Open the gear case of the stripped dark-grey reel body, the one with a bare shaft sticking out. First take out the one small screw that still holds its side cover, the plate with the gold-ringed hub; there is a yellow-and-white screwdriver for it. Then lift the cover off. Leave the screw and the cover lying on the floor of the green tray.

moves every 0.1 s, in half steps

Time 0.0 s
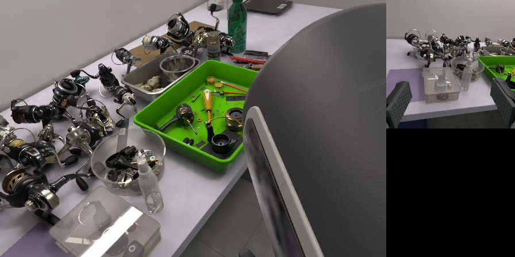C541 R494568271437507577576486564096e571563314

R500500500500500500460
R500508492496496499460
R496520478486492496460
R495536460475486492500
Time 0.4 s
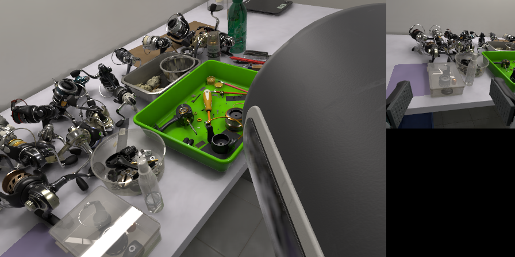C541 R494571268434513574573489567089e571563314

R495550445464482491460
R504562432455482488460
R513574420448484483473
R525582410441490481500
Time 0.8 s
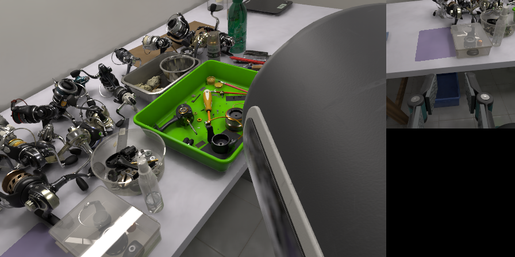C541 R495585253429542556564507576036e569562312

R538588406435496476500
R555586408434502473500
R569580412433510469500
R584572421435518466500
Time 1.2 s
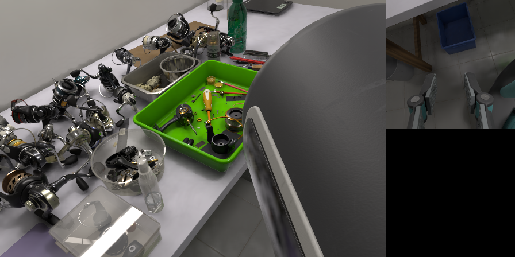C541 R507603234442575531571528565036e566562309

R597562430435526462500
R609546445438532457500
R618530461442536454500
R623512488448540454500
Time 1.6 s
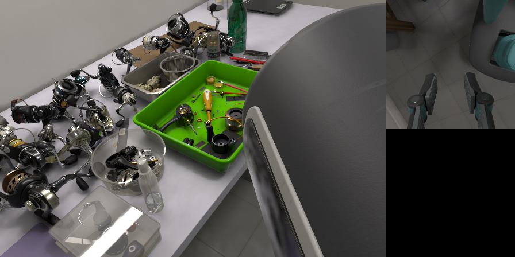C541 R531612223471596504591526533036e567563313

R625498517454540453500
R617488548460542453500
R602484577467544455500
R578488601476548457500
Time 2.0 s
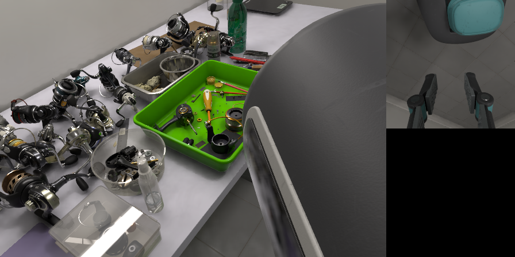C541 R554609235499598482600500499036e569569335

R553496614483554461500
R526504609491562469500
R505512598501568475500
R488516582507570479500
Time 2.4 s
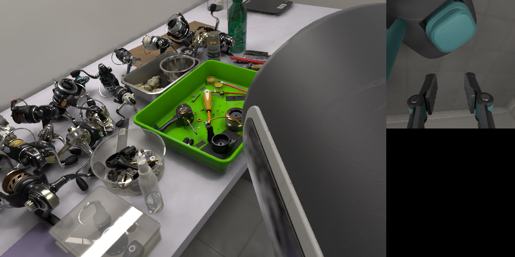C541 R558611256510596474587479455036e586583355

R480516570510570483500
R475514559513572486500
R471512554513574486500
R468510550513574488500
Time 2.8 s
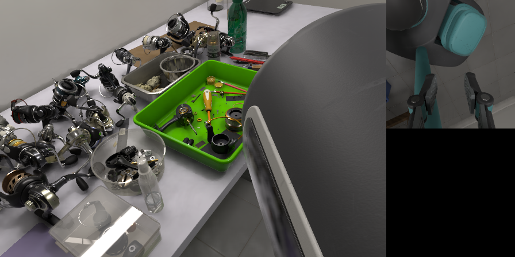C541 R553613268508597475550475417036e613589346

R468504548513576488500
R468500548512578490500
R469496546510580491500
R469494544507578494500
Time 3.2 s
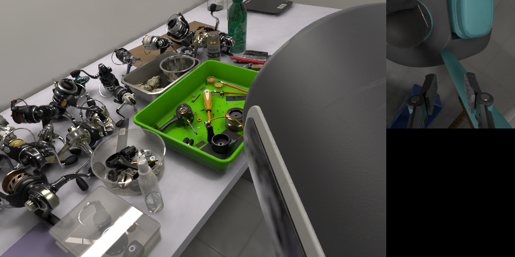C541 R546613277502598478496479402036e630590321

R466490543505578496500
R465486545506576498500
R461480548505576503500
R461476552504578507500
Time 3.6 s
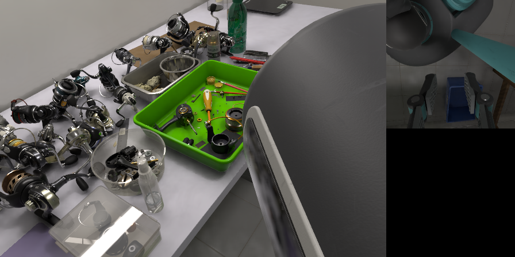C541 R539609286491598482445480419036e633589293

R458470557501580512500
R453462563502580516500
R451454572503580520500
R452446580503580526500
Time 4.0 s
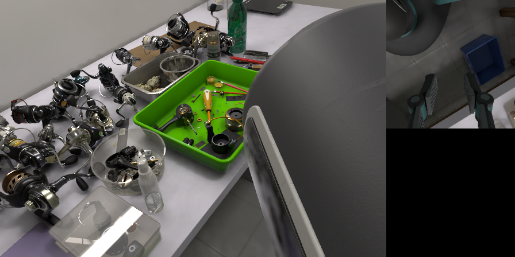C541 R529601299471595493412471462036e626587268

R451438586504580528500
R453432592502578529500
R456430597500576531500
R459430601496574532500
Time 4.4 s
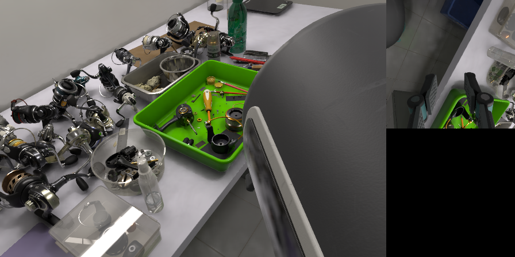C541 R519587318453587513413452512036e610582254

R459434605490570530500
R456442612483568528500
R456458616476566525500
R453476623467562522500
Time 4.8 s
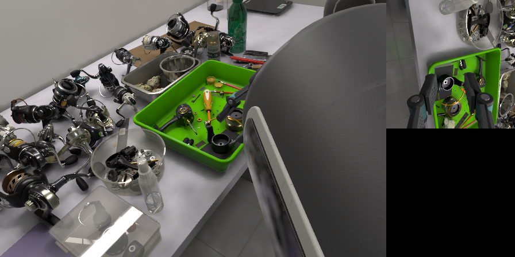C541 R509576341447581524440444557036e592574255

R452496625460558520500
R452514625455552517500
R455524621452548515500
R457532616454544513500
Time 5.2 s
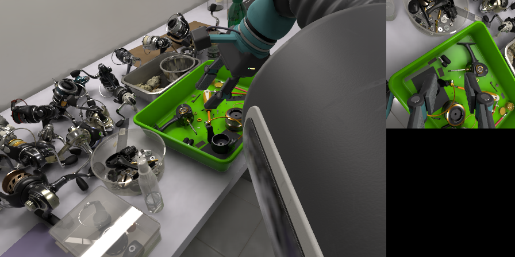C541 R499579367445582516473464589036e574564274

R461534606458540512500
R465534597462536513500
R468532588466532512500
R473526576472528510500
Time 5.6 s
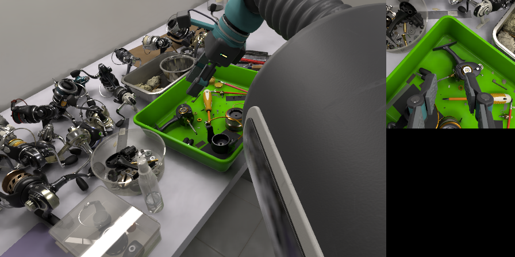C541 R492585387442581508499490599036e563561294

R478520564480524510500
R485514550486518508500
R490510532491512505500
R496504514
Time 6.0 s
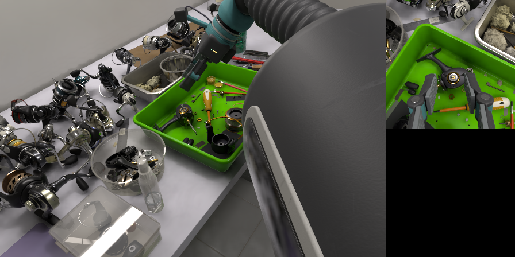C541 R489588396439579506511500599036e559561304

hold
hold
hold
R493510496502488491500
R484520494505476480500
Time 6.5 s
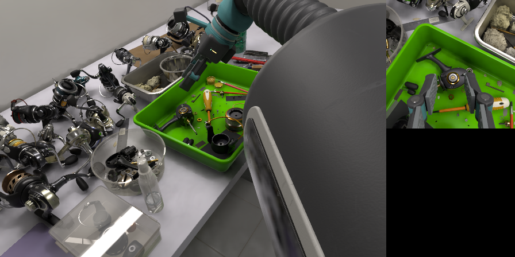C541 R488589396441580505508499600036e559562305

R477528492509468473500
R475532490510464468500
R473534491509460466500
R471534492509460466500
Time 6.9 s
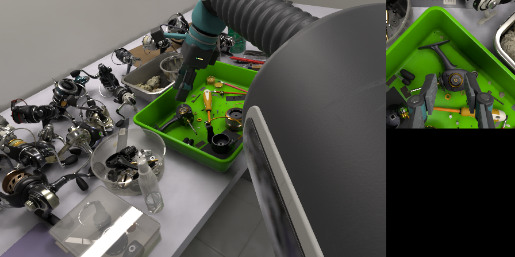C541 R483595394460591498481494598036e553563313

R473532491510460468500
R473534491509460466500
R475534490509460466500
R475532490510462468500
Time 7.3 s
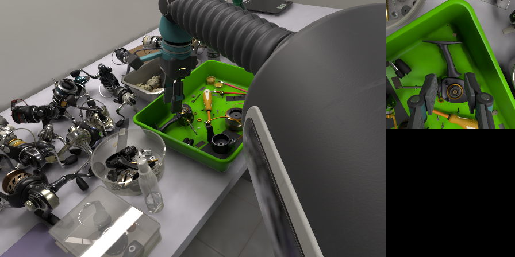C541 R477603392484599497452495588036e544565319

R479526493509468473500
R482522495506476478500
R491510496503486489500
hold
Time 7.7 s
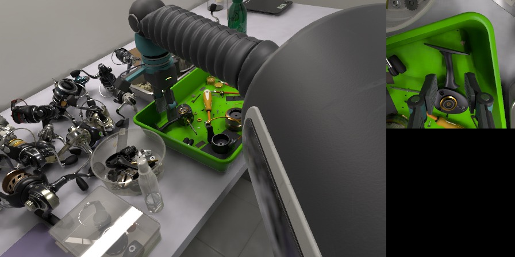C541 R473607391500600500437500577036e538567322

hold
R500500500500500500500
hold
R500508500
R500524500
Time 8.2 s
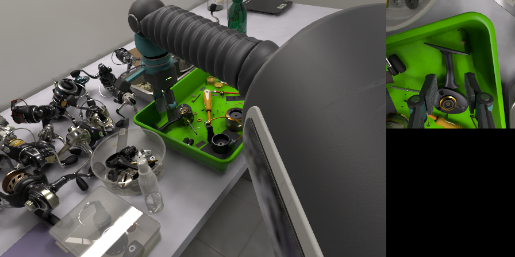C541 R474608391500600500436500577036e538567321

R498536501
R498536499
R498528499
hold
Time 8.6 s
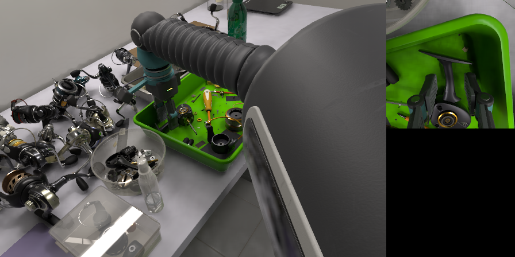C541 R473615391500600500436500577036e539567321

hold
hold
R500500500500500500464
hold
hold
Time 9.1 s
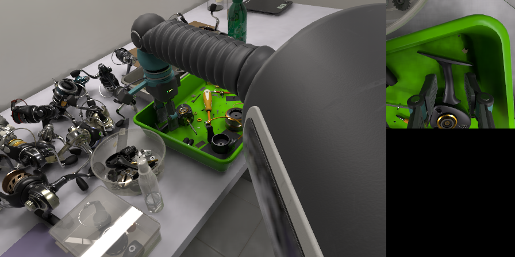C541 R473615391500600500436500577034e539567321

hold
hold
hold
hold
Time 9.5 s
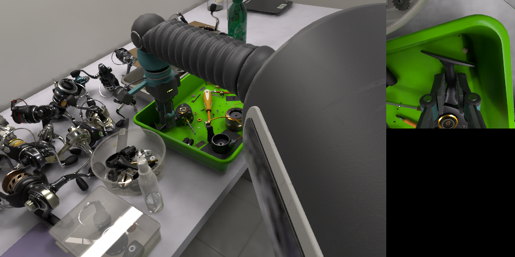C541 R473615391500600500436500577014e539567321

hold
R502478499500498500500
R502458501502492501500
R506450500505474505500
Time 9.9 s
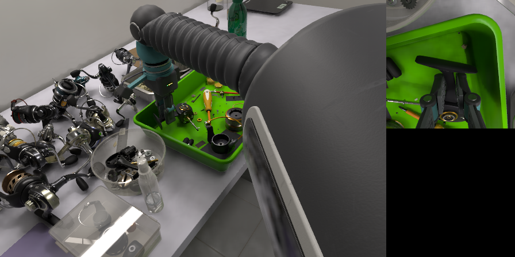C541 R473610391499600501433498574013e539567321

R511454501508454506500
R515466500509440504500
R519482501506430500500
R521492500505426496500
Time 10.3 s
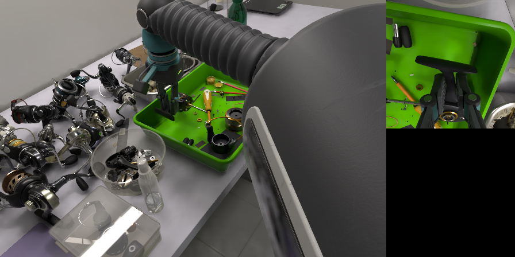C541 R477604391495600505407494536013e542566318

R519496501505424495500
R518496499505422495500
R519496501503422495500
R519496501503424495500
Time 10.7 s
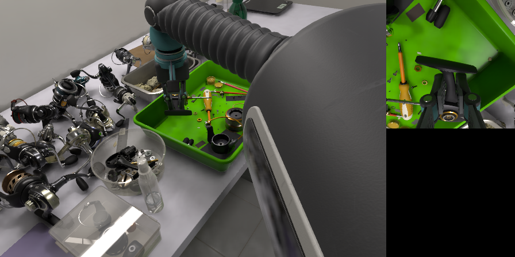C541 R481603391496600505402497480013e545565316

R516500500503424495500
R515500500505422496500
R513498501505422496500
R512498499505422495500
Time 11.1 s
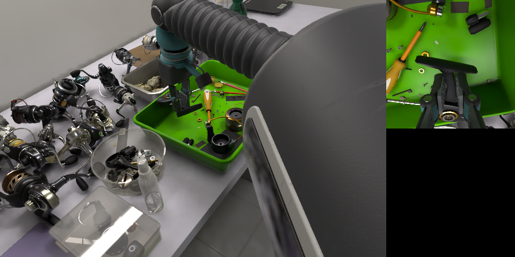C541 R484603391496600506428501430013e546564315

R510500499503424495500
R508500500503424495500
R506500500503422497500
R506502500503424497500
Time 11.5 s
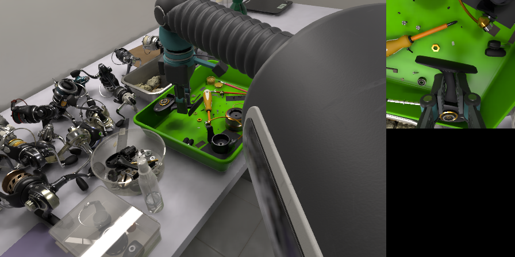C541 R485604391496600505477504403013e547564315

R508506500503428495500
R506514500500432494500
R504522499496438495500
R502532499495454495500
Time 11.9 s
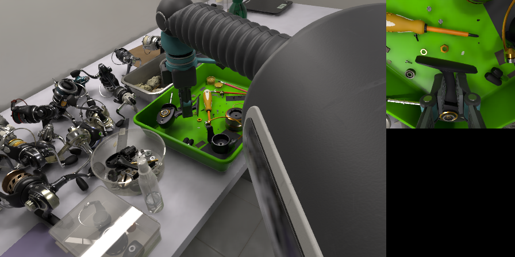C541 R486608391498600502524503403013e547564315

R502536499495470495500
R502536499497486497500
R500530500498494499520
R500518500
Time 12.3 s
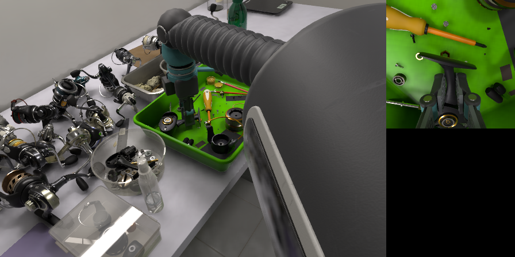C541 R487614391500600500534500406013e546564316

R500508500500500500500
hold
hold
hold
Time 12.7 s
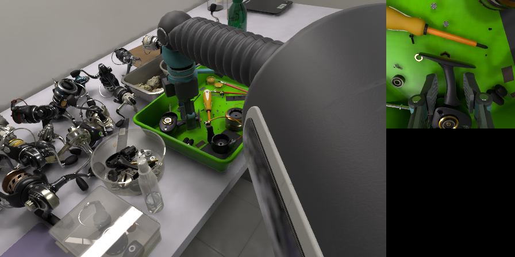C541 R486615391500600500534500406033e547564316

hold
hold
R501476502
R502454506502494499508
R510452522507472502500
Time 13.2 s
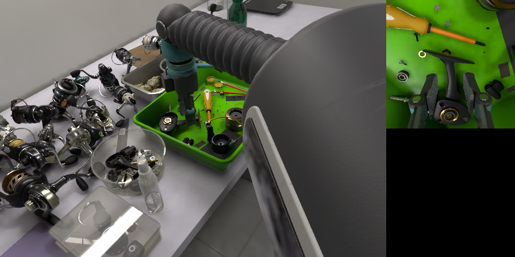C541 R487610391500600501535501406033e546564316

R521464538511450503500
R529476550513434503500
R528486555511428503500
R528498557506426500500
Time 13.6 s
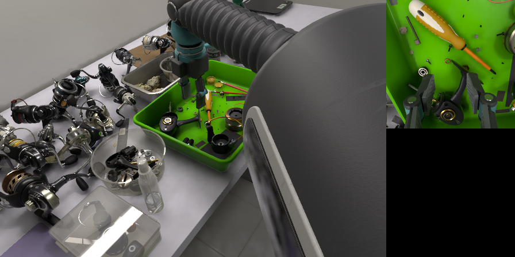C541 R492604401496600508572508431041e547565318

R530506556503424497500
R532514555498424492500
R531520554493426490500
R525520545491438490500
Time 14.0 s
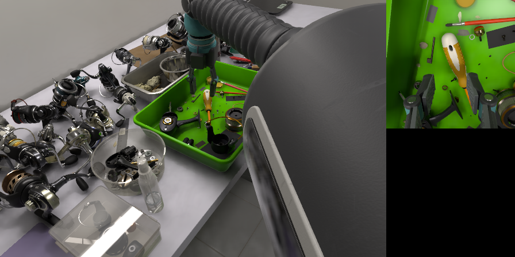C541 R498607413497600503598504478041e545568327

R520516534494454493500
R511508518497474497500
hold
hold
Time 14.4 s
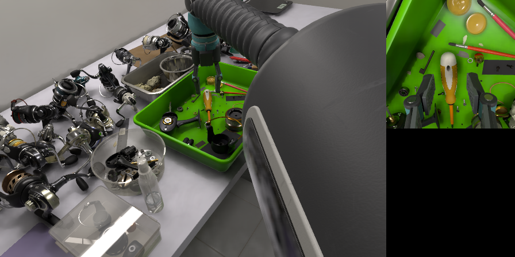C541 R501609417499600500600501500041e544570333

R500500500
hold
R500502500
R499506498
R499510498
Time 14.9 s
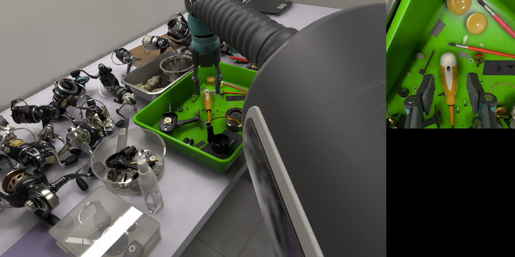C541 R501610417500600500600500500041e544570333

R499512498
R499512498
R499510498
R499510498
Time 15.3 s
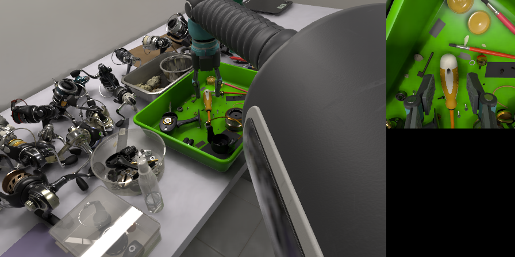C541 R500613417500600500600500500041e544569332

R499510498
R499512498
R499512498
R499510498
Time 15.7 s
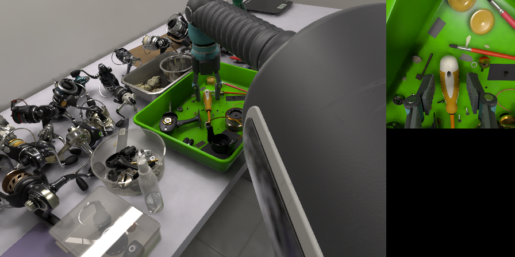C541 R500615416499600500600501500041e544569331

R499508498
R500506500
R500506500
R502506499
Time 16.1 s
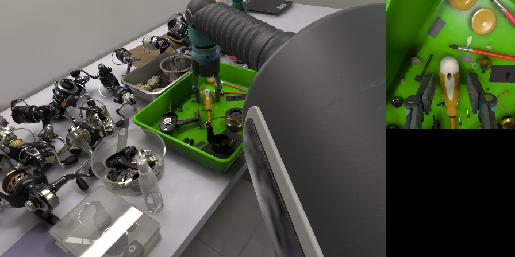C541 R500616416500600500600500500041e544569331

R502504499
R500504500
R500504500
R500504500
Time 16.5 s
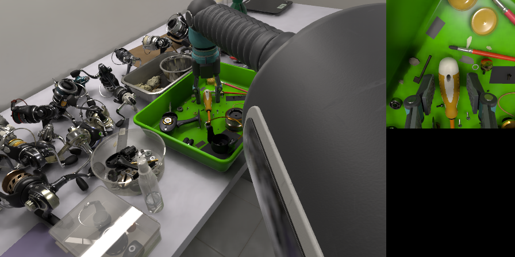C541 R500617416500600500600500500041e545569331

R500500500
hold
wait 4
R501496502
R501494502501498498479
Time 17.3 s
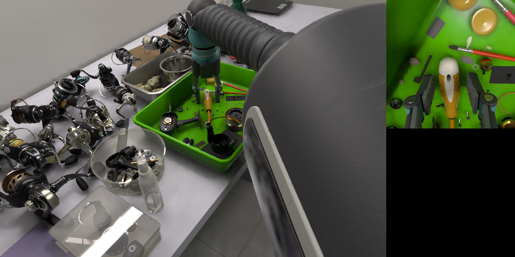C541 R500617416500600500600500500041e544569331

hold
R500498500500500500500
R502500499
hold
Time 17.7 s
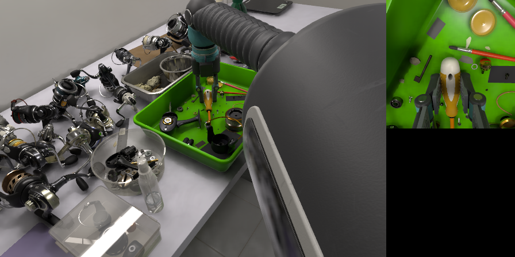C541 R500616416500600500600500500023e544569331

hold
hold
hold
R499484498510500499500
R499468496523500500500
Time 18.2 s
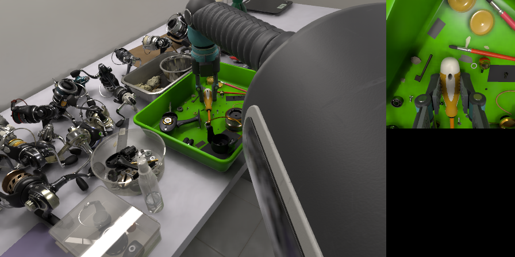C541 R500614416501600505600499500023e545569330

R502454491534500501500
R501454489535500501500
R500452484539500499500
R500452479544500500500
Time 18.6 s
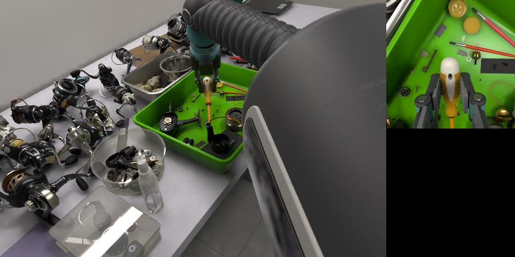C541 R500605413500595532600499500023e550564316

R503450472548502501500
R505452467549506499500
R506454463551508498500
R505456459551508498500
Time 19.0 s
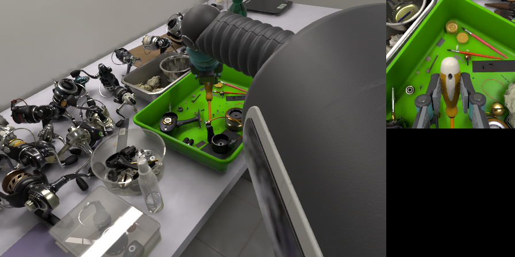C541 R502595406503577564600499496023e560561298

R504460453551508498500
R501466452553506496500
R501472450553506496500
R500476448551508496500
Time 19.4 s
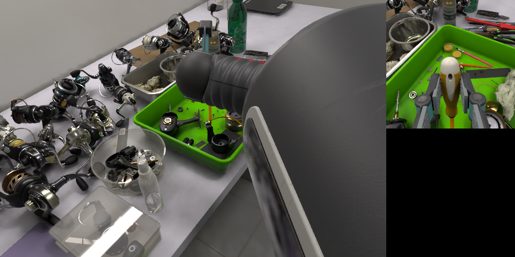C541 R502588396509548587600499491023e572562288

R498484449546508495500
R495490452544506494500
R496496455542506495500
R495502460538506496500
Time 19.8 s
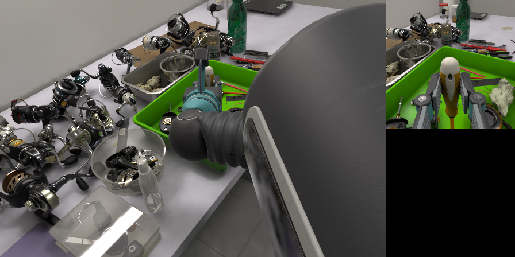C541 R501586385514517598599500486023e579563287

R494506464532506495500
R496506470524506495500
R497506482502504499500
R500506492478502504500
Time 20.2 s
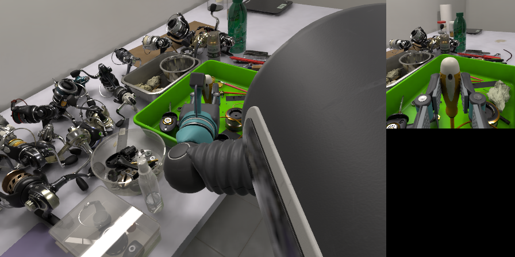C541 R500587380517508598599500483023e578562289

R501504496464500506500
R501504496460500505500
R499506496460500505500
R499506496462500506500
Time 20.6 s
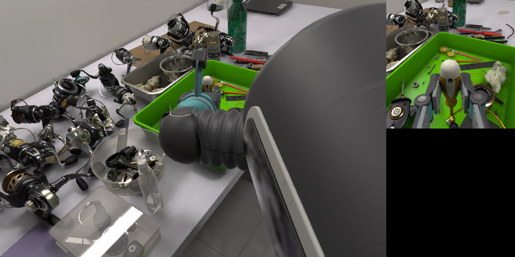C541 R500588379516535592599500483023e580563288

R499506498462500506500
R499506498460500505500
R497506497460500505500
R497506497462500506500
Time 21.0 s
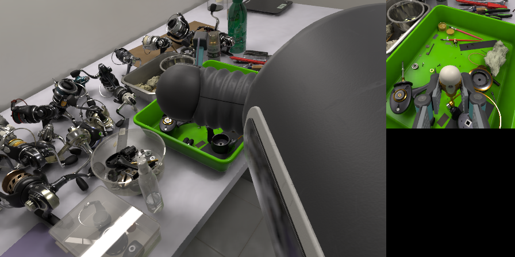C541 R500588378514560579599500483023e578562288

R499506498462500506500
R500506500460500507500
R500508500460500505500
R499508498462500504500
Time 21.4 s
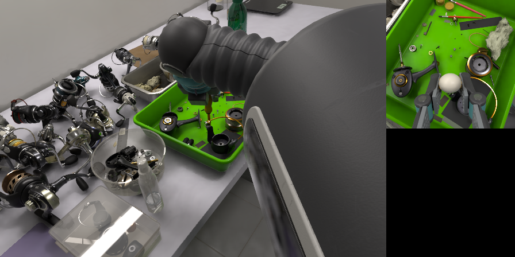C541 R500588377510580560599500484023e572562289

R499508498462500506500
R500510500460500507500
R500510500460500505500
R498510501460500505500
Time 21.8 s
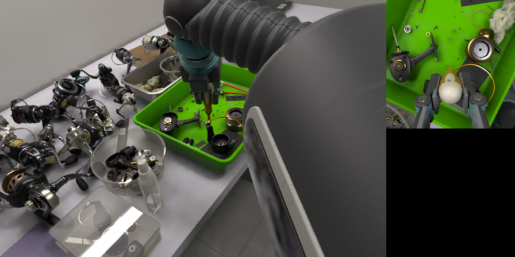C541 R500589377506593536599500484023e566561293

R498510501460500507500
R500510500462500506490
R501508502476500503490
R501508502490500501490
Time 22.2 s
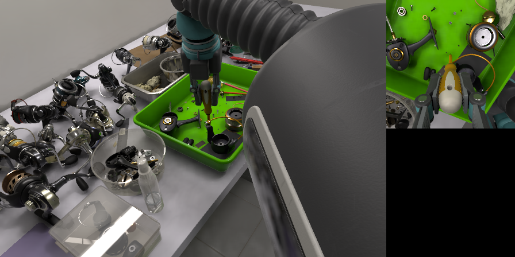C541 R499589376503599516599500484022e560561299

hold
R501506502
hold
hold
hold
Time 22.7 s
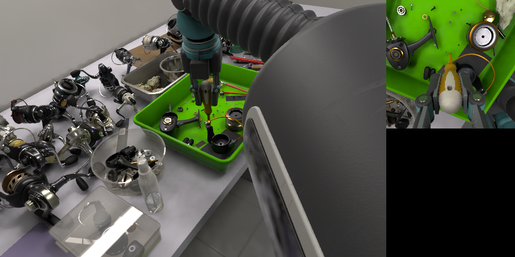C541 R499589376502599516599500484022e559561299

R503484503
R503462503499500502500
R501444502497500505500
R490442503498500507500
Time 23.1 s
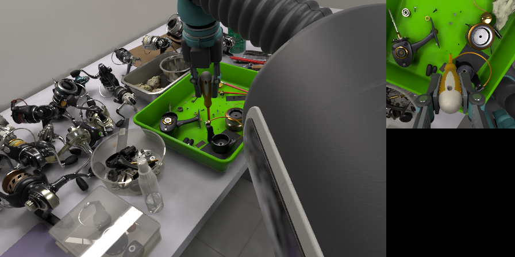C541 R500582377501599515599502484021e558561301

R468456503496500509500
R444476501495498512500
R430492501495498512500
R428498501495498512500
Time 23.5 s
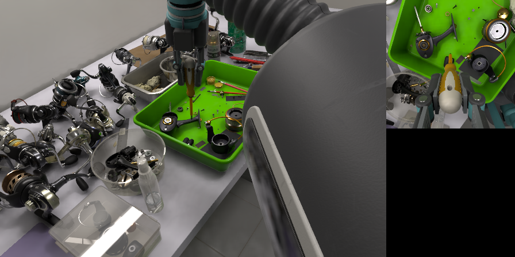C541 R490576377493599512598508485022e552562307

R434502500495498512500
R444504501495498512500
R465514501
R484524500
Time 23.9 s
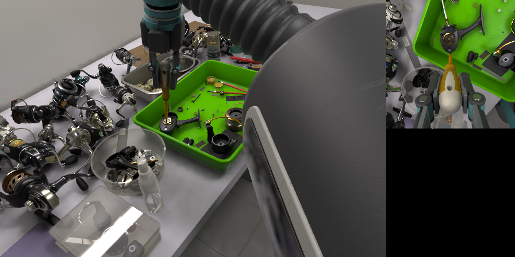C541 R478577377487599509598514485022e546564312

R496516499501500502500
hold
hold
R500500500
hold
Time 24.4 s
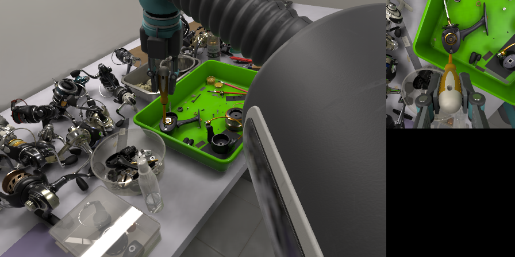C541 R477579377486599509598515485022e547563311

R500500500498516501500
R501500502492546502500
R499500504487574504500
R499502504485592504500
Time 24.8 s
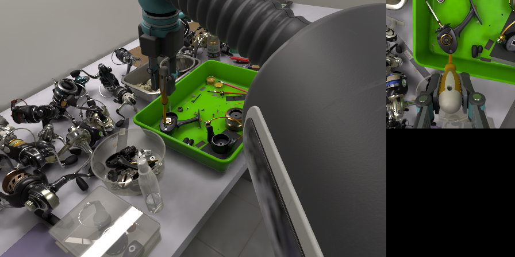C541 R477580378487599507584515448022e546564312

R501502502485602504500
R501502502485606504500
R501502504485608504500
R501502504485608504500
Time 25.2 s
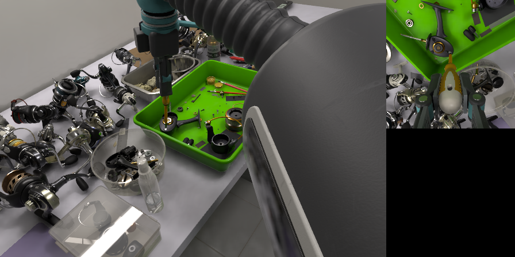C541 R477580378489599506523508403022e545564313

R501500504485608506500
R503500503485608506500
R503502503483608505500
R503502503483608505500
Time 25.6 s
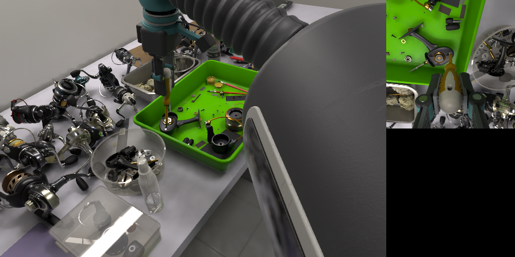C541 R477581379488599503447496415022e544564314

R505502503483606505500
R504500501485606506500
R504502501485608504500
R504502499485608504500
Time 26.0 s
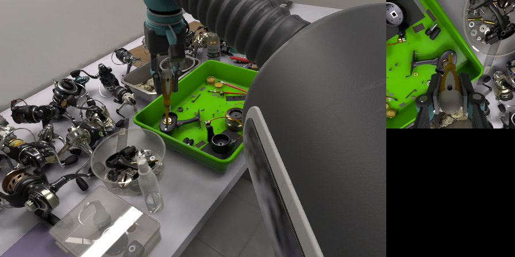C541 R478581379486599501403487478022e545564314

R504502501485608506500
R504500499485608506500
R504502499483608505500
R504502499483606505500
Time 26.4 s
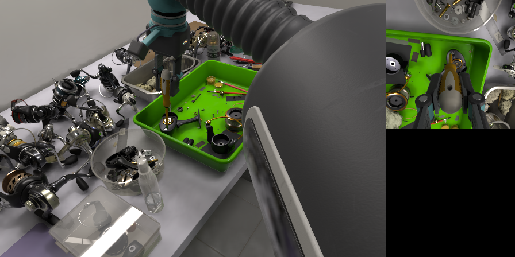C541 R479582379484599502418485555022e547564313

R504502499485606506500
R501502498485608506500
R501502496485602504500
R501500498487588504500
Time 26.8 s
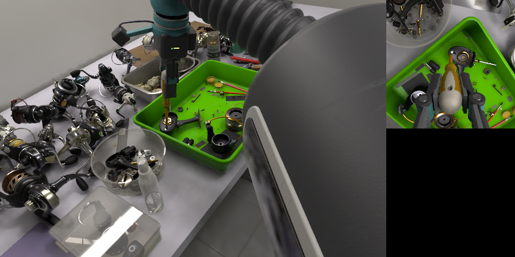C541 R479582379482598504478492597022e549563311

R501500498490562503500
R500500500496530501500
hold
hold
hold
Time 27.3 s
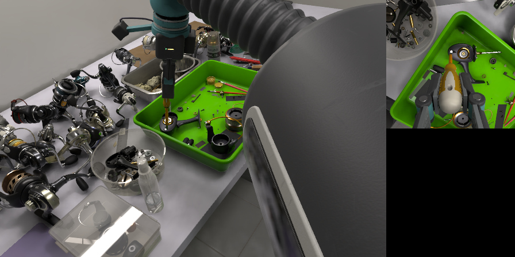C541 R479582379482598505498495600022e549563310

R496498501500502500500
R492498502500504500500
R494500502
R498502499
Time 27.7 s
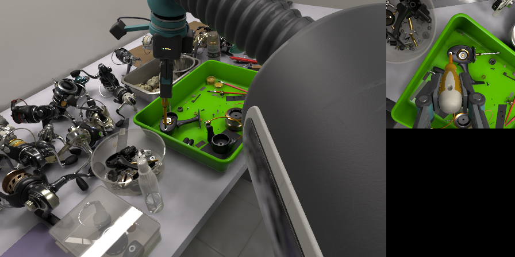C541 R478582379482598505500495600022e548563311

R498502499502494499500
R498502501502486499500
hold
R502500501500498500500
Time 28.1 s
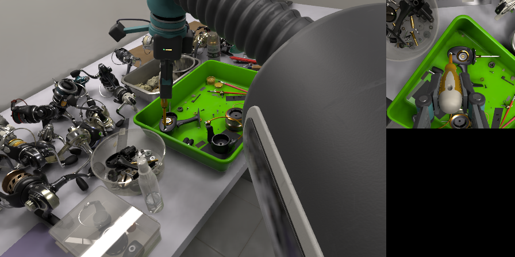C541 R478582379482598505494494600022e548563311

R502500499500514500500
R500500500496526501500
R500500500496522501500
R500502500500506500500
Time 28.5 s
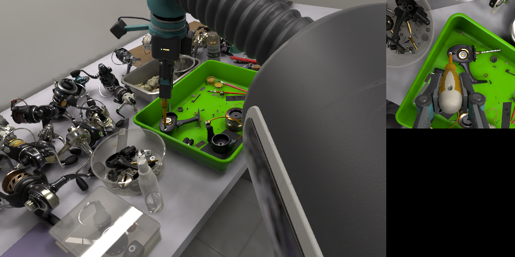C541 R478582379482598505507496600022e548563311

R500500500504486499500
R499500502503474497500
R501500502501480498500
hold
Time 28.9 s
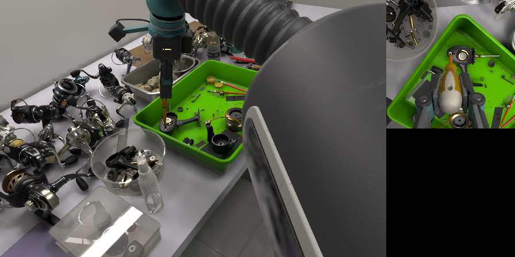C541 R478582379483598505494494600022e548563311

R502500499500506500500
R500500500500514500500
hold
R500500500
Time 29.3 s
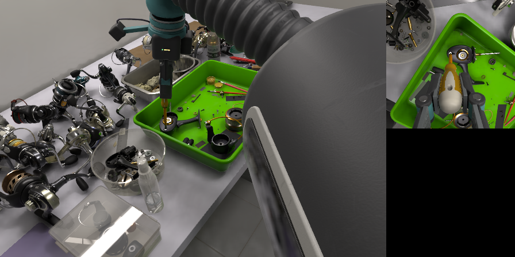C541 R478582379483598506500494600022e548563311

hold
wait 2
R499502490506502500500
R498506480515502500500
R500508471523500500500
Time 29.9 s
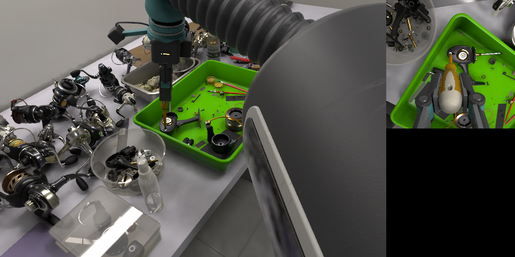C541 R478583377483598511501489599022e551562308

R500510469525498501500
R499512467525498501500
R498512471523498500500
R500510484514500498500
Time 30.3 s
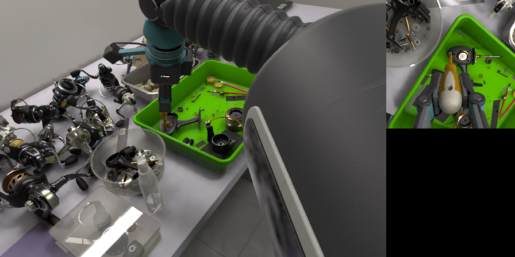C541 R478585371483594529500470595022e560561298

R498508494504496499500
R499506502500482494500
R499506502503464487500
R499506504505448480500
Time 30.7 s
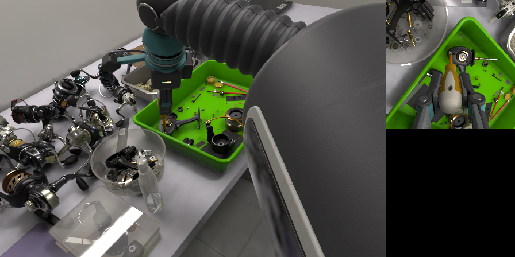C541 R477586370483593531486466593022e561561297

R499506504506436478500
R499506504508428475500
R499506504509420473500
R497506503510412470500
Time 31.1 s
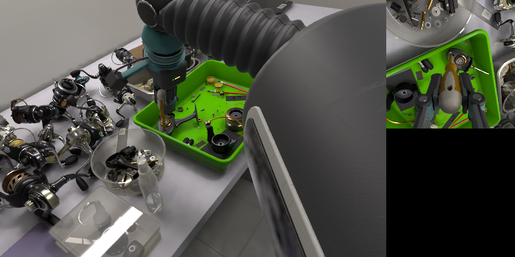C541 R477586370483594530438466571022e560561298

R497506503512408468500
R497504503510414470500
R499500504508424475500
R499496513498434480500
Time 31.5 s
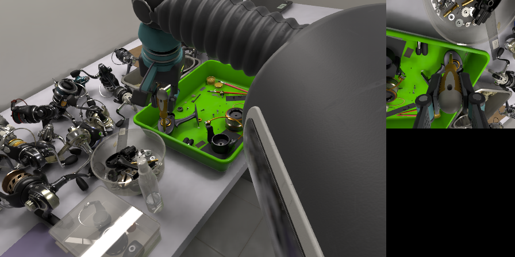C541 R477585371485595528404479519022e558561299

R498492523489440484500
R498488532484444488500
R501490533485444490500
R500492529487442491500
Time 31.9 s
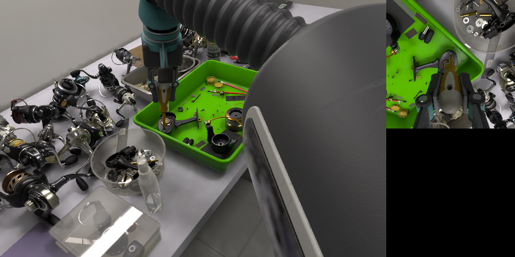C541 R477583376486598512403488478022e550563308

R499494525490436493500
R498496515498432492500
R499498504507428494500
R499500498513416496500
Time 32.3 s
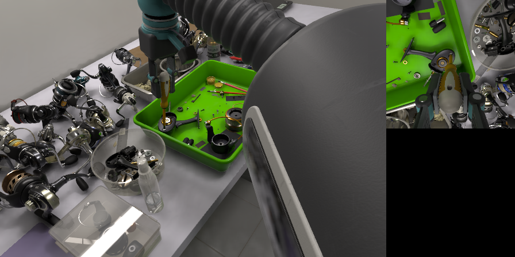C541 R476582379488599503424493435022e544564314

R499500498515402496500
R499500498515396494500
R499500496515396494500
R501500496515396494500
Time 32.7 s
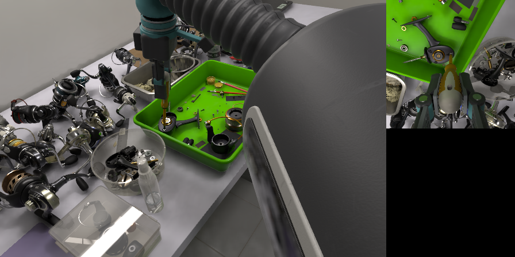C541 R476583379489599505487504401022e545564313

R501500496515396496500
R501500498515396496500
R503500497515396494500
R503500497515396494500
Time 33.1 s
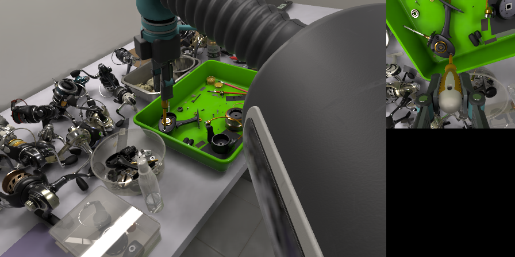C541 R476583378488599508559513421022e546564312

R504500499515396494500
R504498499515396494500
R504500501515396494500
R504500501515396496500
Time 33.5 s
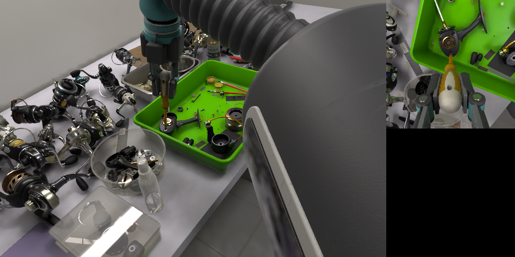C541 R477583378486599509598515485022e548563310

R504500501515398496500
R502500501515408494500
R502500501511426495500
R502500501506468498500
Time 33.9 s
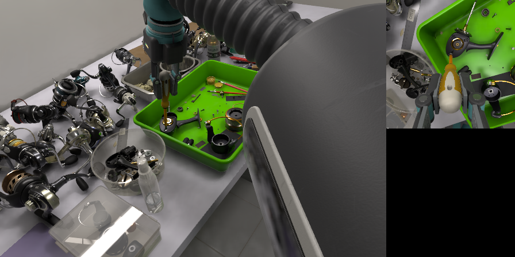C541 R478583378484598508586510549022e549563310

R500498500500508500500
R500498500498516501500
R500496500
R503494497
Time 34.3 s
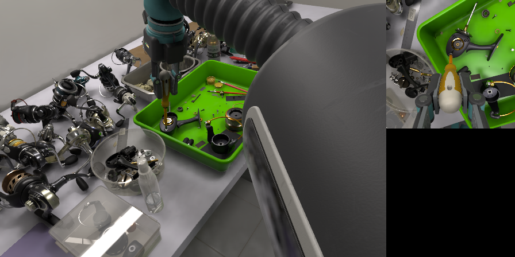C541 R478582378484598508588510546022e549563310

R503492495
hold
hold
hold
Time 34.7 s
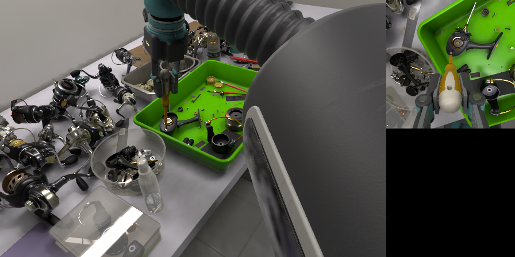C541 R478581378484598508588511546022e549563310

R502500499496530501500
R502500499490562503500
R500500500487584506500
R498500501487596506500
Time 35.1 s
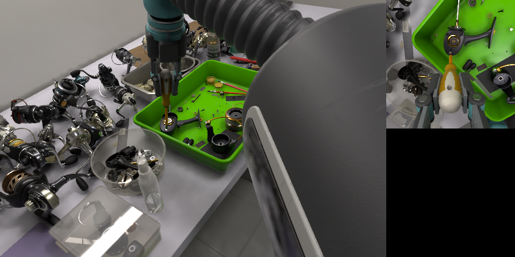C541 R478581378485598508599514509022e549563310

R498500501485602504500
R498500501485604504500
R499500502485604504500
R499498502485604504500
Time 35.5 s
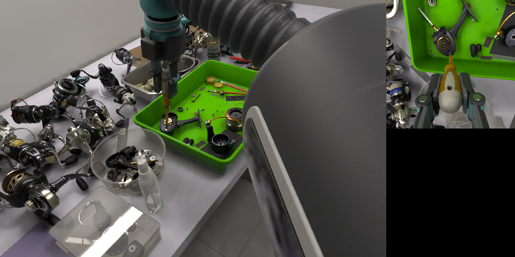C541 R478581378488599508577515438022e547563311

R499500502485604504500
R499500502485604504500
R501498502485604506500
R501500504485604506500
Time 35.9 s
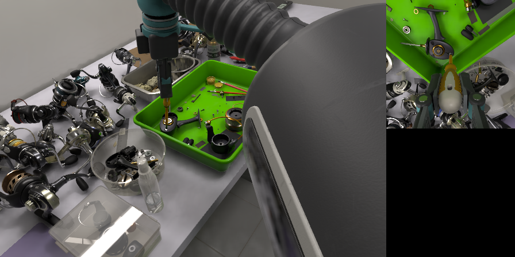C541 R477581378489599506512507401022e545564313

R503500503485604504500
R501500504483604505500
R502500501485604506500
R502500501485604506500
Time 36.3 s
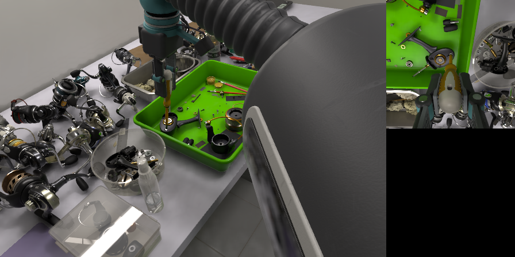C541 R478582379488599503440495420022e545564314

R502498501485604504500
R503500503485604504500
R502500501485604504500
R504500499485604506500
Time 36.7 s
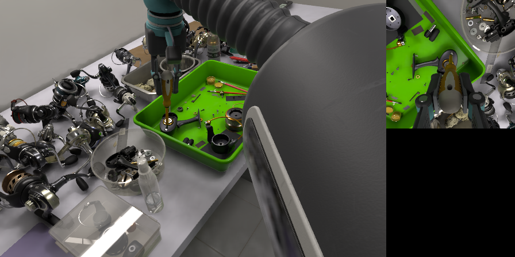C541 R478582379486599501402487484022e546564314

R504500499485604506500
R504500499485604506500
R502500501485604504500
R504500499485602504500
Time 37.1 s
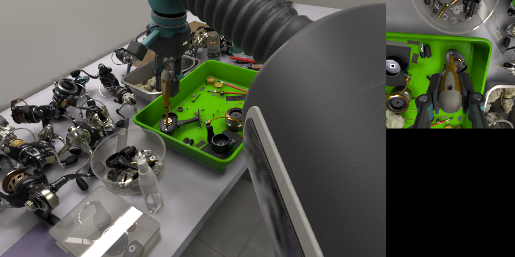C541 R479582379483599502420485557022e547564312

R504500499487592504500
R501498498489576505500
R500500500493544504500
R500500500
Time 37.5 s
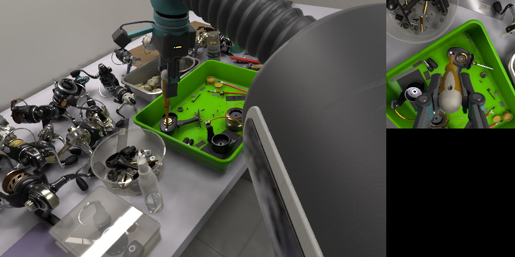C541 R479582379482598503461490591022e549563311

R500500500500502500500
hold
hold
R498500501498506501500
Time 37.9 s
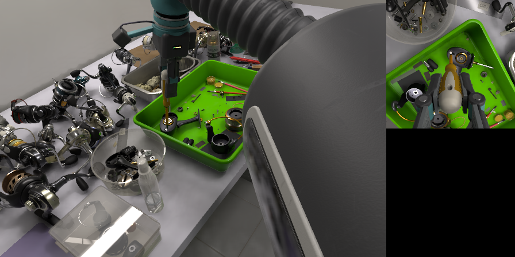C541 R479582379482598504462490592022e549563311

R498500501496512501500
R498502499
hold
R498502499500494500500
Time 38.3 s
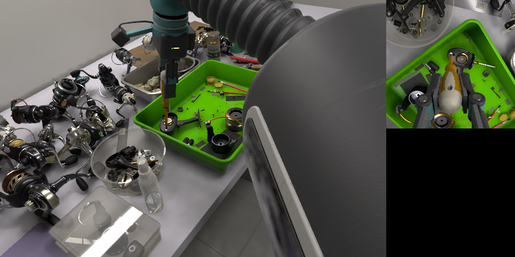C541 R479582379481598503467491594022e549563311

R498502499502488499500
R500502500502490499500
R502500501500498500500
R501500502498514501500
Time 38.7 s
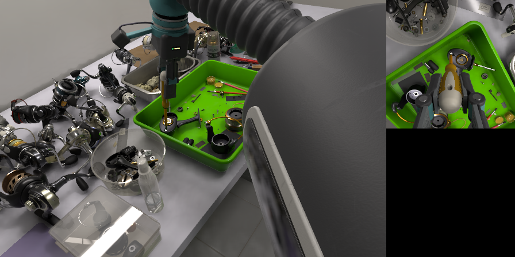C541 R479582379481598502461490592022e548563311

R498500501496526501500
R500500500498520501500
R502500499500506500500
R500500500502486499500
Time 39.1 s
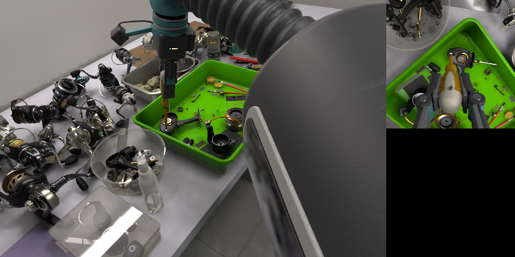C541 R479582379481598503473492596022e549563311

R499502502504474499500
R501500502502480499500
R502500501
R502500499500506500500
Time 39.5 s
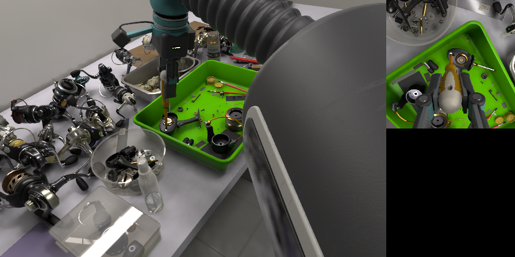C541 R479582379481598502461491592022e548563312

R500502500500508500500
R498502501504480499500
R498502501510446497500
R499502502513418496500
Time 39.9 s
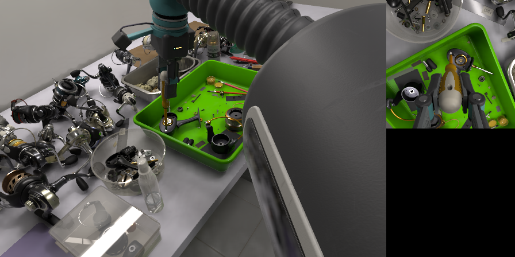C541 R478582379482598502448489584022e548563312

R499500502515402496500
R499500502515396496500
R499500502515396496500
R496500501515396496500
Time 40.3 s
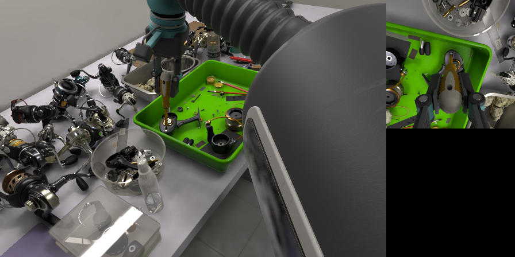C541 R478582379484599500405485526022e546564314

R496500501515396496500
R498500501518394497500
R498500501516394498500
R498500501517396495500
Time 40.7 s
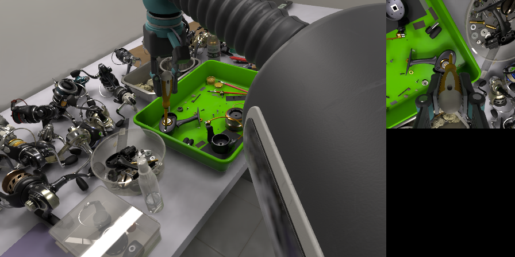C541 R478582380486599500414488450022e545564315

R498502499517396495500
R499500498515396496500
R499500498515394496500
R499500498516394498500
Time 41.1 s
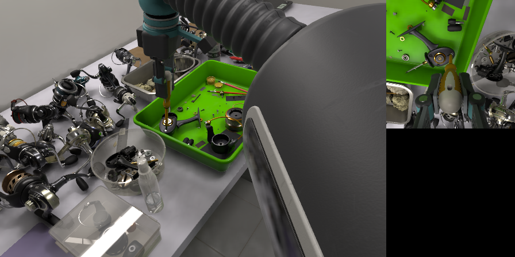C541 R477582379489599503473499404022e544564314

R499500498516396498500
R501500498515396496500
R501502498517394495500
R501502498518394497500
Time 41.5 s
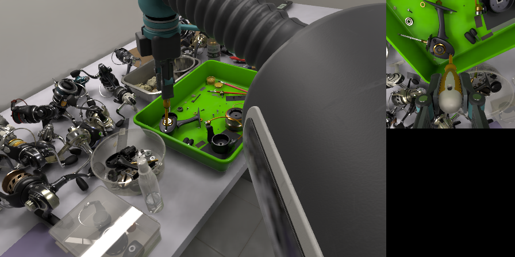C541 R477582379488599506547510412022e546564313

R501500498516396498500
R502500499515396496500
R502500499515398496500
R502500499515408496500
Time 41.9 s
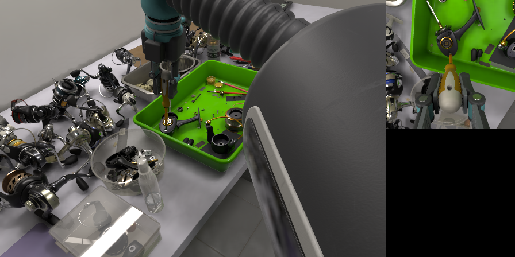C541 R478582378486599507594515471022e547563311

R502500499512426497500
R502502499504468499500
R501502502498506501500
R501498502498516501500
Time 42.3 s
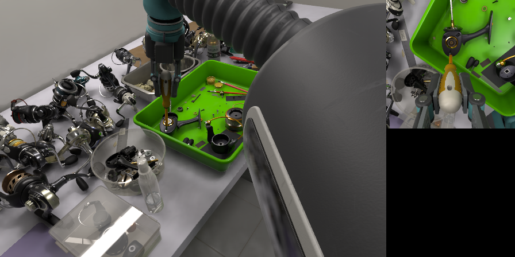C541 R478582378485599507599515498022e548563311

R500496500
R501494496
R501494496
R501494498
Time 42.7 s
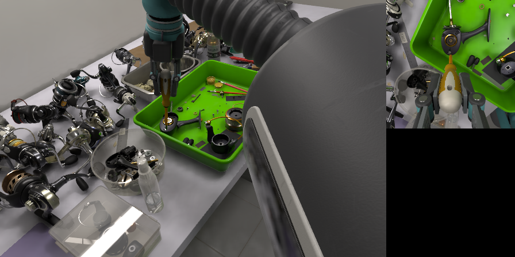C541 R478582378486599507599515495022e548563310

hold
hold
R500500500
hold
R499500498498516501500
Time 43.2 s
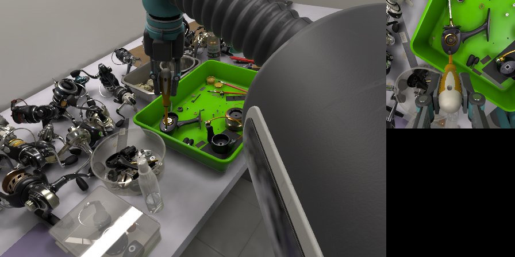C541 R478581378486599507599515494022e548563311

R499500496496544501500
R498500499492572502500
R498500501489590505500
R497500503487598506500
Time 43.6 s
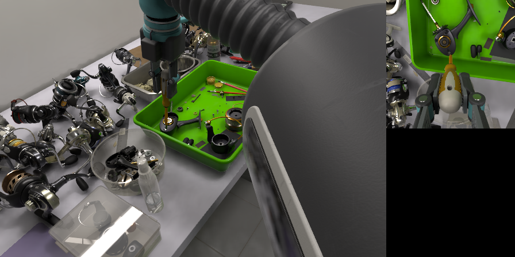C541 R478581378487599508580515442022e547563311

R499498502485602506500
R499500502485602504500
R501500502485602504500
R499500504485602506500
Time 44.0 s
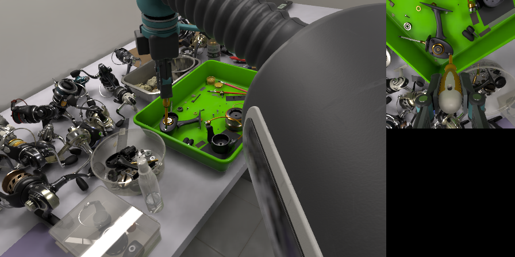C541 R477581378489599506519508402022e546564312

R499500504485604506500
R501500504485604506500
R501500504485602506500
R503500503485602506500
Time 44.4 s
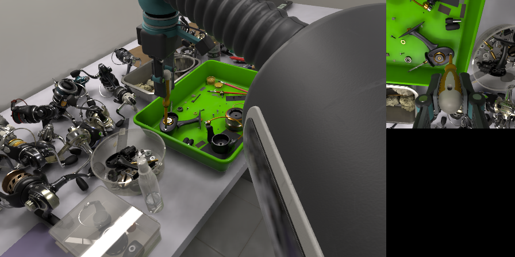C541 R477581379488599504446497416022e545564314

R503500503485602504500
R503500503485602506500
R502500501485602506500
R504500501485604506500
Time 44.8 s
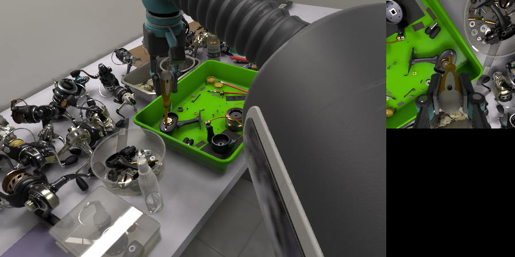C541 R478582379486599502404487476022e545564314

R504500501485604506500
R502500501485602506500
R502500499485602506500
R502500499485602506500
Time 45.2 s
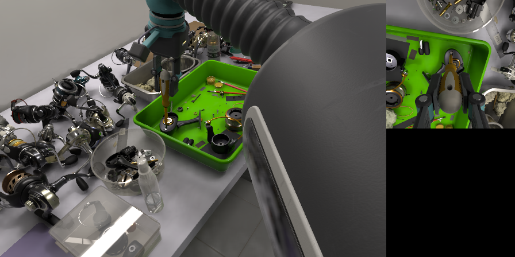C541 R478582380484599503414485549022e547564313

R504500499485602506500
R504500499485596506500
R502500499487584506500
R500500500490560503500
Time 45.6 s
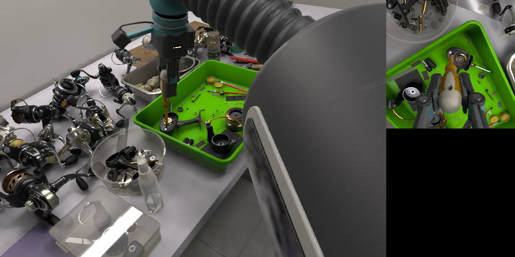C541 R479582379482598504463489592022e548563311

R500500500496528501500
R500500500500508500500
hold
hold
R499498498
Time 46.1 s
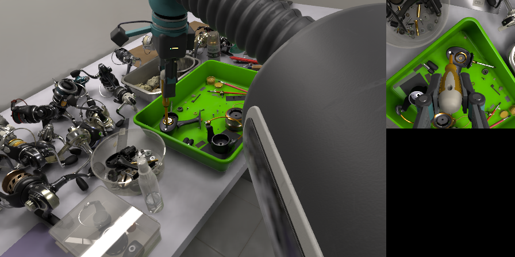C541 R479582379482598505470490595022e548563311

R497500497498498501500
R497500497
R498502499500498500500
R499502498502492499500
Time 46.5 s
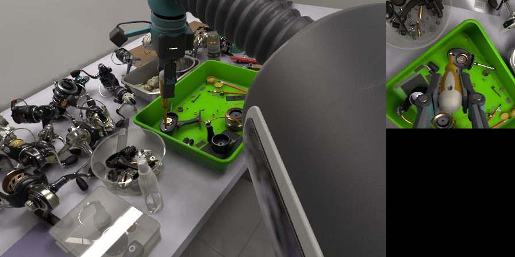C541 R478582379482598504469490595022e548563311

R499502498502486499500
R500502500
R501500502500498500500
R501500502498514501500
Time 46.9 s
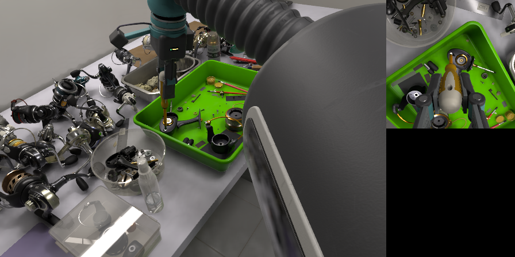C541 R478582379482598504463490592022e548563311

R500500500496526501500
R500500500498522501500
R502500501500506500500
R501500502502486499500
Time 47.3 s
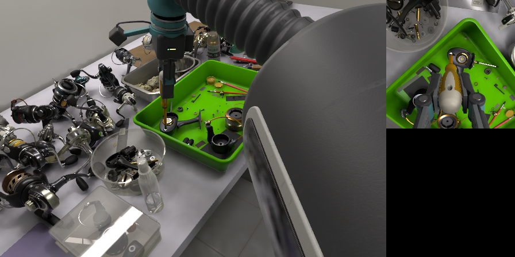C541 R478582379482598504475491596022e548563311

R499500502504474499500
R498502501504480499500
R502502499
R502500499500506500500
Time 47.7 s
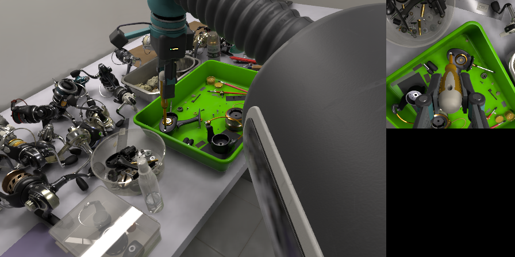C541 R478582379482598504463490592022e548563311

hold
R498502501502480499500
R499502502508446498500
R499502502513418494500
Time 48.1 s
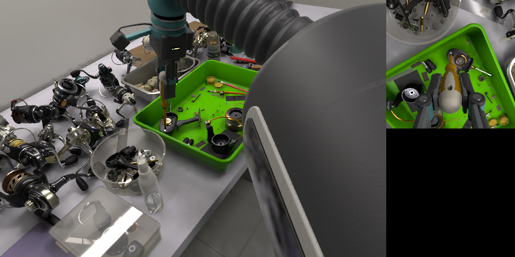C541 R478582379482598503449488585022e548563312

R499500502515404494500
R497500503515396496500
R499500502515394496500
R498500501517396495500
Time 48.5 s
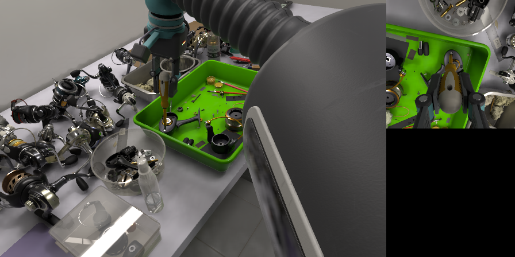C541 R478582380484599501405484527022e546564314

R496500501517396495500
R496502501515396494500
R498502501515394494500
R498500499517394495500
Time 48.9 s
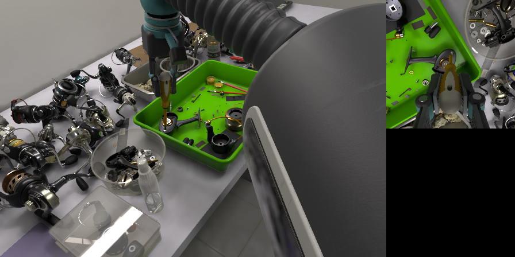C541 R477583380487599501413489452022e545564315

R497498497517396495500
R497500497515396496500
R499500498515394494500
R499500498515394494500
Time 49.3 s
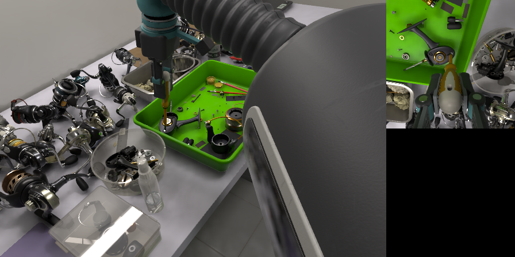C541 R476582379489599504471501404022e544564314

R499500498515396496500
R501500498515396496500
R501500498515396496500
R499502498515394494500
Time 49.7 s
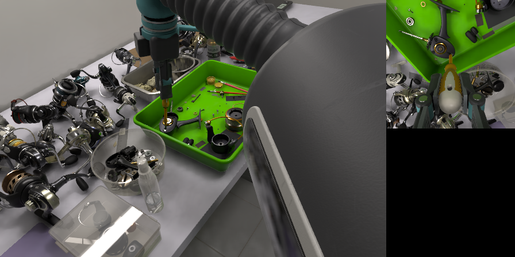C541 R477582379488599507545511411022e546564313

R501502498515394496500
R502500499515396496500
R502500499515398496500
R502500499515408496500
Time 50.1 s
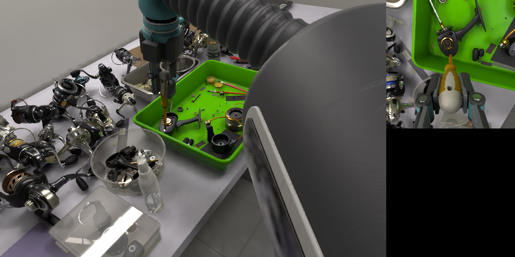C541 R477582378487599508594515469022e547563311

R504500499512426497500
R502500499506468498500
R500500500498508501500
R500498500498516501500
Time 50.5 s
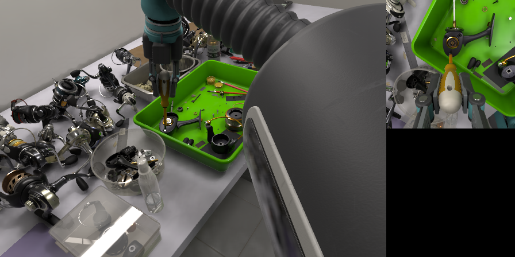C541 R477582378485599509599515496022e548563310

R500498500
R499494498
R501492496
hold
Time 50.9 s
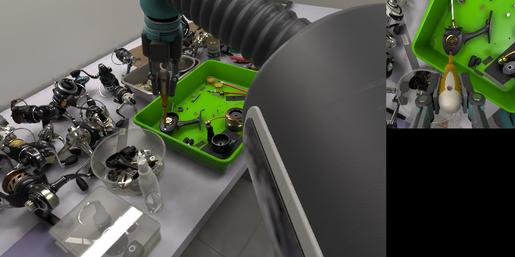C541 R477581378486599509599515493022e548563310

hold
hold
R499500498496530501500
R498500499492562502500
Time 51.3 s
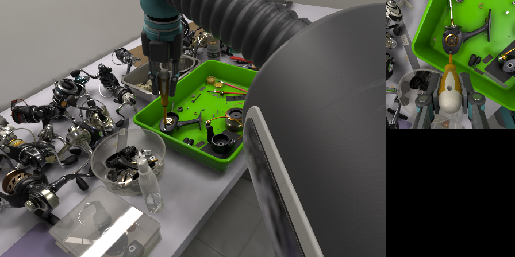C541 R477581378486599509598515485022e548563310

R496500501489584505500
R499500502487596506500
R499498502485602506500
R499498502485604506500
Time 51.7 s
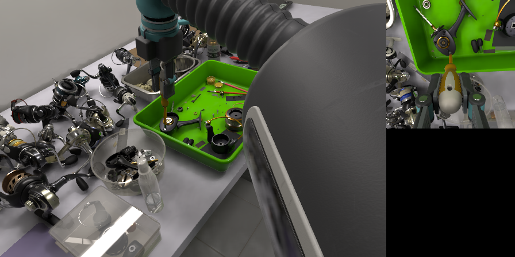C541 R477581378488599508566514426022e546564312

R499500502485604506500
R501500504485604506500
R501500504485604506500
R501500504485602506500
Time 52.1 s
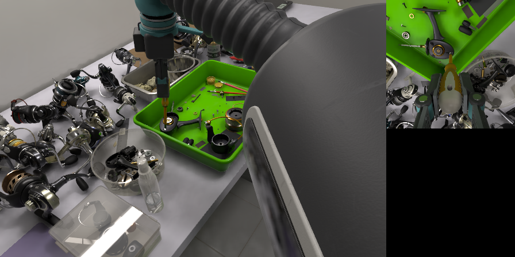C541 R477581379489599506496506400022e545564313

R501500504485602506500
R503500503485604506500
R504498501485604506500
R504498501485604506500
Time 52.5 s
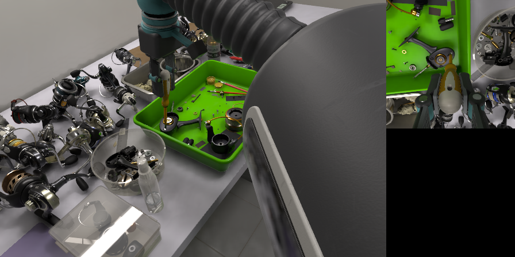C541 R477581379488599504429494430022e544564314

R503500503486604508500
R503500503486604508500
R504500501485604506500
R504500499485604506500
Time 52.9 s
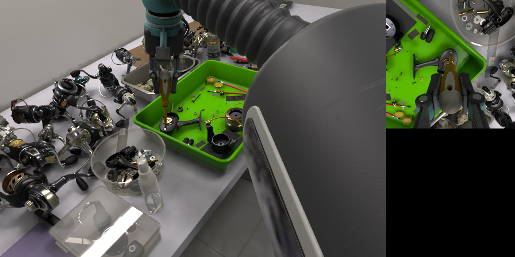C541 R478581380486599503401486500022e546564314

R504500499485604506500
R504500499485604506500
R502500499485602506500
R504500499485600506500
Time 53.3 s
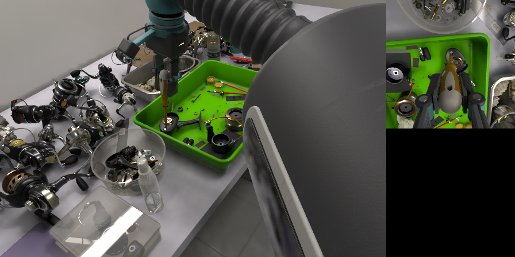C541 R478582379484599504429486569022e547564312

R503500497487592506500
R501500498491576505500
R500500500495544504500
hold
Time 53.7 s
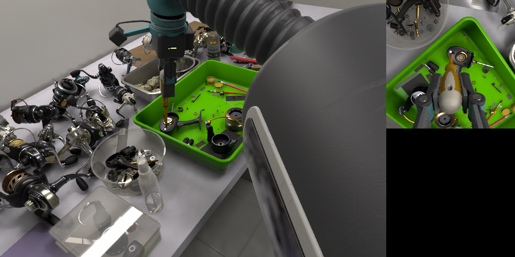C541 R478582379483598506474490596022e548563311

hold
R500498500500500500500
hold
hold
R499502498
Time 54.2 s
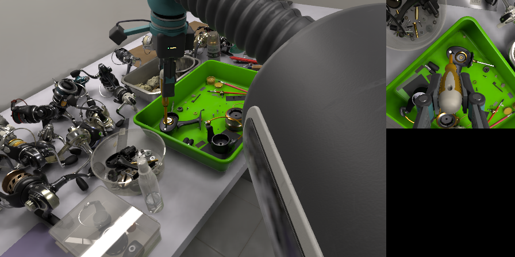C541 R478582379483598506475490596022e548563311

R497502497
R495500497500502500500
hold
hold
R500500500
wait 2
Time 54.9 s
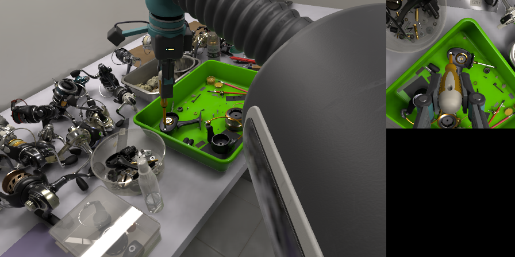C541 R478582379483598506476490597022e548563311

R500500500
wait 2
R500502500
hold
R500502500
hold
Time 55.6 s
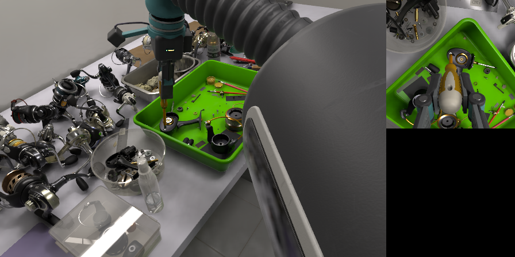C541 R478582379483598506476490597022e548563311

hold
hold
R500500500504470499500
R499500502507438496500
R499500502511414495500
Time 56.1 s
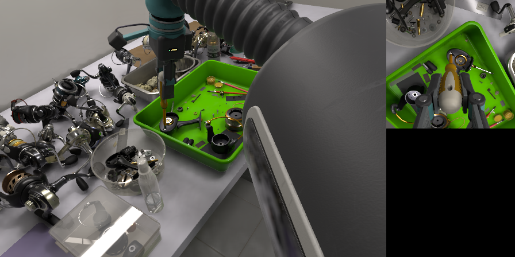C541 R478582379483598505456488589021e548563311

R499500502513402494500
R499500502515396496500
R497500503515396494500
R496500501517396493500
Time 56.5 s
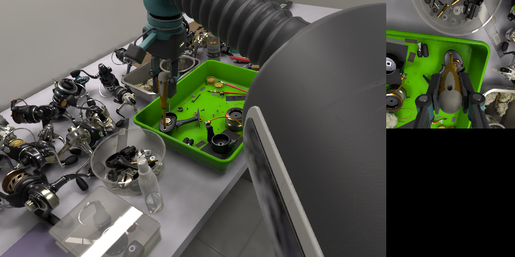C541 R477582379485599503408485535022e546564313

R496500501517394493500
R498500501515394494500
R498500501515396494500
R498500499515396496500
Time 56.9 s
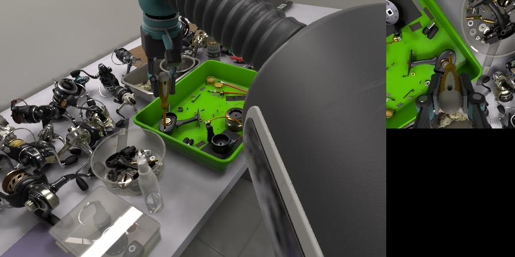C541 R476582379487599503409490459022e545564314

R498500499515394496500
R499500498515394494500
R499500498515396494500
R499500498515396494500
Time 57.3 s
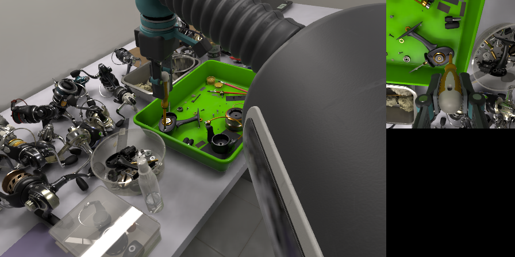C541 R476582379489599504463500407022e544564314

R499500498517394493500
R499500496517394495500
R501500498515396496500
R501500498515396494500
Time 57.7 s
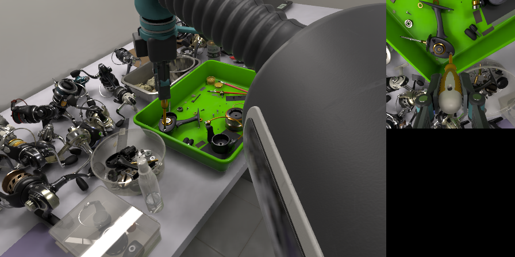C541 R476582378489599508538511408022e546564312

R501500498515394494500
R501500498515394494500
R504500499515398494500
R504500499513408496500
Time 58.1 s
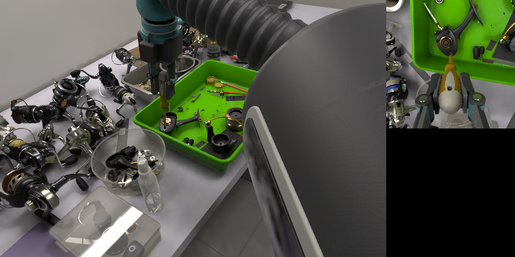C541 R476582378487599509591515462022e547563311

R502500499512426497500
R500500500506468498500
R500500500498508501500
R500498500498516501500
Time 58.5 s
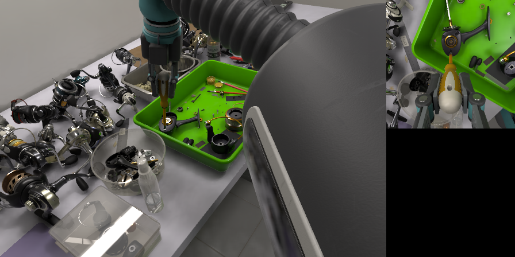C541 R477582378486599509598515488022e548563310

R500496500
R499494498
R501494496498500501500
R501494496
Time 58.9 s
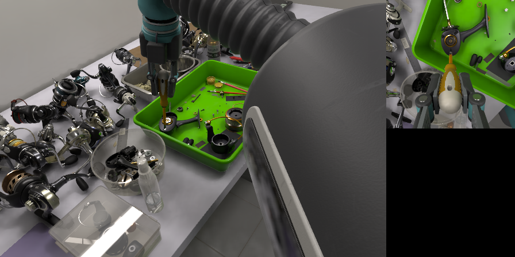C541 R477582378486599509598515486022e548563310

hold
hold
hold
R501500502494530502500
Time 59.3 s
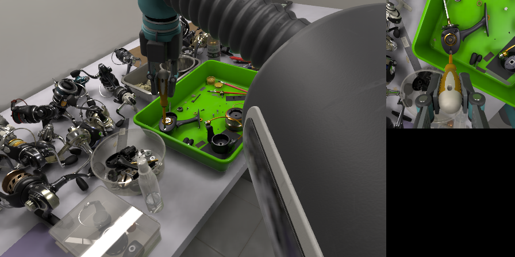C541 R477581377486599509597515483022e547563310

R499500502491562505500
R499500502487584506500
R499498502485596506500
R499500502485604504500
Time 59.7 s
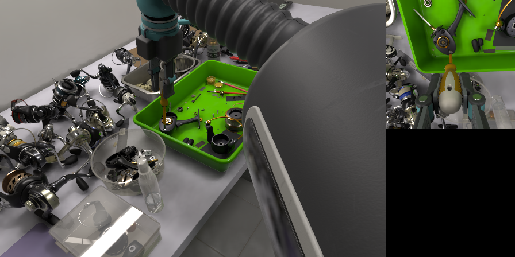C541 R476581378487599508567514427022e546564312

R499500502485606504500
R501500502485604504500
R501500504485604506500
R501500504485604506500
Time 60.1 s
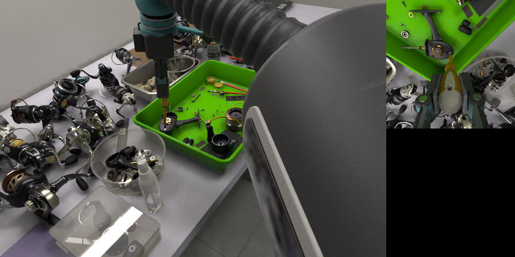C541 R476581379489599506497505400022e545564313

R501498504485604506500
R503498503483606507500
R503500503483606507500
R503500503485604504500
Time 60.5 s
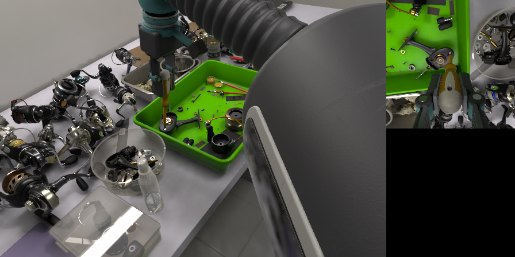C541 R477581379487599503428493430022e545564314

R502500501485604504500
R504500501485604506500
R504500501485606506500
R504500501485606506500
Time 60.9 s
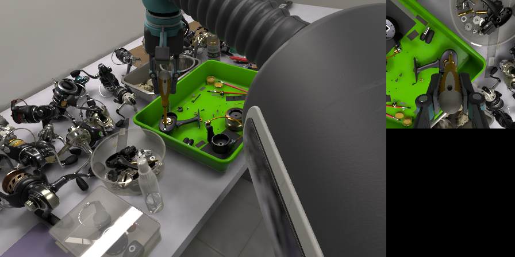C541 R477581380485599502401485501022e545564314

R504500499485604506500
R504500499485604506500
R504500499483604507500
R504500499483604507500
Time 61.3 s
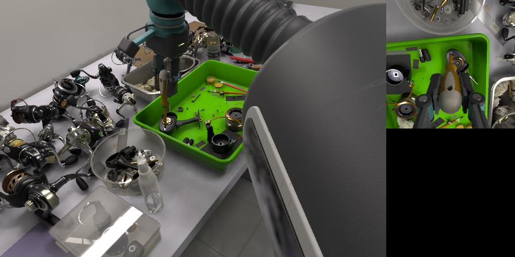C541 R478582379483598503430486570022e547564313

R503500497485606504500
R501500498485606504500
R501500498485602506500
R501500498487592506500
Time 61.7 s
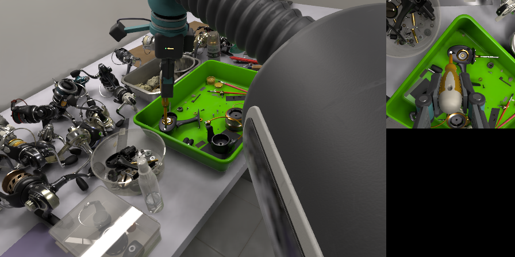C541 R478582379482598505498494600022e548563311

R501500498488576503500
R500500500494544502500
R500498500498516501500
hold
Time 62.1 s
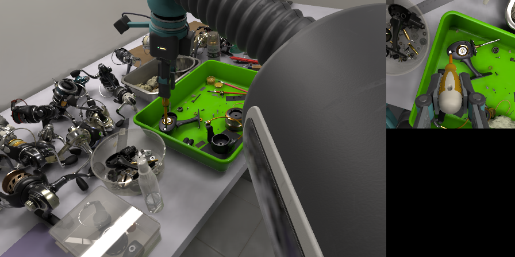C541 R479582379483598506525498597022e549563310

hold
hold
R498500499502492499500
R494502500502484499500
R494502500502488499500
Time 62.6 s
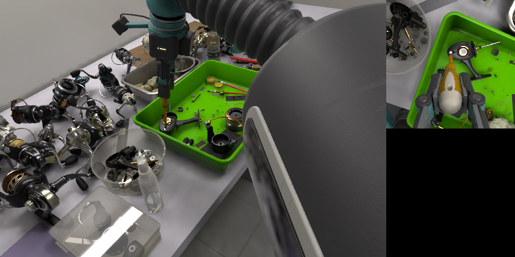C541 R478582379483598506520497598022e548563311

hold
R500500500
R500502500
R500502500
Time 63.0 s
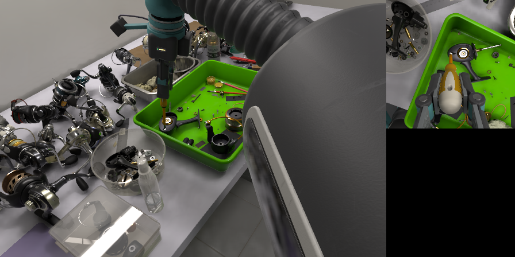C541 R477582379482598506518497598022e548563311

hold
R501502502
hold
hold
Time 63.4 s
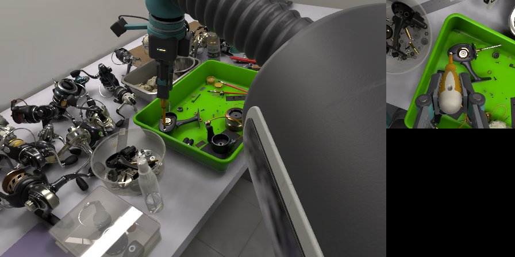C541 R477582379482598506518497598022e548563311

hold
R501504502506470498500
R499504502510438497500
R499504504513416494500
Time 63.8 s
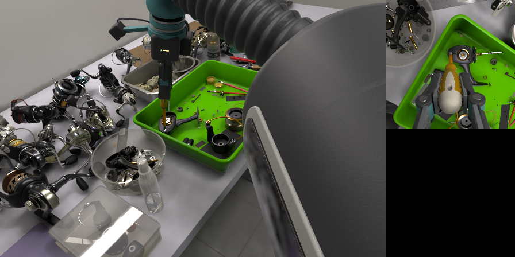C541 R477583379482598505497494600022e548563311

R499502504515404494500
R499500504515400494500
R499498502515398496500
R498498501515396496500
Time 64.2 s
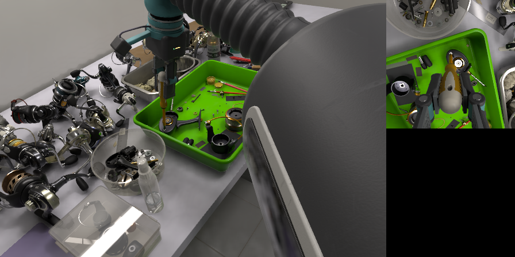C541 R477583380483599503432486572022e547564313

R498500501515396494500
R498500501515398494500
R498500501515398494500
R498500501515398496500
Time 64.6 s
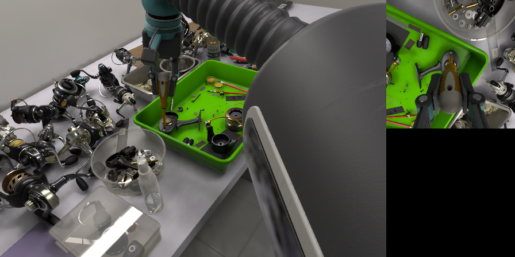C541 R477583380485599502401485504022e545564314

R496500501515396494500
R498500499515396494500
R498500499515398494500
R499498498515398496500
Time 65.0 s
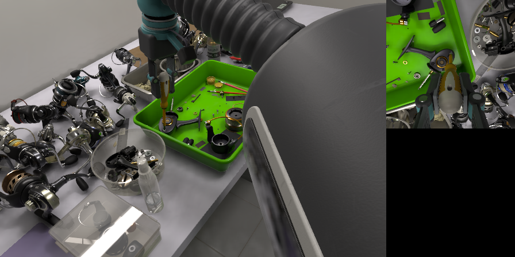C541 R476583380488599503425493434022e544565315

R499500498515396496500
R499500496515396496500
R499500496515398494500
R499500496515398494500
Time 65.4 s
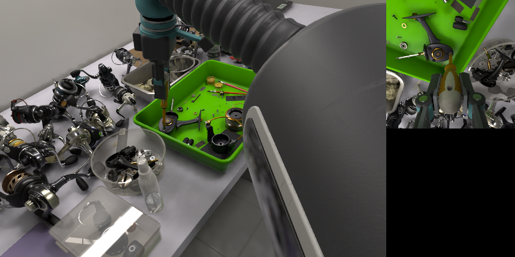C541 R476583379489599505491504400022e545564314

R501500498515398494500
R501500498515398496500
R501500498515396496500
R501500498515396494500
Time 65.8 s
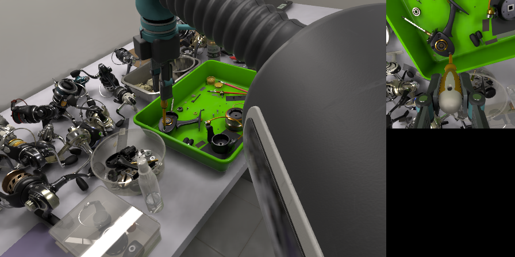C541 R476583378488599508562514422022e546564312

R503500497515398494500
R504500499515398494500
R504500499515396496500
R502500501515396496500
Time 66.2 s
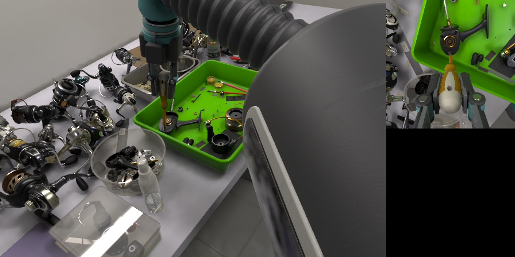C541 R477583378486599509598515488022e547563311

R502500501515400494500
R502502501513410494500
R502502501512428497500
R502500499506470498500
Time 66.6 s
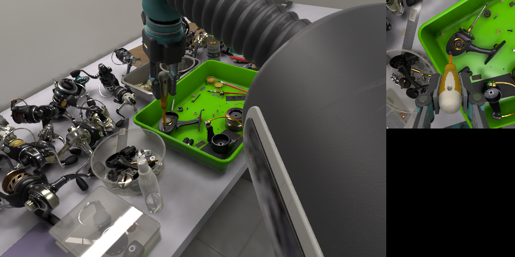C541 R477583378484598508586510551022e548563310

R500498500500508500500
R500498500498516501500
R502496499
R503494497
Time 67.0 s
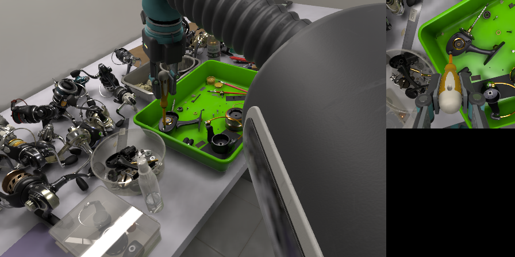C541 R477582378484598509588510547022e548563310

R503492495
hold
hold
hold
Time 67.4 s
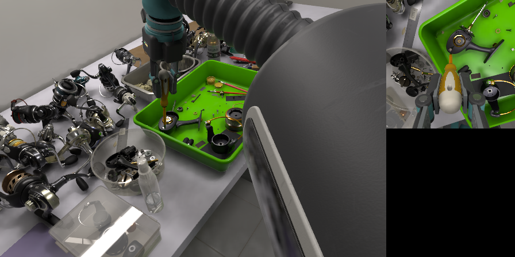C541 R477582378484598509588510547022e549563310

R499500496498530501500
R496500495496562501500
R495498495493586504500
R496498499488598508500
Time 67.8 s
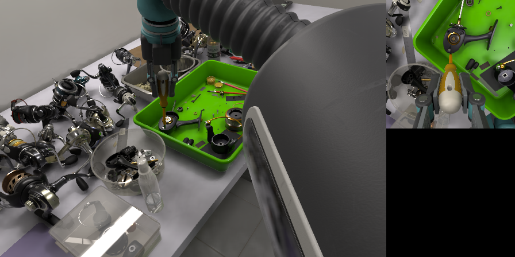C541 R477581377487598512599513501022e548563309

R497500503486602508500
R497500503486604508500
R497500503486606508500
R497498503486606508500
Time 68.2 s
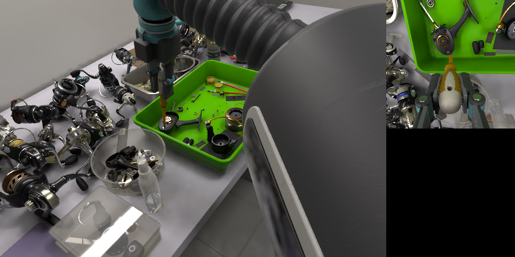C541 R476581378489599510570515431022e546563311

R497500503486604508500
R499498502486604508500
R499498504486606508500
R500500506486606508500
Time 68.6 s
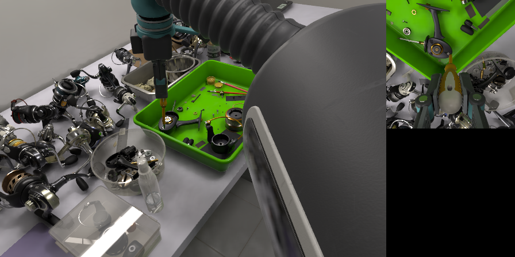C541 R475581378490599508501508400022e544564313

R500500506486604508500
R501498504486604508500
R501500504486606508500
R501500504486606508500
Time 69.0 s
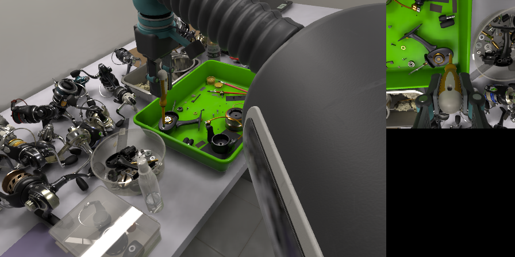C541 R475581379489599506431497427022e544565314

R501500504486606508500
R502500501488604508500
R502500501488604508500
R502498501486606510500
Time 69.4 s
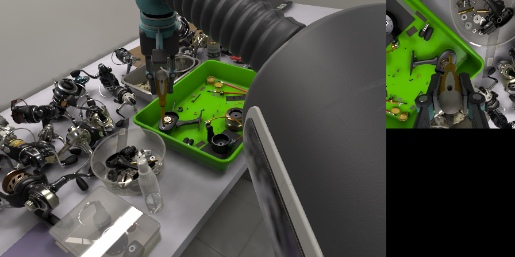C541 R476581380487599505401487496022e544564314

R502498501486606510500
R504498501486604510500
R502500499486604508500
R502500499486606508500
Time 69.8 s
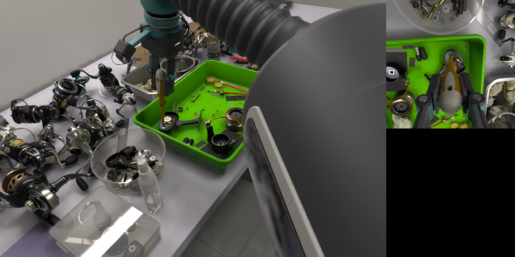C541 R476581380484599506428485567022e546564313

R501502498486606508500
R503500497486606508500
R501500498486604508500
R501500498486602508500
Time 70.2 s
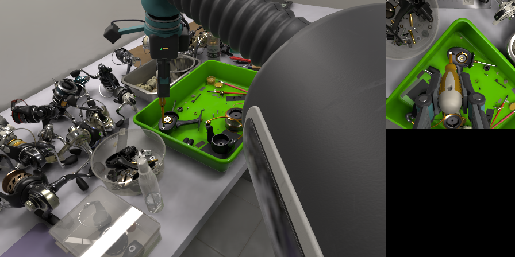C541 R476582379484598508496492600022e547564312

R499500496488592508500
R499500496491576507500
R499500498495546504500
R500500500
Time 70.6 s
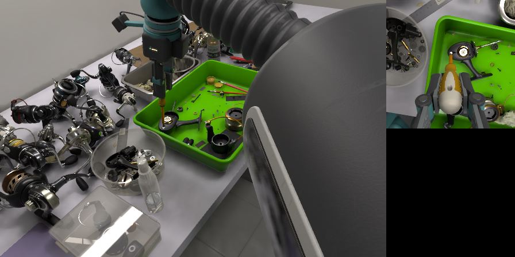C541 R476582379484598509540498591022e548563311

hold
R500500500500500500500
hold
hold
R501500502
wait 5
R501498502
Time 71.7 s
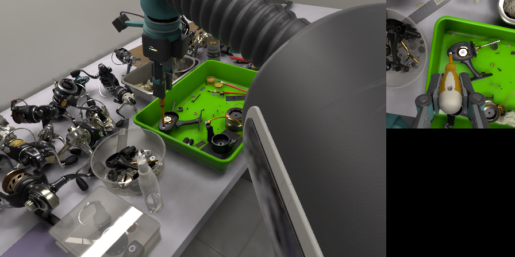C541 R476582379484598509541498591022e548563311

hold
R500500500
hold
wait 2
R499500498
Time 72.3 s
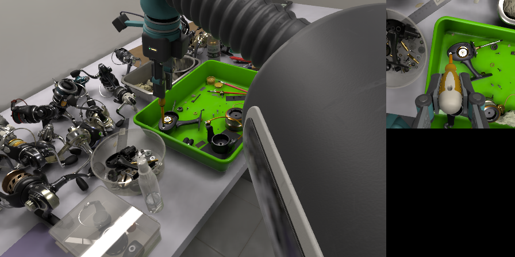C541 R476582379484598509541498591022e548563311

hold
hold
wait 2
R500500500
R500502500
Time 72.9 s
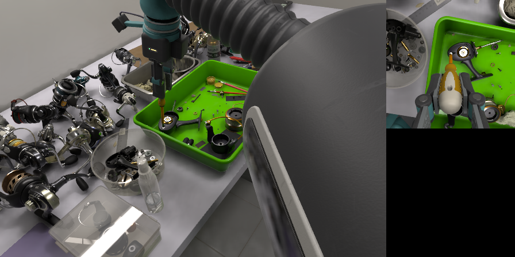C541 R476582379484598509541498591022e548563311

hold
hold
hold
hold
R501500502
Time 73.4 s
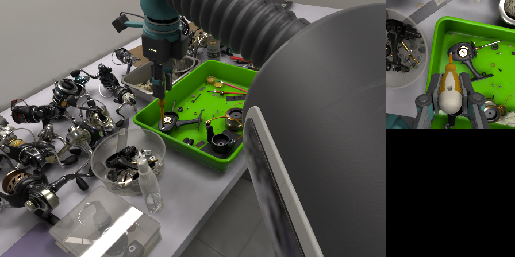C541 R476582379484598509540498591022e548563311

hold
R501502502
R501502502
hold
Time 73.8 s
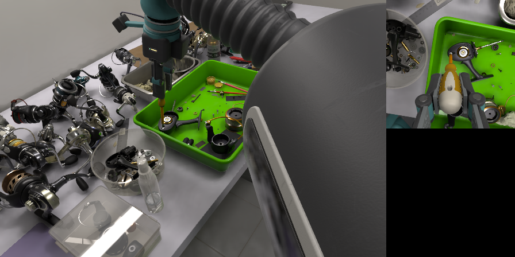C541 R476582379483598509540499591022e548563311

hold
R500500500
R500498500
hold
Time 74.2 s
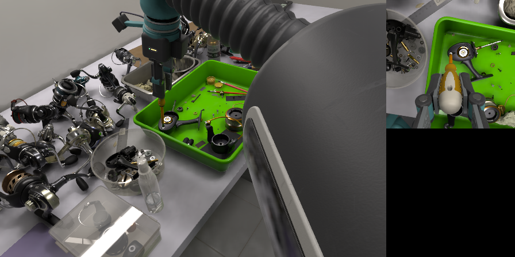C541 R476582379484598509541498591022e547563311

R500498500
hold
hold
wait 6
R500500500
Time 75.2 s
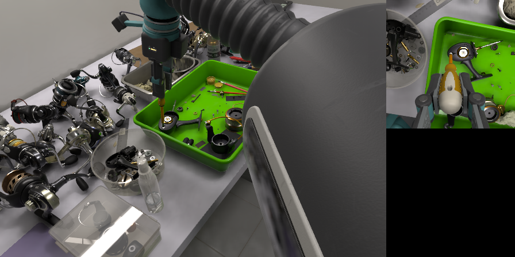C541 R476582379484598509541498591022e547563311

R500502500
hold
hold
R501500502503478497500
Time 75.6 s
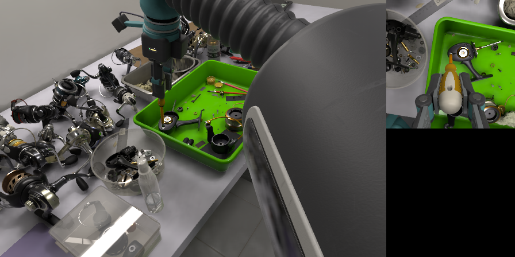C541 R476582379484598509539498592022e547563311

R501502502505466496500
R500502500498514501500
R501500498491560507500
R502500499499514502500
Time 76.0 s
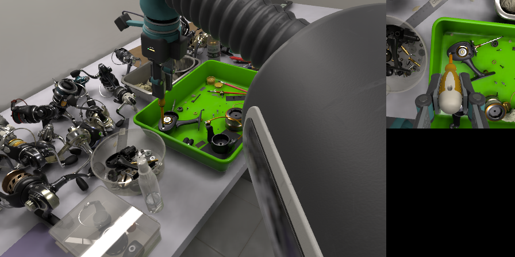C541 R476582379484598510550500587022e548563311

R501500502507452496500
R501502502501488498500
R500502500493552504500
R499500498495534504500
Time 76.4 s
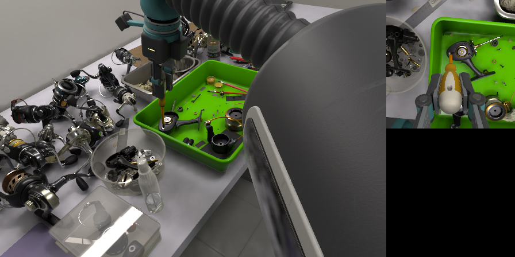C541 R476582379484598510552500585022e548563311

R500500500502484499500
R500500500503474497500
hold
hold
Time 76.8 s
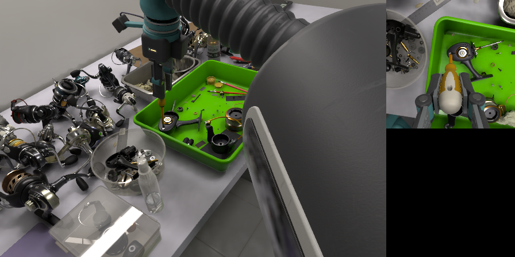C541 R476582379484598509541498591022e547563311

hold
R500500500502490499500
R500500500502484499500
R500500500500504500500
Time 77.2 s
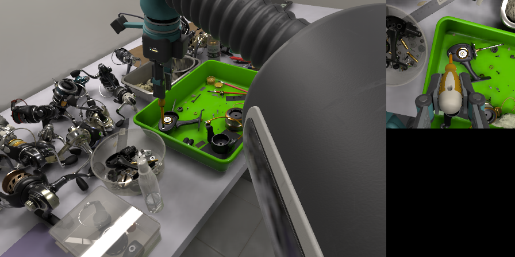C541 R476582379484598509536497593022e547563311

R500500500497524503500
R500500500500506500500
R502500499502480499500
R499502498500496500500
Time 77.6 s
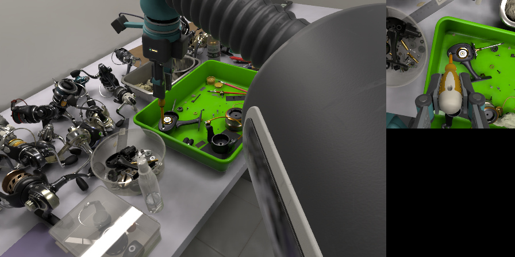C541 R476582379483598509537498593022e548563311

R499500498496522501500
R499500498498514501500
R500500500502494499500
R501500502502490499500
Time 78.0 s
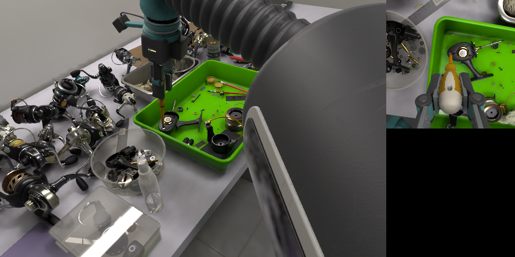C541 R476582379484598510542498591022e548563311

R501500502500494500500
hold
hold
hold
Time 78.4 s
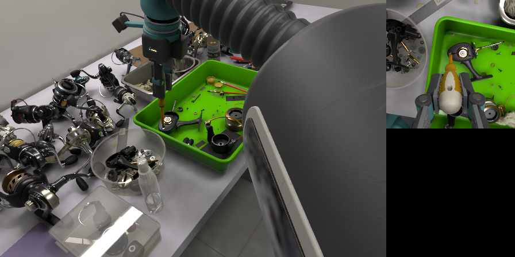C541 R476582379484598509540498591022e548563311

R500500500502490499500
R500500500502486499500
R502500499500506500500
R501500498496526501500
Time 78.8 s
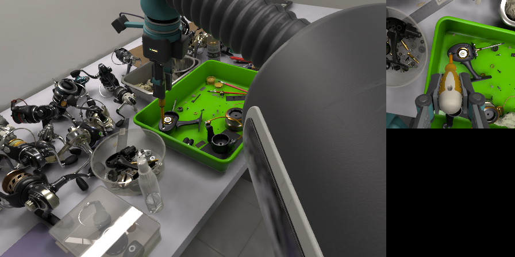C541 R476582379484598509541498591022e548563311

R502502499498508501500
R500502500502482499500
R500500500502486499500
R500500500500504500500
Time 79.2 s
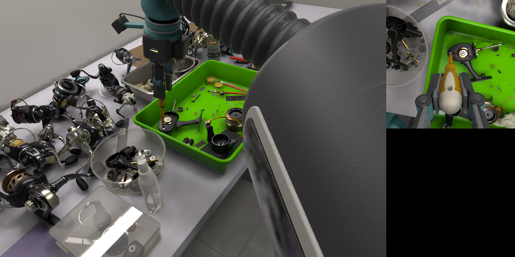C541 R476582379484598509538498593022e548563310

R500500500500508500500
R500500500500504500500
hold
hold
hold
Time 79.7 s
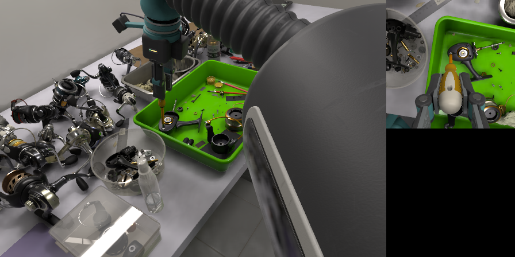C541 R476582379484598509541498591022e548563310

R501500502502490499500
R501500502502486499500
R502500499498506501500
R502502499496526501500
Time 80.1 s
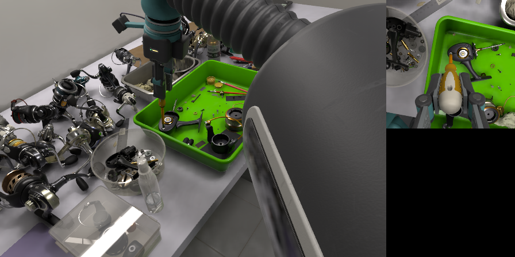C541 R476582379484598509541498591022e548563311

R500500500500508500500
R500500500503482497500
R500500500501486498500
R500500500498504501500
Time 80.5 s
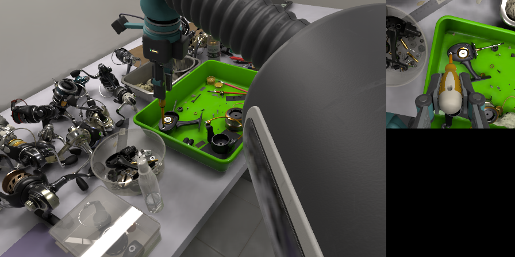C541 R476582379484598509538498593022e548563311

hold
R502500499500504500500
hold
hold
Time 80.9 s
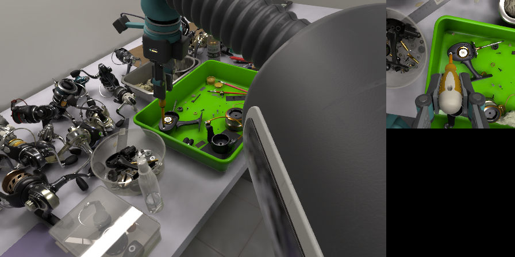C541 R476582379484598509541498591022e548563310

hold
R501500502503470497500
R501500502509438495500
R501500502512414492500
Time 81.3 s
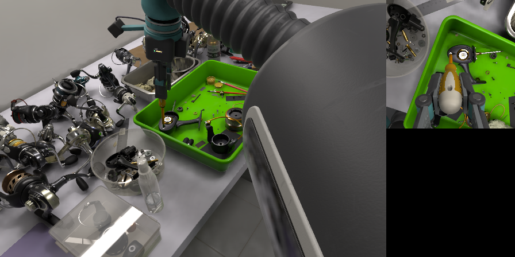C541 R476582379484598509512493599022e548563311

R501500504514400492500
R499500504514394492500
R499500504514392492500
R499500502514392492500
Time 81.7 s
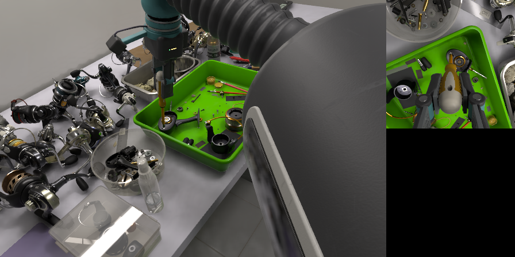C541 R476582380484599506439486578022e547564312

R499500502514392492500
R496500501514392492500
R496500501514392492500
R496500501514394492500
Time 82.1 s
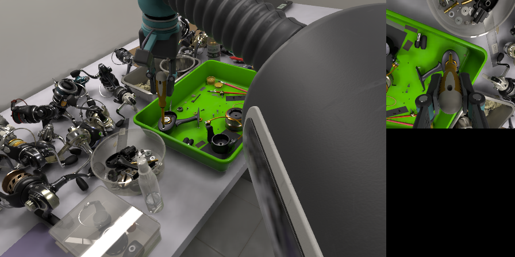C541 R476582380486599504402486510022e545564314

R498500501514394492500
R498500499516392491500
R498500499516392491500
R498500499514392492500
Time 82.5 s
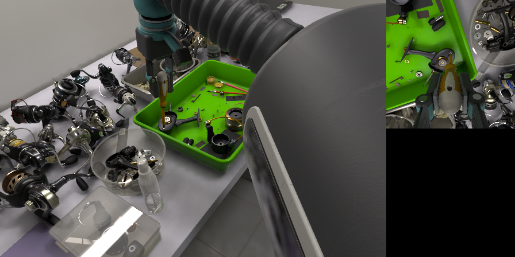C541 R475582380489599506423495436022e544565314

R498500499514392492500
R499500496514392492500
R499500496514394492500
R499500498514394492500
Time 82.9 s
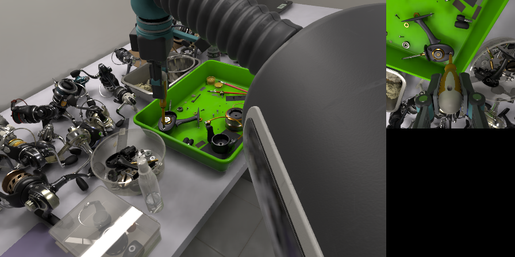C541 R475582379490599508490507401022e544564314

R501500498514392492500
R501500498514392492500
R501500498514392492500
R501500498514392492500
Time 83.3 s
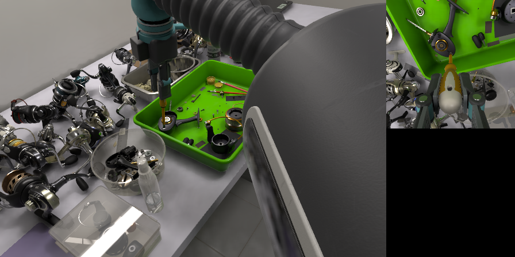C541 R475582379489599510564515425022e545564312

R503500497514394492500
R503500497514394492500
R504500499514392492500
R502500499514392492500
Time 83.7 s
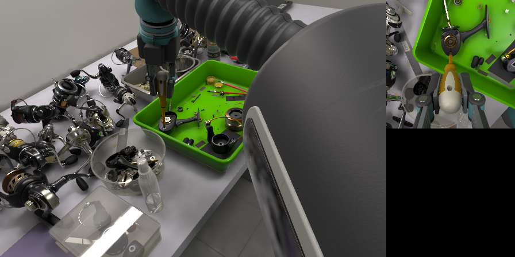C541 R476583378487599511599514493022e547563311

R502500501514394492500
R502500501512406492500
R504500501509426495500
R502500499504468499500
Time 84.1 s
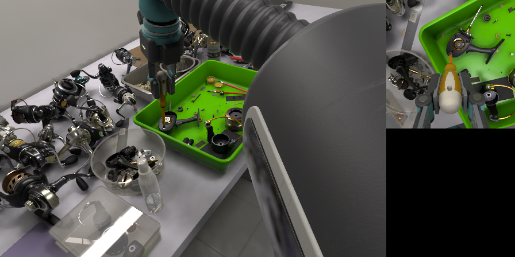C541 R476583379485598511585508552022e548563310

R500500500500506500500
R499498498498514501500
R500496500
R501494498
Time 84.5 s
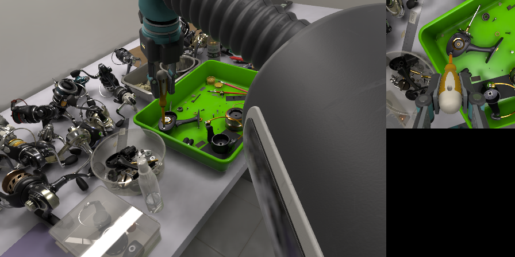C541 R476582378485598511588508546022e548563310

R503494495
hold
hold
hold
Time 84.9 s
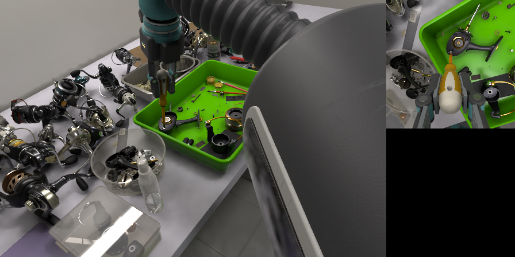C541 R477581378485598511588508546022e548563310

R501498502495530504500
R501498504487562506500
R501498504485584506500
R499498502485596506500
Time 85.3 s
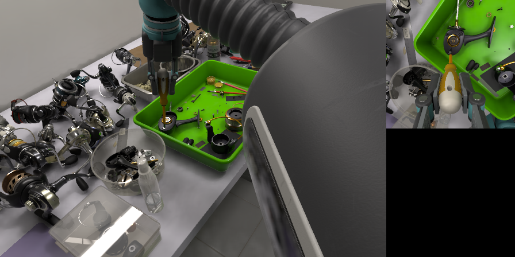C541 R477581378486599509599514500022e547563311

R496498501485602506500
R496500501485604506500
R498500501485604506500
R499498502485604506500
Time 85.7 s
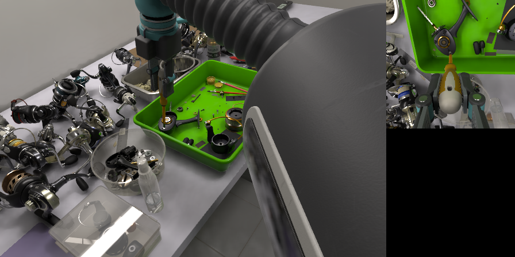C541 R476581379488599508571515431022e546564312

R499498502485604506500
R499500502485604506500
R499500502485604506500
R499500504485604506500
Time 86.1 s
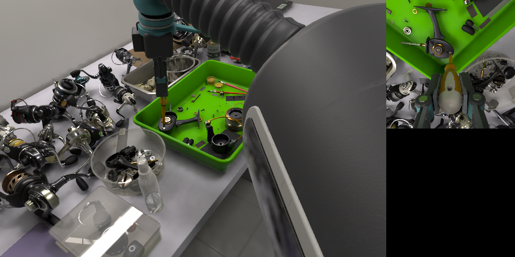C541 R476581379489599506503507400022e544564314

R501498504485604506500
R503498503485604506500
R503500503485604506500
R502500501485604506500
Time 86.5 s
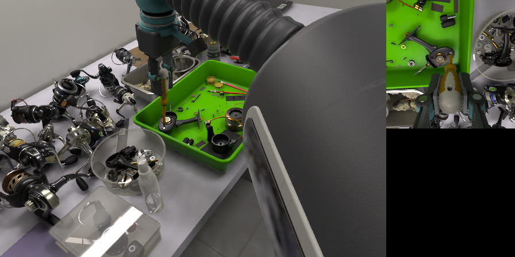C541 R476581380488599504433495426022e543565315

R502500501485604506500
R502500501485604506500
R502500501485604506500
R502500501486604508500
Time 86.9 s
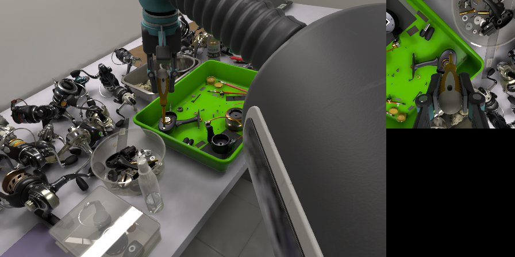C541 R476581380486599503401486494022e544565315

R504500501486604508500
R504500499485604506500
R503500497485604506500
R501500498485602506500
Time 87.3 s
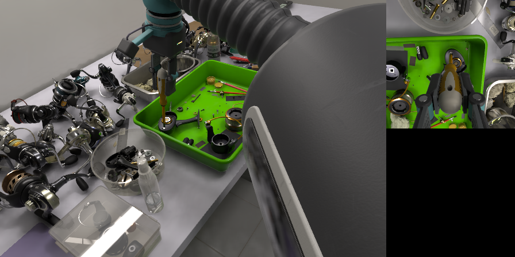C541 R477581380484599504425485565022e546564314

R501500498487590506500
R502500499489574505500
R502500499495544504500
R500500500498516501500
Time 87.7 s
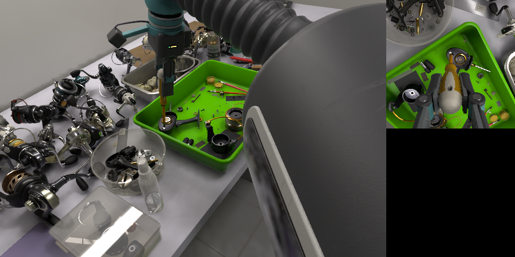C541 R477581380483598505461488591022e547564312

hold
R500500500500500500500
hold
hold
R499500498
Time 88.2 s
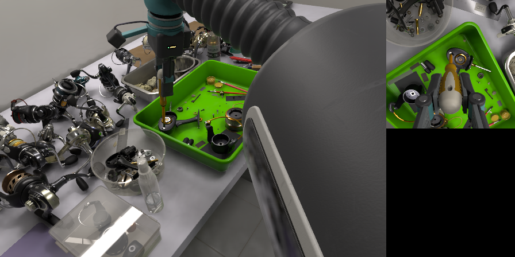C541 R477582380483598505461488591022e547564312

hold
R500502500
R500502500
R500502500500492500500
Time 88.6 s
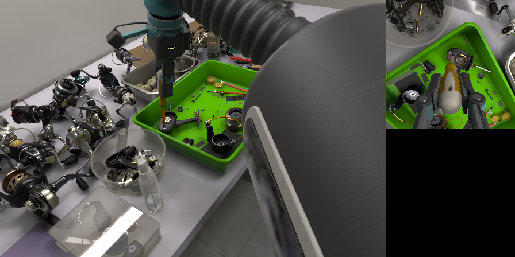C541 R477582380483598505460488591022e547564312

R500500500502486499500
R499500498498504501500
R499500498496524501500
R500500500498506501500
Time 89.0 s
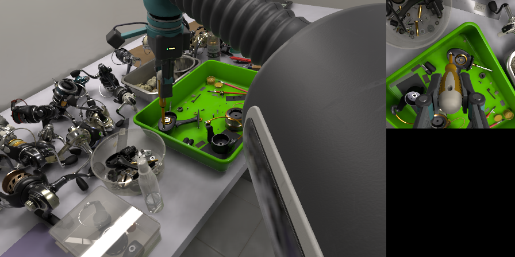C541 R477582380483598505465489593022e547564312

R500500500502480499500
R500500500500494500500
R500500500498518501500
R500500500498514501500
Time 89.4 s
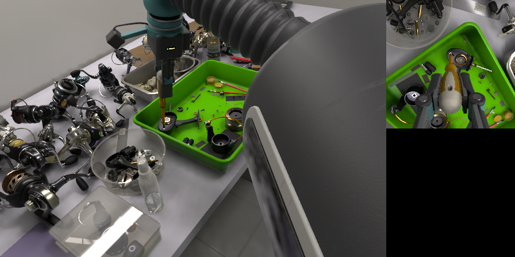C541 R477582380483598505465489593022e547564312

R500500500500496500500
R500500500502492499500
hold
hold
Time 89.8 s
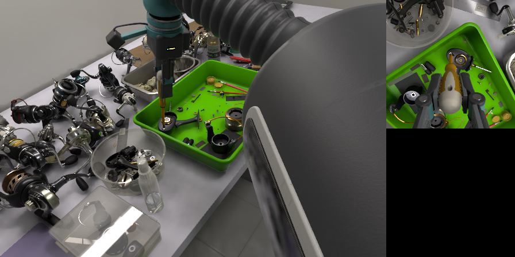C541 R477582380483598505461489592022e547564312

R502500501502490499500
R502500501502484499500
R502500501500506500500
R500500500498524501500
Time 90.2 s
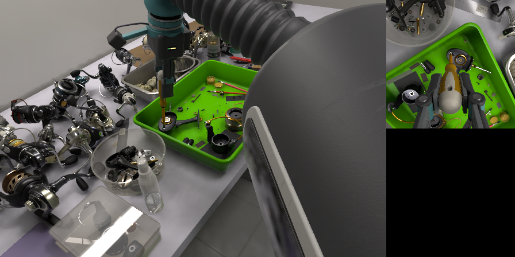C541 R477582380483598505462489592022e547564312

R500500500502496499500
R501500502508454498500
R499500502511422495500
R499500502513412494500
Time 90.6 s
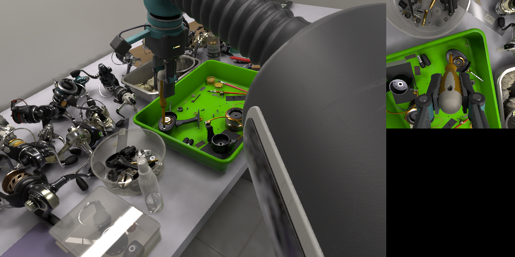C541 R477582380484599504431486571022e547564313

R498500501509440495500
R500500500504476499500
hold
hold
hold
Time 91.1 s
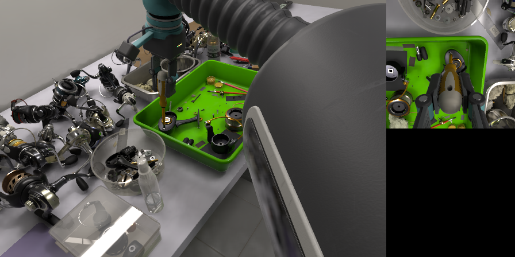C541 R477582380484599504419485556022e546564313

R499500502504470499500
R499500502509440495500
R496500501511418495500
R498500501515406494500
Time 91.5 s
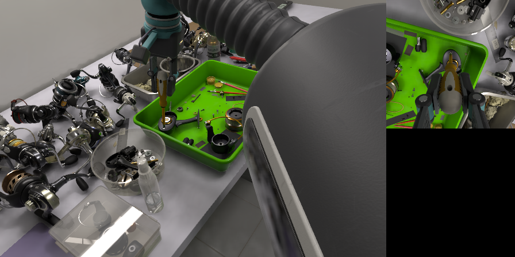C541 R476582380485599503404485522022e545564314

R498500499515398494500
R498500499515396494500
R496500499515398494500
R498498501515398494500
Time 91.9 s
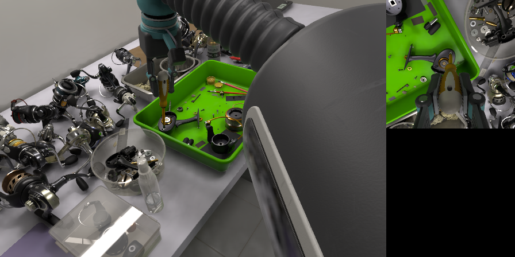C541 R476582380488599504414491450022e544565315

R498500499515398494500
R499500498515396494500
R499500498515396494500
R499500498515398494500
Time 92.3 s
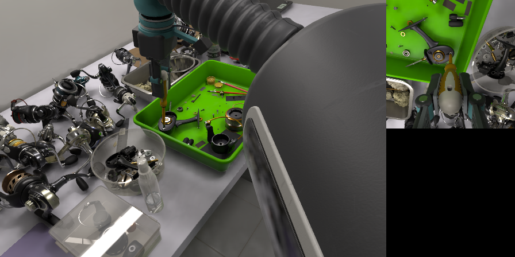C541 R475582380489599505472502404022e544565315

R499500496515398494500
R501500496515398494500
R501500498515398494500
R501500498515398494500
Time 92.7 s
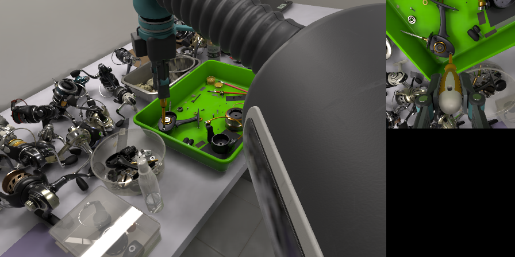C541 R475582379489599508545512411022e545564313

R501500498515396494500
R504500499515396494500
R504500499513398494500
R504500499513398494500
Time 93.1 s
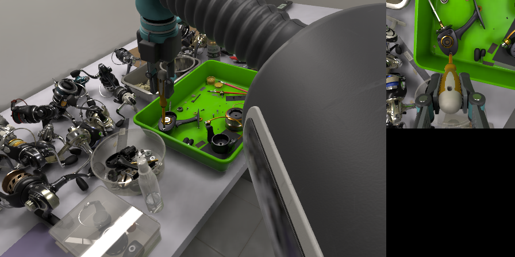C541 R476582379487599509593515467022e546564312

R504500499515398494500
R504500501515400496500
R502500501513410496500
R501500502511428495500
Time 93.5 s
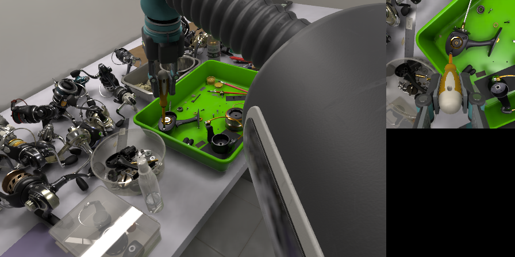C541 R477582379484598509592511538022e548563310

R500500500506466498500
R500500500500502500500
R502496499498514501500
R500496500498512501500
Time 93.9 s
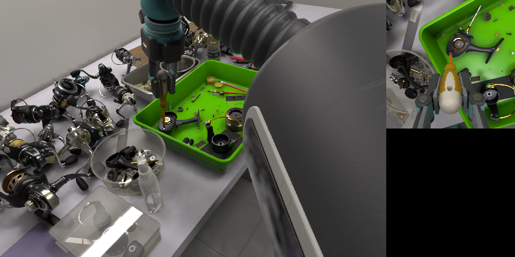C541 R477582379484598509588509547022e548563311

R500494500494530502500
R499494498491558505500
R498496499489582505500
R498498499487596506500
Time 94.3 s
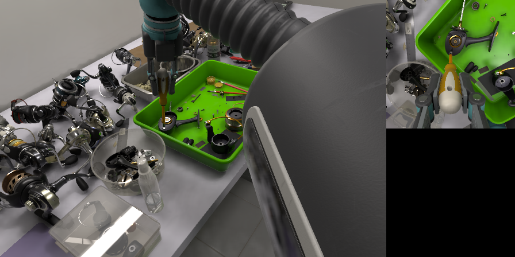C541 R476581378485598509598514511022e547563311

R496500501485602506500
R498498501485602506500
R498498501485602506500
R499498502485604506500
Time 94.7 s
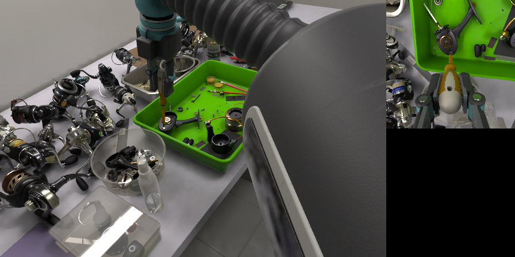C541 R476581379487599509578515440022e546564312

R499500502485604506500
R499500502483604507500
R499500502485602506500
R501498504485602506500
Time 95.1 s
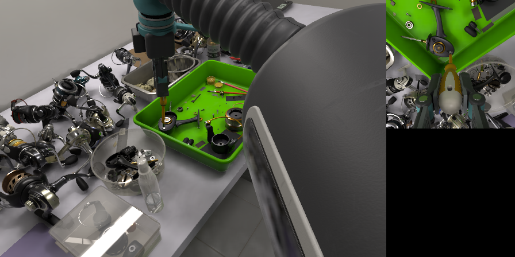C541 R475581379489599507515508401022e544564314

R501500502485604506500
R501500504485604506500
R501500504485602506500
R503500503485602506500
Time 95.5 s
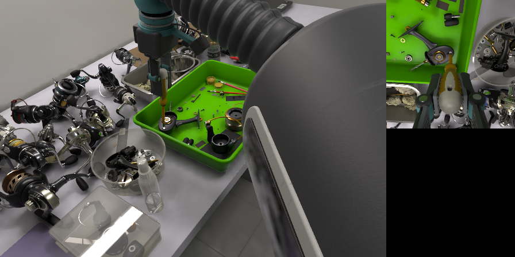C541 R476581380488599505443497418022e543565315

R502500501485604506500
R502500501485604506500
R504498501485604506500
R504498501485604506500
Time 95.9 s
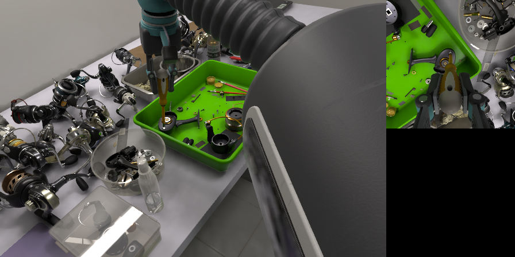C541 R476581380487599503403487481022e544565315

R504500499485604506500
R504502499485602506500
R503500497486602508500
R501500498486602508500
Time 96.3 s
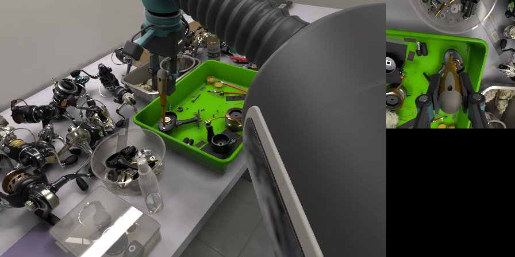C541 R477581380484599503417485554022e546564314

R501500498487592506500
R502502499488574503500
R502500499494544502500
R500500500
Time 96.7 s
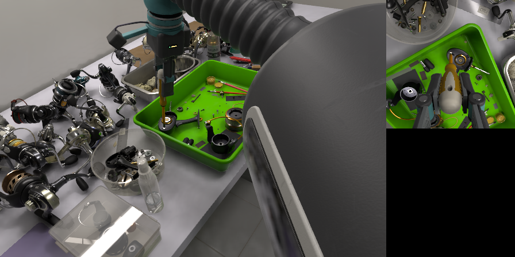C541 R477582380483598505456488589022e547564313

hold
hold
R500500500499504502500
R500500500499510502500
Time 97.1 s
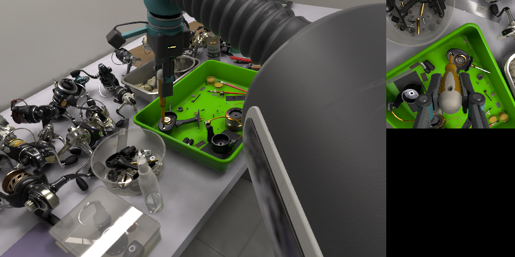C541 R477582380483598505459489591022e547564313

hold
R499500498
R499502498502490499500
R500502500501486498500
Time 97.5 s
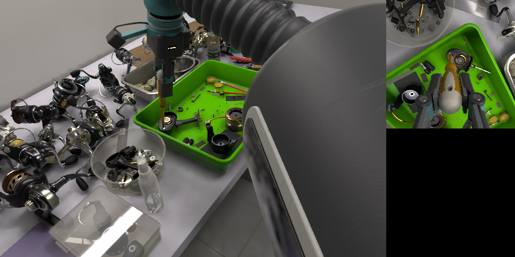C541 R477582380483598505458488590022e547564312

R500502500498506501500
R500502500496526501500
R502500499500506500500
R500500500504480499500
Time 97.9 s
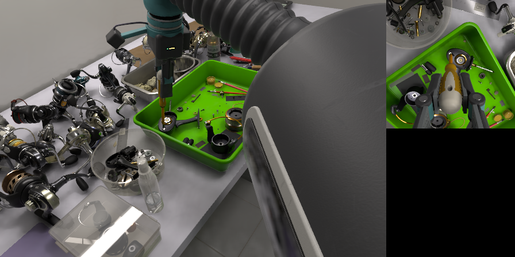C541 R477582380483598505461489591022e547564312

R500500500500494500500
R500500500496518501500
R501500502500500500500
R501500502506460498500
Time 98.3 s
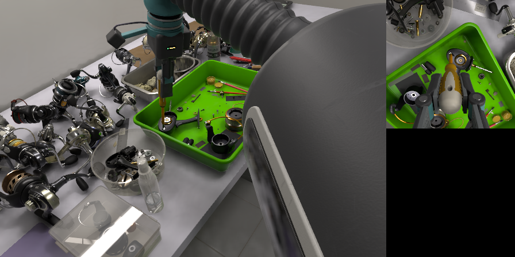C541 R477582380483598505458488590022e547564312

R499500502511426495500
R499500502513414494500
R499500502509440495500
hold
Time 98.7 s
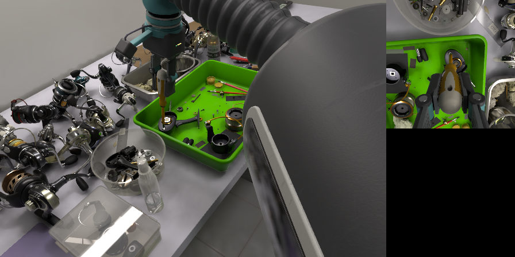C541 R477582380484599503421485560022e546564314

R500502500
hold
hold
hold
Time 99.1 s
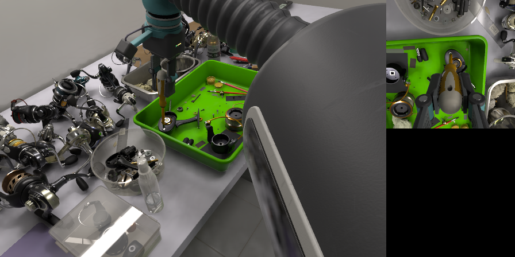C541 R477582380484599503421485560022e546564314

R500500500497534503500
R501500498491568505500
R503500497489582505500
R501502498489574505500
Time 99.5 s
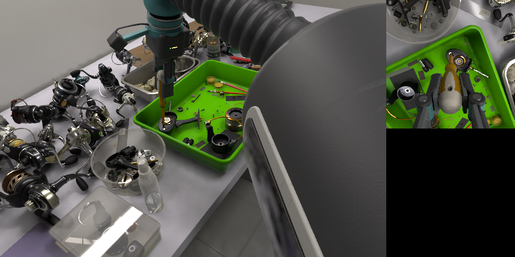C541 R477582380483598505457488589022e547564312

R501500498496528501500
R500500500501488498500
R500500500500496500500
R502500499496520501500
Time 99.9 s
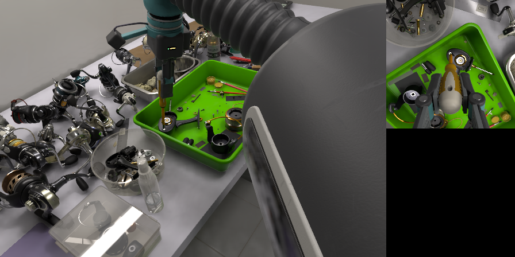C541 R477582380483598505463489592022e547564312

R502500499500504500500
R500500500504480499500
R500500500502492499500
R500500500498514501500
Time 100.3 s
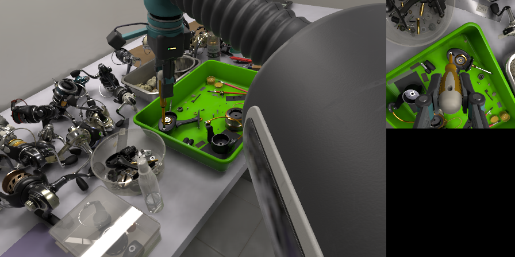C541 R477582380483598505461489592022e547564312

R500500500500496500500
R500500500506460498500
R499500502509428495500
R499500502511416495500
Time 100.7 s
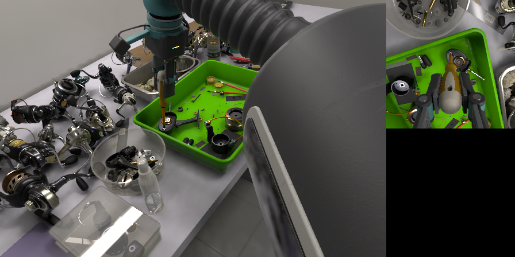C541 R477582380484599504433486573022e547564313

R499500502508444498500
R500500500504478499500
hold
hold
hold
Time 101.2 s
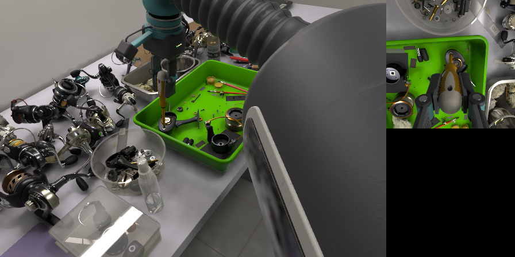C541 R477582380484599504421485560022e546564313

R499500502504472499500
R499500502510440497500
R496500501513416494500
R498500501515404494500
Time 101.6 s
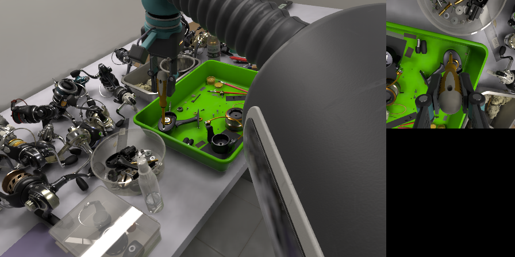C541 R476582380485599503405485526022e545564314

R496500501515398494500
R498498501515396494500
R498500499515396494500
R498500499515396494500
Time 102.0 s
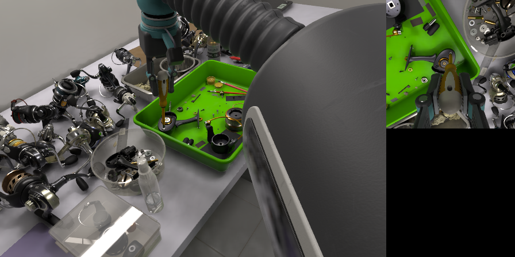C541 R476582380487599503413491452022e544565315

R498500499515396494500
R498500499515396494500
R499500498515396496500
R499500496515396496500
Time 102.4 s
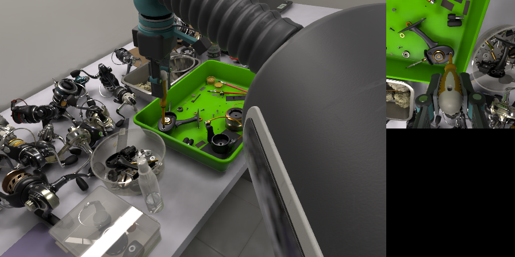C541 R475582380489599505470501405022e544565315

R501500496515398494500
R501500496515398494500
R501500498515396494500
R501500498515396494500
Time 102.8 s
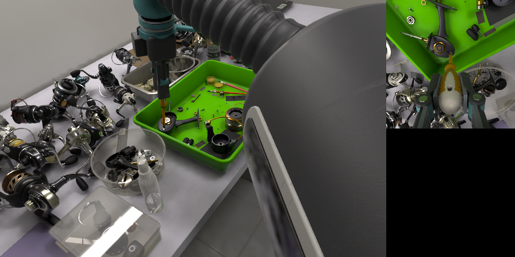C541 R475582379489599507543512411022e545564313

R501500498515396494500
R504500499515396496500
R504500499515396496500
R504500499515396494500
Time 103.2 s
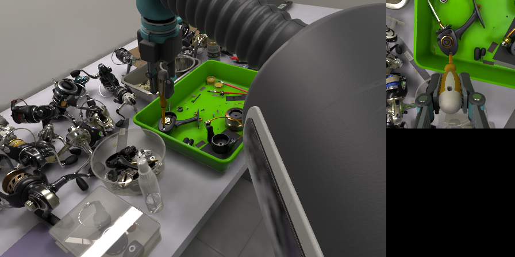C541 R476582379486599509593516467022e547564311

R502500499517396493500
R502500501515398494500
R502500501513410494500
R502500501511428495500
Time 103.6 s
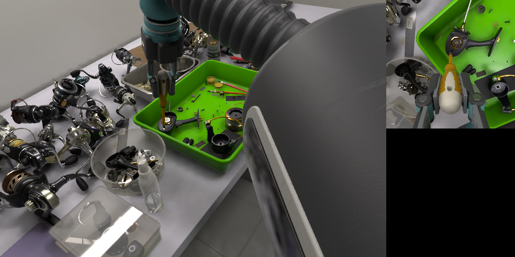C541 R476582379485598509592511538022e548563311

R502500499506468498500
R500500500500504500500
R500498500498512501500
R500496500498510501500
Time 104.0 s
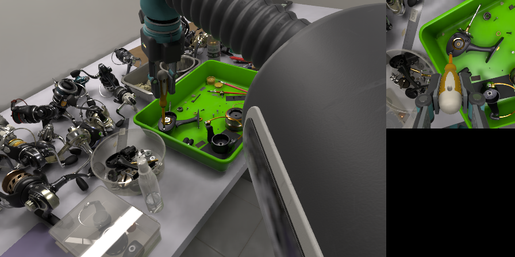C541 R476582379485598509588509547022e548563310

R502494499495530504500
R500494500491558505500
R498494499489582505500
R496498499487596504500
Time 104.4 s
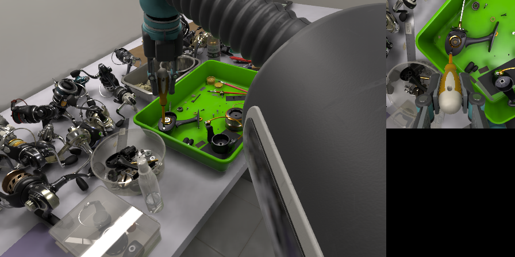C541 R476581378485598509598514511022e547563311

R498498499485602506500
R498500501485602506500
R498498501485602506500
R497500503485604506500
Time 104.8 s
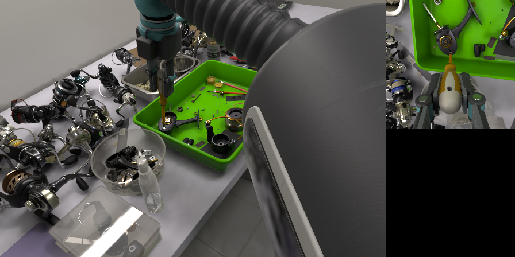C541 R476581378488599509579515440022e546564312

R499498502485604506500
R499500502485604506500
R499500504485604506500
R501498504485602506500
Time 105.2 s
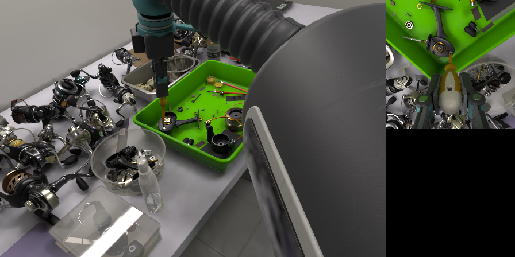C541 R475581379489599507514508401022e544564314

R501498502485602506500
R501500502485604506500
R501500504485604506500
R503500503485602506500
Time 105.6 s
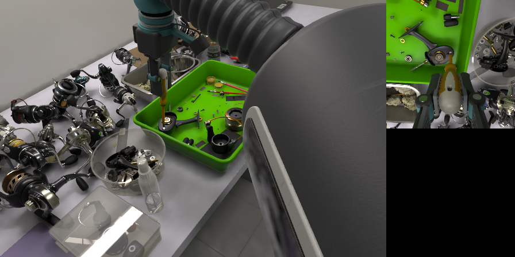C541 R475581380489599504443497418022e543565315

R502500501486602508500
R502500501486604508500
R504498501485604506500
R504500501485604506500
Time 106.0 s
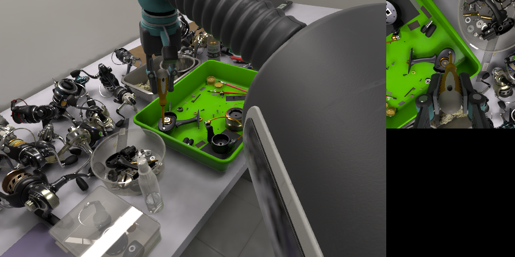C541 R476581380486599503403487481022e544565315

R504500499485604506500
R504500499485602506500
R504500499485602506500
R503500497485602506500
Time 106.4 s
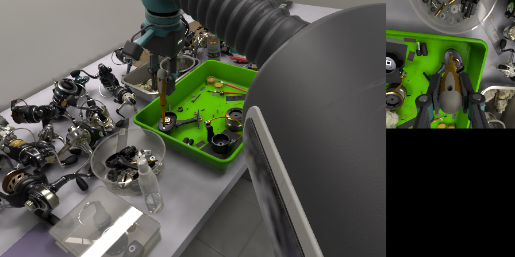C541 R477581380484599504417485554022e546564314

R501500498487592506500
R501500498489574505500
R499502498495544504500
hold
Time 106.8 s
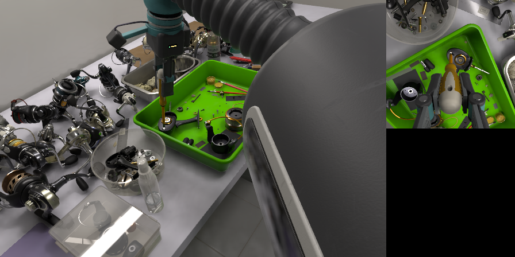C541 R477581379483598505456488589022e547564312

R500500500500502500500
hold
hold
hold
R500500500498508501500
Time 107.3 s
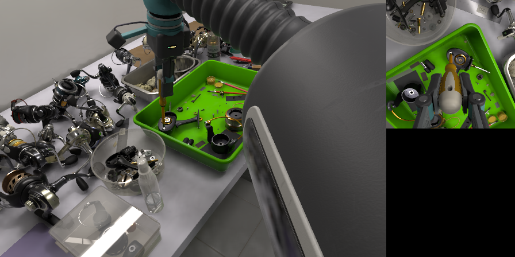C541 R477581379483598505457488590022e547564312

R500500500498514501500
R500502500498510501500
hold
R500502500502492499500
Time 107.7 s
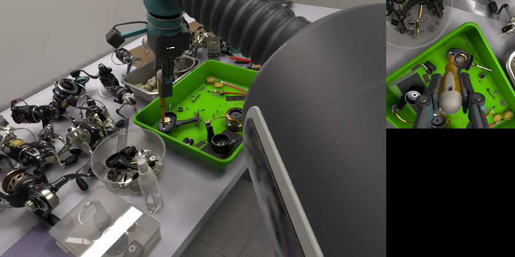C541 R477582379483598505463489592022e547564312

R500502500502486499500
R502502499500506500500
R501500498496524501500
R501498498498506501500
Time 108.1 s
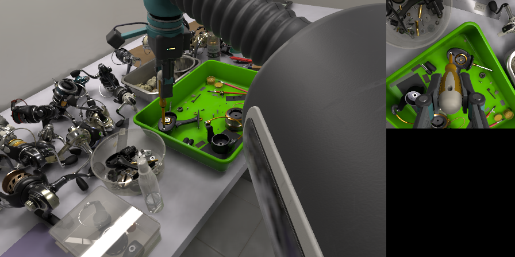C541 R477582379483598505467489594022e547564312

R500500500502480499500
R500500500500494500500
R500500500498518501500
R500500500500500500500
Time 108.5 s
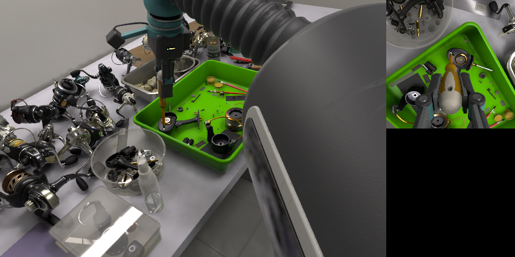C541 R477582379483598505466489593022e547564312

R501500502506462498500
R499500502511426495500
R499500502513412494500
R499500502510440497500
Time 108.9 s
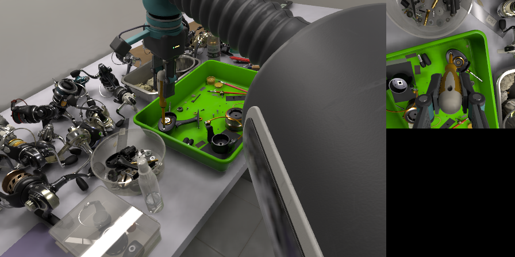C541 R477582380484599504429486569022e546564313

R499500502504478499500
hold
R500500500500500500500
hold
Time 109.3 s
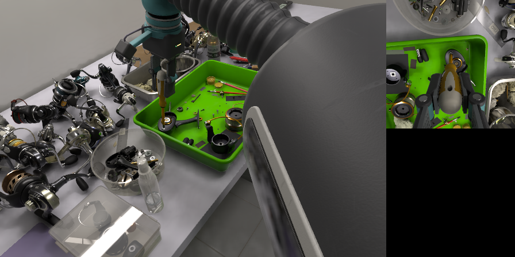C541 R477582380484599504422485561022e546564313

R500500500502484499500
R498500501506456498500
R498500501511428495500
R498500501513410494500
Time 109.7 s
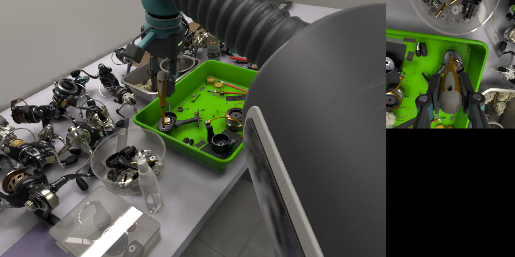C541 R476582380485599503408484536022e545564314

R496500501515400494500
R498500501515396494500
R498498501515396494500
R498498501515396494500
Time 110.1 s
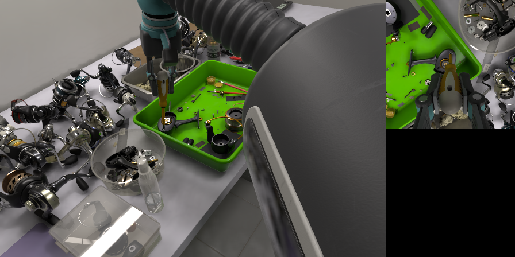C541 R476582380487599503408489462022e544565315

R498500499515396494500
R497500497515396494500
R499500496515396494500
R499500496515396494500
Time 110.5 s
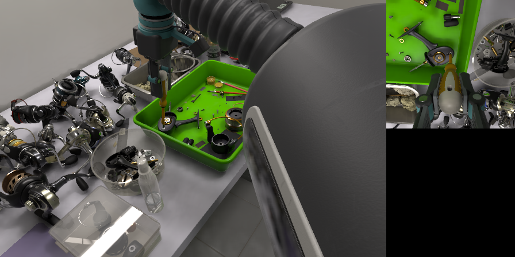C541 R475582379489599505460500409022e544565315

R499500498515396494500
R499500498515396494500
R501500498515396496500
R501500498515396496500
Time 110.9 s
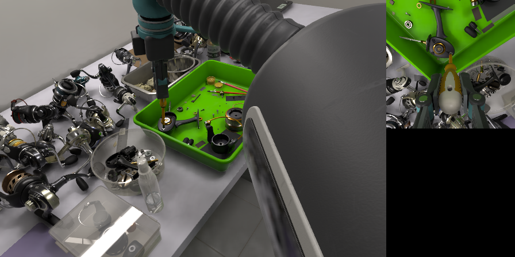C541 R475582379489599507534511407022e545564313

R503500497515396494500
R503500497515396494500
R504500499515396494500
R502500499515396494500
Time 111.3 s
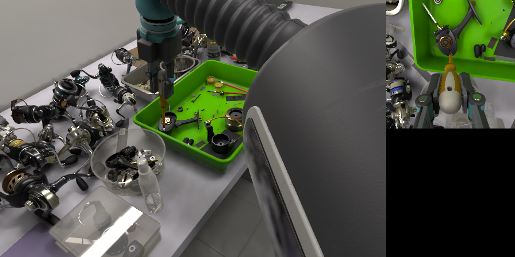C541 R476582378487599509589516457022e546564311

R502500499515396494500
R504500499515396494500
R504500501515402494500
R502500501513414496500
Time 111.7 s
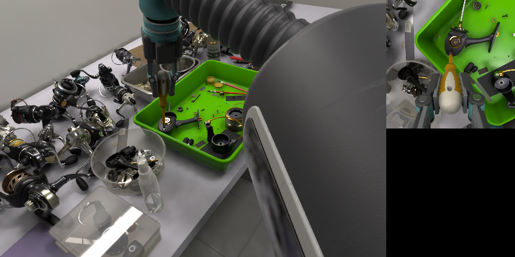C541 R476582378485598509594512531022e548563311

R502500501508446498500
R500500500502488499500
R500498500498510501500
R500496500500510500500
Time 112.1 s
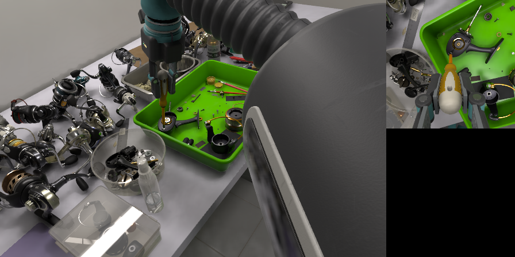C541 R477582378484598509587510548022e548563310

R502494499498520501500
R500494500494544502500
R498496501489570505500
R498498499487590506500
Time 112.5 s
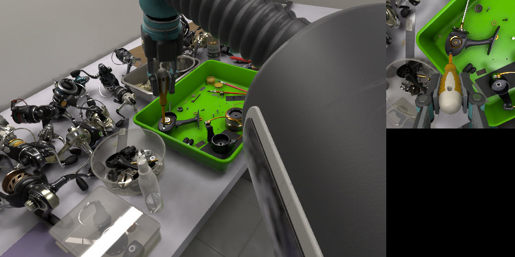C541 R476581378485598509597513520022e547563311

R498498499485600506500
R498498499485602506500
R498498501485604506500
R498498501485604506500
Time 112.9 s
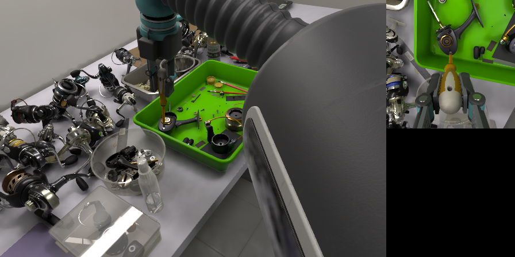C541 R476581378487599509584515448022e546564312

R497500503485602506500
R499500502485602506500
R499500504485604506500
R499498504485604506500
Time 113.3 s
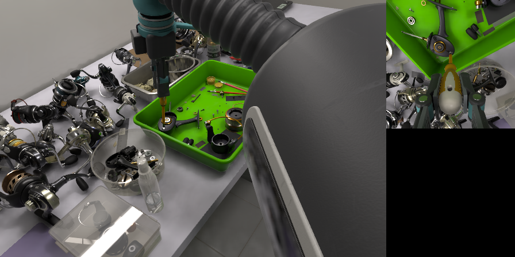C541 R475581379489599507524510403022e544564314

R501500504485604506500
R501500502485602506500
R501500502485602506500
R501500502485604506500
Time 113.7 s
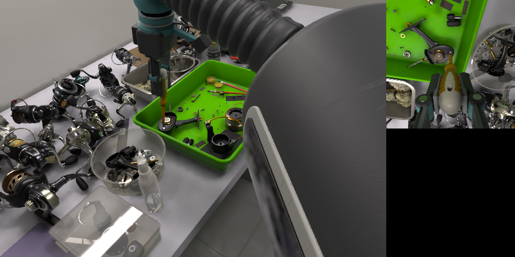C541 R475581379489599505451499413022e543565315

R503498503485604506500
R505498503486604508500
R504500501486604508500
R504500499485602506500
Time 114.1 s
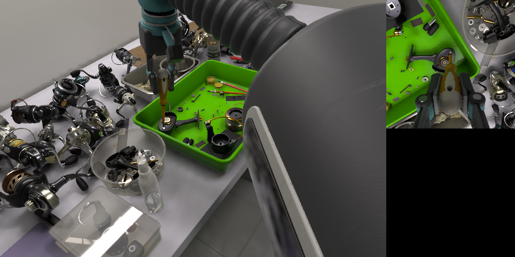C541 R476581380486599504405488472022e544565315

R502500499485602506500
R504500499485604506500
R504500499485604506500
R504500499485602506500
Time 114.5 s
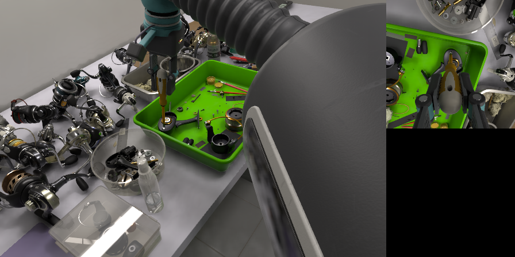C541 R477581380485599504412485546022e545564314

R501500498487596506500
R501500498487584506500
R501502498491560505500
R502502499497530503500
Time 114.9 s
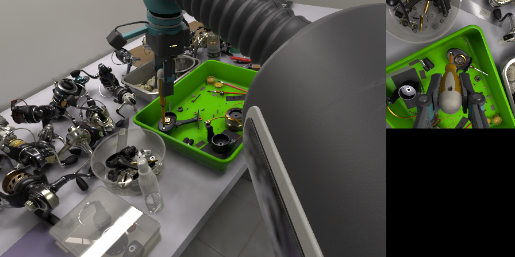C541 R477581379483598504454488588022e547564313

R500500500
hold
hold
R500500500498508501500
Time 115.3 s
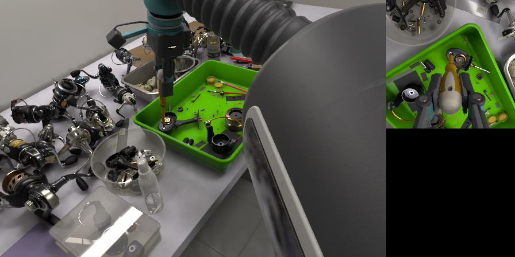C541 R477581379483598505458488590022e547564312

R500500500498516501500
R500500500498512501500
R500502500500502500500
R500502500502490499500
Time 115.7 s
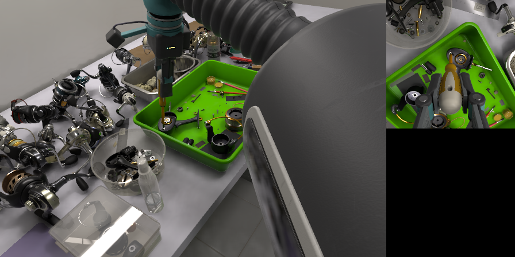C541 R477582379483598505463489592022e547564312

R500502500502486499500
R501502498498506501500
R501502498496526501500
R502500499500506500500
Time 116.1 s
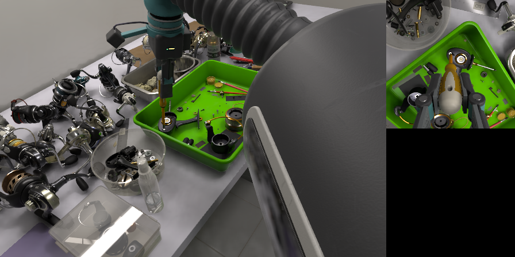C541 R477582379483598505468489594022e547563312

R500500500504480499500
R500500500500496500500
R500500500498520501500
R499500502500498500500
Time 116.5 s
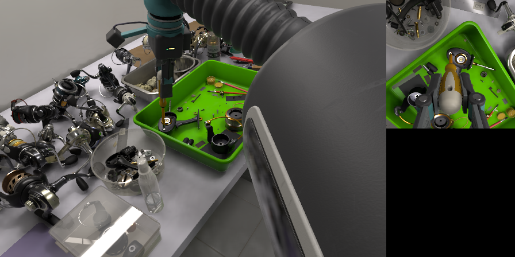C541 R477582379483598505468489594022e547563312

R499500502505460496500
R499500502511426495500
R499500502513414494500
R499502502510440497500
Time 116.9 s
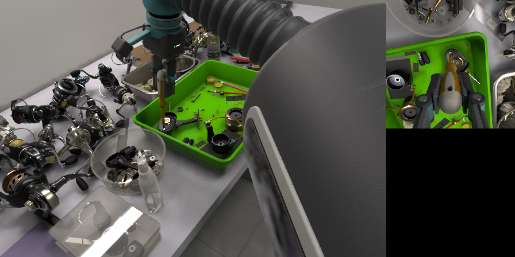C541 R477582380484599504426485565022e546564313

hold
hold
R501500502499500498500
hold
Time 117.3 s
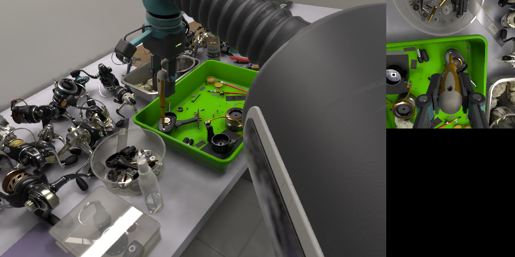C541 R477582380484599503423485562022e546564313

hold
hold
R501502498497536503500
R501502498491570505500
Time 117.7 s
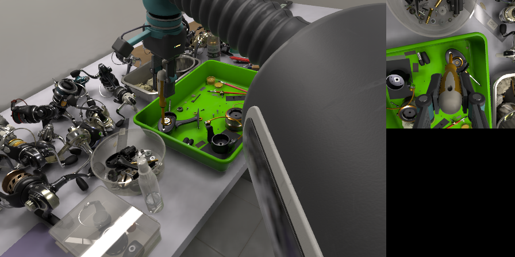C541 R477582379483599504435486575022e546564313

R503500497489584505500
R501500498489574505500
R501500498496530501500
R500500500502488499500
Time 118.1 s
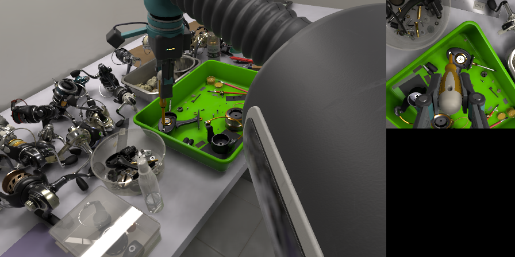C541 R477582379483598505466489593022e547563312

R500500500500496500500
R500500500496518501500
R500500500500504500500
R500500500504480499500
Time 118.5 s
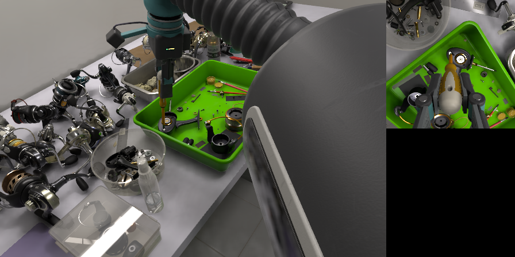C541 R477582379483598505465489593022e547564312

R500500500502492499500
R500500500498516501500
R500500500500498500500
R500500500506460498500
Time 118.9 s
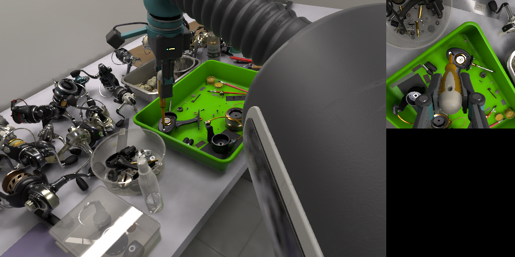C541 R477582379483598505461488591022e547563312

R499500502509426495500
R499500502511416495500
R499502502507444496500
R501500502504478499500
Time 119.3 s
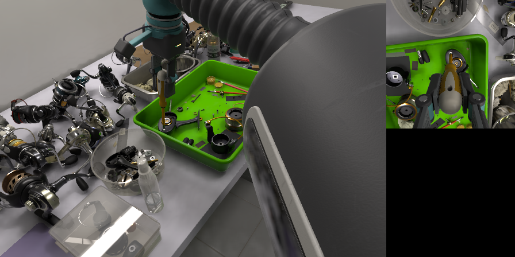C541 R477582379484599503424485563022e546564313

hold
R500500500
hold
R500500500498518501500
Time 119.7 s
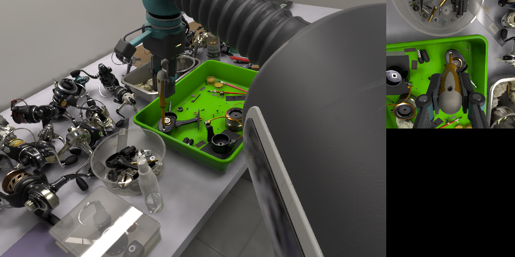C541 R477582379484599504425485564022e546564313

R502500499495550504500
R501502498491570505500
R501502498491572505500
R502502499492546502500
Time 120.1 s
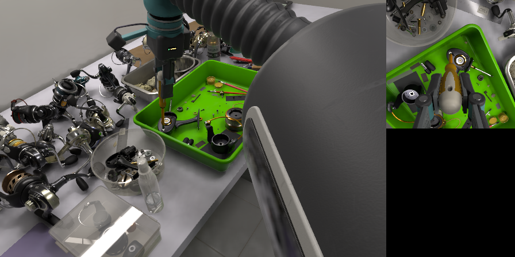C541 R477582379483598505462489592022e547564312

R502500499500506500500
R500500500502494499500
R500500500498512501500
R500500500498508501500
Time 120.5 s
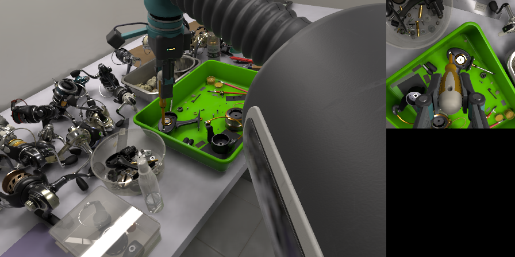C541 R477582379483598505466489593022e547563312

R500500500504476499500
R499500502509440495500
R497500503511416495500
R499500502509428495500
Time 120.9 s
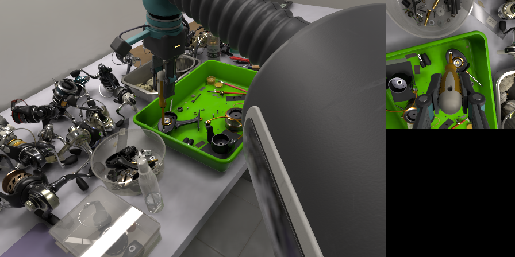C541 R477582379484599504429486568022e546564313

R501500502506462498500
hold
hold
hold
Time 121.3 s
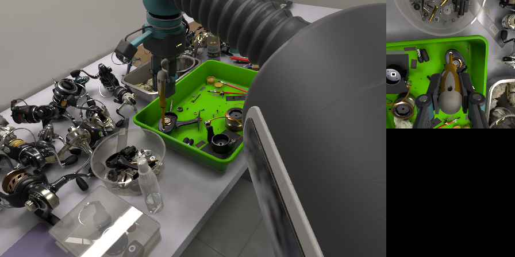C541 R477582380484599503422485561022e546564313

R500500500496532501500
R502500499493562504500
R501502498491574505500
R501500498491568505500
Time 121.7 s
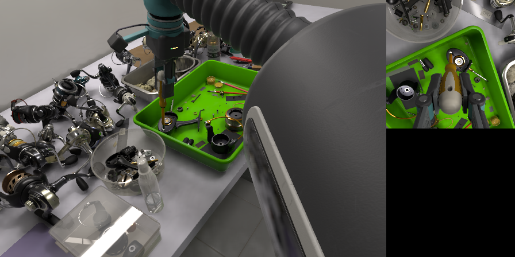C541 R477582379483598505454488588022e547564312

R500500500494534502500
R500500500500498500500
R500500500500498500500
R502500499498512501500
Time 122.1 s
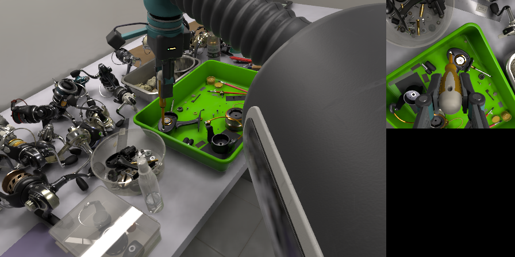C541 R477582379483598505462489592022e547564312

R500500500500502500500
R501500502502488499500
R500500500502496499500
R500500500498510501500
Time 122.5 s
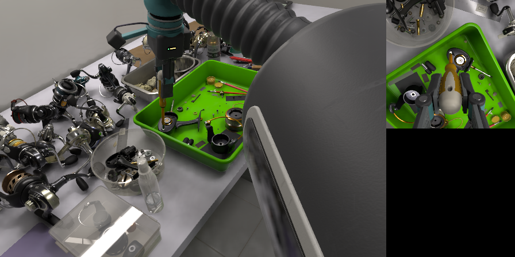C541 R477582379483598505462489592022e547564312

R500500500502494499500
R501500502506464498500
R499500502509434495500
R499500502511422495500
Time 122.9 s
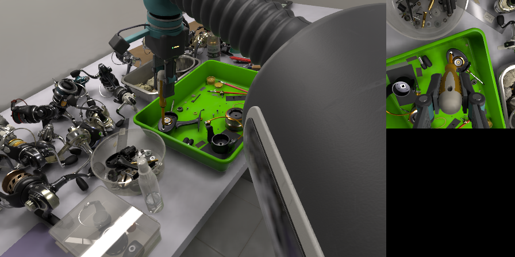C541 R477582380484599504435486575022e547564313

R499500502507446496500
R500500500504480499500
hold
hold
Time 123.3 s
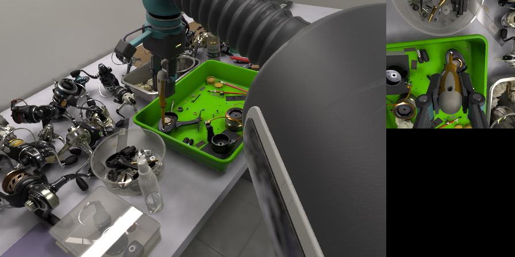C541 R477582380484599504424485563022e546564313

R501500502500500500500
hold
hold
hold
hold
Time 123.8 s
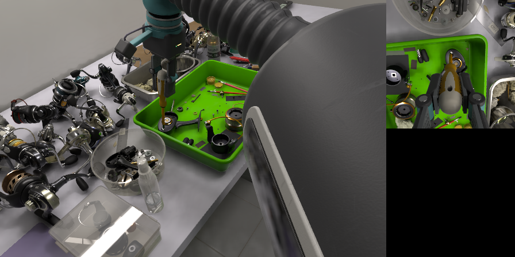C541 R477582380484599504423485563022e546564313

R500498500
R500496500500506500500
R500496500494536502500
R501496498491568505500
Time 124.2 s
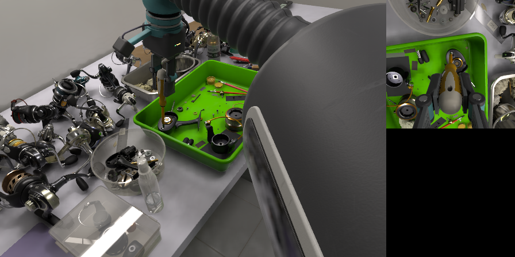C541 R477581380484599504431486571022e546564313

R501498498489574505500
R501498498491562505500
R501500502494536502500
R500500500498514501500
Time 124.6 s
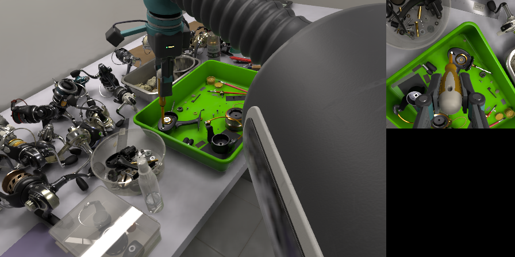C541 R477581380483598505467490594022e547564313

hold
hold
hold
R500498500500506500500
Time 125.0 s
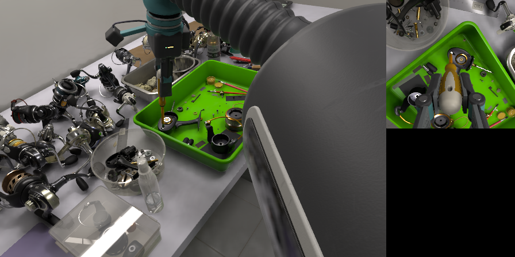C541 R477581380483598505469490595022e547564313

R501498502500510500500
R501500502498512501500
R499500502498510501500
hold
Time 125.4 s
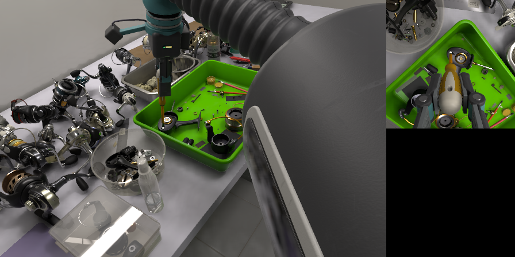C541 R476581380483598505476491597022e546564313

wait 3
R500502500
hold
hold
R500502500500496500500
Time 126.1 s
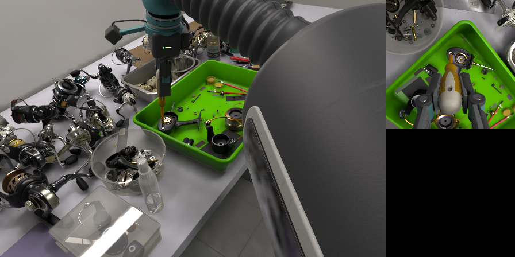C541 R476582380483598505476491597022e546564313

R500502500502492499500
R500502500500502500500
R502502499498514501500
R500502500500496500500
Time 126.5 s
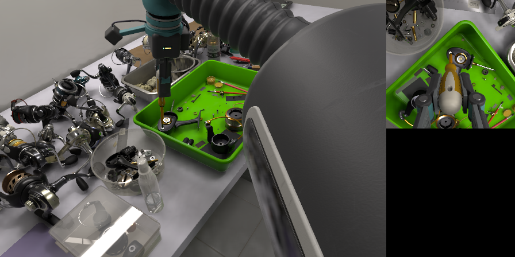C541 R476582380483598505478491597022e547564313

R501500502506468498500
R499500502510446497500
R499500502509440495500
R499502502505460496500
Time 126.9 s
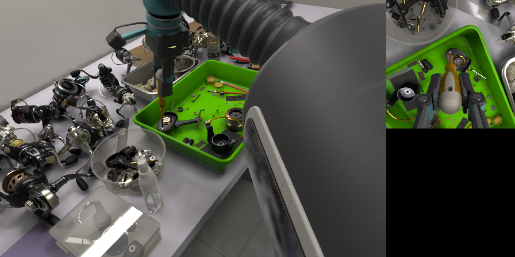C541 R476582380483598505448487584022e546564313

hold
hold
R500500500502500499500
hold
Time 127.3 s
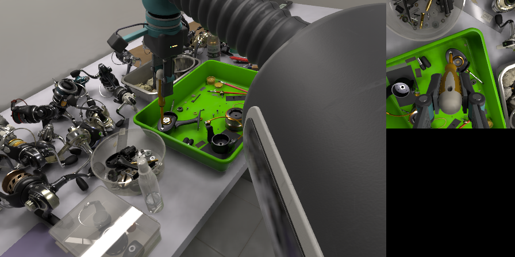C541 R476582380483599504442487581022e546564313

hold
R500498500
R502496499498512501500
R501496498494534502500
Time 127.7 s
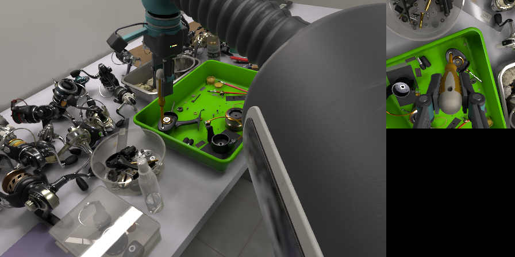C541 R476581380484599505445487582022e546564313

R501498498493546504500
R501498498495544504500
R502500499497532503500
hold
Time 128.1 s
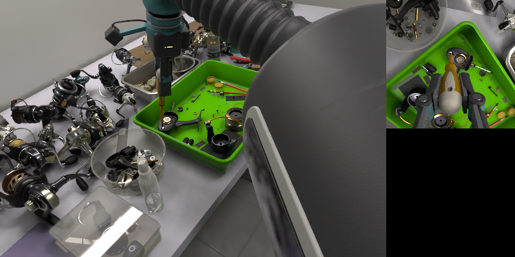C541 R476581380483598506472490595022e547564312

hold
hold
R502500499498504501500
R502500499498508501500
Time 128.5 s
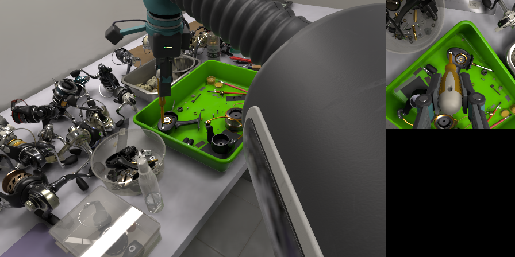C541 R477582380483598505475490596022e547564312

hold
hold
R500500500500494500500
R500502500502492499500
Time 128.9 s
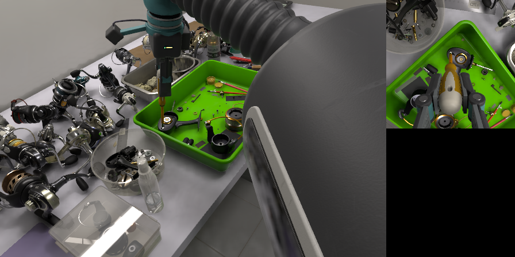C541 R477582380483598505474490596022e547564312

R500502500500504500500
R502500499498516501500
R500500500499504498500
R499500498502488499500
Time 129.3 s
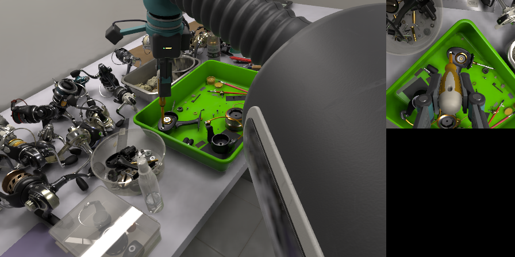C541 R477582380483598506477490597022e547564312

R499500498500496500500
R500498500498510501500
R501500502500496500500
R501500502504472499500
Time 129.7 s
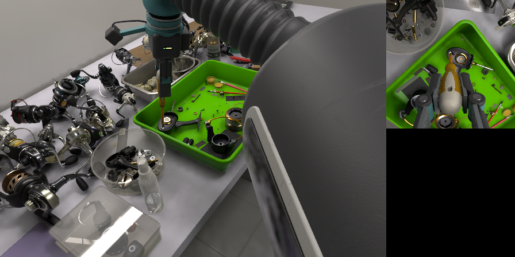C541 R477582380483598505473490596022e547564312

R501500502508448498500
R499500502509438495500
R499500502505456496500
R498500501
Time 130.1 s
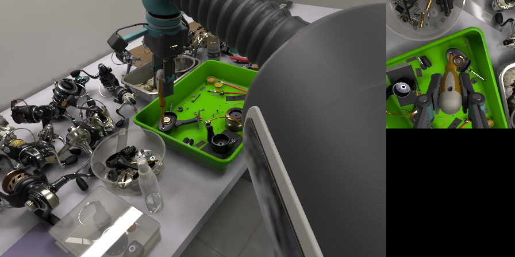C541 R476582380484599504442487581022e546564313

hold
hold
R500500500501500502500
R500500500502484501500
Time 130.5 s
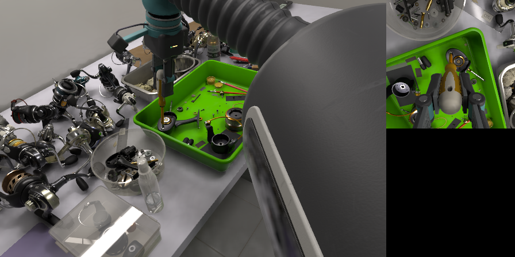C541 R476582380483599504441487580022e546564313

R498498501508456498500
R496498501511430495500
R496500501513412494500
R498500501515402494500
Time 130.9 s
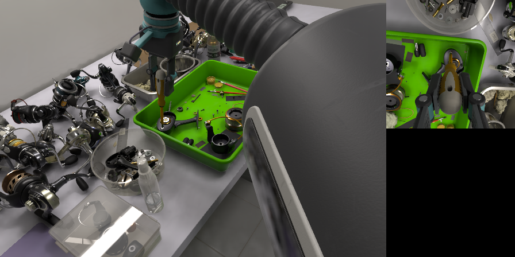C541 R476582380485599504409484537022e545564314

R498500501515398494500
R498500501515398494500
R496500501515400494500
R496500499515400494500
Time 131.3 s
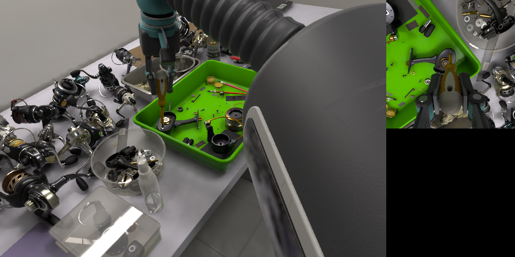C541 R475582380487599504407489464022e544565315

R498500499515398494500
R499500498515398494500
R499500498515398494500
R498500499515398494500
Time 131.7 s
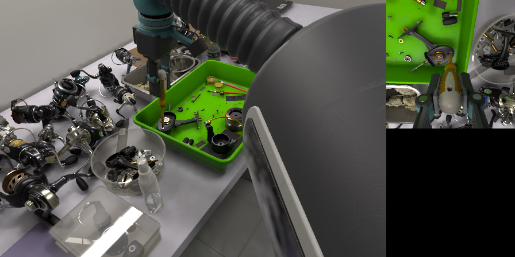C541 R475582380488599505456499410022e543565315

R499500496515398494500
R499500496515398494500
R501500496515398494500
R501500498515398494500
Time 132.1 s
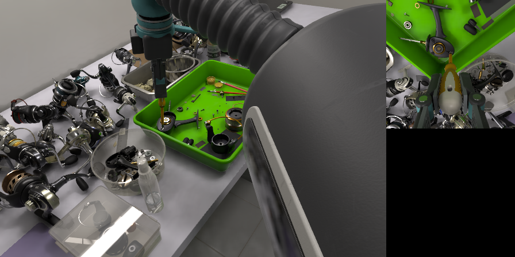C541 R475582379488599507529510405022e544565314

R503500497515398496500
R503500497515398496500
R503500497515400494500
R502500499515400494500
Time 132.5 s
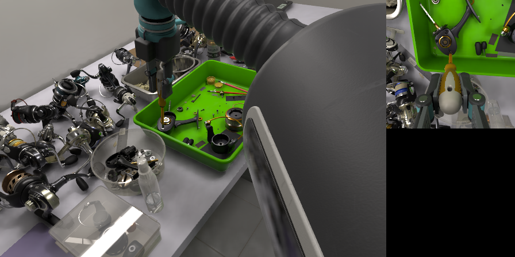C541 R475582379487599508586515451022e546564312

R504500499515398494500
R504500501515398494500
R504500501515398494500
R504500501515404494500
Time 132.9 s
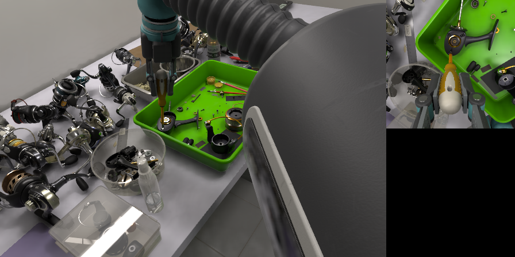C541 R476582379485599508596513523022e547564311

R504500501513416494500
R502500501509448495500
R500500500502490499500
R500498500498512501500
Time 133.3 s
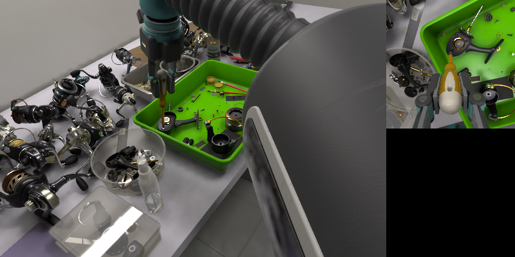C541 R476582379485598508587509549022e547563311

R500496500
R500494500498518501500
R499494498495544504500
R498496499489572505500
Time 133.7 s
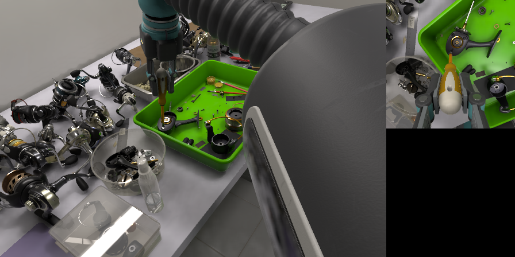C541 R476581379485598509596512527022e547563311

R498498499487590506500
R498498499485598506500
R498498501485602506500
R497500503485604506500
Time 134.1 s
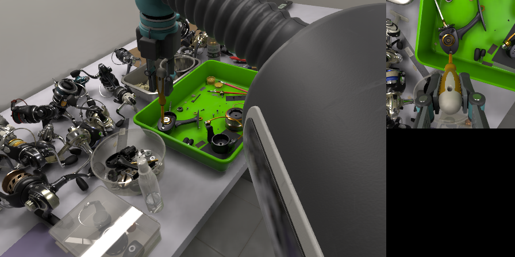C541 R475581379487599508588516456022e546564312

R496500501485604506500
R496498501485602506500
R499498502485602506500
R499500504485604506500
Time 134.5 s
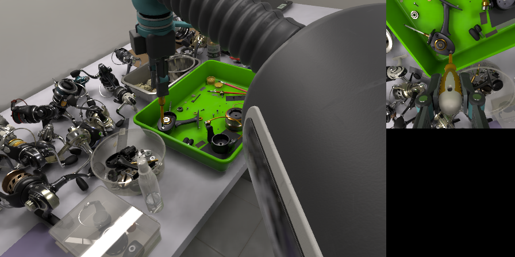C541 R475581379488599507533511406022e544564314

R499500504485604506500
R499500504485604506500
R501498504485602506500
R503498503485602506500
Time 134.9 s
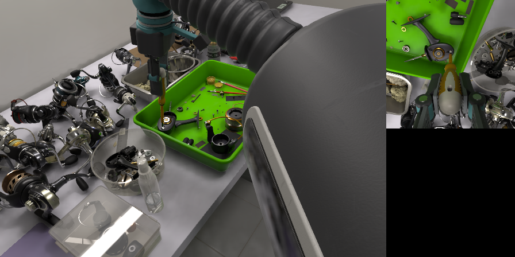C541 R475580380488599505459500409022e543565315

R503500503485604506500
R502500501485604506500
R502500501485604506500
R502500501486602508500
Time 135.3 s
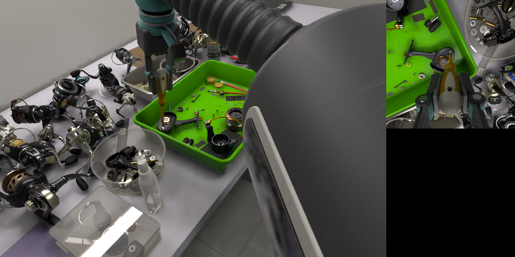C541 R475581380487599504408490462022e543565316

R504500501486602508500
R504500501485604506500
R504500501485604506500
R504500499485604506500
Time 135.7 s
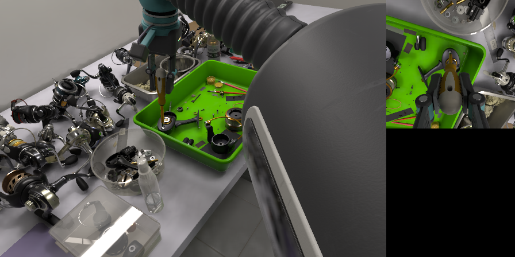C541 R476581380485599504408485537022e544565315

R503500497485604506500
R501500498485596506500
R503500497489584505500
R501500498493560504500
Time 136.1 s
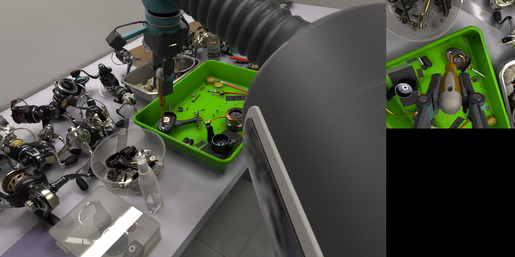C541 R477581380484599505451487586022e546564313

R499502498497528503500
R500502500
R502500499500500500500
hold
hold
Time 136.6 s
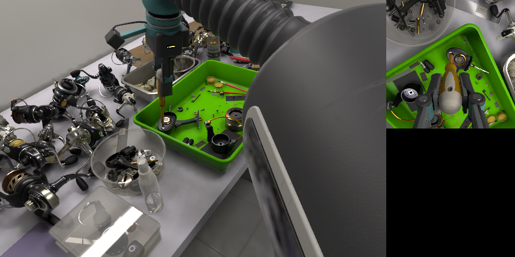C541 R477581380483598505457488590022e546564313

R500500500498510501500
R502500501496520501500
R502502501498516501500
hold
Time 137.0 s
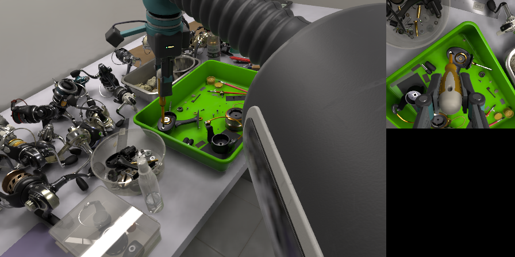C541 R477581380483598505466489593022e547564313

R500500500502494499500
R500502500502492499500
R500502500500504500500
R500500500498514501500
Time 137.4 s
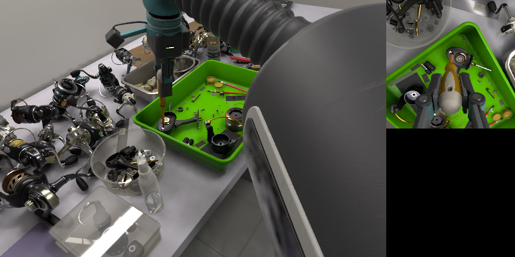C541 R477582380483598506465489593022e547564312

R500500500500504500500
R500500500502488499500
R500500500500496500500
R500500500498510501500
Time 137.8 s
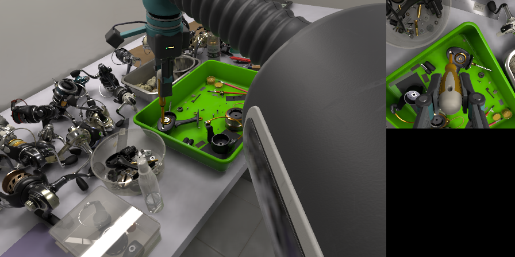C541 R477582380483598506465489593022e547564312

R500500500500498500500
R500500500504472499500
R501500502507448496500
R499500502509438495500
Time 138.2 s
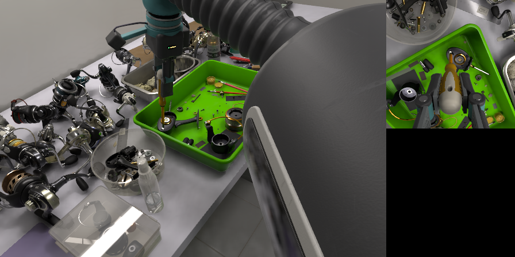C541 R477582380484599505449487585022e546564313

R499502502506456498500
hold
hold
hold
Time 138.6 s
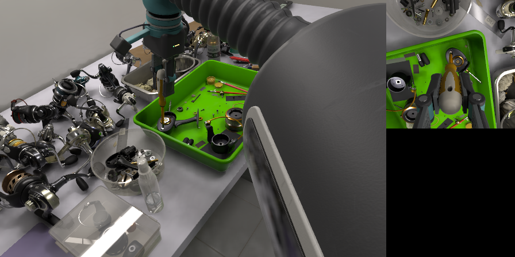C541 R477582380483599504434486574022e546564313

R500498500
R500496500500504500500
R499496498496524501500
R501498498492546502500
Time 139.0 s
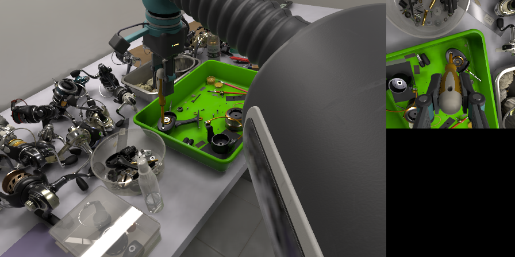C541 R476581380484599505439486578022e546564313

R501498498492552502500
R502500499495544504500
R500500500497526503500
R500500500
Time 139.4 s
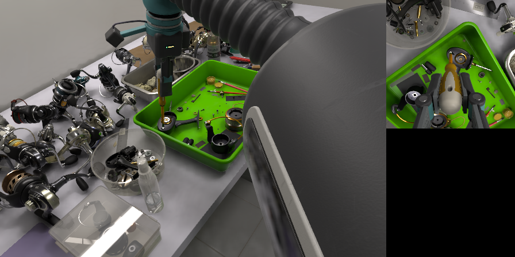C541 R477581380483598505466489593022e547564313

hold
hold
hold
R502500499500502500500
hold
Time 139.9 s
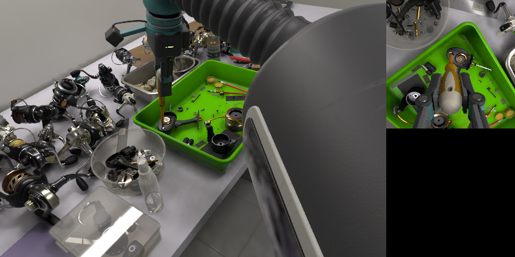C541 R477581380483598505467489594022e547564313

R500500500500502500500
R500500500
R500500500502496499500
R500500500502492499500
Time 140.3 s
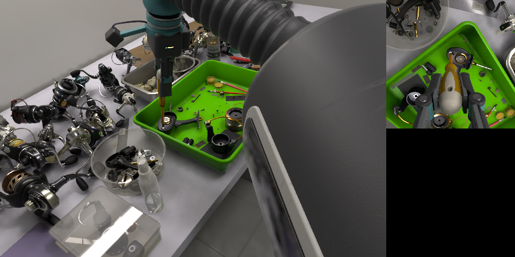C541 R477582380483598506467489594022e547564312

R502500499500502500500
R502500499498514501500
R502500499498504501500
R500500500501488498500
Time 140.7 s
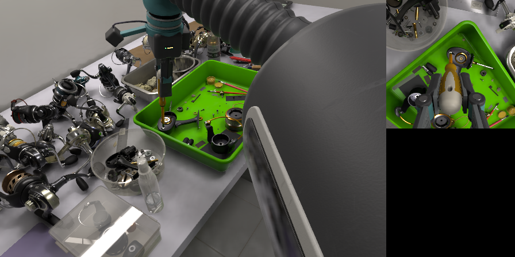C541 R477582380483598506469489595022e547564312

R500500500500498500500
R500500500498512501500
R500498500500496500500
R498500501504470499500
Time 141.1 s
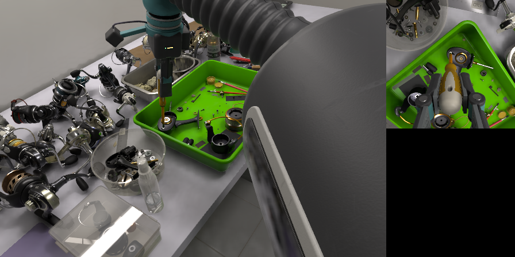C541 R477582380484598505467490594022e547564313

R499500502508448498500
R499500502509438495500
R501500502507456496500
R500500500
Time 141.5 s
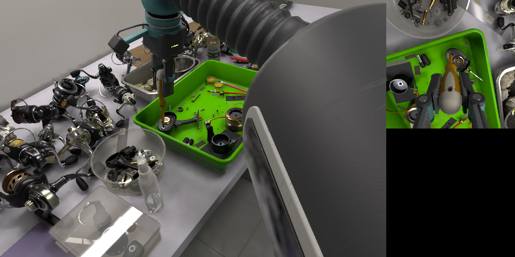C541 R476582380484599505436486575022e546564313

hold
hold
R498500501504472499500
R499500502508440498500
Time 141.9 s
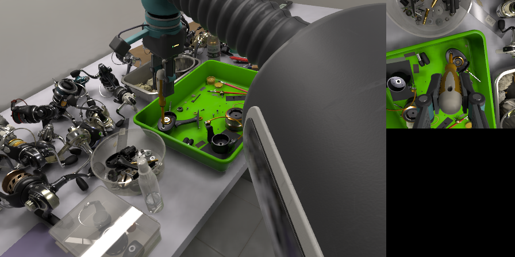C541 R476582380484599505430486570022e546564313

R499500502511418495500
R498500501513408494500
R496500501515402494500
R496500501515400494500
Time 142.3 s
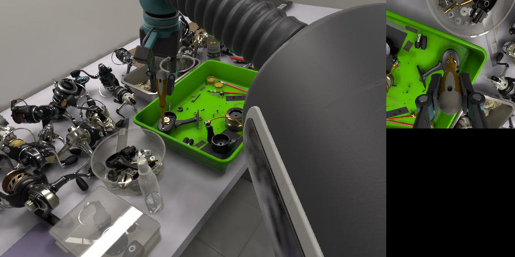C541 R476582380486599504402485512022e544564315

R496500501515400494500
R498500499515400494500
R498500499515402494500
R498500499515402494500
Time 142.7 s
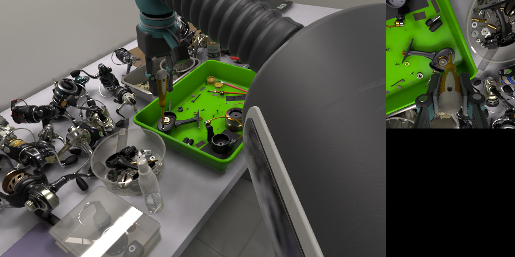C541 R475582380487599504419492442022e543565315

R498500499515400494500
R499500498515400494500
R499500496515400494500
R499502496515400494500
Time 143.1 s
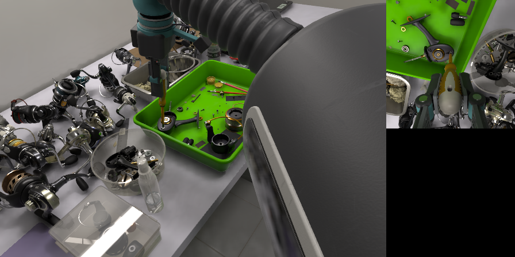C541 R475582380488599506478503402022e543565315

R501502496515400494500
R501500498513400494500
R501500498515400494500
R501500498515400494500
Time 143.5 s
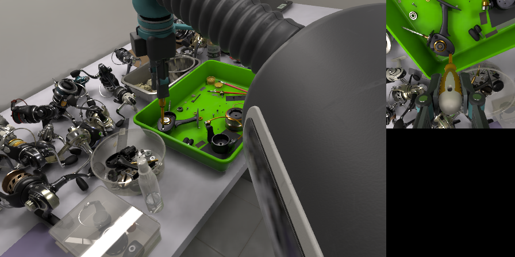C541 R475582379488599507549512414022e544564313

R504500499515400494500
R504500499513400494500
R504500499515402494500
R504500499515400494500
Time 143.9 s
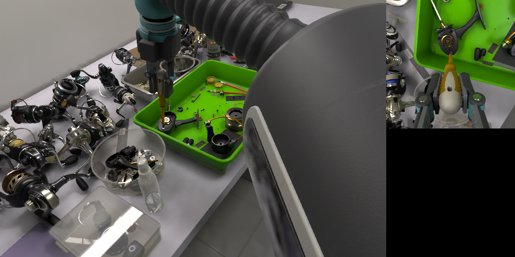C541 R475582379487599508594515470022e546564312

R504500501515400494500
R504500501513402494500
R502500501513412496500
R502500501512430497500
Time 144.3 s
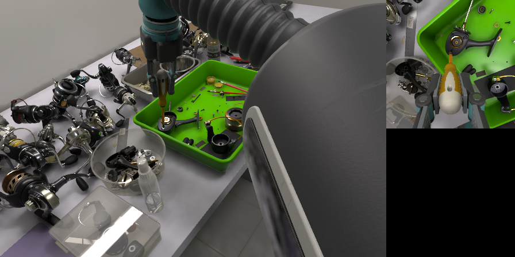C541 R476582379485598508591511539022e547563311

R502500499506464498500
R500500500500494500500
R500498500
R500494500498508501500
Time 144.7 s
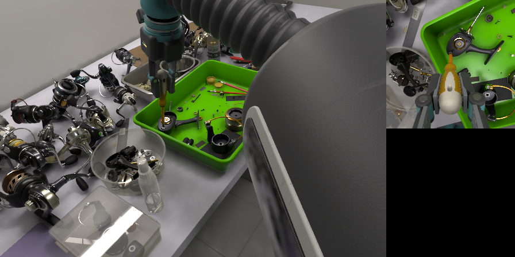C541 R476582379484598508585509552022e547563311

R500494500496532501500
R499494498490560503500
R498496499487584506500
R498498499487598506500
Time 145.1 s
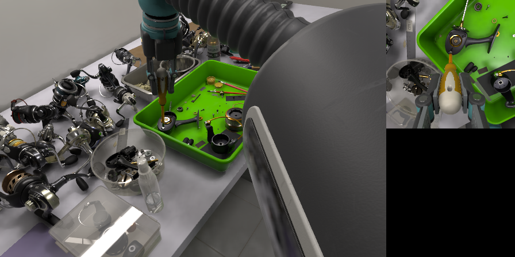C541 R476581379485599508598514515022e547564312

R498500499485604506500
R496498501485606506500
R497498503485606506500
R497500503485604506500
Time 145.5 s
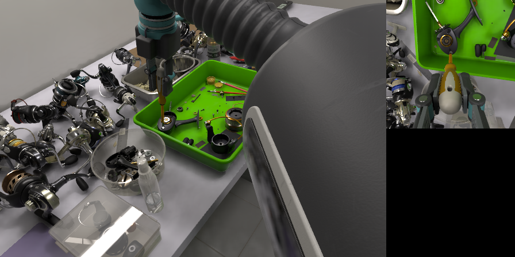C541 R475581379487599509580515442022e545564313

R499500502485604506500
R499498502483606507500
R499498502483606507500
R499500504485606506500
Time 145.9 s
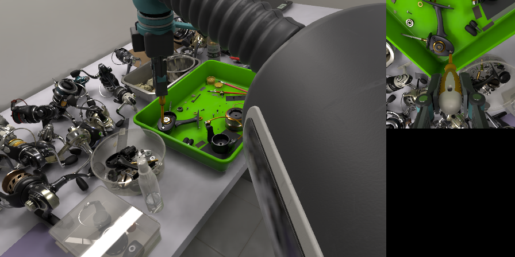C541 R475580379488599506516508402022e544565314

R501500504485606506500
R501500504485606506500
R501500504485604506500
R502500501485604506500
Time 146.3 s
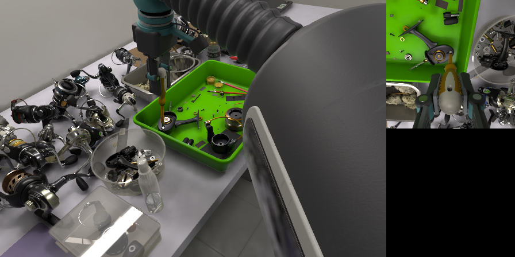C541 R475581380488599505442497418022e543565315

R504498501485606506500
R502498501485606506500
R502500501485606506500
R504502501486606508500
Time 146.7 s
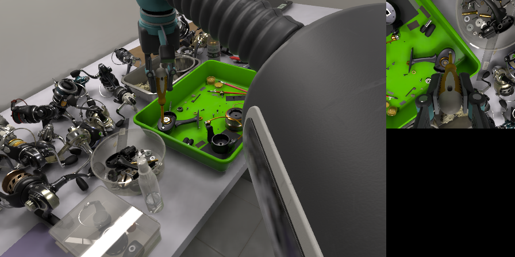C541 R475581380487599504402488483022e543565315

R504500501486606508500
R504500499485606506500
R504500499485606506500
R503500497485602506500
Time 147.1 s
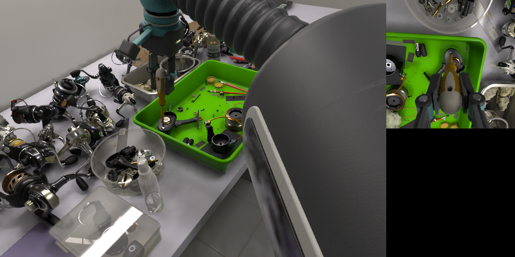C541 R476581380485599504419485557022e545564314

R503500497488592508500
R501500498489576505500
R501500498493546504500
R500502500
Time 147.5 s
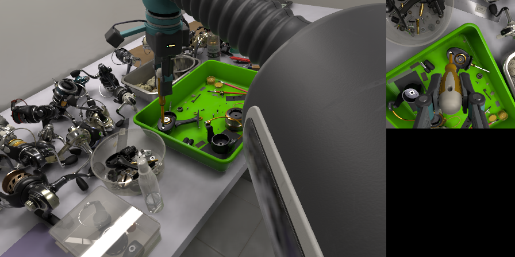C541 R477581380483598505461489591022e546564313

R500500500500502500500
hold
R500500500
hold
hold
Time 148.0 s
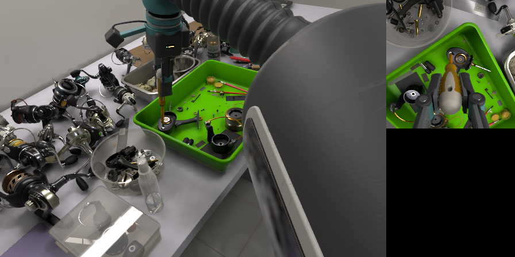C541 R477581380483598505462489592022e546564313

R502486499505472496500
R501476498511444495500
R506480498512424492500
R513490501512416490500
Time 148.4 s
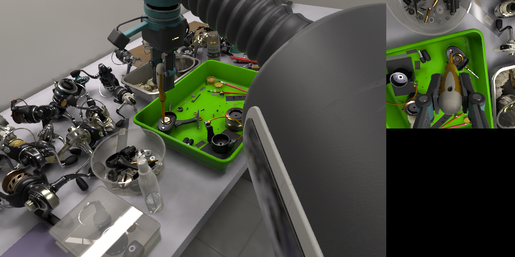C541 R477578380485599506427485567021e545564314

R517496501514406490500
R516496500516400489500
R518498499516398489500
R518500499515396487500
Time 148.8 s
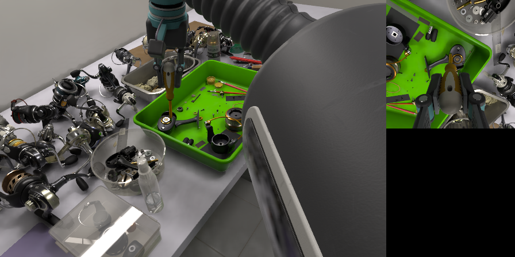C541 R481577380488599507401488500022e546564313

R520500498515396487500
R520500498513396488500
R523498500513396486500
R523498500512396484500
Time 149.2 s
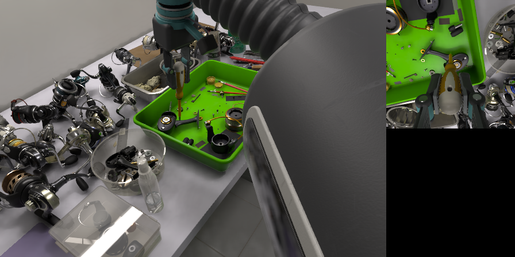C541 R486577379492599510428501430022e549563311

R523500500510396485500
R525500499510396485500
R525498499510396485500
R524498497510396485500
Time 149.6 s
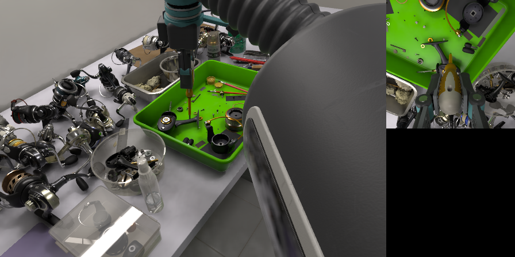C541 R491577379495599512497512401022e551563308

R525500499508396483500
R525498499506396484500
R525500499505396482500
R525502499505398482500
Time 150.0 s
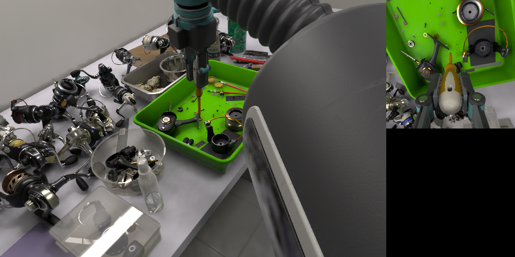C541 R496577379498599513567511427022e554562306

R525504499505402482500
R523510500506408484500
R516526498504422486500
R508542498501440489500
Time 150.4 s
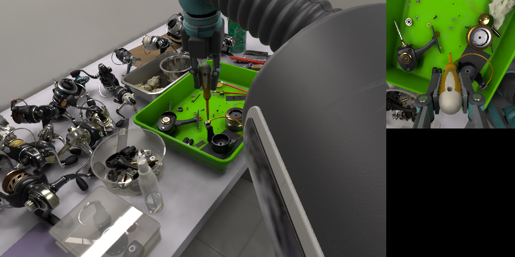C541 R500582379500599516598504480022e557561302

R502544499502454491500
R500538500500466494500
R499526498501482496500
R500516500499494498509
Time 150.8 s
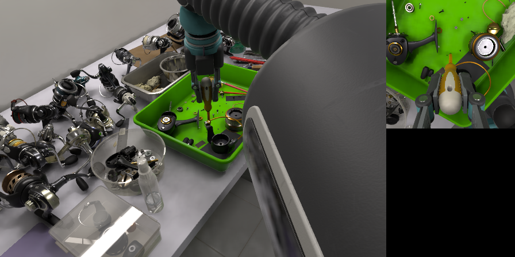C541 R500589379501599516600499500022e559561300

hold
R501502502
R501502510
R502502522
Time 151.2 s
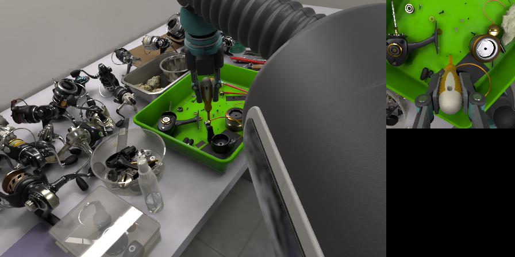C541 R500589380501599516600499501022e559561300

R500504531
R499506534
R498508538
R499512542
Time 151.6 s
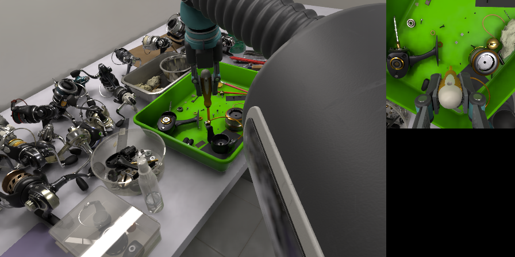C541 R500589387501599516600499500023e555562305

R500516544
R500518544
R500524544498500501500
R500528544
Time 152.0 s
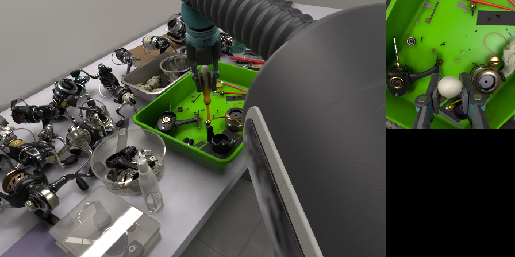C541 R500593397500599515600499501023e552563311

R500528544
R501530539
R500534537500500500500
R501536533
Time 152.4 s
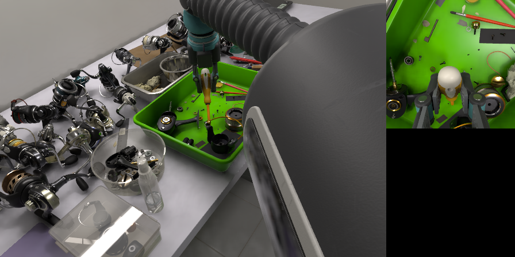C541 R500600405500599514600500501023e549564316

R500538529496500501500
R501538525494500500500
R500538521492500500500
R500538516490500501500
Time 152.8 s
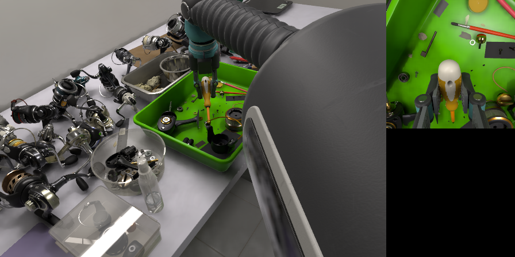C541 R500608410500600509600500501022e547566322

R502536514490500501500
R501534512489500499500
R500526508492500500500
R499522504494500500513
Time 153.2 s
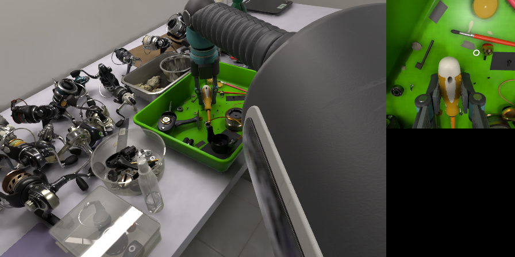C541 R500615412500600502600500501022e546567327

R501510502496500499500
R500504500
hold
hold
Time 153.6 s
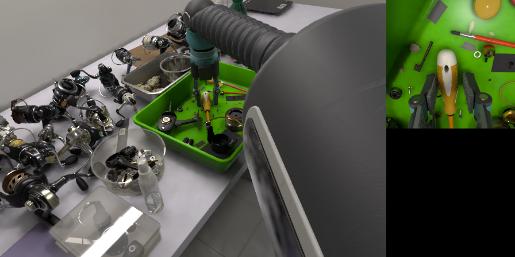C541 R500616412501600500600499501036e545568328

hold
hold
hold
R500476500
R497452497501500502476
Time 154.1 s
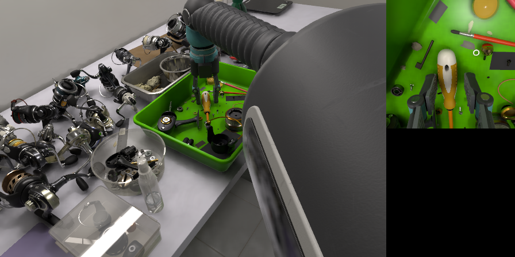C541 R500613412501600500600499501036e545568328

R485446483
R469456465501502504500
R454472446502502508500
R446486434503502510500
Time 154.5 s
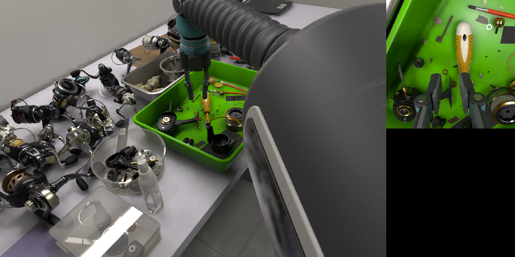C541 R492605404497600502600503500014e545567324

R443492429503502510500
R440492427503502510500
R441494429503502512500
R441496431503502510500
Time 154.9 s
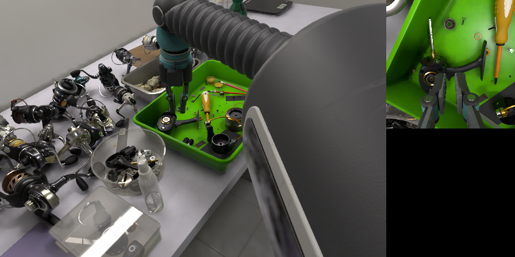C541 R480604389490599505599510498012e547564315

R448500440503502510500
R457508450502502508500
R474520472
R487532491
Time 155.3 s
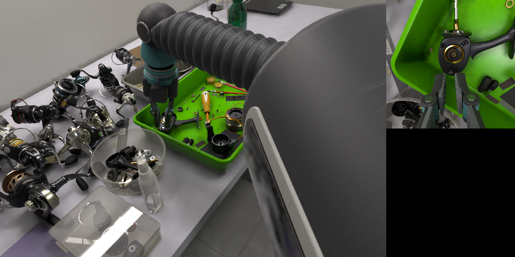C541 R472607380486599506599514497012e548563310

R496524501
hold
hold
R502502501
R502506501
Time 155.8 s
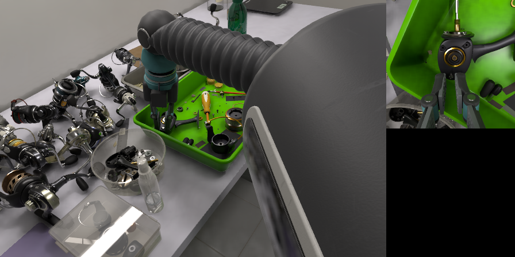C541 R472609380486599506599514497012e548563310

R501508502
R500506500
hold
hold
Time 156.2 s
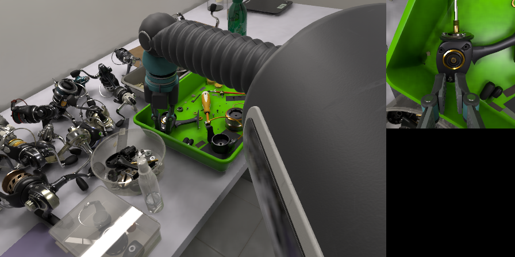C541 R472610380486599506599514497012e548563310

R500500500500500500488
hold
hold
hold
hold
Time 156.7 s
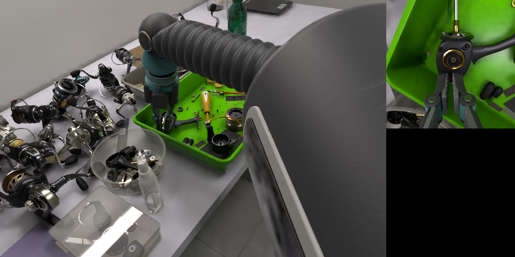C541 R472610380486599506599514497000e548563310

hold
hold
hold
R500500500500500500510
R500500500500500500506
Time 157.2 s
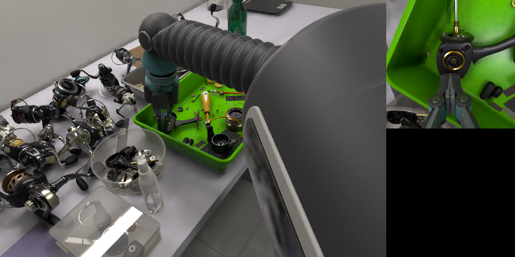C541 R472610380486599506599514497000e548563310

hold
hold
hold
hold
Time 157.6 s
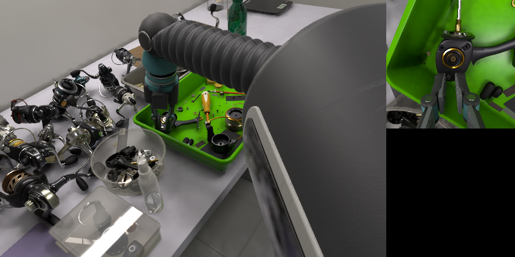C541 R472610380486599506599514497012e548563310

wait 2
R500498500
R502492499
R502490499
hold
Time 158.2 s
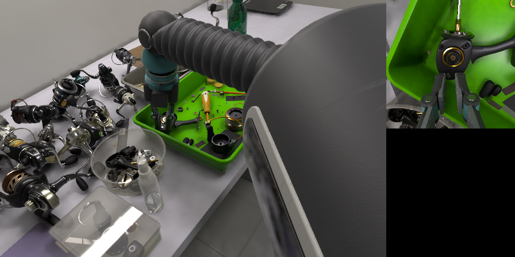C541 R472609380486599506599514497012e548563310

hold
hold
R499504502
R495506504
R495508504
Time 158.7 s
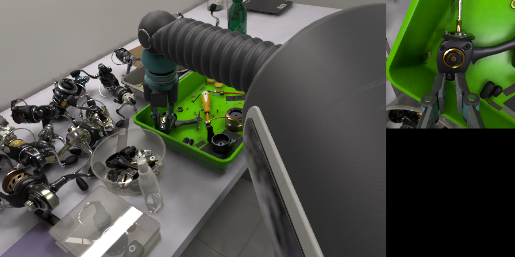C541 R471609381486599506599514497012e548563310

R498508501
hold
R500502500
hold
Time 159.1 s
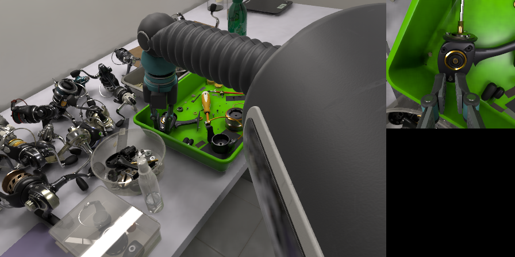C541 R471610381486599506599514497012e548563310

hold
R500502500500500500488
hold
hold
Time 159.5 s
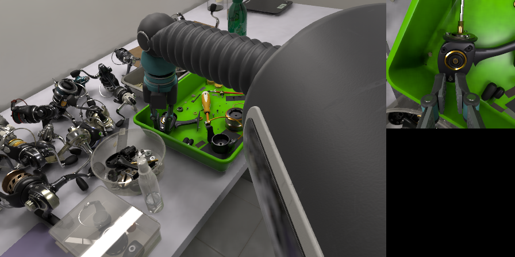C541 R471610381486599506599514497012e548563310

hold
hold
hold
hold
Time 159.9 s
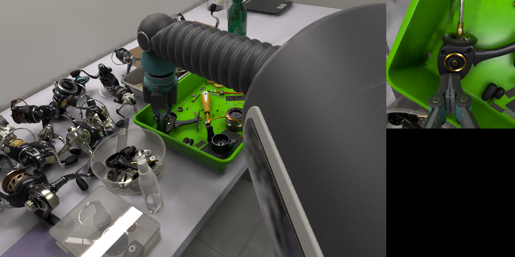C541 R471610381486599506599514497000e548563310

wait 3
R500500500500500500510
R500500500500500500506
hold
hold
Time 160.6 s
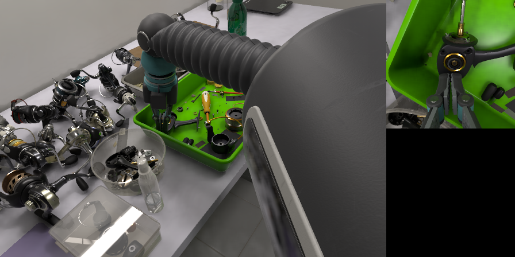C541 R471610381486599506599514497009e548563310

hold
hold
R500498500
hold
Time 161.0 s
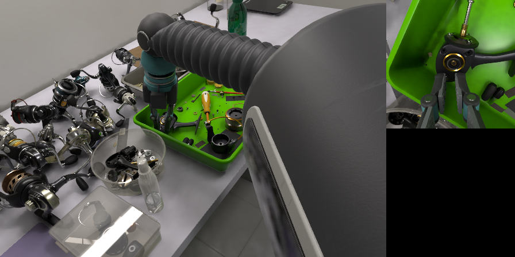C541 R471610381486599506599514497012e548563310

R500496500502504501500
R500494500506514500500
R500492500510522499500
R499496498512524499500
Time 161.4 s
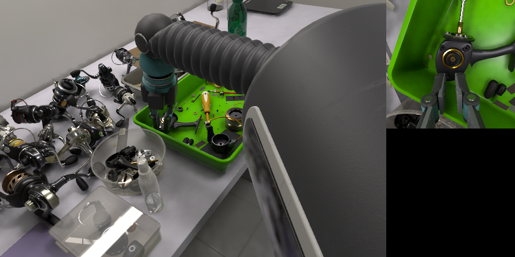C541 R471609381487598513598514487012e549563309

R499498496514524498500
R497500497514524498500
R497500497510520499500
hold
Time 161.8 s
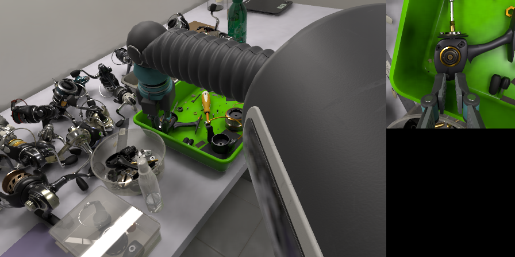C541 R470609380491597523595515474012e550562306

hold
hold
R496502501
R490506503
R492508502
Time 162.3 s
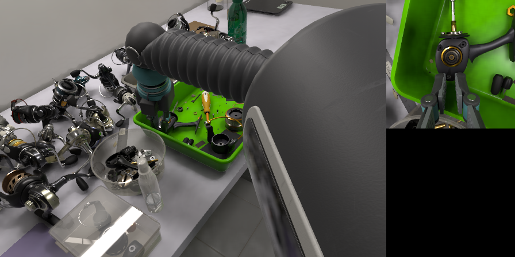C541 R470609380491597523595515473012e549563306

R496508501
hold
hold
hold
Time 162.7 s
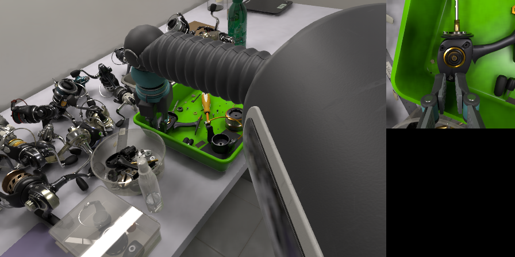C541 R469610380491597523595515474012e549563307

R502498501500510500497
R502494499498520501500
R500494500497526503500
R498496501497528503500
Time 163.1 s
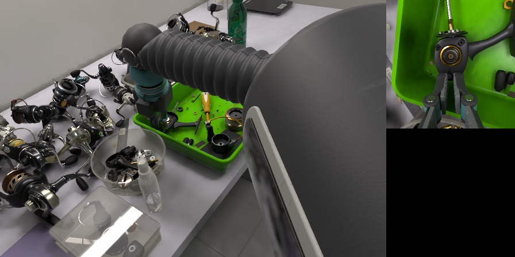C541 R469609380493597522591516462008e548563307

R496496501497532503500
R496498501496532501500
R498500501496530501500
R500500500497528503500
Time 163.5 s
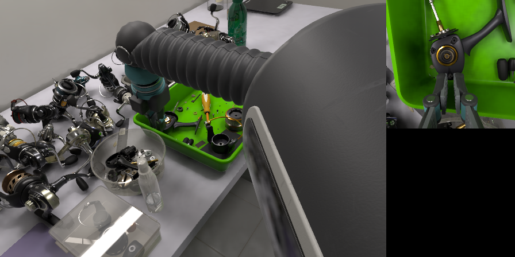C541 R469609381496598521580516442008e546563309

R500500500497518503500
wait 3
R500500500
hold
R499502502
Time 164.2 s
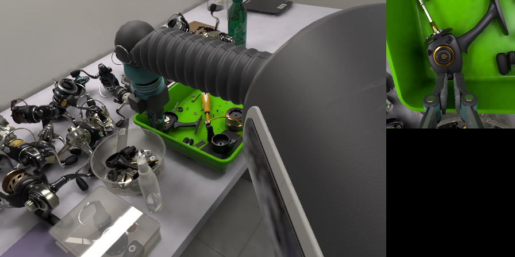C541 R468609381496598520575516436008e545563309

R499504502
R500504500
R500502500
R500502500
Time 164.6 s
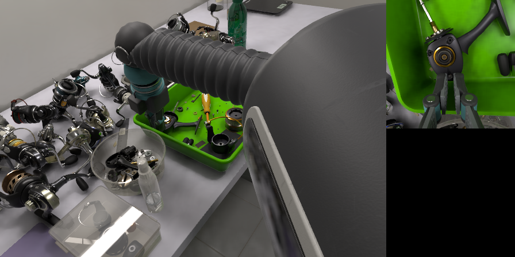C541 R468610381496598520575516436008e545563309

hold
hold
hold
R500502500500500500497
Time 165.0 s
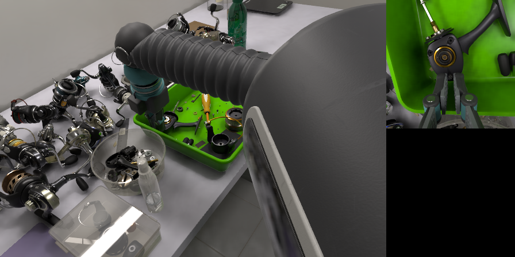C541 R468610381496598520575516436008e545563309

hold
hold
hold
hold
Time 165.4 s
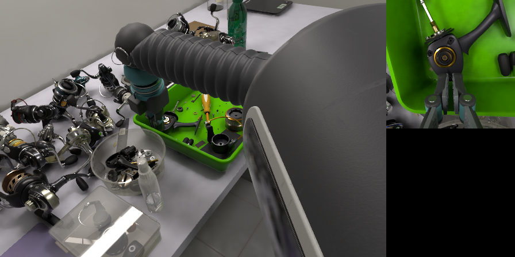C541 R468610381496598520575516436004e545563309

hold
hold
hold
R500496500
R502494499
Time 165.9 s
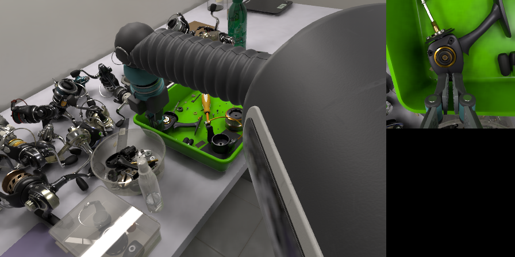C541 R468610381496598520575516436004e545564309

R502490499
R502484499
R502482499
R503484497
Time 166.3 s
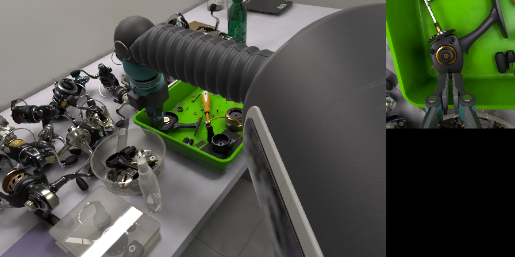C541 R469607381496598520575516436004e545563309

R501490498
hold
hold
hold
R509488510502502493500
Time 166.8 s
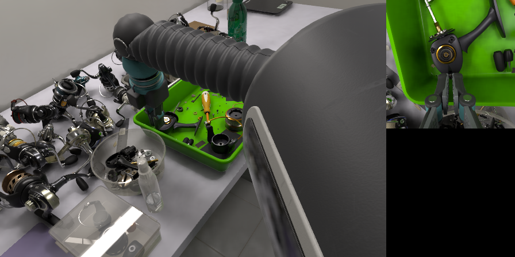C541 R469606380496598520575516436004e545563309

R520478519505504488500
R529480531507506481500
R538490541508506477500
R542502546509506473500
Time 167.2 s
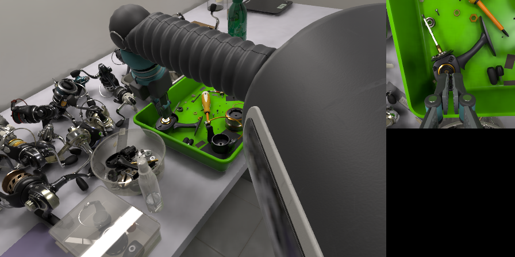C541 R474603386509597524574510434004e542564312

R544504548511506472500
R539514543511506474500
R533522536509506479500
R520536521504504486500
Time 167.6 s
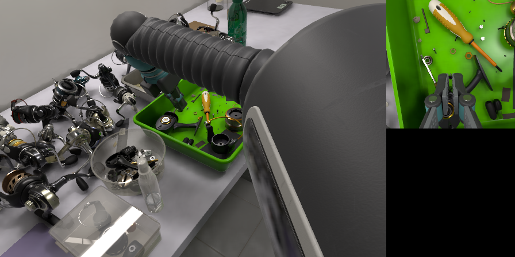C541 R483605395527592530572501431004e539566316

R509544510502502493500
R502538501
R499530498
R499522498
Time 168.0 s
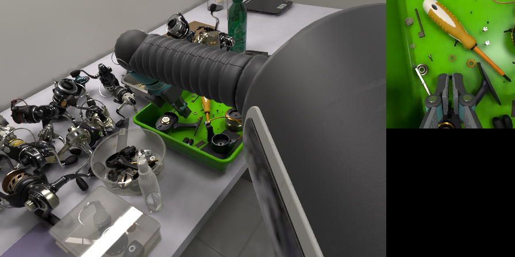C541 R484613397530590530572500430004e539566316

R500516500500500500509
hold
R500502500
hold
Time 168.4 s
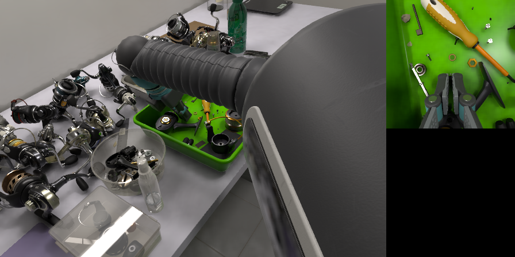C541 R484615397530590531572500430007e539566316

hold
hold
hold
hold
R502472499500510506500
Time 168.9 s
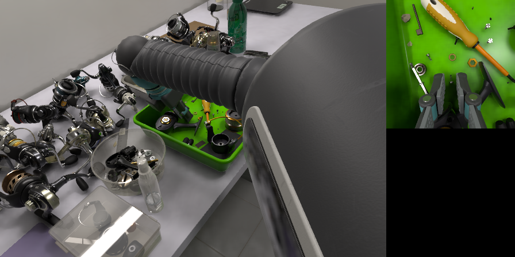C541 R484615397530590530571500430015e539566316

R500446500502520514537
R495438497502534520500
R488450493501546527500
R482470488501556533500
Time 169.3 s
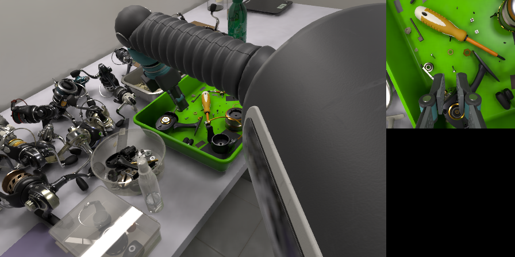C541 R482603395522595524548511413015e539566317

R479486483502560537500
R474498480501564539500
R473500478501564539500
R474504480500562537500
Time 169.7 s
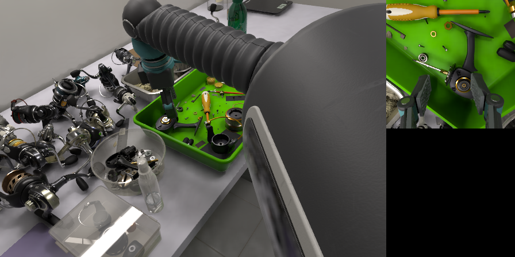C541 R476603391504598519500519402052e542565316

R478504481501558535500
R486514487502546529500
R494520493502532520500
R499516498499518511500
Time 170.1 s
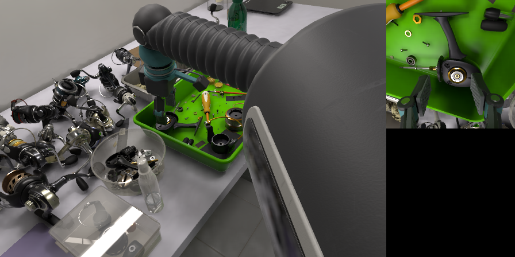C541 R474606389493598520467517407052e546564311

R500504500499506504500
hold
hold
hold
R502508499
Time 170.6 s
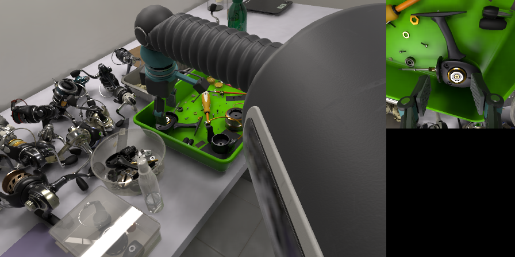C541 R474606389492598520466516407052e547563311

R502516501
R501516502
R501512502
R500506500
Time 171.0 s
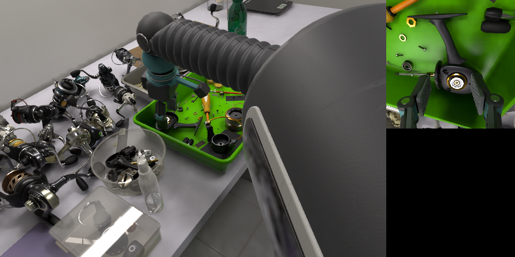C541 R474609389492598520466516407052e547563311

R500502500
R500502500500500500460
R500502500500500500460
R500500500500500500460
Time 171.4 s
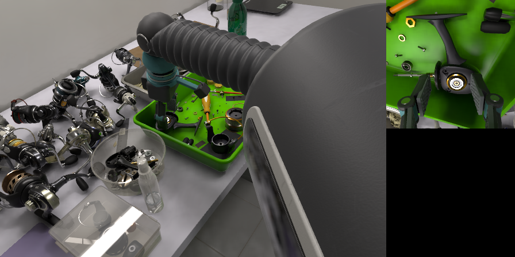C541 R474609389491598520466516407047e547563311

hold
R500502500500500500460
R500502500500500500460
hold
hold
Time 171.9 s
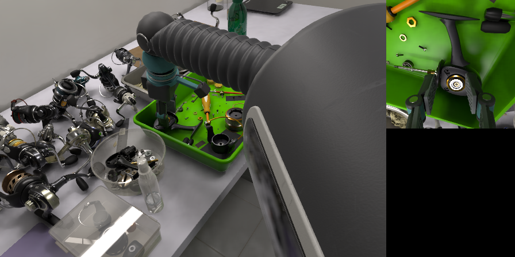C541 R474609389492598520466516407038e547563311

hold
hold
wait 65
R500502500
R500500500500500500508
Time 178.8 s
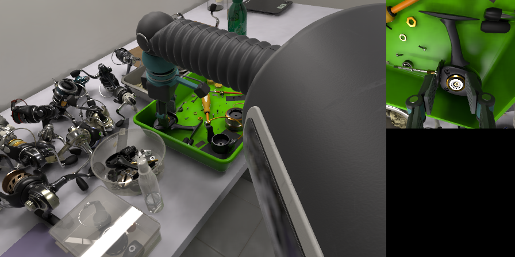C541 R474609389492598520466516407038e547563311

hold
R500500500500500500510
R500498500500500500508
hold
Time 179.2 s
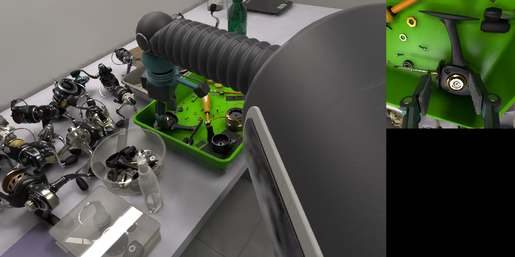C541 R474609389492598520466516407048e547563311

hold
hold
hold
hold
hold
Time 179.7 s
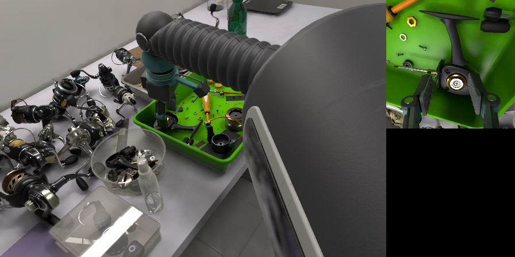C541 R474609389492598520466516407046e547563311

R502488499501480498486
R501480498500458494500
R497482497502438491500
R493496498503424489500
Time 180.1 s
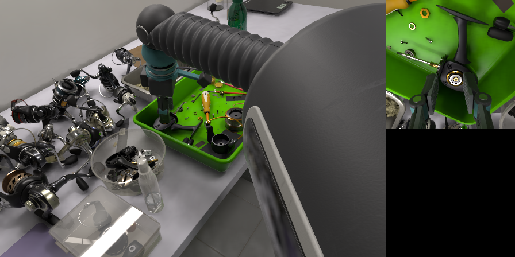C541 R474606389490598519492518402032e547563311

R493500498504416486500
R493502498504414486500
R493502498504414486500
R496504499503416489500
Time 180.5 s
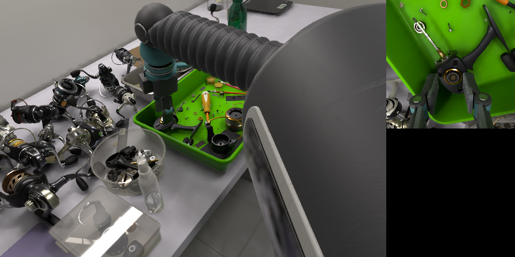C541 R472606389490598515553519417032e546564312

R498506501503420489500
R500508500503428489500
R500504500502456493500
R500500500501484498500
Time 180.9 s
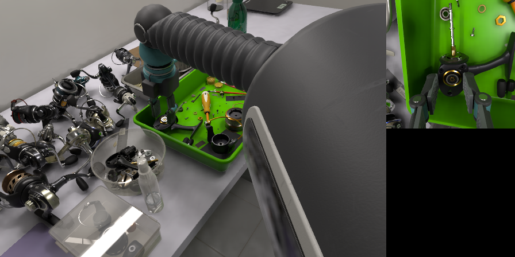C541 R472607388490599512586515452032e545564314

hold
R500500500
hold
R500504500
R499510498
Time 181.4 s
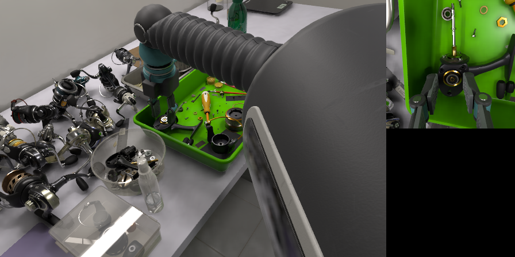C541 R472608388490599512587515453032e545564313

R501512498
R502510499
hold
hold
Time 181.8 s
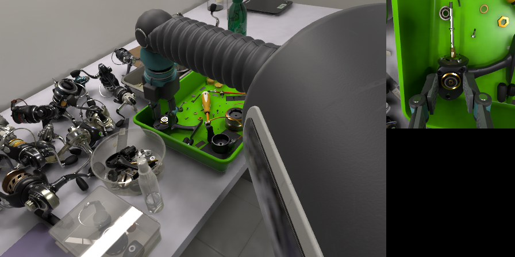C541 R472610388490599512587515452032e545564313

R500500500
hold
hold
R500500500500500500490
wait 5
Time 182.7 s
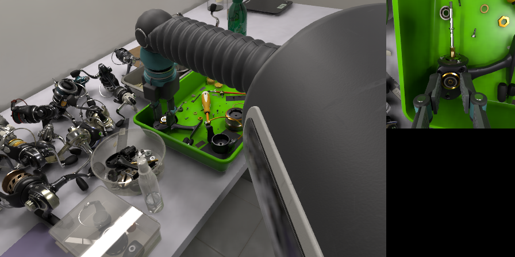C541 R472609388490599513587515452024e545564313

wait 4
R500500500
hold
hold
R500498500
hold
R502494499
R502492499
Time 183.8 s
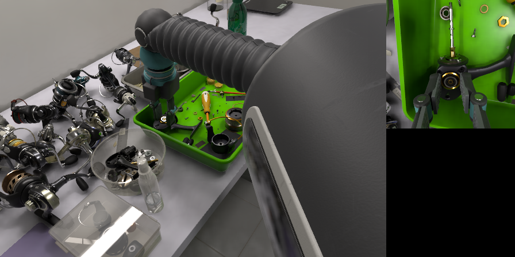C541 R472609388490599512587515452024e545564313

R501488498
R501488498
R501486498
R502488499
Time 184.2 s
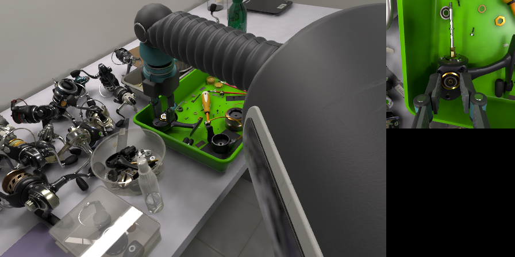C541 R472606388490599512587515452024e545564313

R502490499
R502492499
hold
R500496500
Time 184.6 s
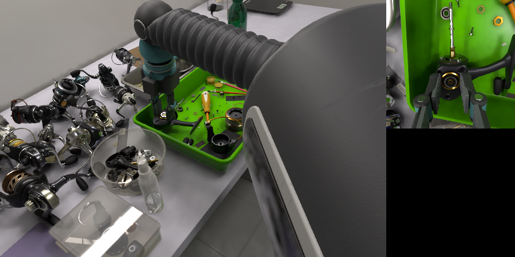C541 R472605388490599512587515452024e545564313

hold
hold
hold
R501500502500486500490
R502502501500472500490
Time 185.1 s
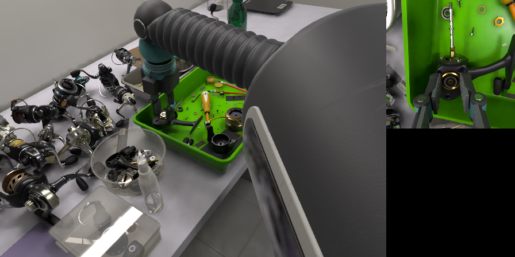C541 R472605388490599512588515456024e545564313

R503504503500470500490
R503506503501474502500
R504512505501482504500
R503514503502490508500
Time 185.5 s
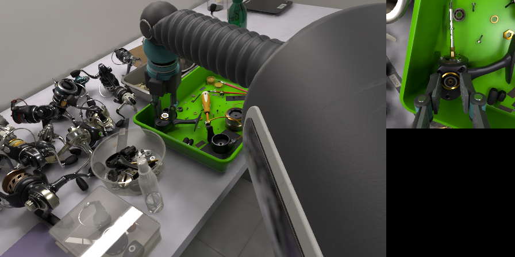C541 R473607389486599510595516473024e546564313

R502510501503494510500
R502502499503498512500
R502498499504500513500
R502500499504500515500
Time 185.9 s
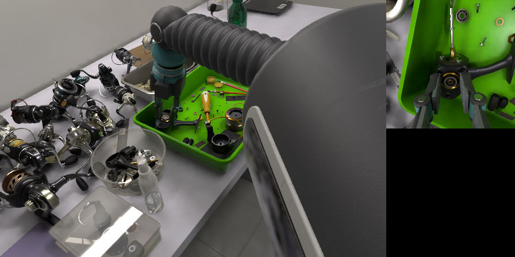C541 R473608389479597512594524476024e549563310

R502502499504498515500
R500502500504498513490
R500500500503500510485
hold
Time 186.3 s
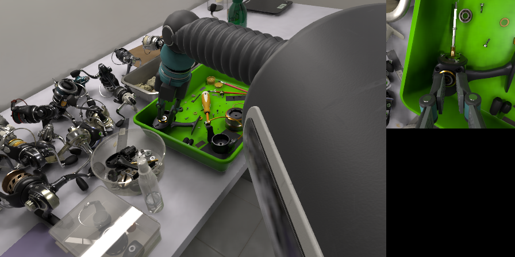C541 R473609389470594514592533477014e553562307

R502498499501500502500
R500500500
hold
R500496500498512501540
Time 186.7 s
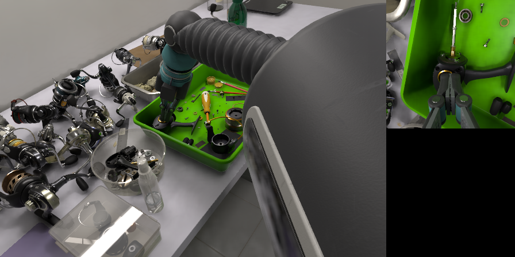C541 R473608389469594514591533477000e553562307

R501486502492544502540
R499480502487572504540
R497486505485586506540
R497494505483590507540
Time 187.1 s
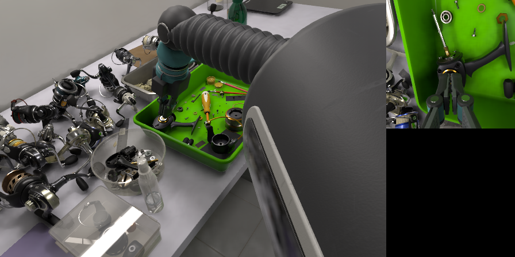C541 R473606389474595519571532438007e552562307

R495498505483592507540
R495498505483592507527
R497498505485590504500
R499500504485590504500
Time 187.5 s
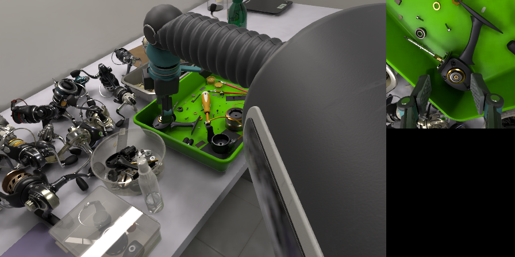C541 R472605390484596522515524404052e549563310

R499506502485586506500
R498508501487570506500
R498506501492538502500
R500500500
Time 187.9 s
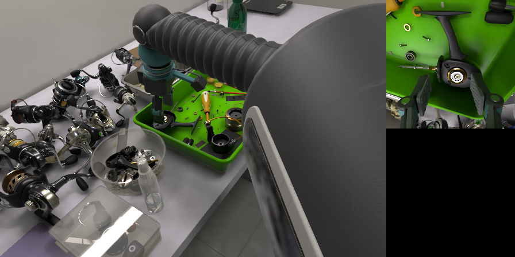C541 R472606391491598520467516407052e545564313

R502500499500502500500
hold
hold
R502508499
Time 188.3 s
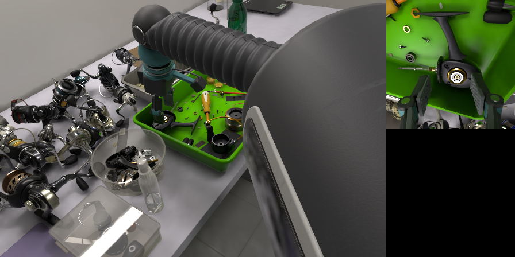C541 R472606391491598520466516407052e545564312

R502516499
R502516501
R501510502500502500500
hold
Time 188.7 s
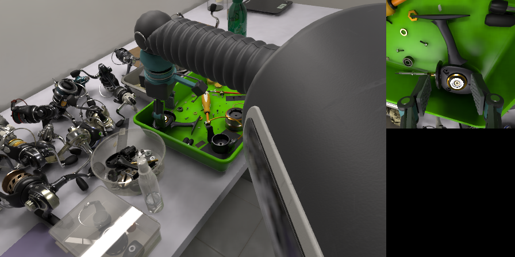C541 R472609391491598520466516407052e546564312

R500502500
hold
R500500500500500500485
hold
hold
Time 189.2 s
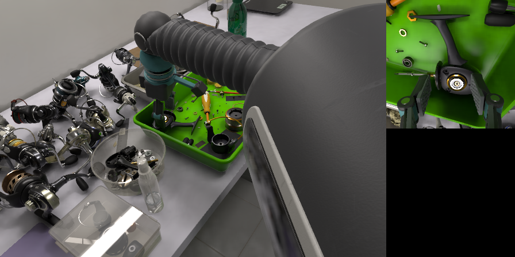C541 R472609391491598520466516407052e546564312

hold
hold
hold
hold
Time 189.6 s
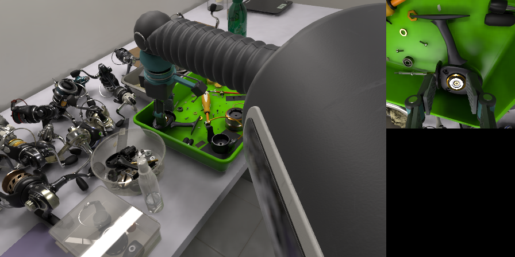C541 R472609391491598520466516407040e546564312

hold
R500502500500500500460
hold
hold
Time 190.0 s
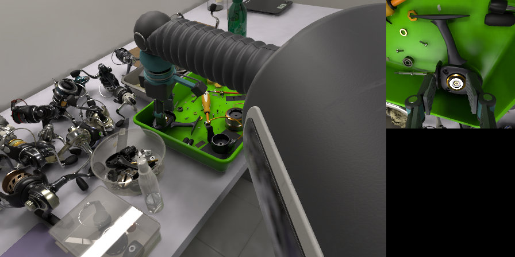C541 R472609391492598520466516407040e546564312

hold
hold
hold
hold
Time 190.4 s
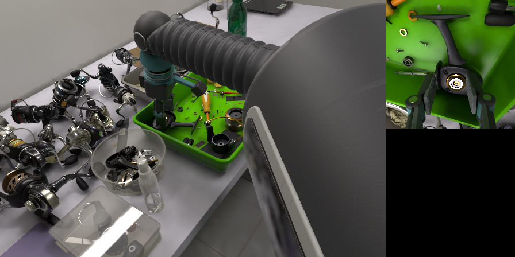C541 R472609391492598520466516407039e546564312

hold
hold
hold
hold
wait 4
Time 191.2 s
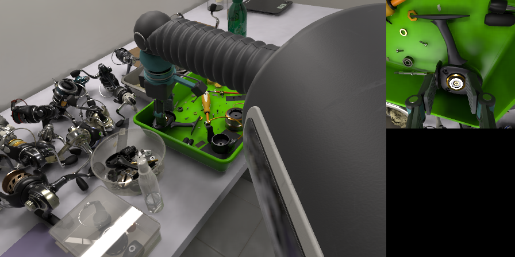C541 R472609391491598520466516407039e546564312

hold
hold
hold
hold
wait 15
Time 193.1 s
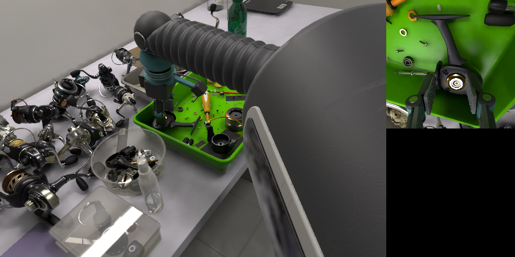C541 R472609391491598520466516407039e546564312

hold
hold
hold
hold
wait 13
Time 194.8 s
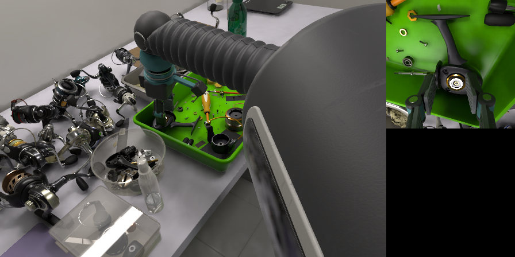C541 R472609391491598520466516407038e546564312

hold
R502500499
hold
hold
R500498500
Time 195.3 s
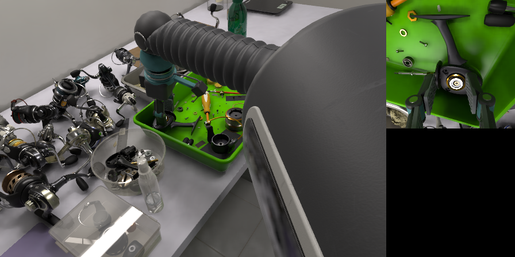C541 R473609391491598520466516407038e546564312

hold
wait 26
R500500500500500500508
hold
R500498500500500500510
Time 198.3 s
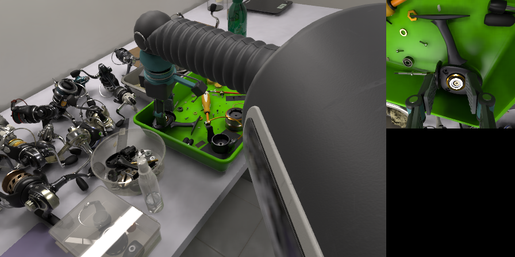C541 R472609391491598520466516407038e546564312

R500498500500500500508
hold
hold
hold
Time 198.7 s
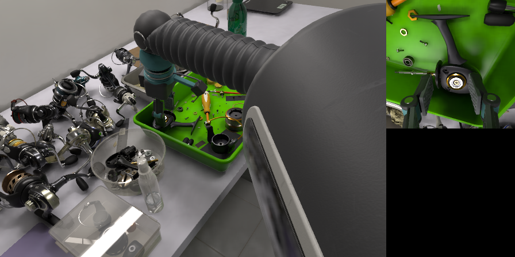C541 R472609391491598520466516407047e546564312

hold
R501490498501474498483
R501480498502446493500
R499484496504426491500
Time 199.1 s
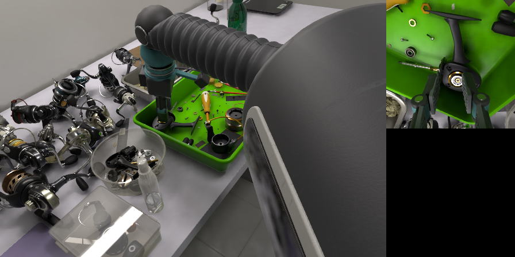C541 R473606390490598519491518402030e546564312

R495496497503416489500
R495502497505410488500
R493502498505408488500
R495502497505408488500
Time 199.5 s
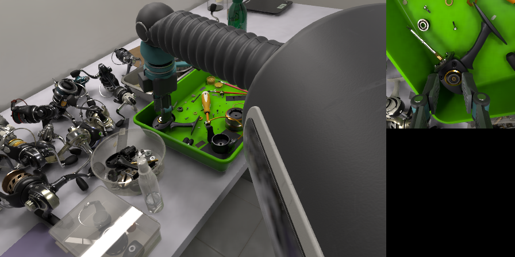C541 R471606390487598514554519418030e545564313

R496506499505410488500
R498506501506412490500
R500506500506420490500
R502502499502450493500
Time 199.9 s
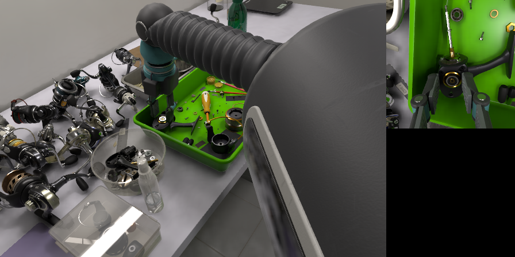C541 R471608390488599510592515463030e544565315

R500502500
R501500502500498500500
R500500500
hold
R499502498
R501506496
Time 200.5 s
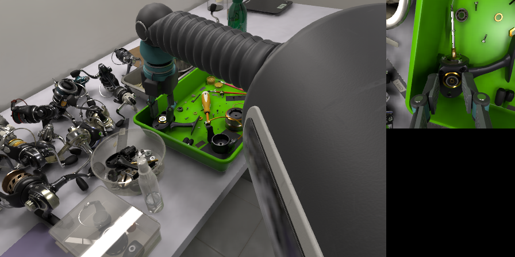C541 R471608390488599510593515466030e544565315

R501510496
R499508498
R500504500
hold
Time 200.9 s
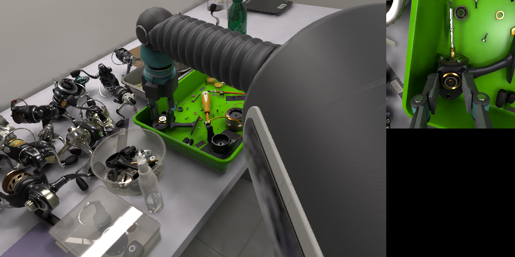C541 R471609389488599510593515466030e544564315

hold
R500500500500500500493
hold
hold
hold
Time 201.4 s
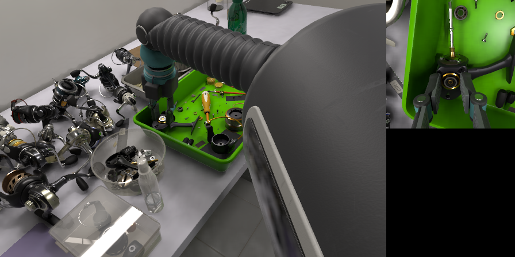C541 R471609389488599510593515466025e544564315

hold
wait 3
R500498500
hold
R502498499
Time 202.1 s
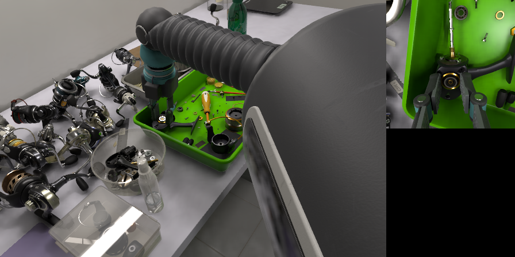C541 R471609389488599510593515466024e544565315

R502496499
hold
R500494500
R500494500
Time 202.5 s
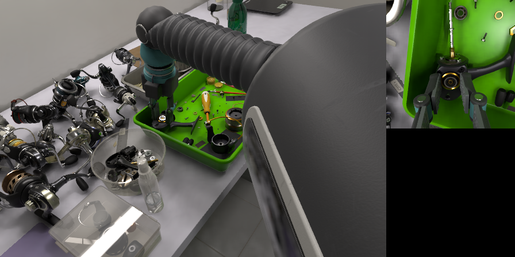C541 R471609389488599510593515466024e544565315

R502492499
R502492499
hold
hold
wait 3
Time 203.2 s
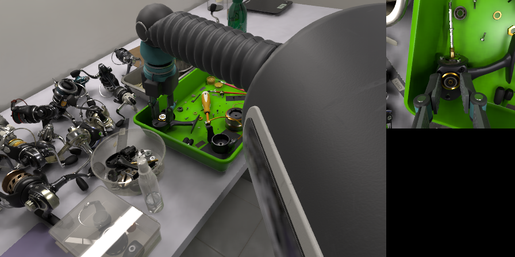C541 R471608389488599510593515466024e544564315

R510500499500494500500
R516504500500488500500
R515506500500488500500
R504510501500494500519
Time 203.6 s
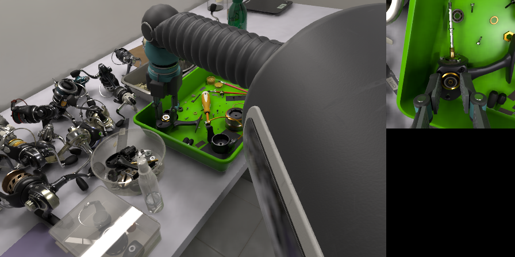C541 R473609389487599509595515472024e546564314

hold
R500502500
hold
hold
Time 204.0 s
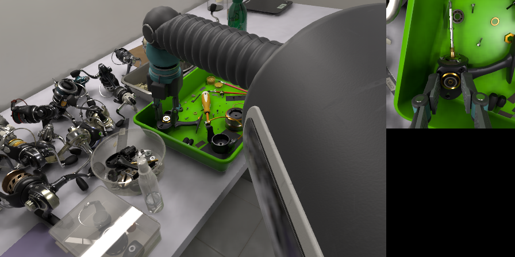C541 R473609389487599509595515473034e546564314

hold
hold
hold
R502498499501500502500
R504496501502500508500
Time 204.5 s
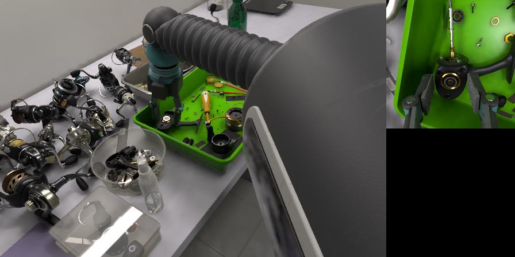C541 R473609389487599509595515473044e546564313

R508496500503500512500
R510498499505498511500
R510500499505498511500
R506502500503500510500
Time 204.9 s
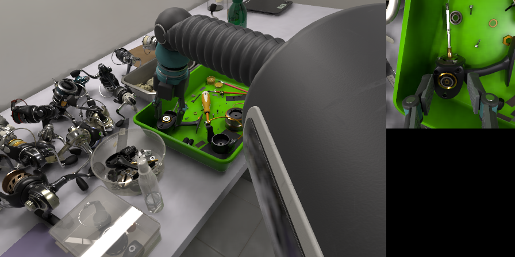C541 R475609389479597512594524474044e550563310

R504502501502500506500
hold
R502504499501500502500
hold
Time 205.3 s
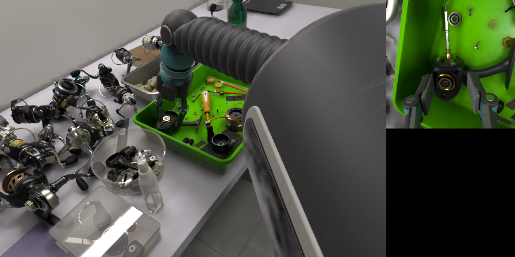C541 R476610389476596513593527474044e552562308

R500502500
hold
hold
R500502500
hold
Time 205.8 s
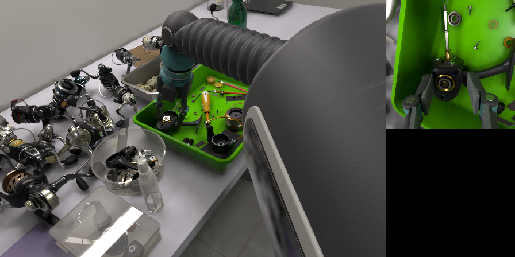C541 R476610389475596513593527474044e552562308

hold
R501500502
R501502502
R500502500
hold
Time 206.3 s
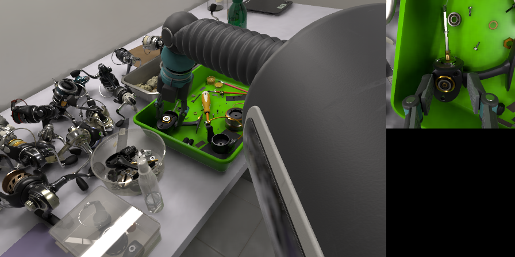C541 R476610389475596513593527474044e552562308

R500504500
hold
R500500500
hold
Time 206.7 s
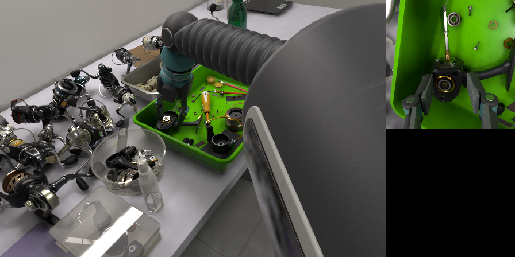C541 R476610389476596513593527474044e552562308

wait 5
R500502500
hold
R500504500
hold
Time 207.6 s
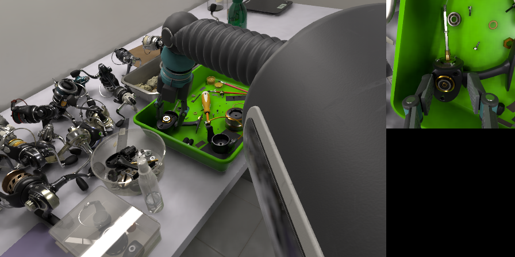C541 R476611389476596513593527474044e552562308

hold
hold
R498504501
hold
hold
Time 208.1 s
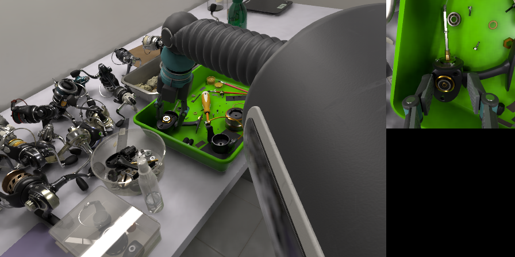C541 R476611389476596513593527474044e552562308

hold
R500506500
R498510501
R498512501
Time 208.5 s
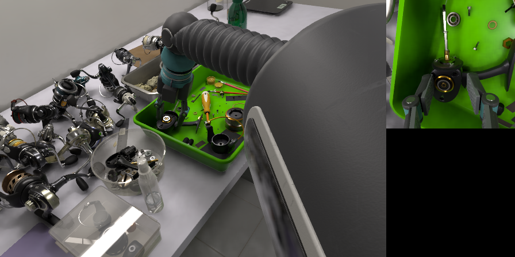C541 R476611389476596513593527474044e552562308

R498514501
R498516501499500502500
hold
R496518501499500502500
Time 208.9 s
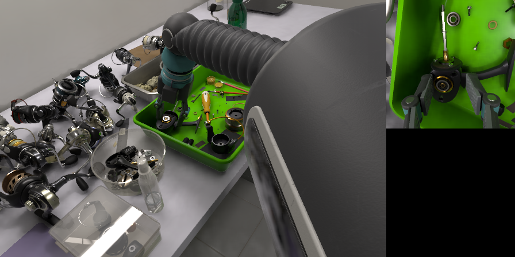C541 R476611389475596513593527474045e552562308

R496518501501500502491
hold
R497518503499500502500
hold
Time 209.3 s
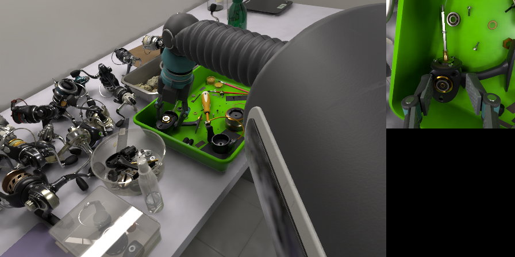C541 R476611389475596513593527474045e552562308

hold
hold
R498522501
hold
hold
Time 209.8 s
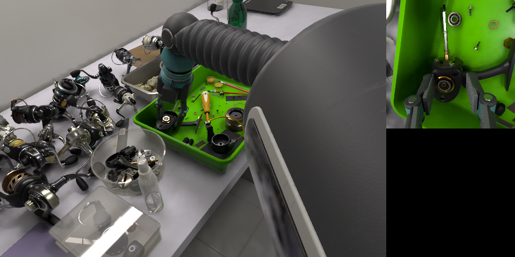C541 R476611389475596514593528474040e552562308

R498522501499500502506
hold
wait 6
R501522502499500504500
R501522502500498506500
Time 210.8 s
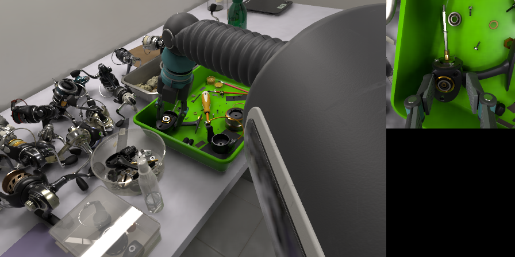C541 R476610389474596514592529475040e552562308

R501522502500498508500
hold
R500524500499500504500
R498524501498500501500
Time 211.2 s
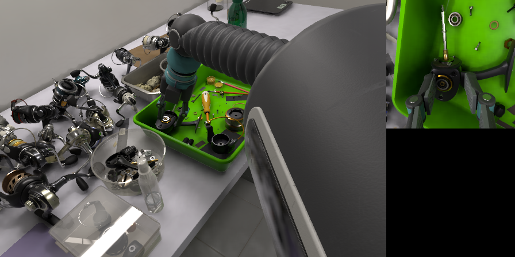C541 R476610389470594515591533475038e554562306

hold
hold
hold
hold
R497518503
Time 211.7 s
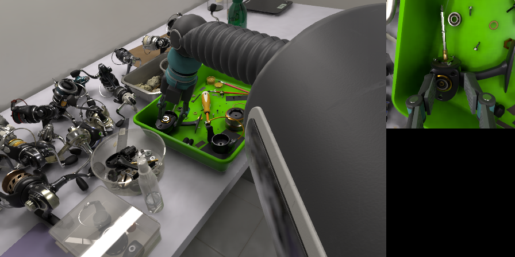C541 R476610389470594515591533475038e554562306

R497512503
R498506501497500497500
R498500501499500496510
R498496501
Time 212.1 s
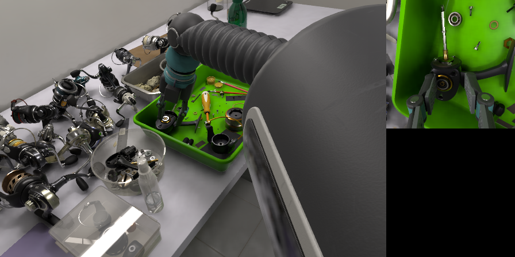C541 R476610389471595514592531475037e554562307

R498494501499500496515
R496494501497502488500
R492494502495502483500
R488496501493502483500
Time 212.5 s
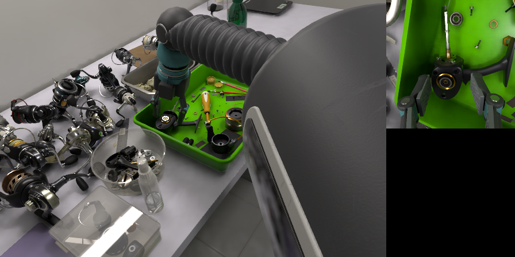C541 R475609389480597512594523473052e550563310

R488498503494500485500
R492502502497500488500
R496502501
R500502500499500498500
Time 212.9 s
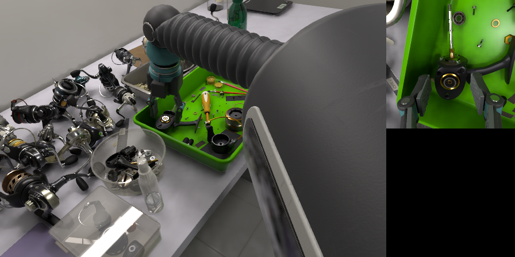C541 R473609390486599510595516473052e546564314

R500500500
R500500500
hold
hold
R500504500
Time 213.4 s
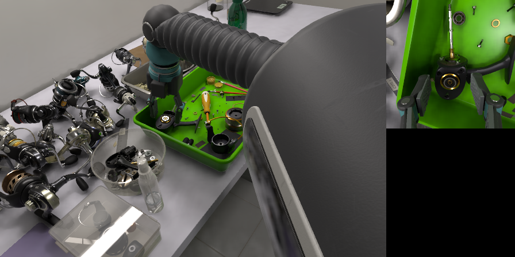C541 R473609390486599509595516473052e546564314

R500506500
R500508500
R499508502
R499508502
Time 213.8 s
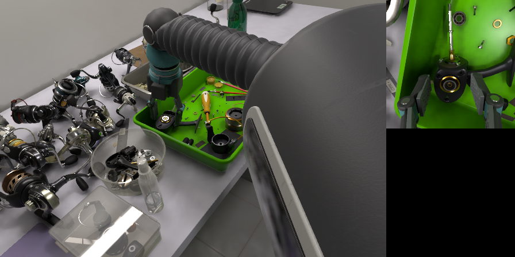C541 R473610390486599509595516473052e546564314

R500506500
R500504500
hold
R500502500
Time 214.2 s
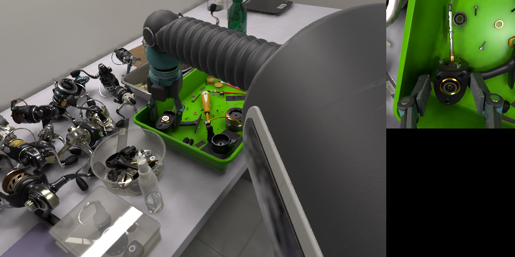C541 R473611390486599509595516473052e546564314

R500502500500500500484
hold
hold
hold
hold
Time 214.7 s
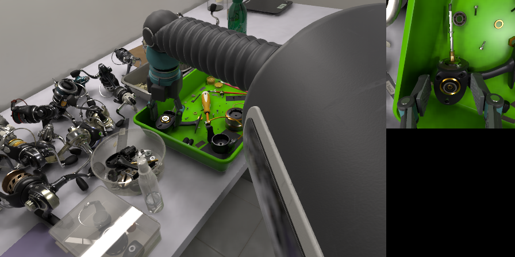C541 R473611390487599509595515473052e545564314

hold
hold
R500502500
hold
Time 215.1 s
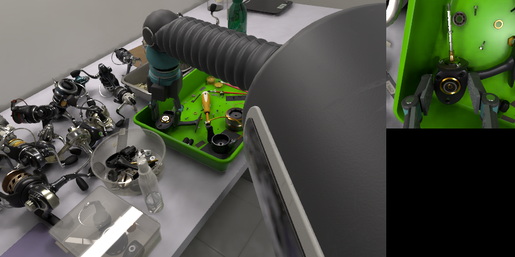C541 R473611390487599509595515473044e545564314

hold
hold
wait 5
R500506500
R500508500501500502500
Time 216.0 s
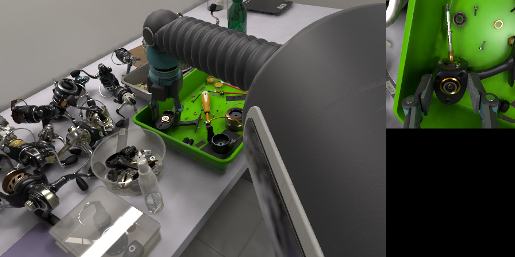C541 R473611390487599509595516473044e546564314

R500510500501500504500
R500512500
R500514500499500504500
R500516500500498506500
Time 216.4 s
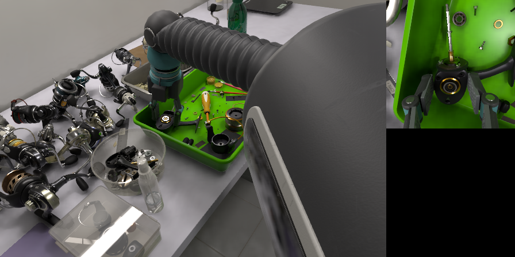C541 R473611390485598511595517473044e546564313

R500516500500498508500
R500516500500500508500
R500516500500500506500
R500516500500500506500
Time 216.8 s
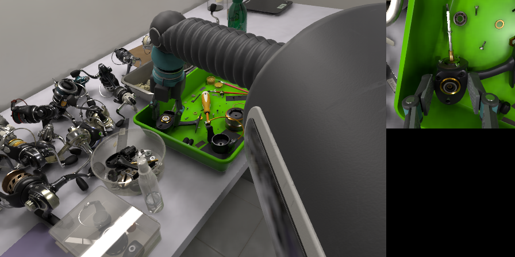C541 R473611390481597512594521474044e548563312

hold
hold
hold
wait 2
R498514501
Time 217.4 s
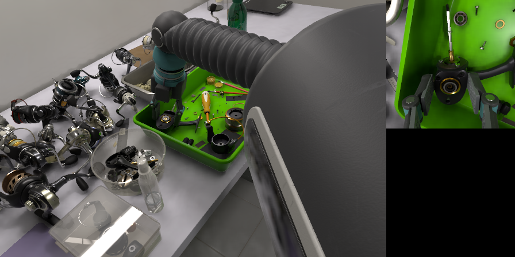C541 R473611390480597512594523474044e549563311

R498510501498500501500
R498506501498500499500
R500504500
R500500500499500498500
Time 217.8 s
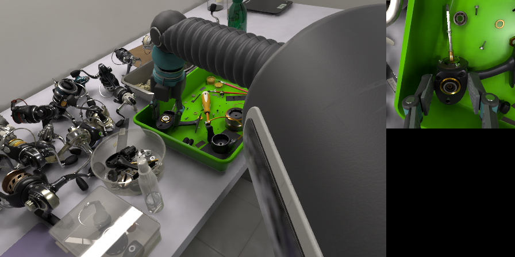C541 R473611390481598511594521474044e548563312

R500498500499500496500
R500496500499500496500
R500492500499500496500
R502486499499500496500
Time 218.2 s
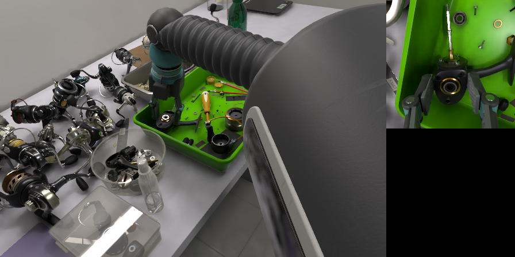C541 R473609390484598510595518473044e547564313

R502484499
R503482497
R501482498
R502482499
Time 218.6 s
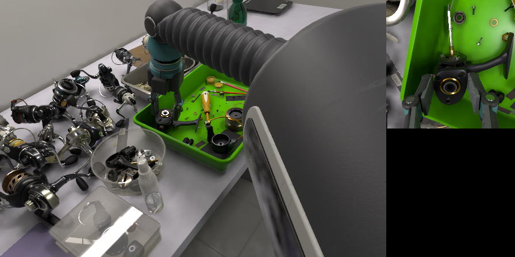C541 R474606389484598510595518473044e547564313

R502486499
R502490499
hold
hold
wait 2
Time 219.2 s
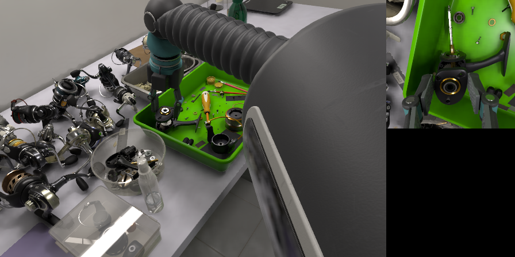C541 R474604389484598510595518473044e547564313

R519500509498520499500
R538500518495540497500
R553502525493552498500
R557502526491558496500
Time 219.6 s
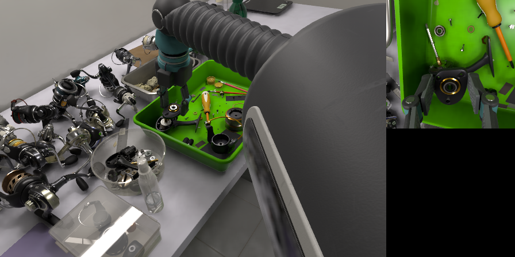C541 R480604392488599510586515451044e548564313

R562502528491562496500
R560502529493562496500
R560502529493562496500
R560502529491562496500
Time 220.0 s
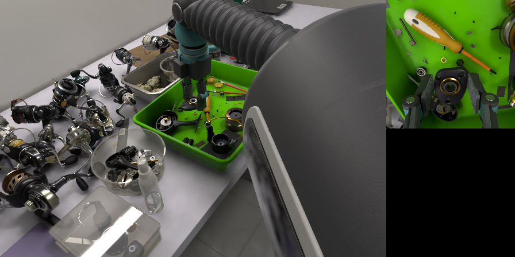C541 R493605398494600508555510417044e549564315

R560502529491562496500
R559502527493560496500
R555508526493554496500
R550512523493546496500
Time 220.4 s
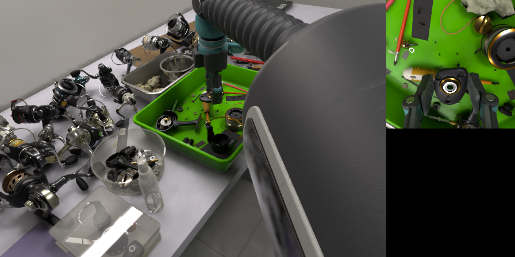C541 R506605404498600503515503401044e551564319

R541520520495532497500
R531522514498520499500
R517516508499510498500
hold
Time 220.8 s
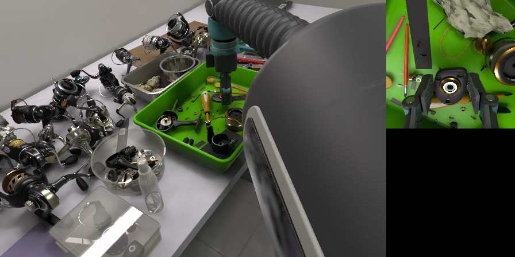C541 R512609408500600500498500400044e551565320

hold
hold
R500504500
R500508500
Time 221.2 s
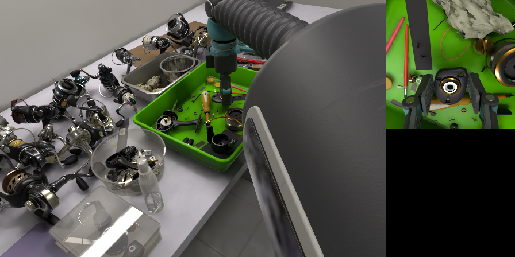C541 R512610408501600501498501400044e551565320

R498510501
R498510501
R498512501
R499512498
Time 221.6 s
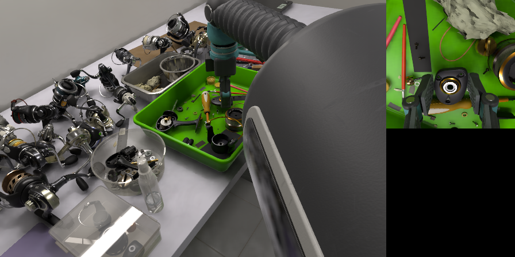C541 R512612408501600501498501400044e551565320

R499512498
R500510500
R500510500
R500508500
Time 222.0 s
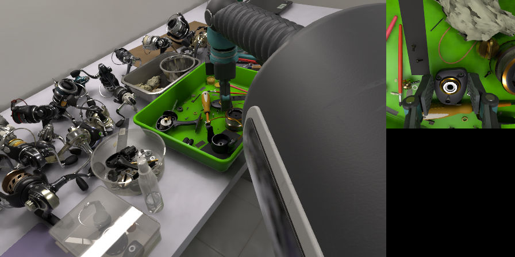C541 R512615407501600500498501400044e552565320

R500506500
R500504500
R500504500
R500504500
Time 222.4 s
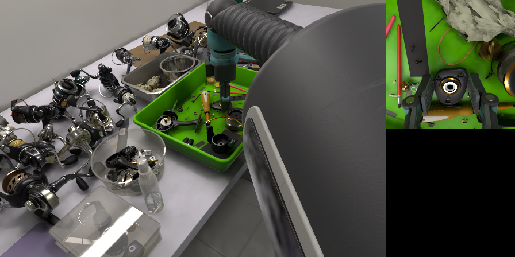C541 R512616408501600501498501400044e552565320

hold
R500502500
R500502500
R500504500
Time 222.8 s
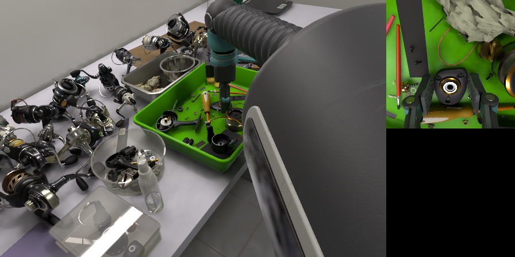C541 R512616408500600501498501400044e552565320

hold
R500500500
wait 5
R500500500500500500510
R502500499500500500507
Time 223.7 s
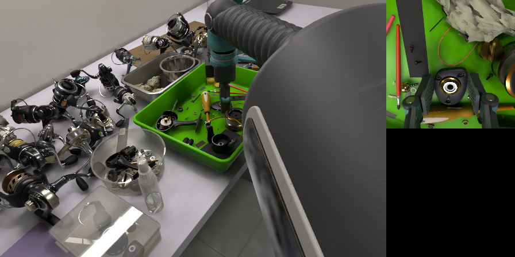C541 R512616408501600501498501400044e552565320

hold
hold
R500498500
R500480500
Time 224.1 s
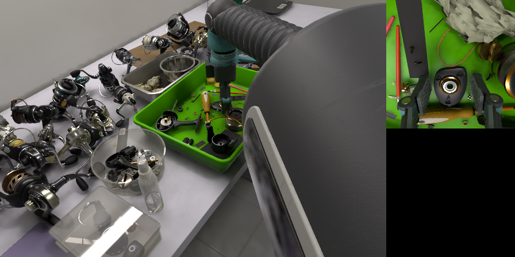C541 R512616408501600501498501400051e552565320

R500458500
R500440500502500501500
R501436498505500505500
R504438491515500508500
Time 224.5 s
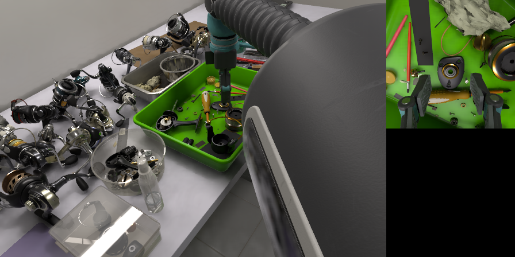C541 R512605407499600503498503400051e552564319

R506442486524500510500
R510446483530500512500
R510452483533500514500
R509456481533502516500
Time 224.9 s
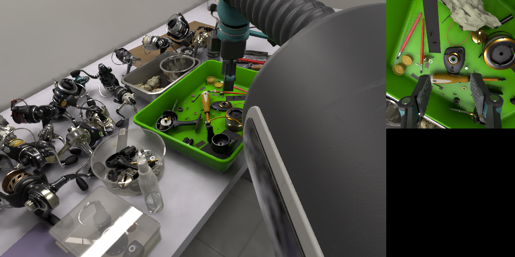C541 R514594404491597523497522403051e558562306

R507456481533500516500
R508456483533500516500
R508456483531500514500
R508462485526500511500
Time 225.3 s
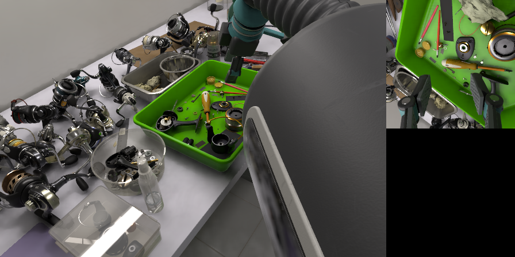C541 R515585400480587544493544410051e565561290

R505470488521500509500
R502484493512500505500
R501494498505500503500
hold
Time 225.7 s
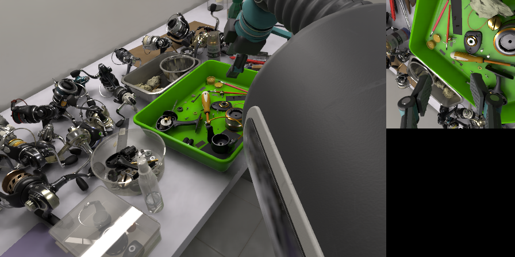C541 R516581399477582553491552415051e568562284

hold
hold
hold
hold
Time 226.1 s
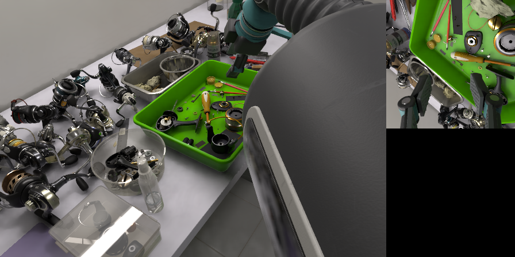C541 R516581399477581553491552415051e568562284

hold
hold
hold
hold
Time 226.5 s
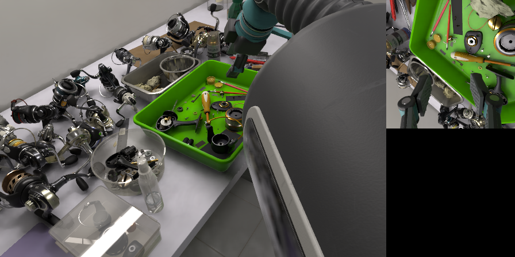C541 R516581399477581553491552415051e568562284

done
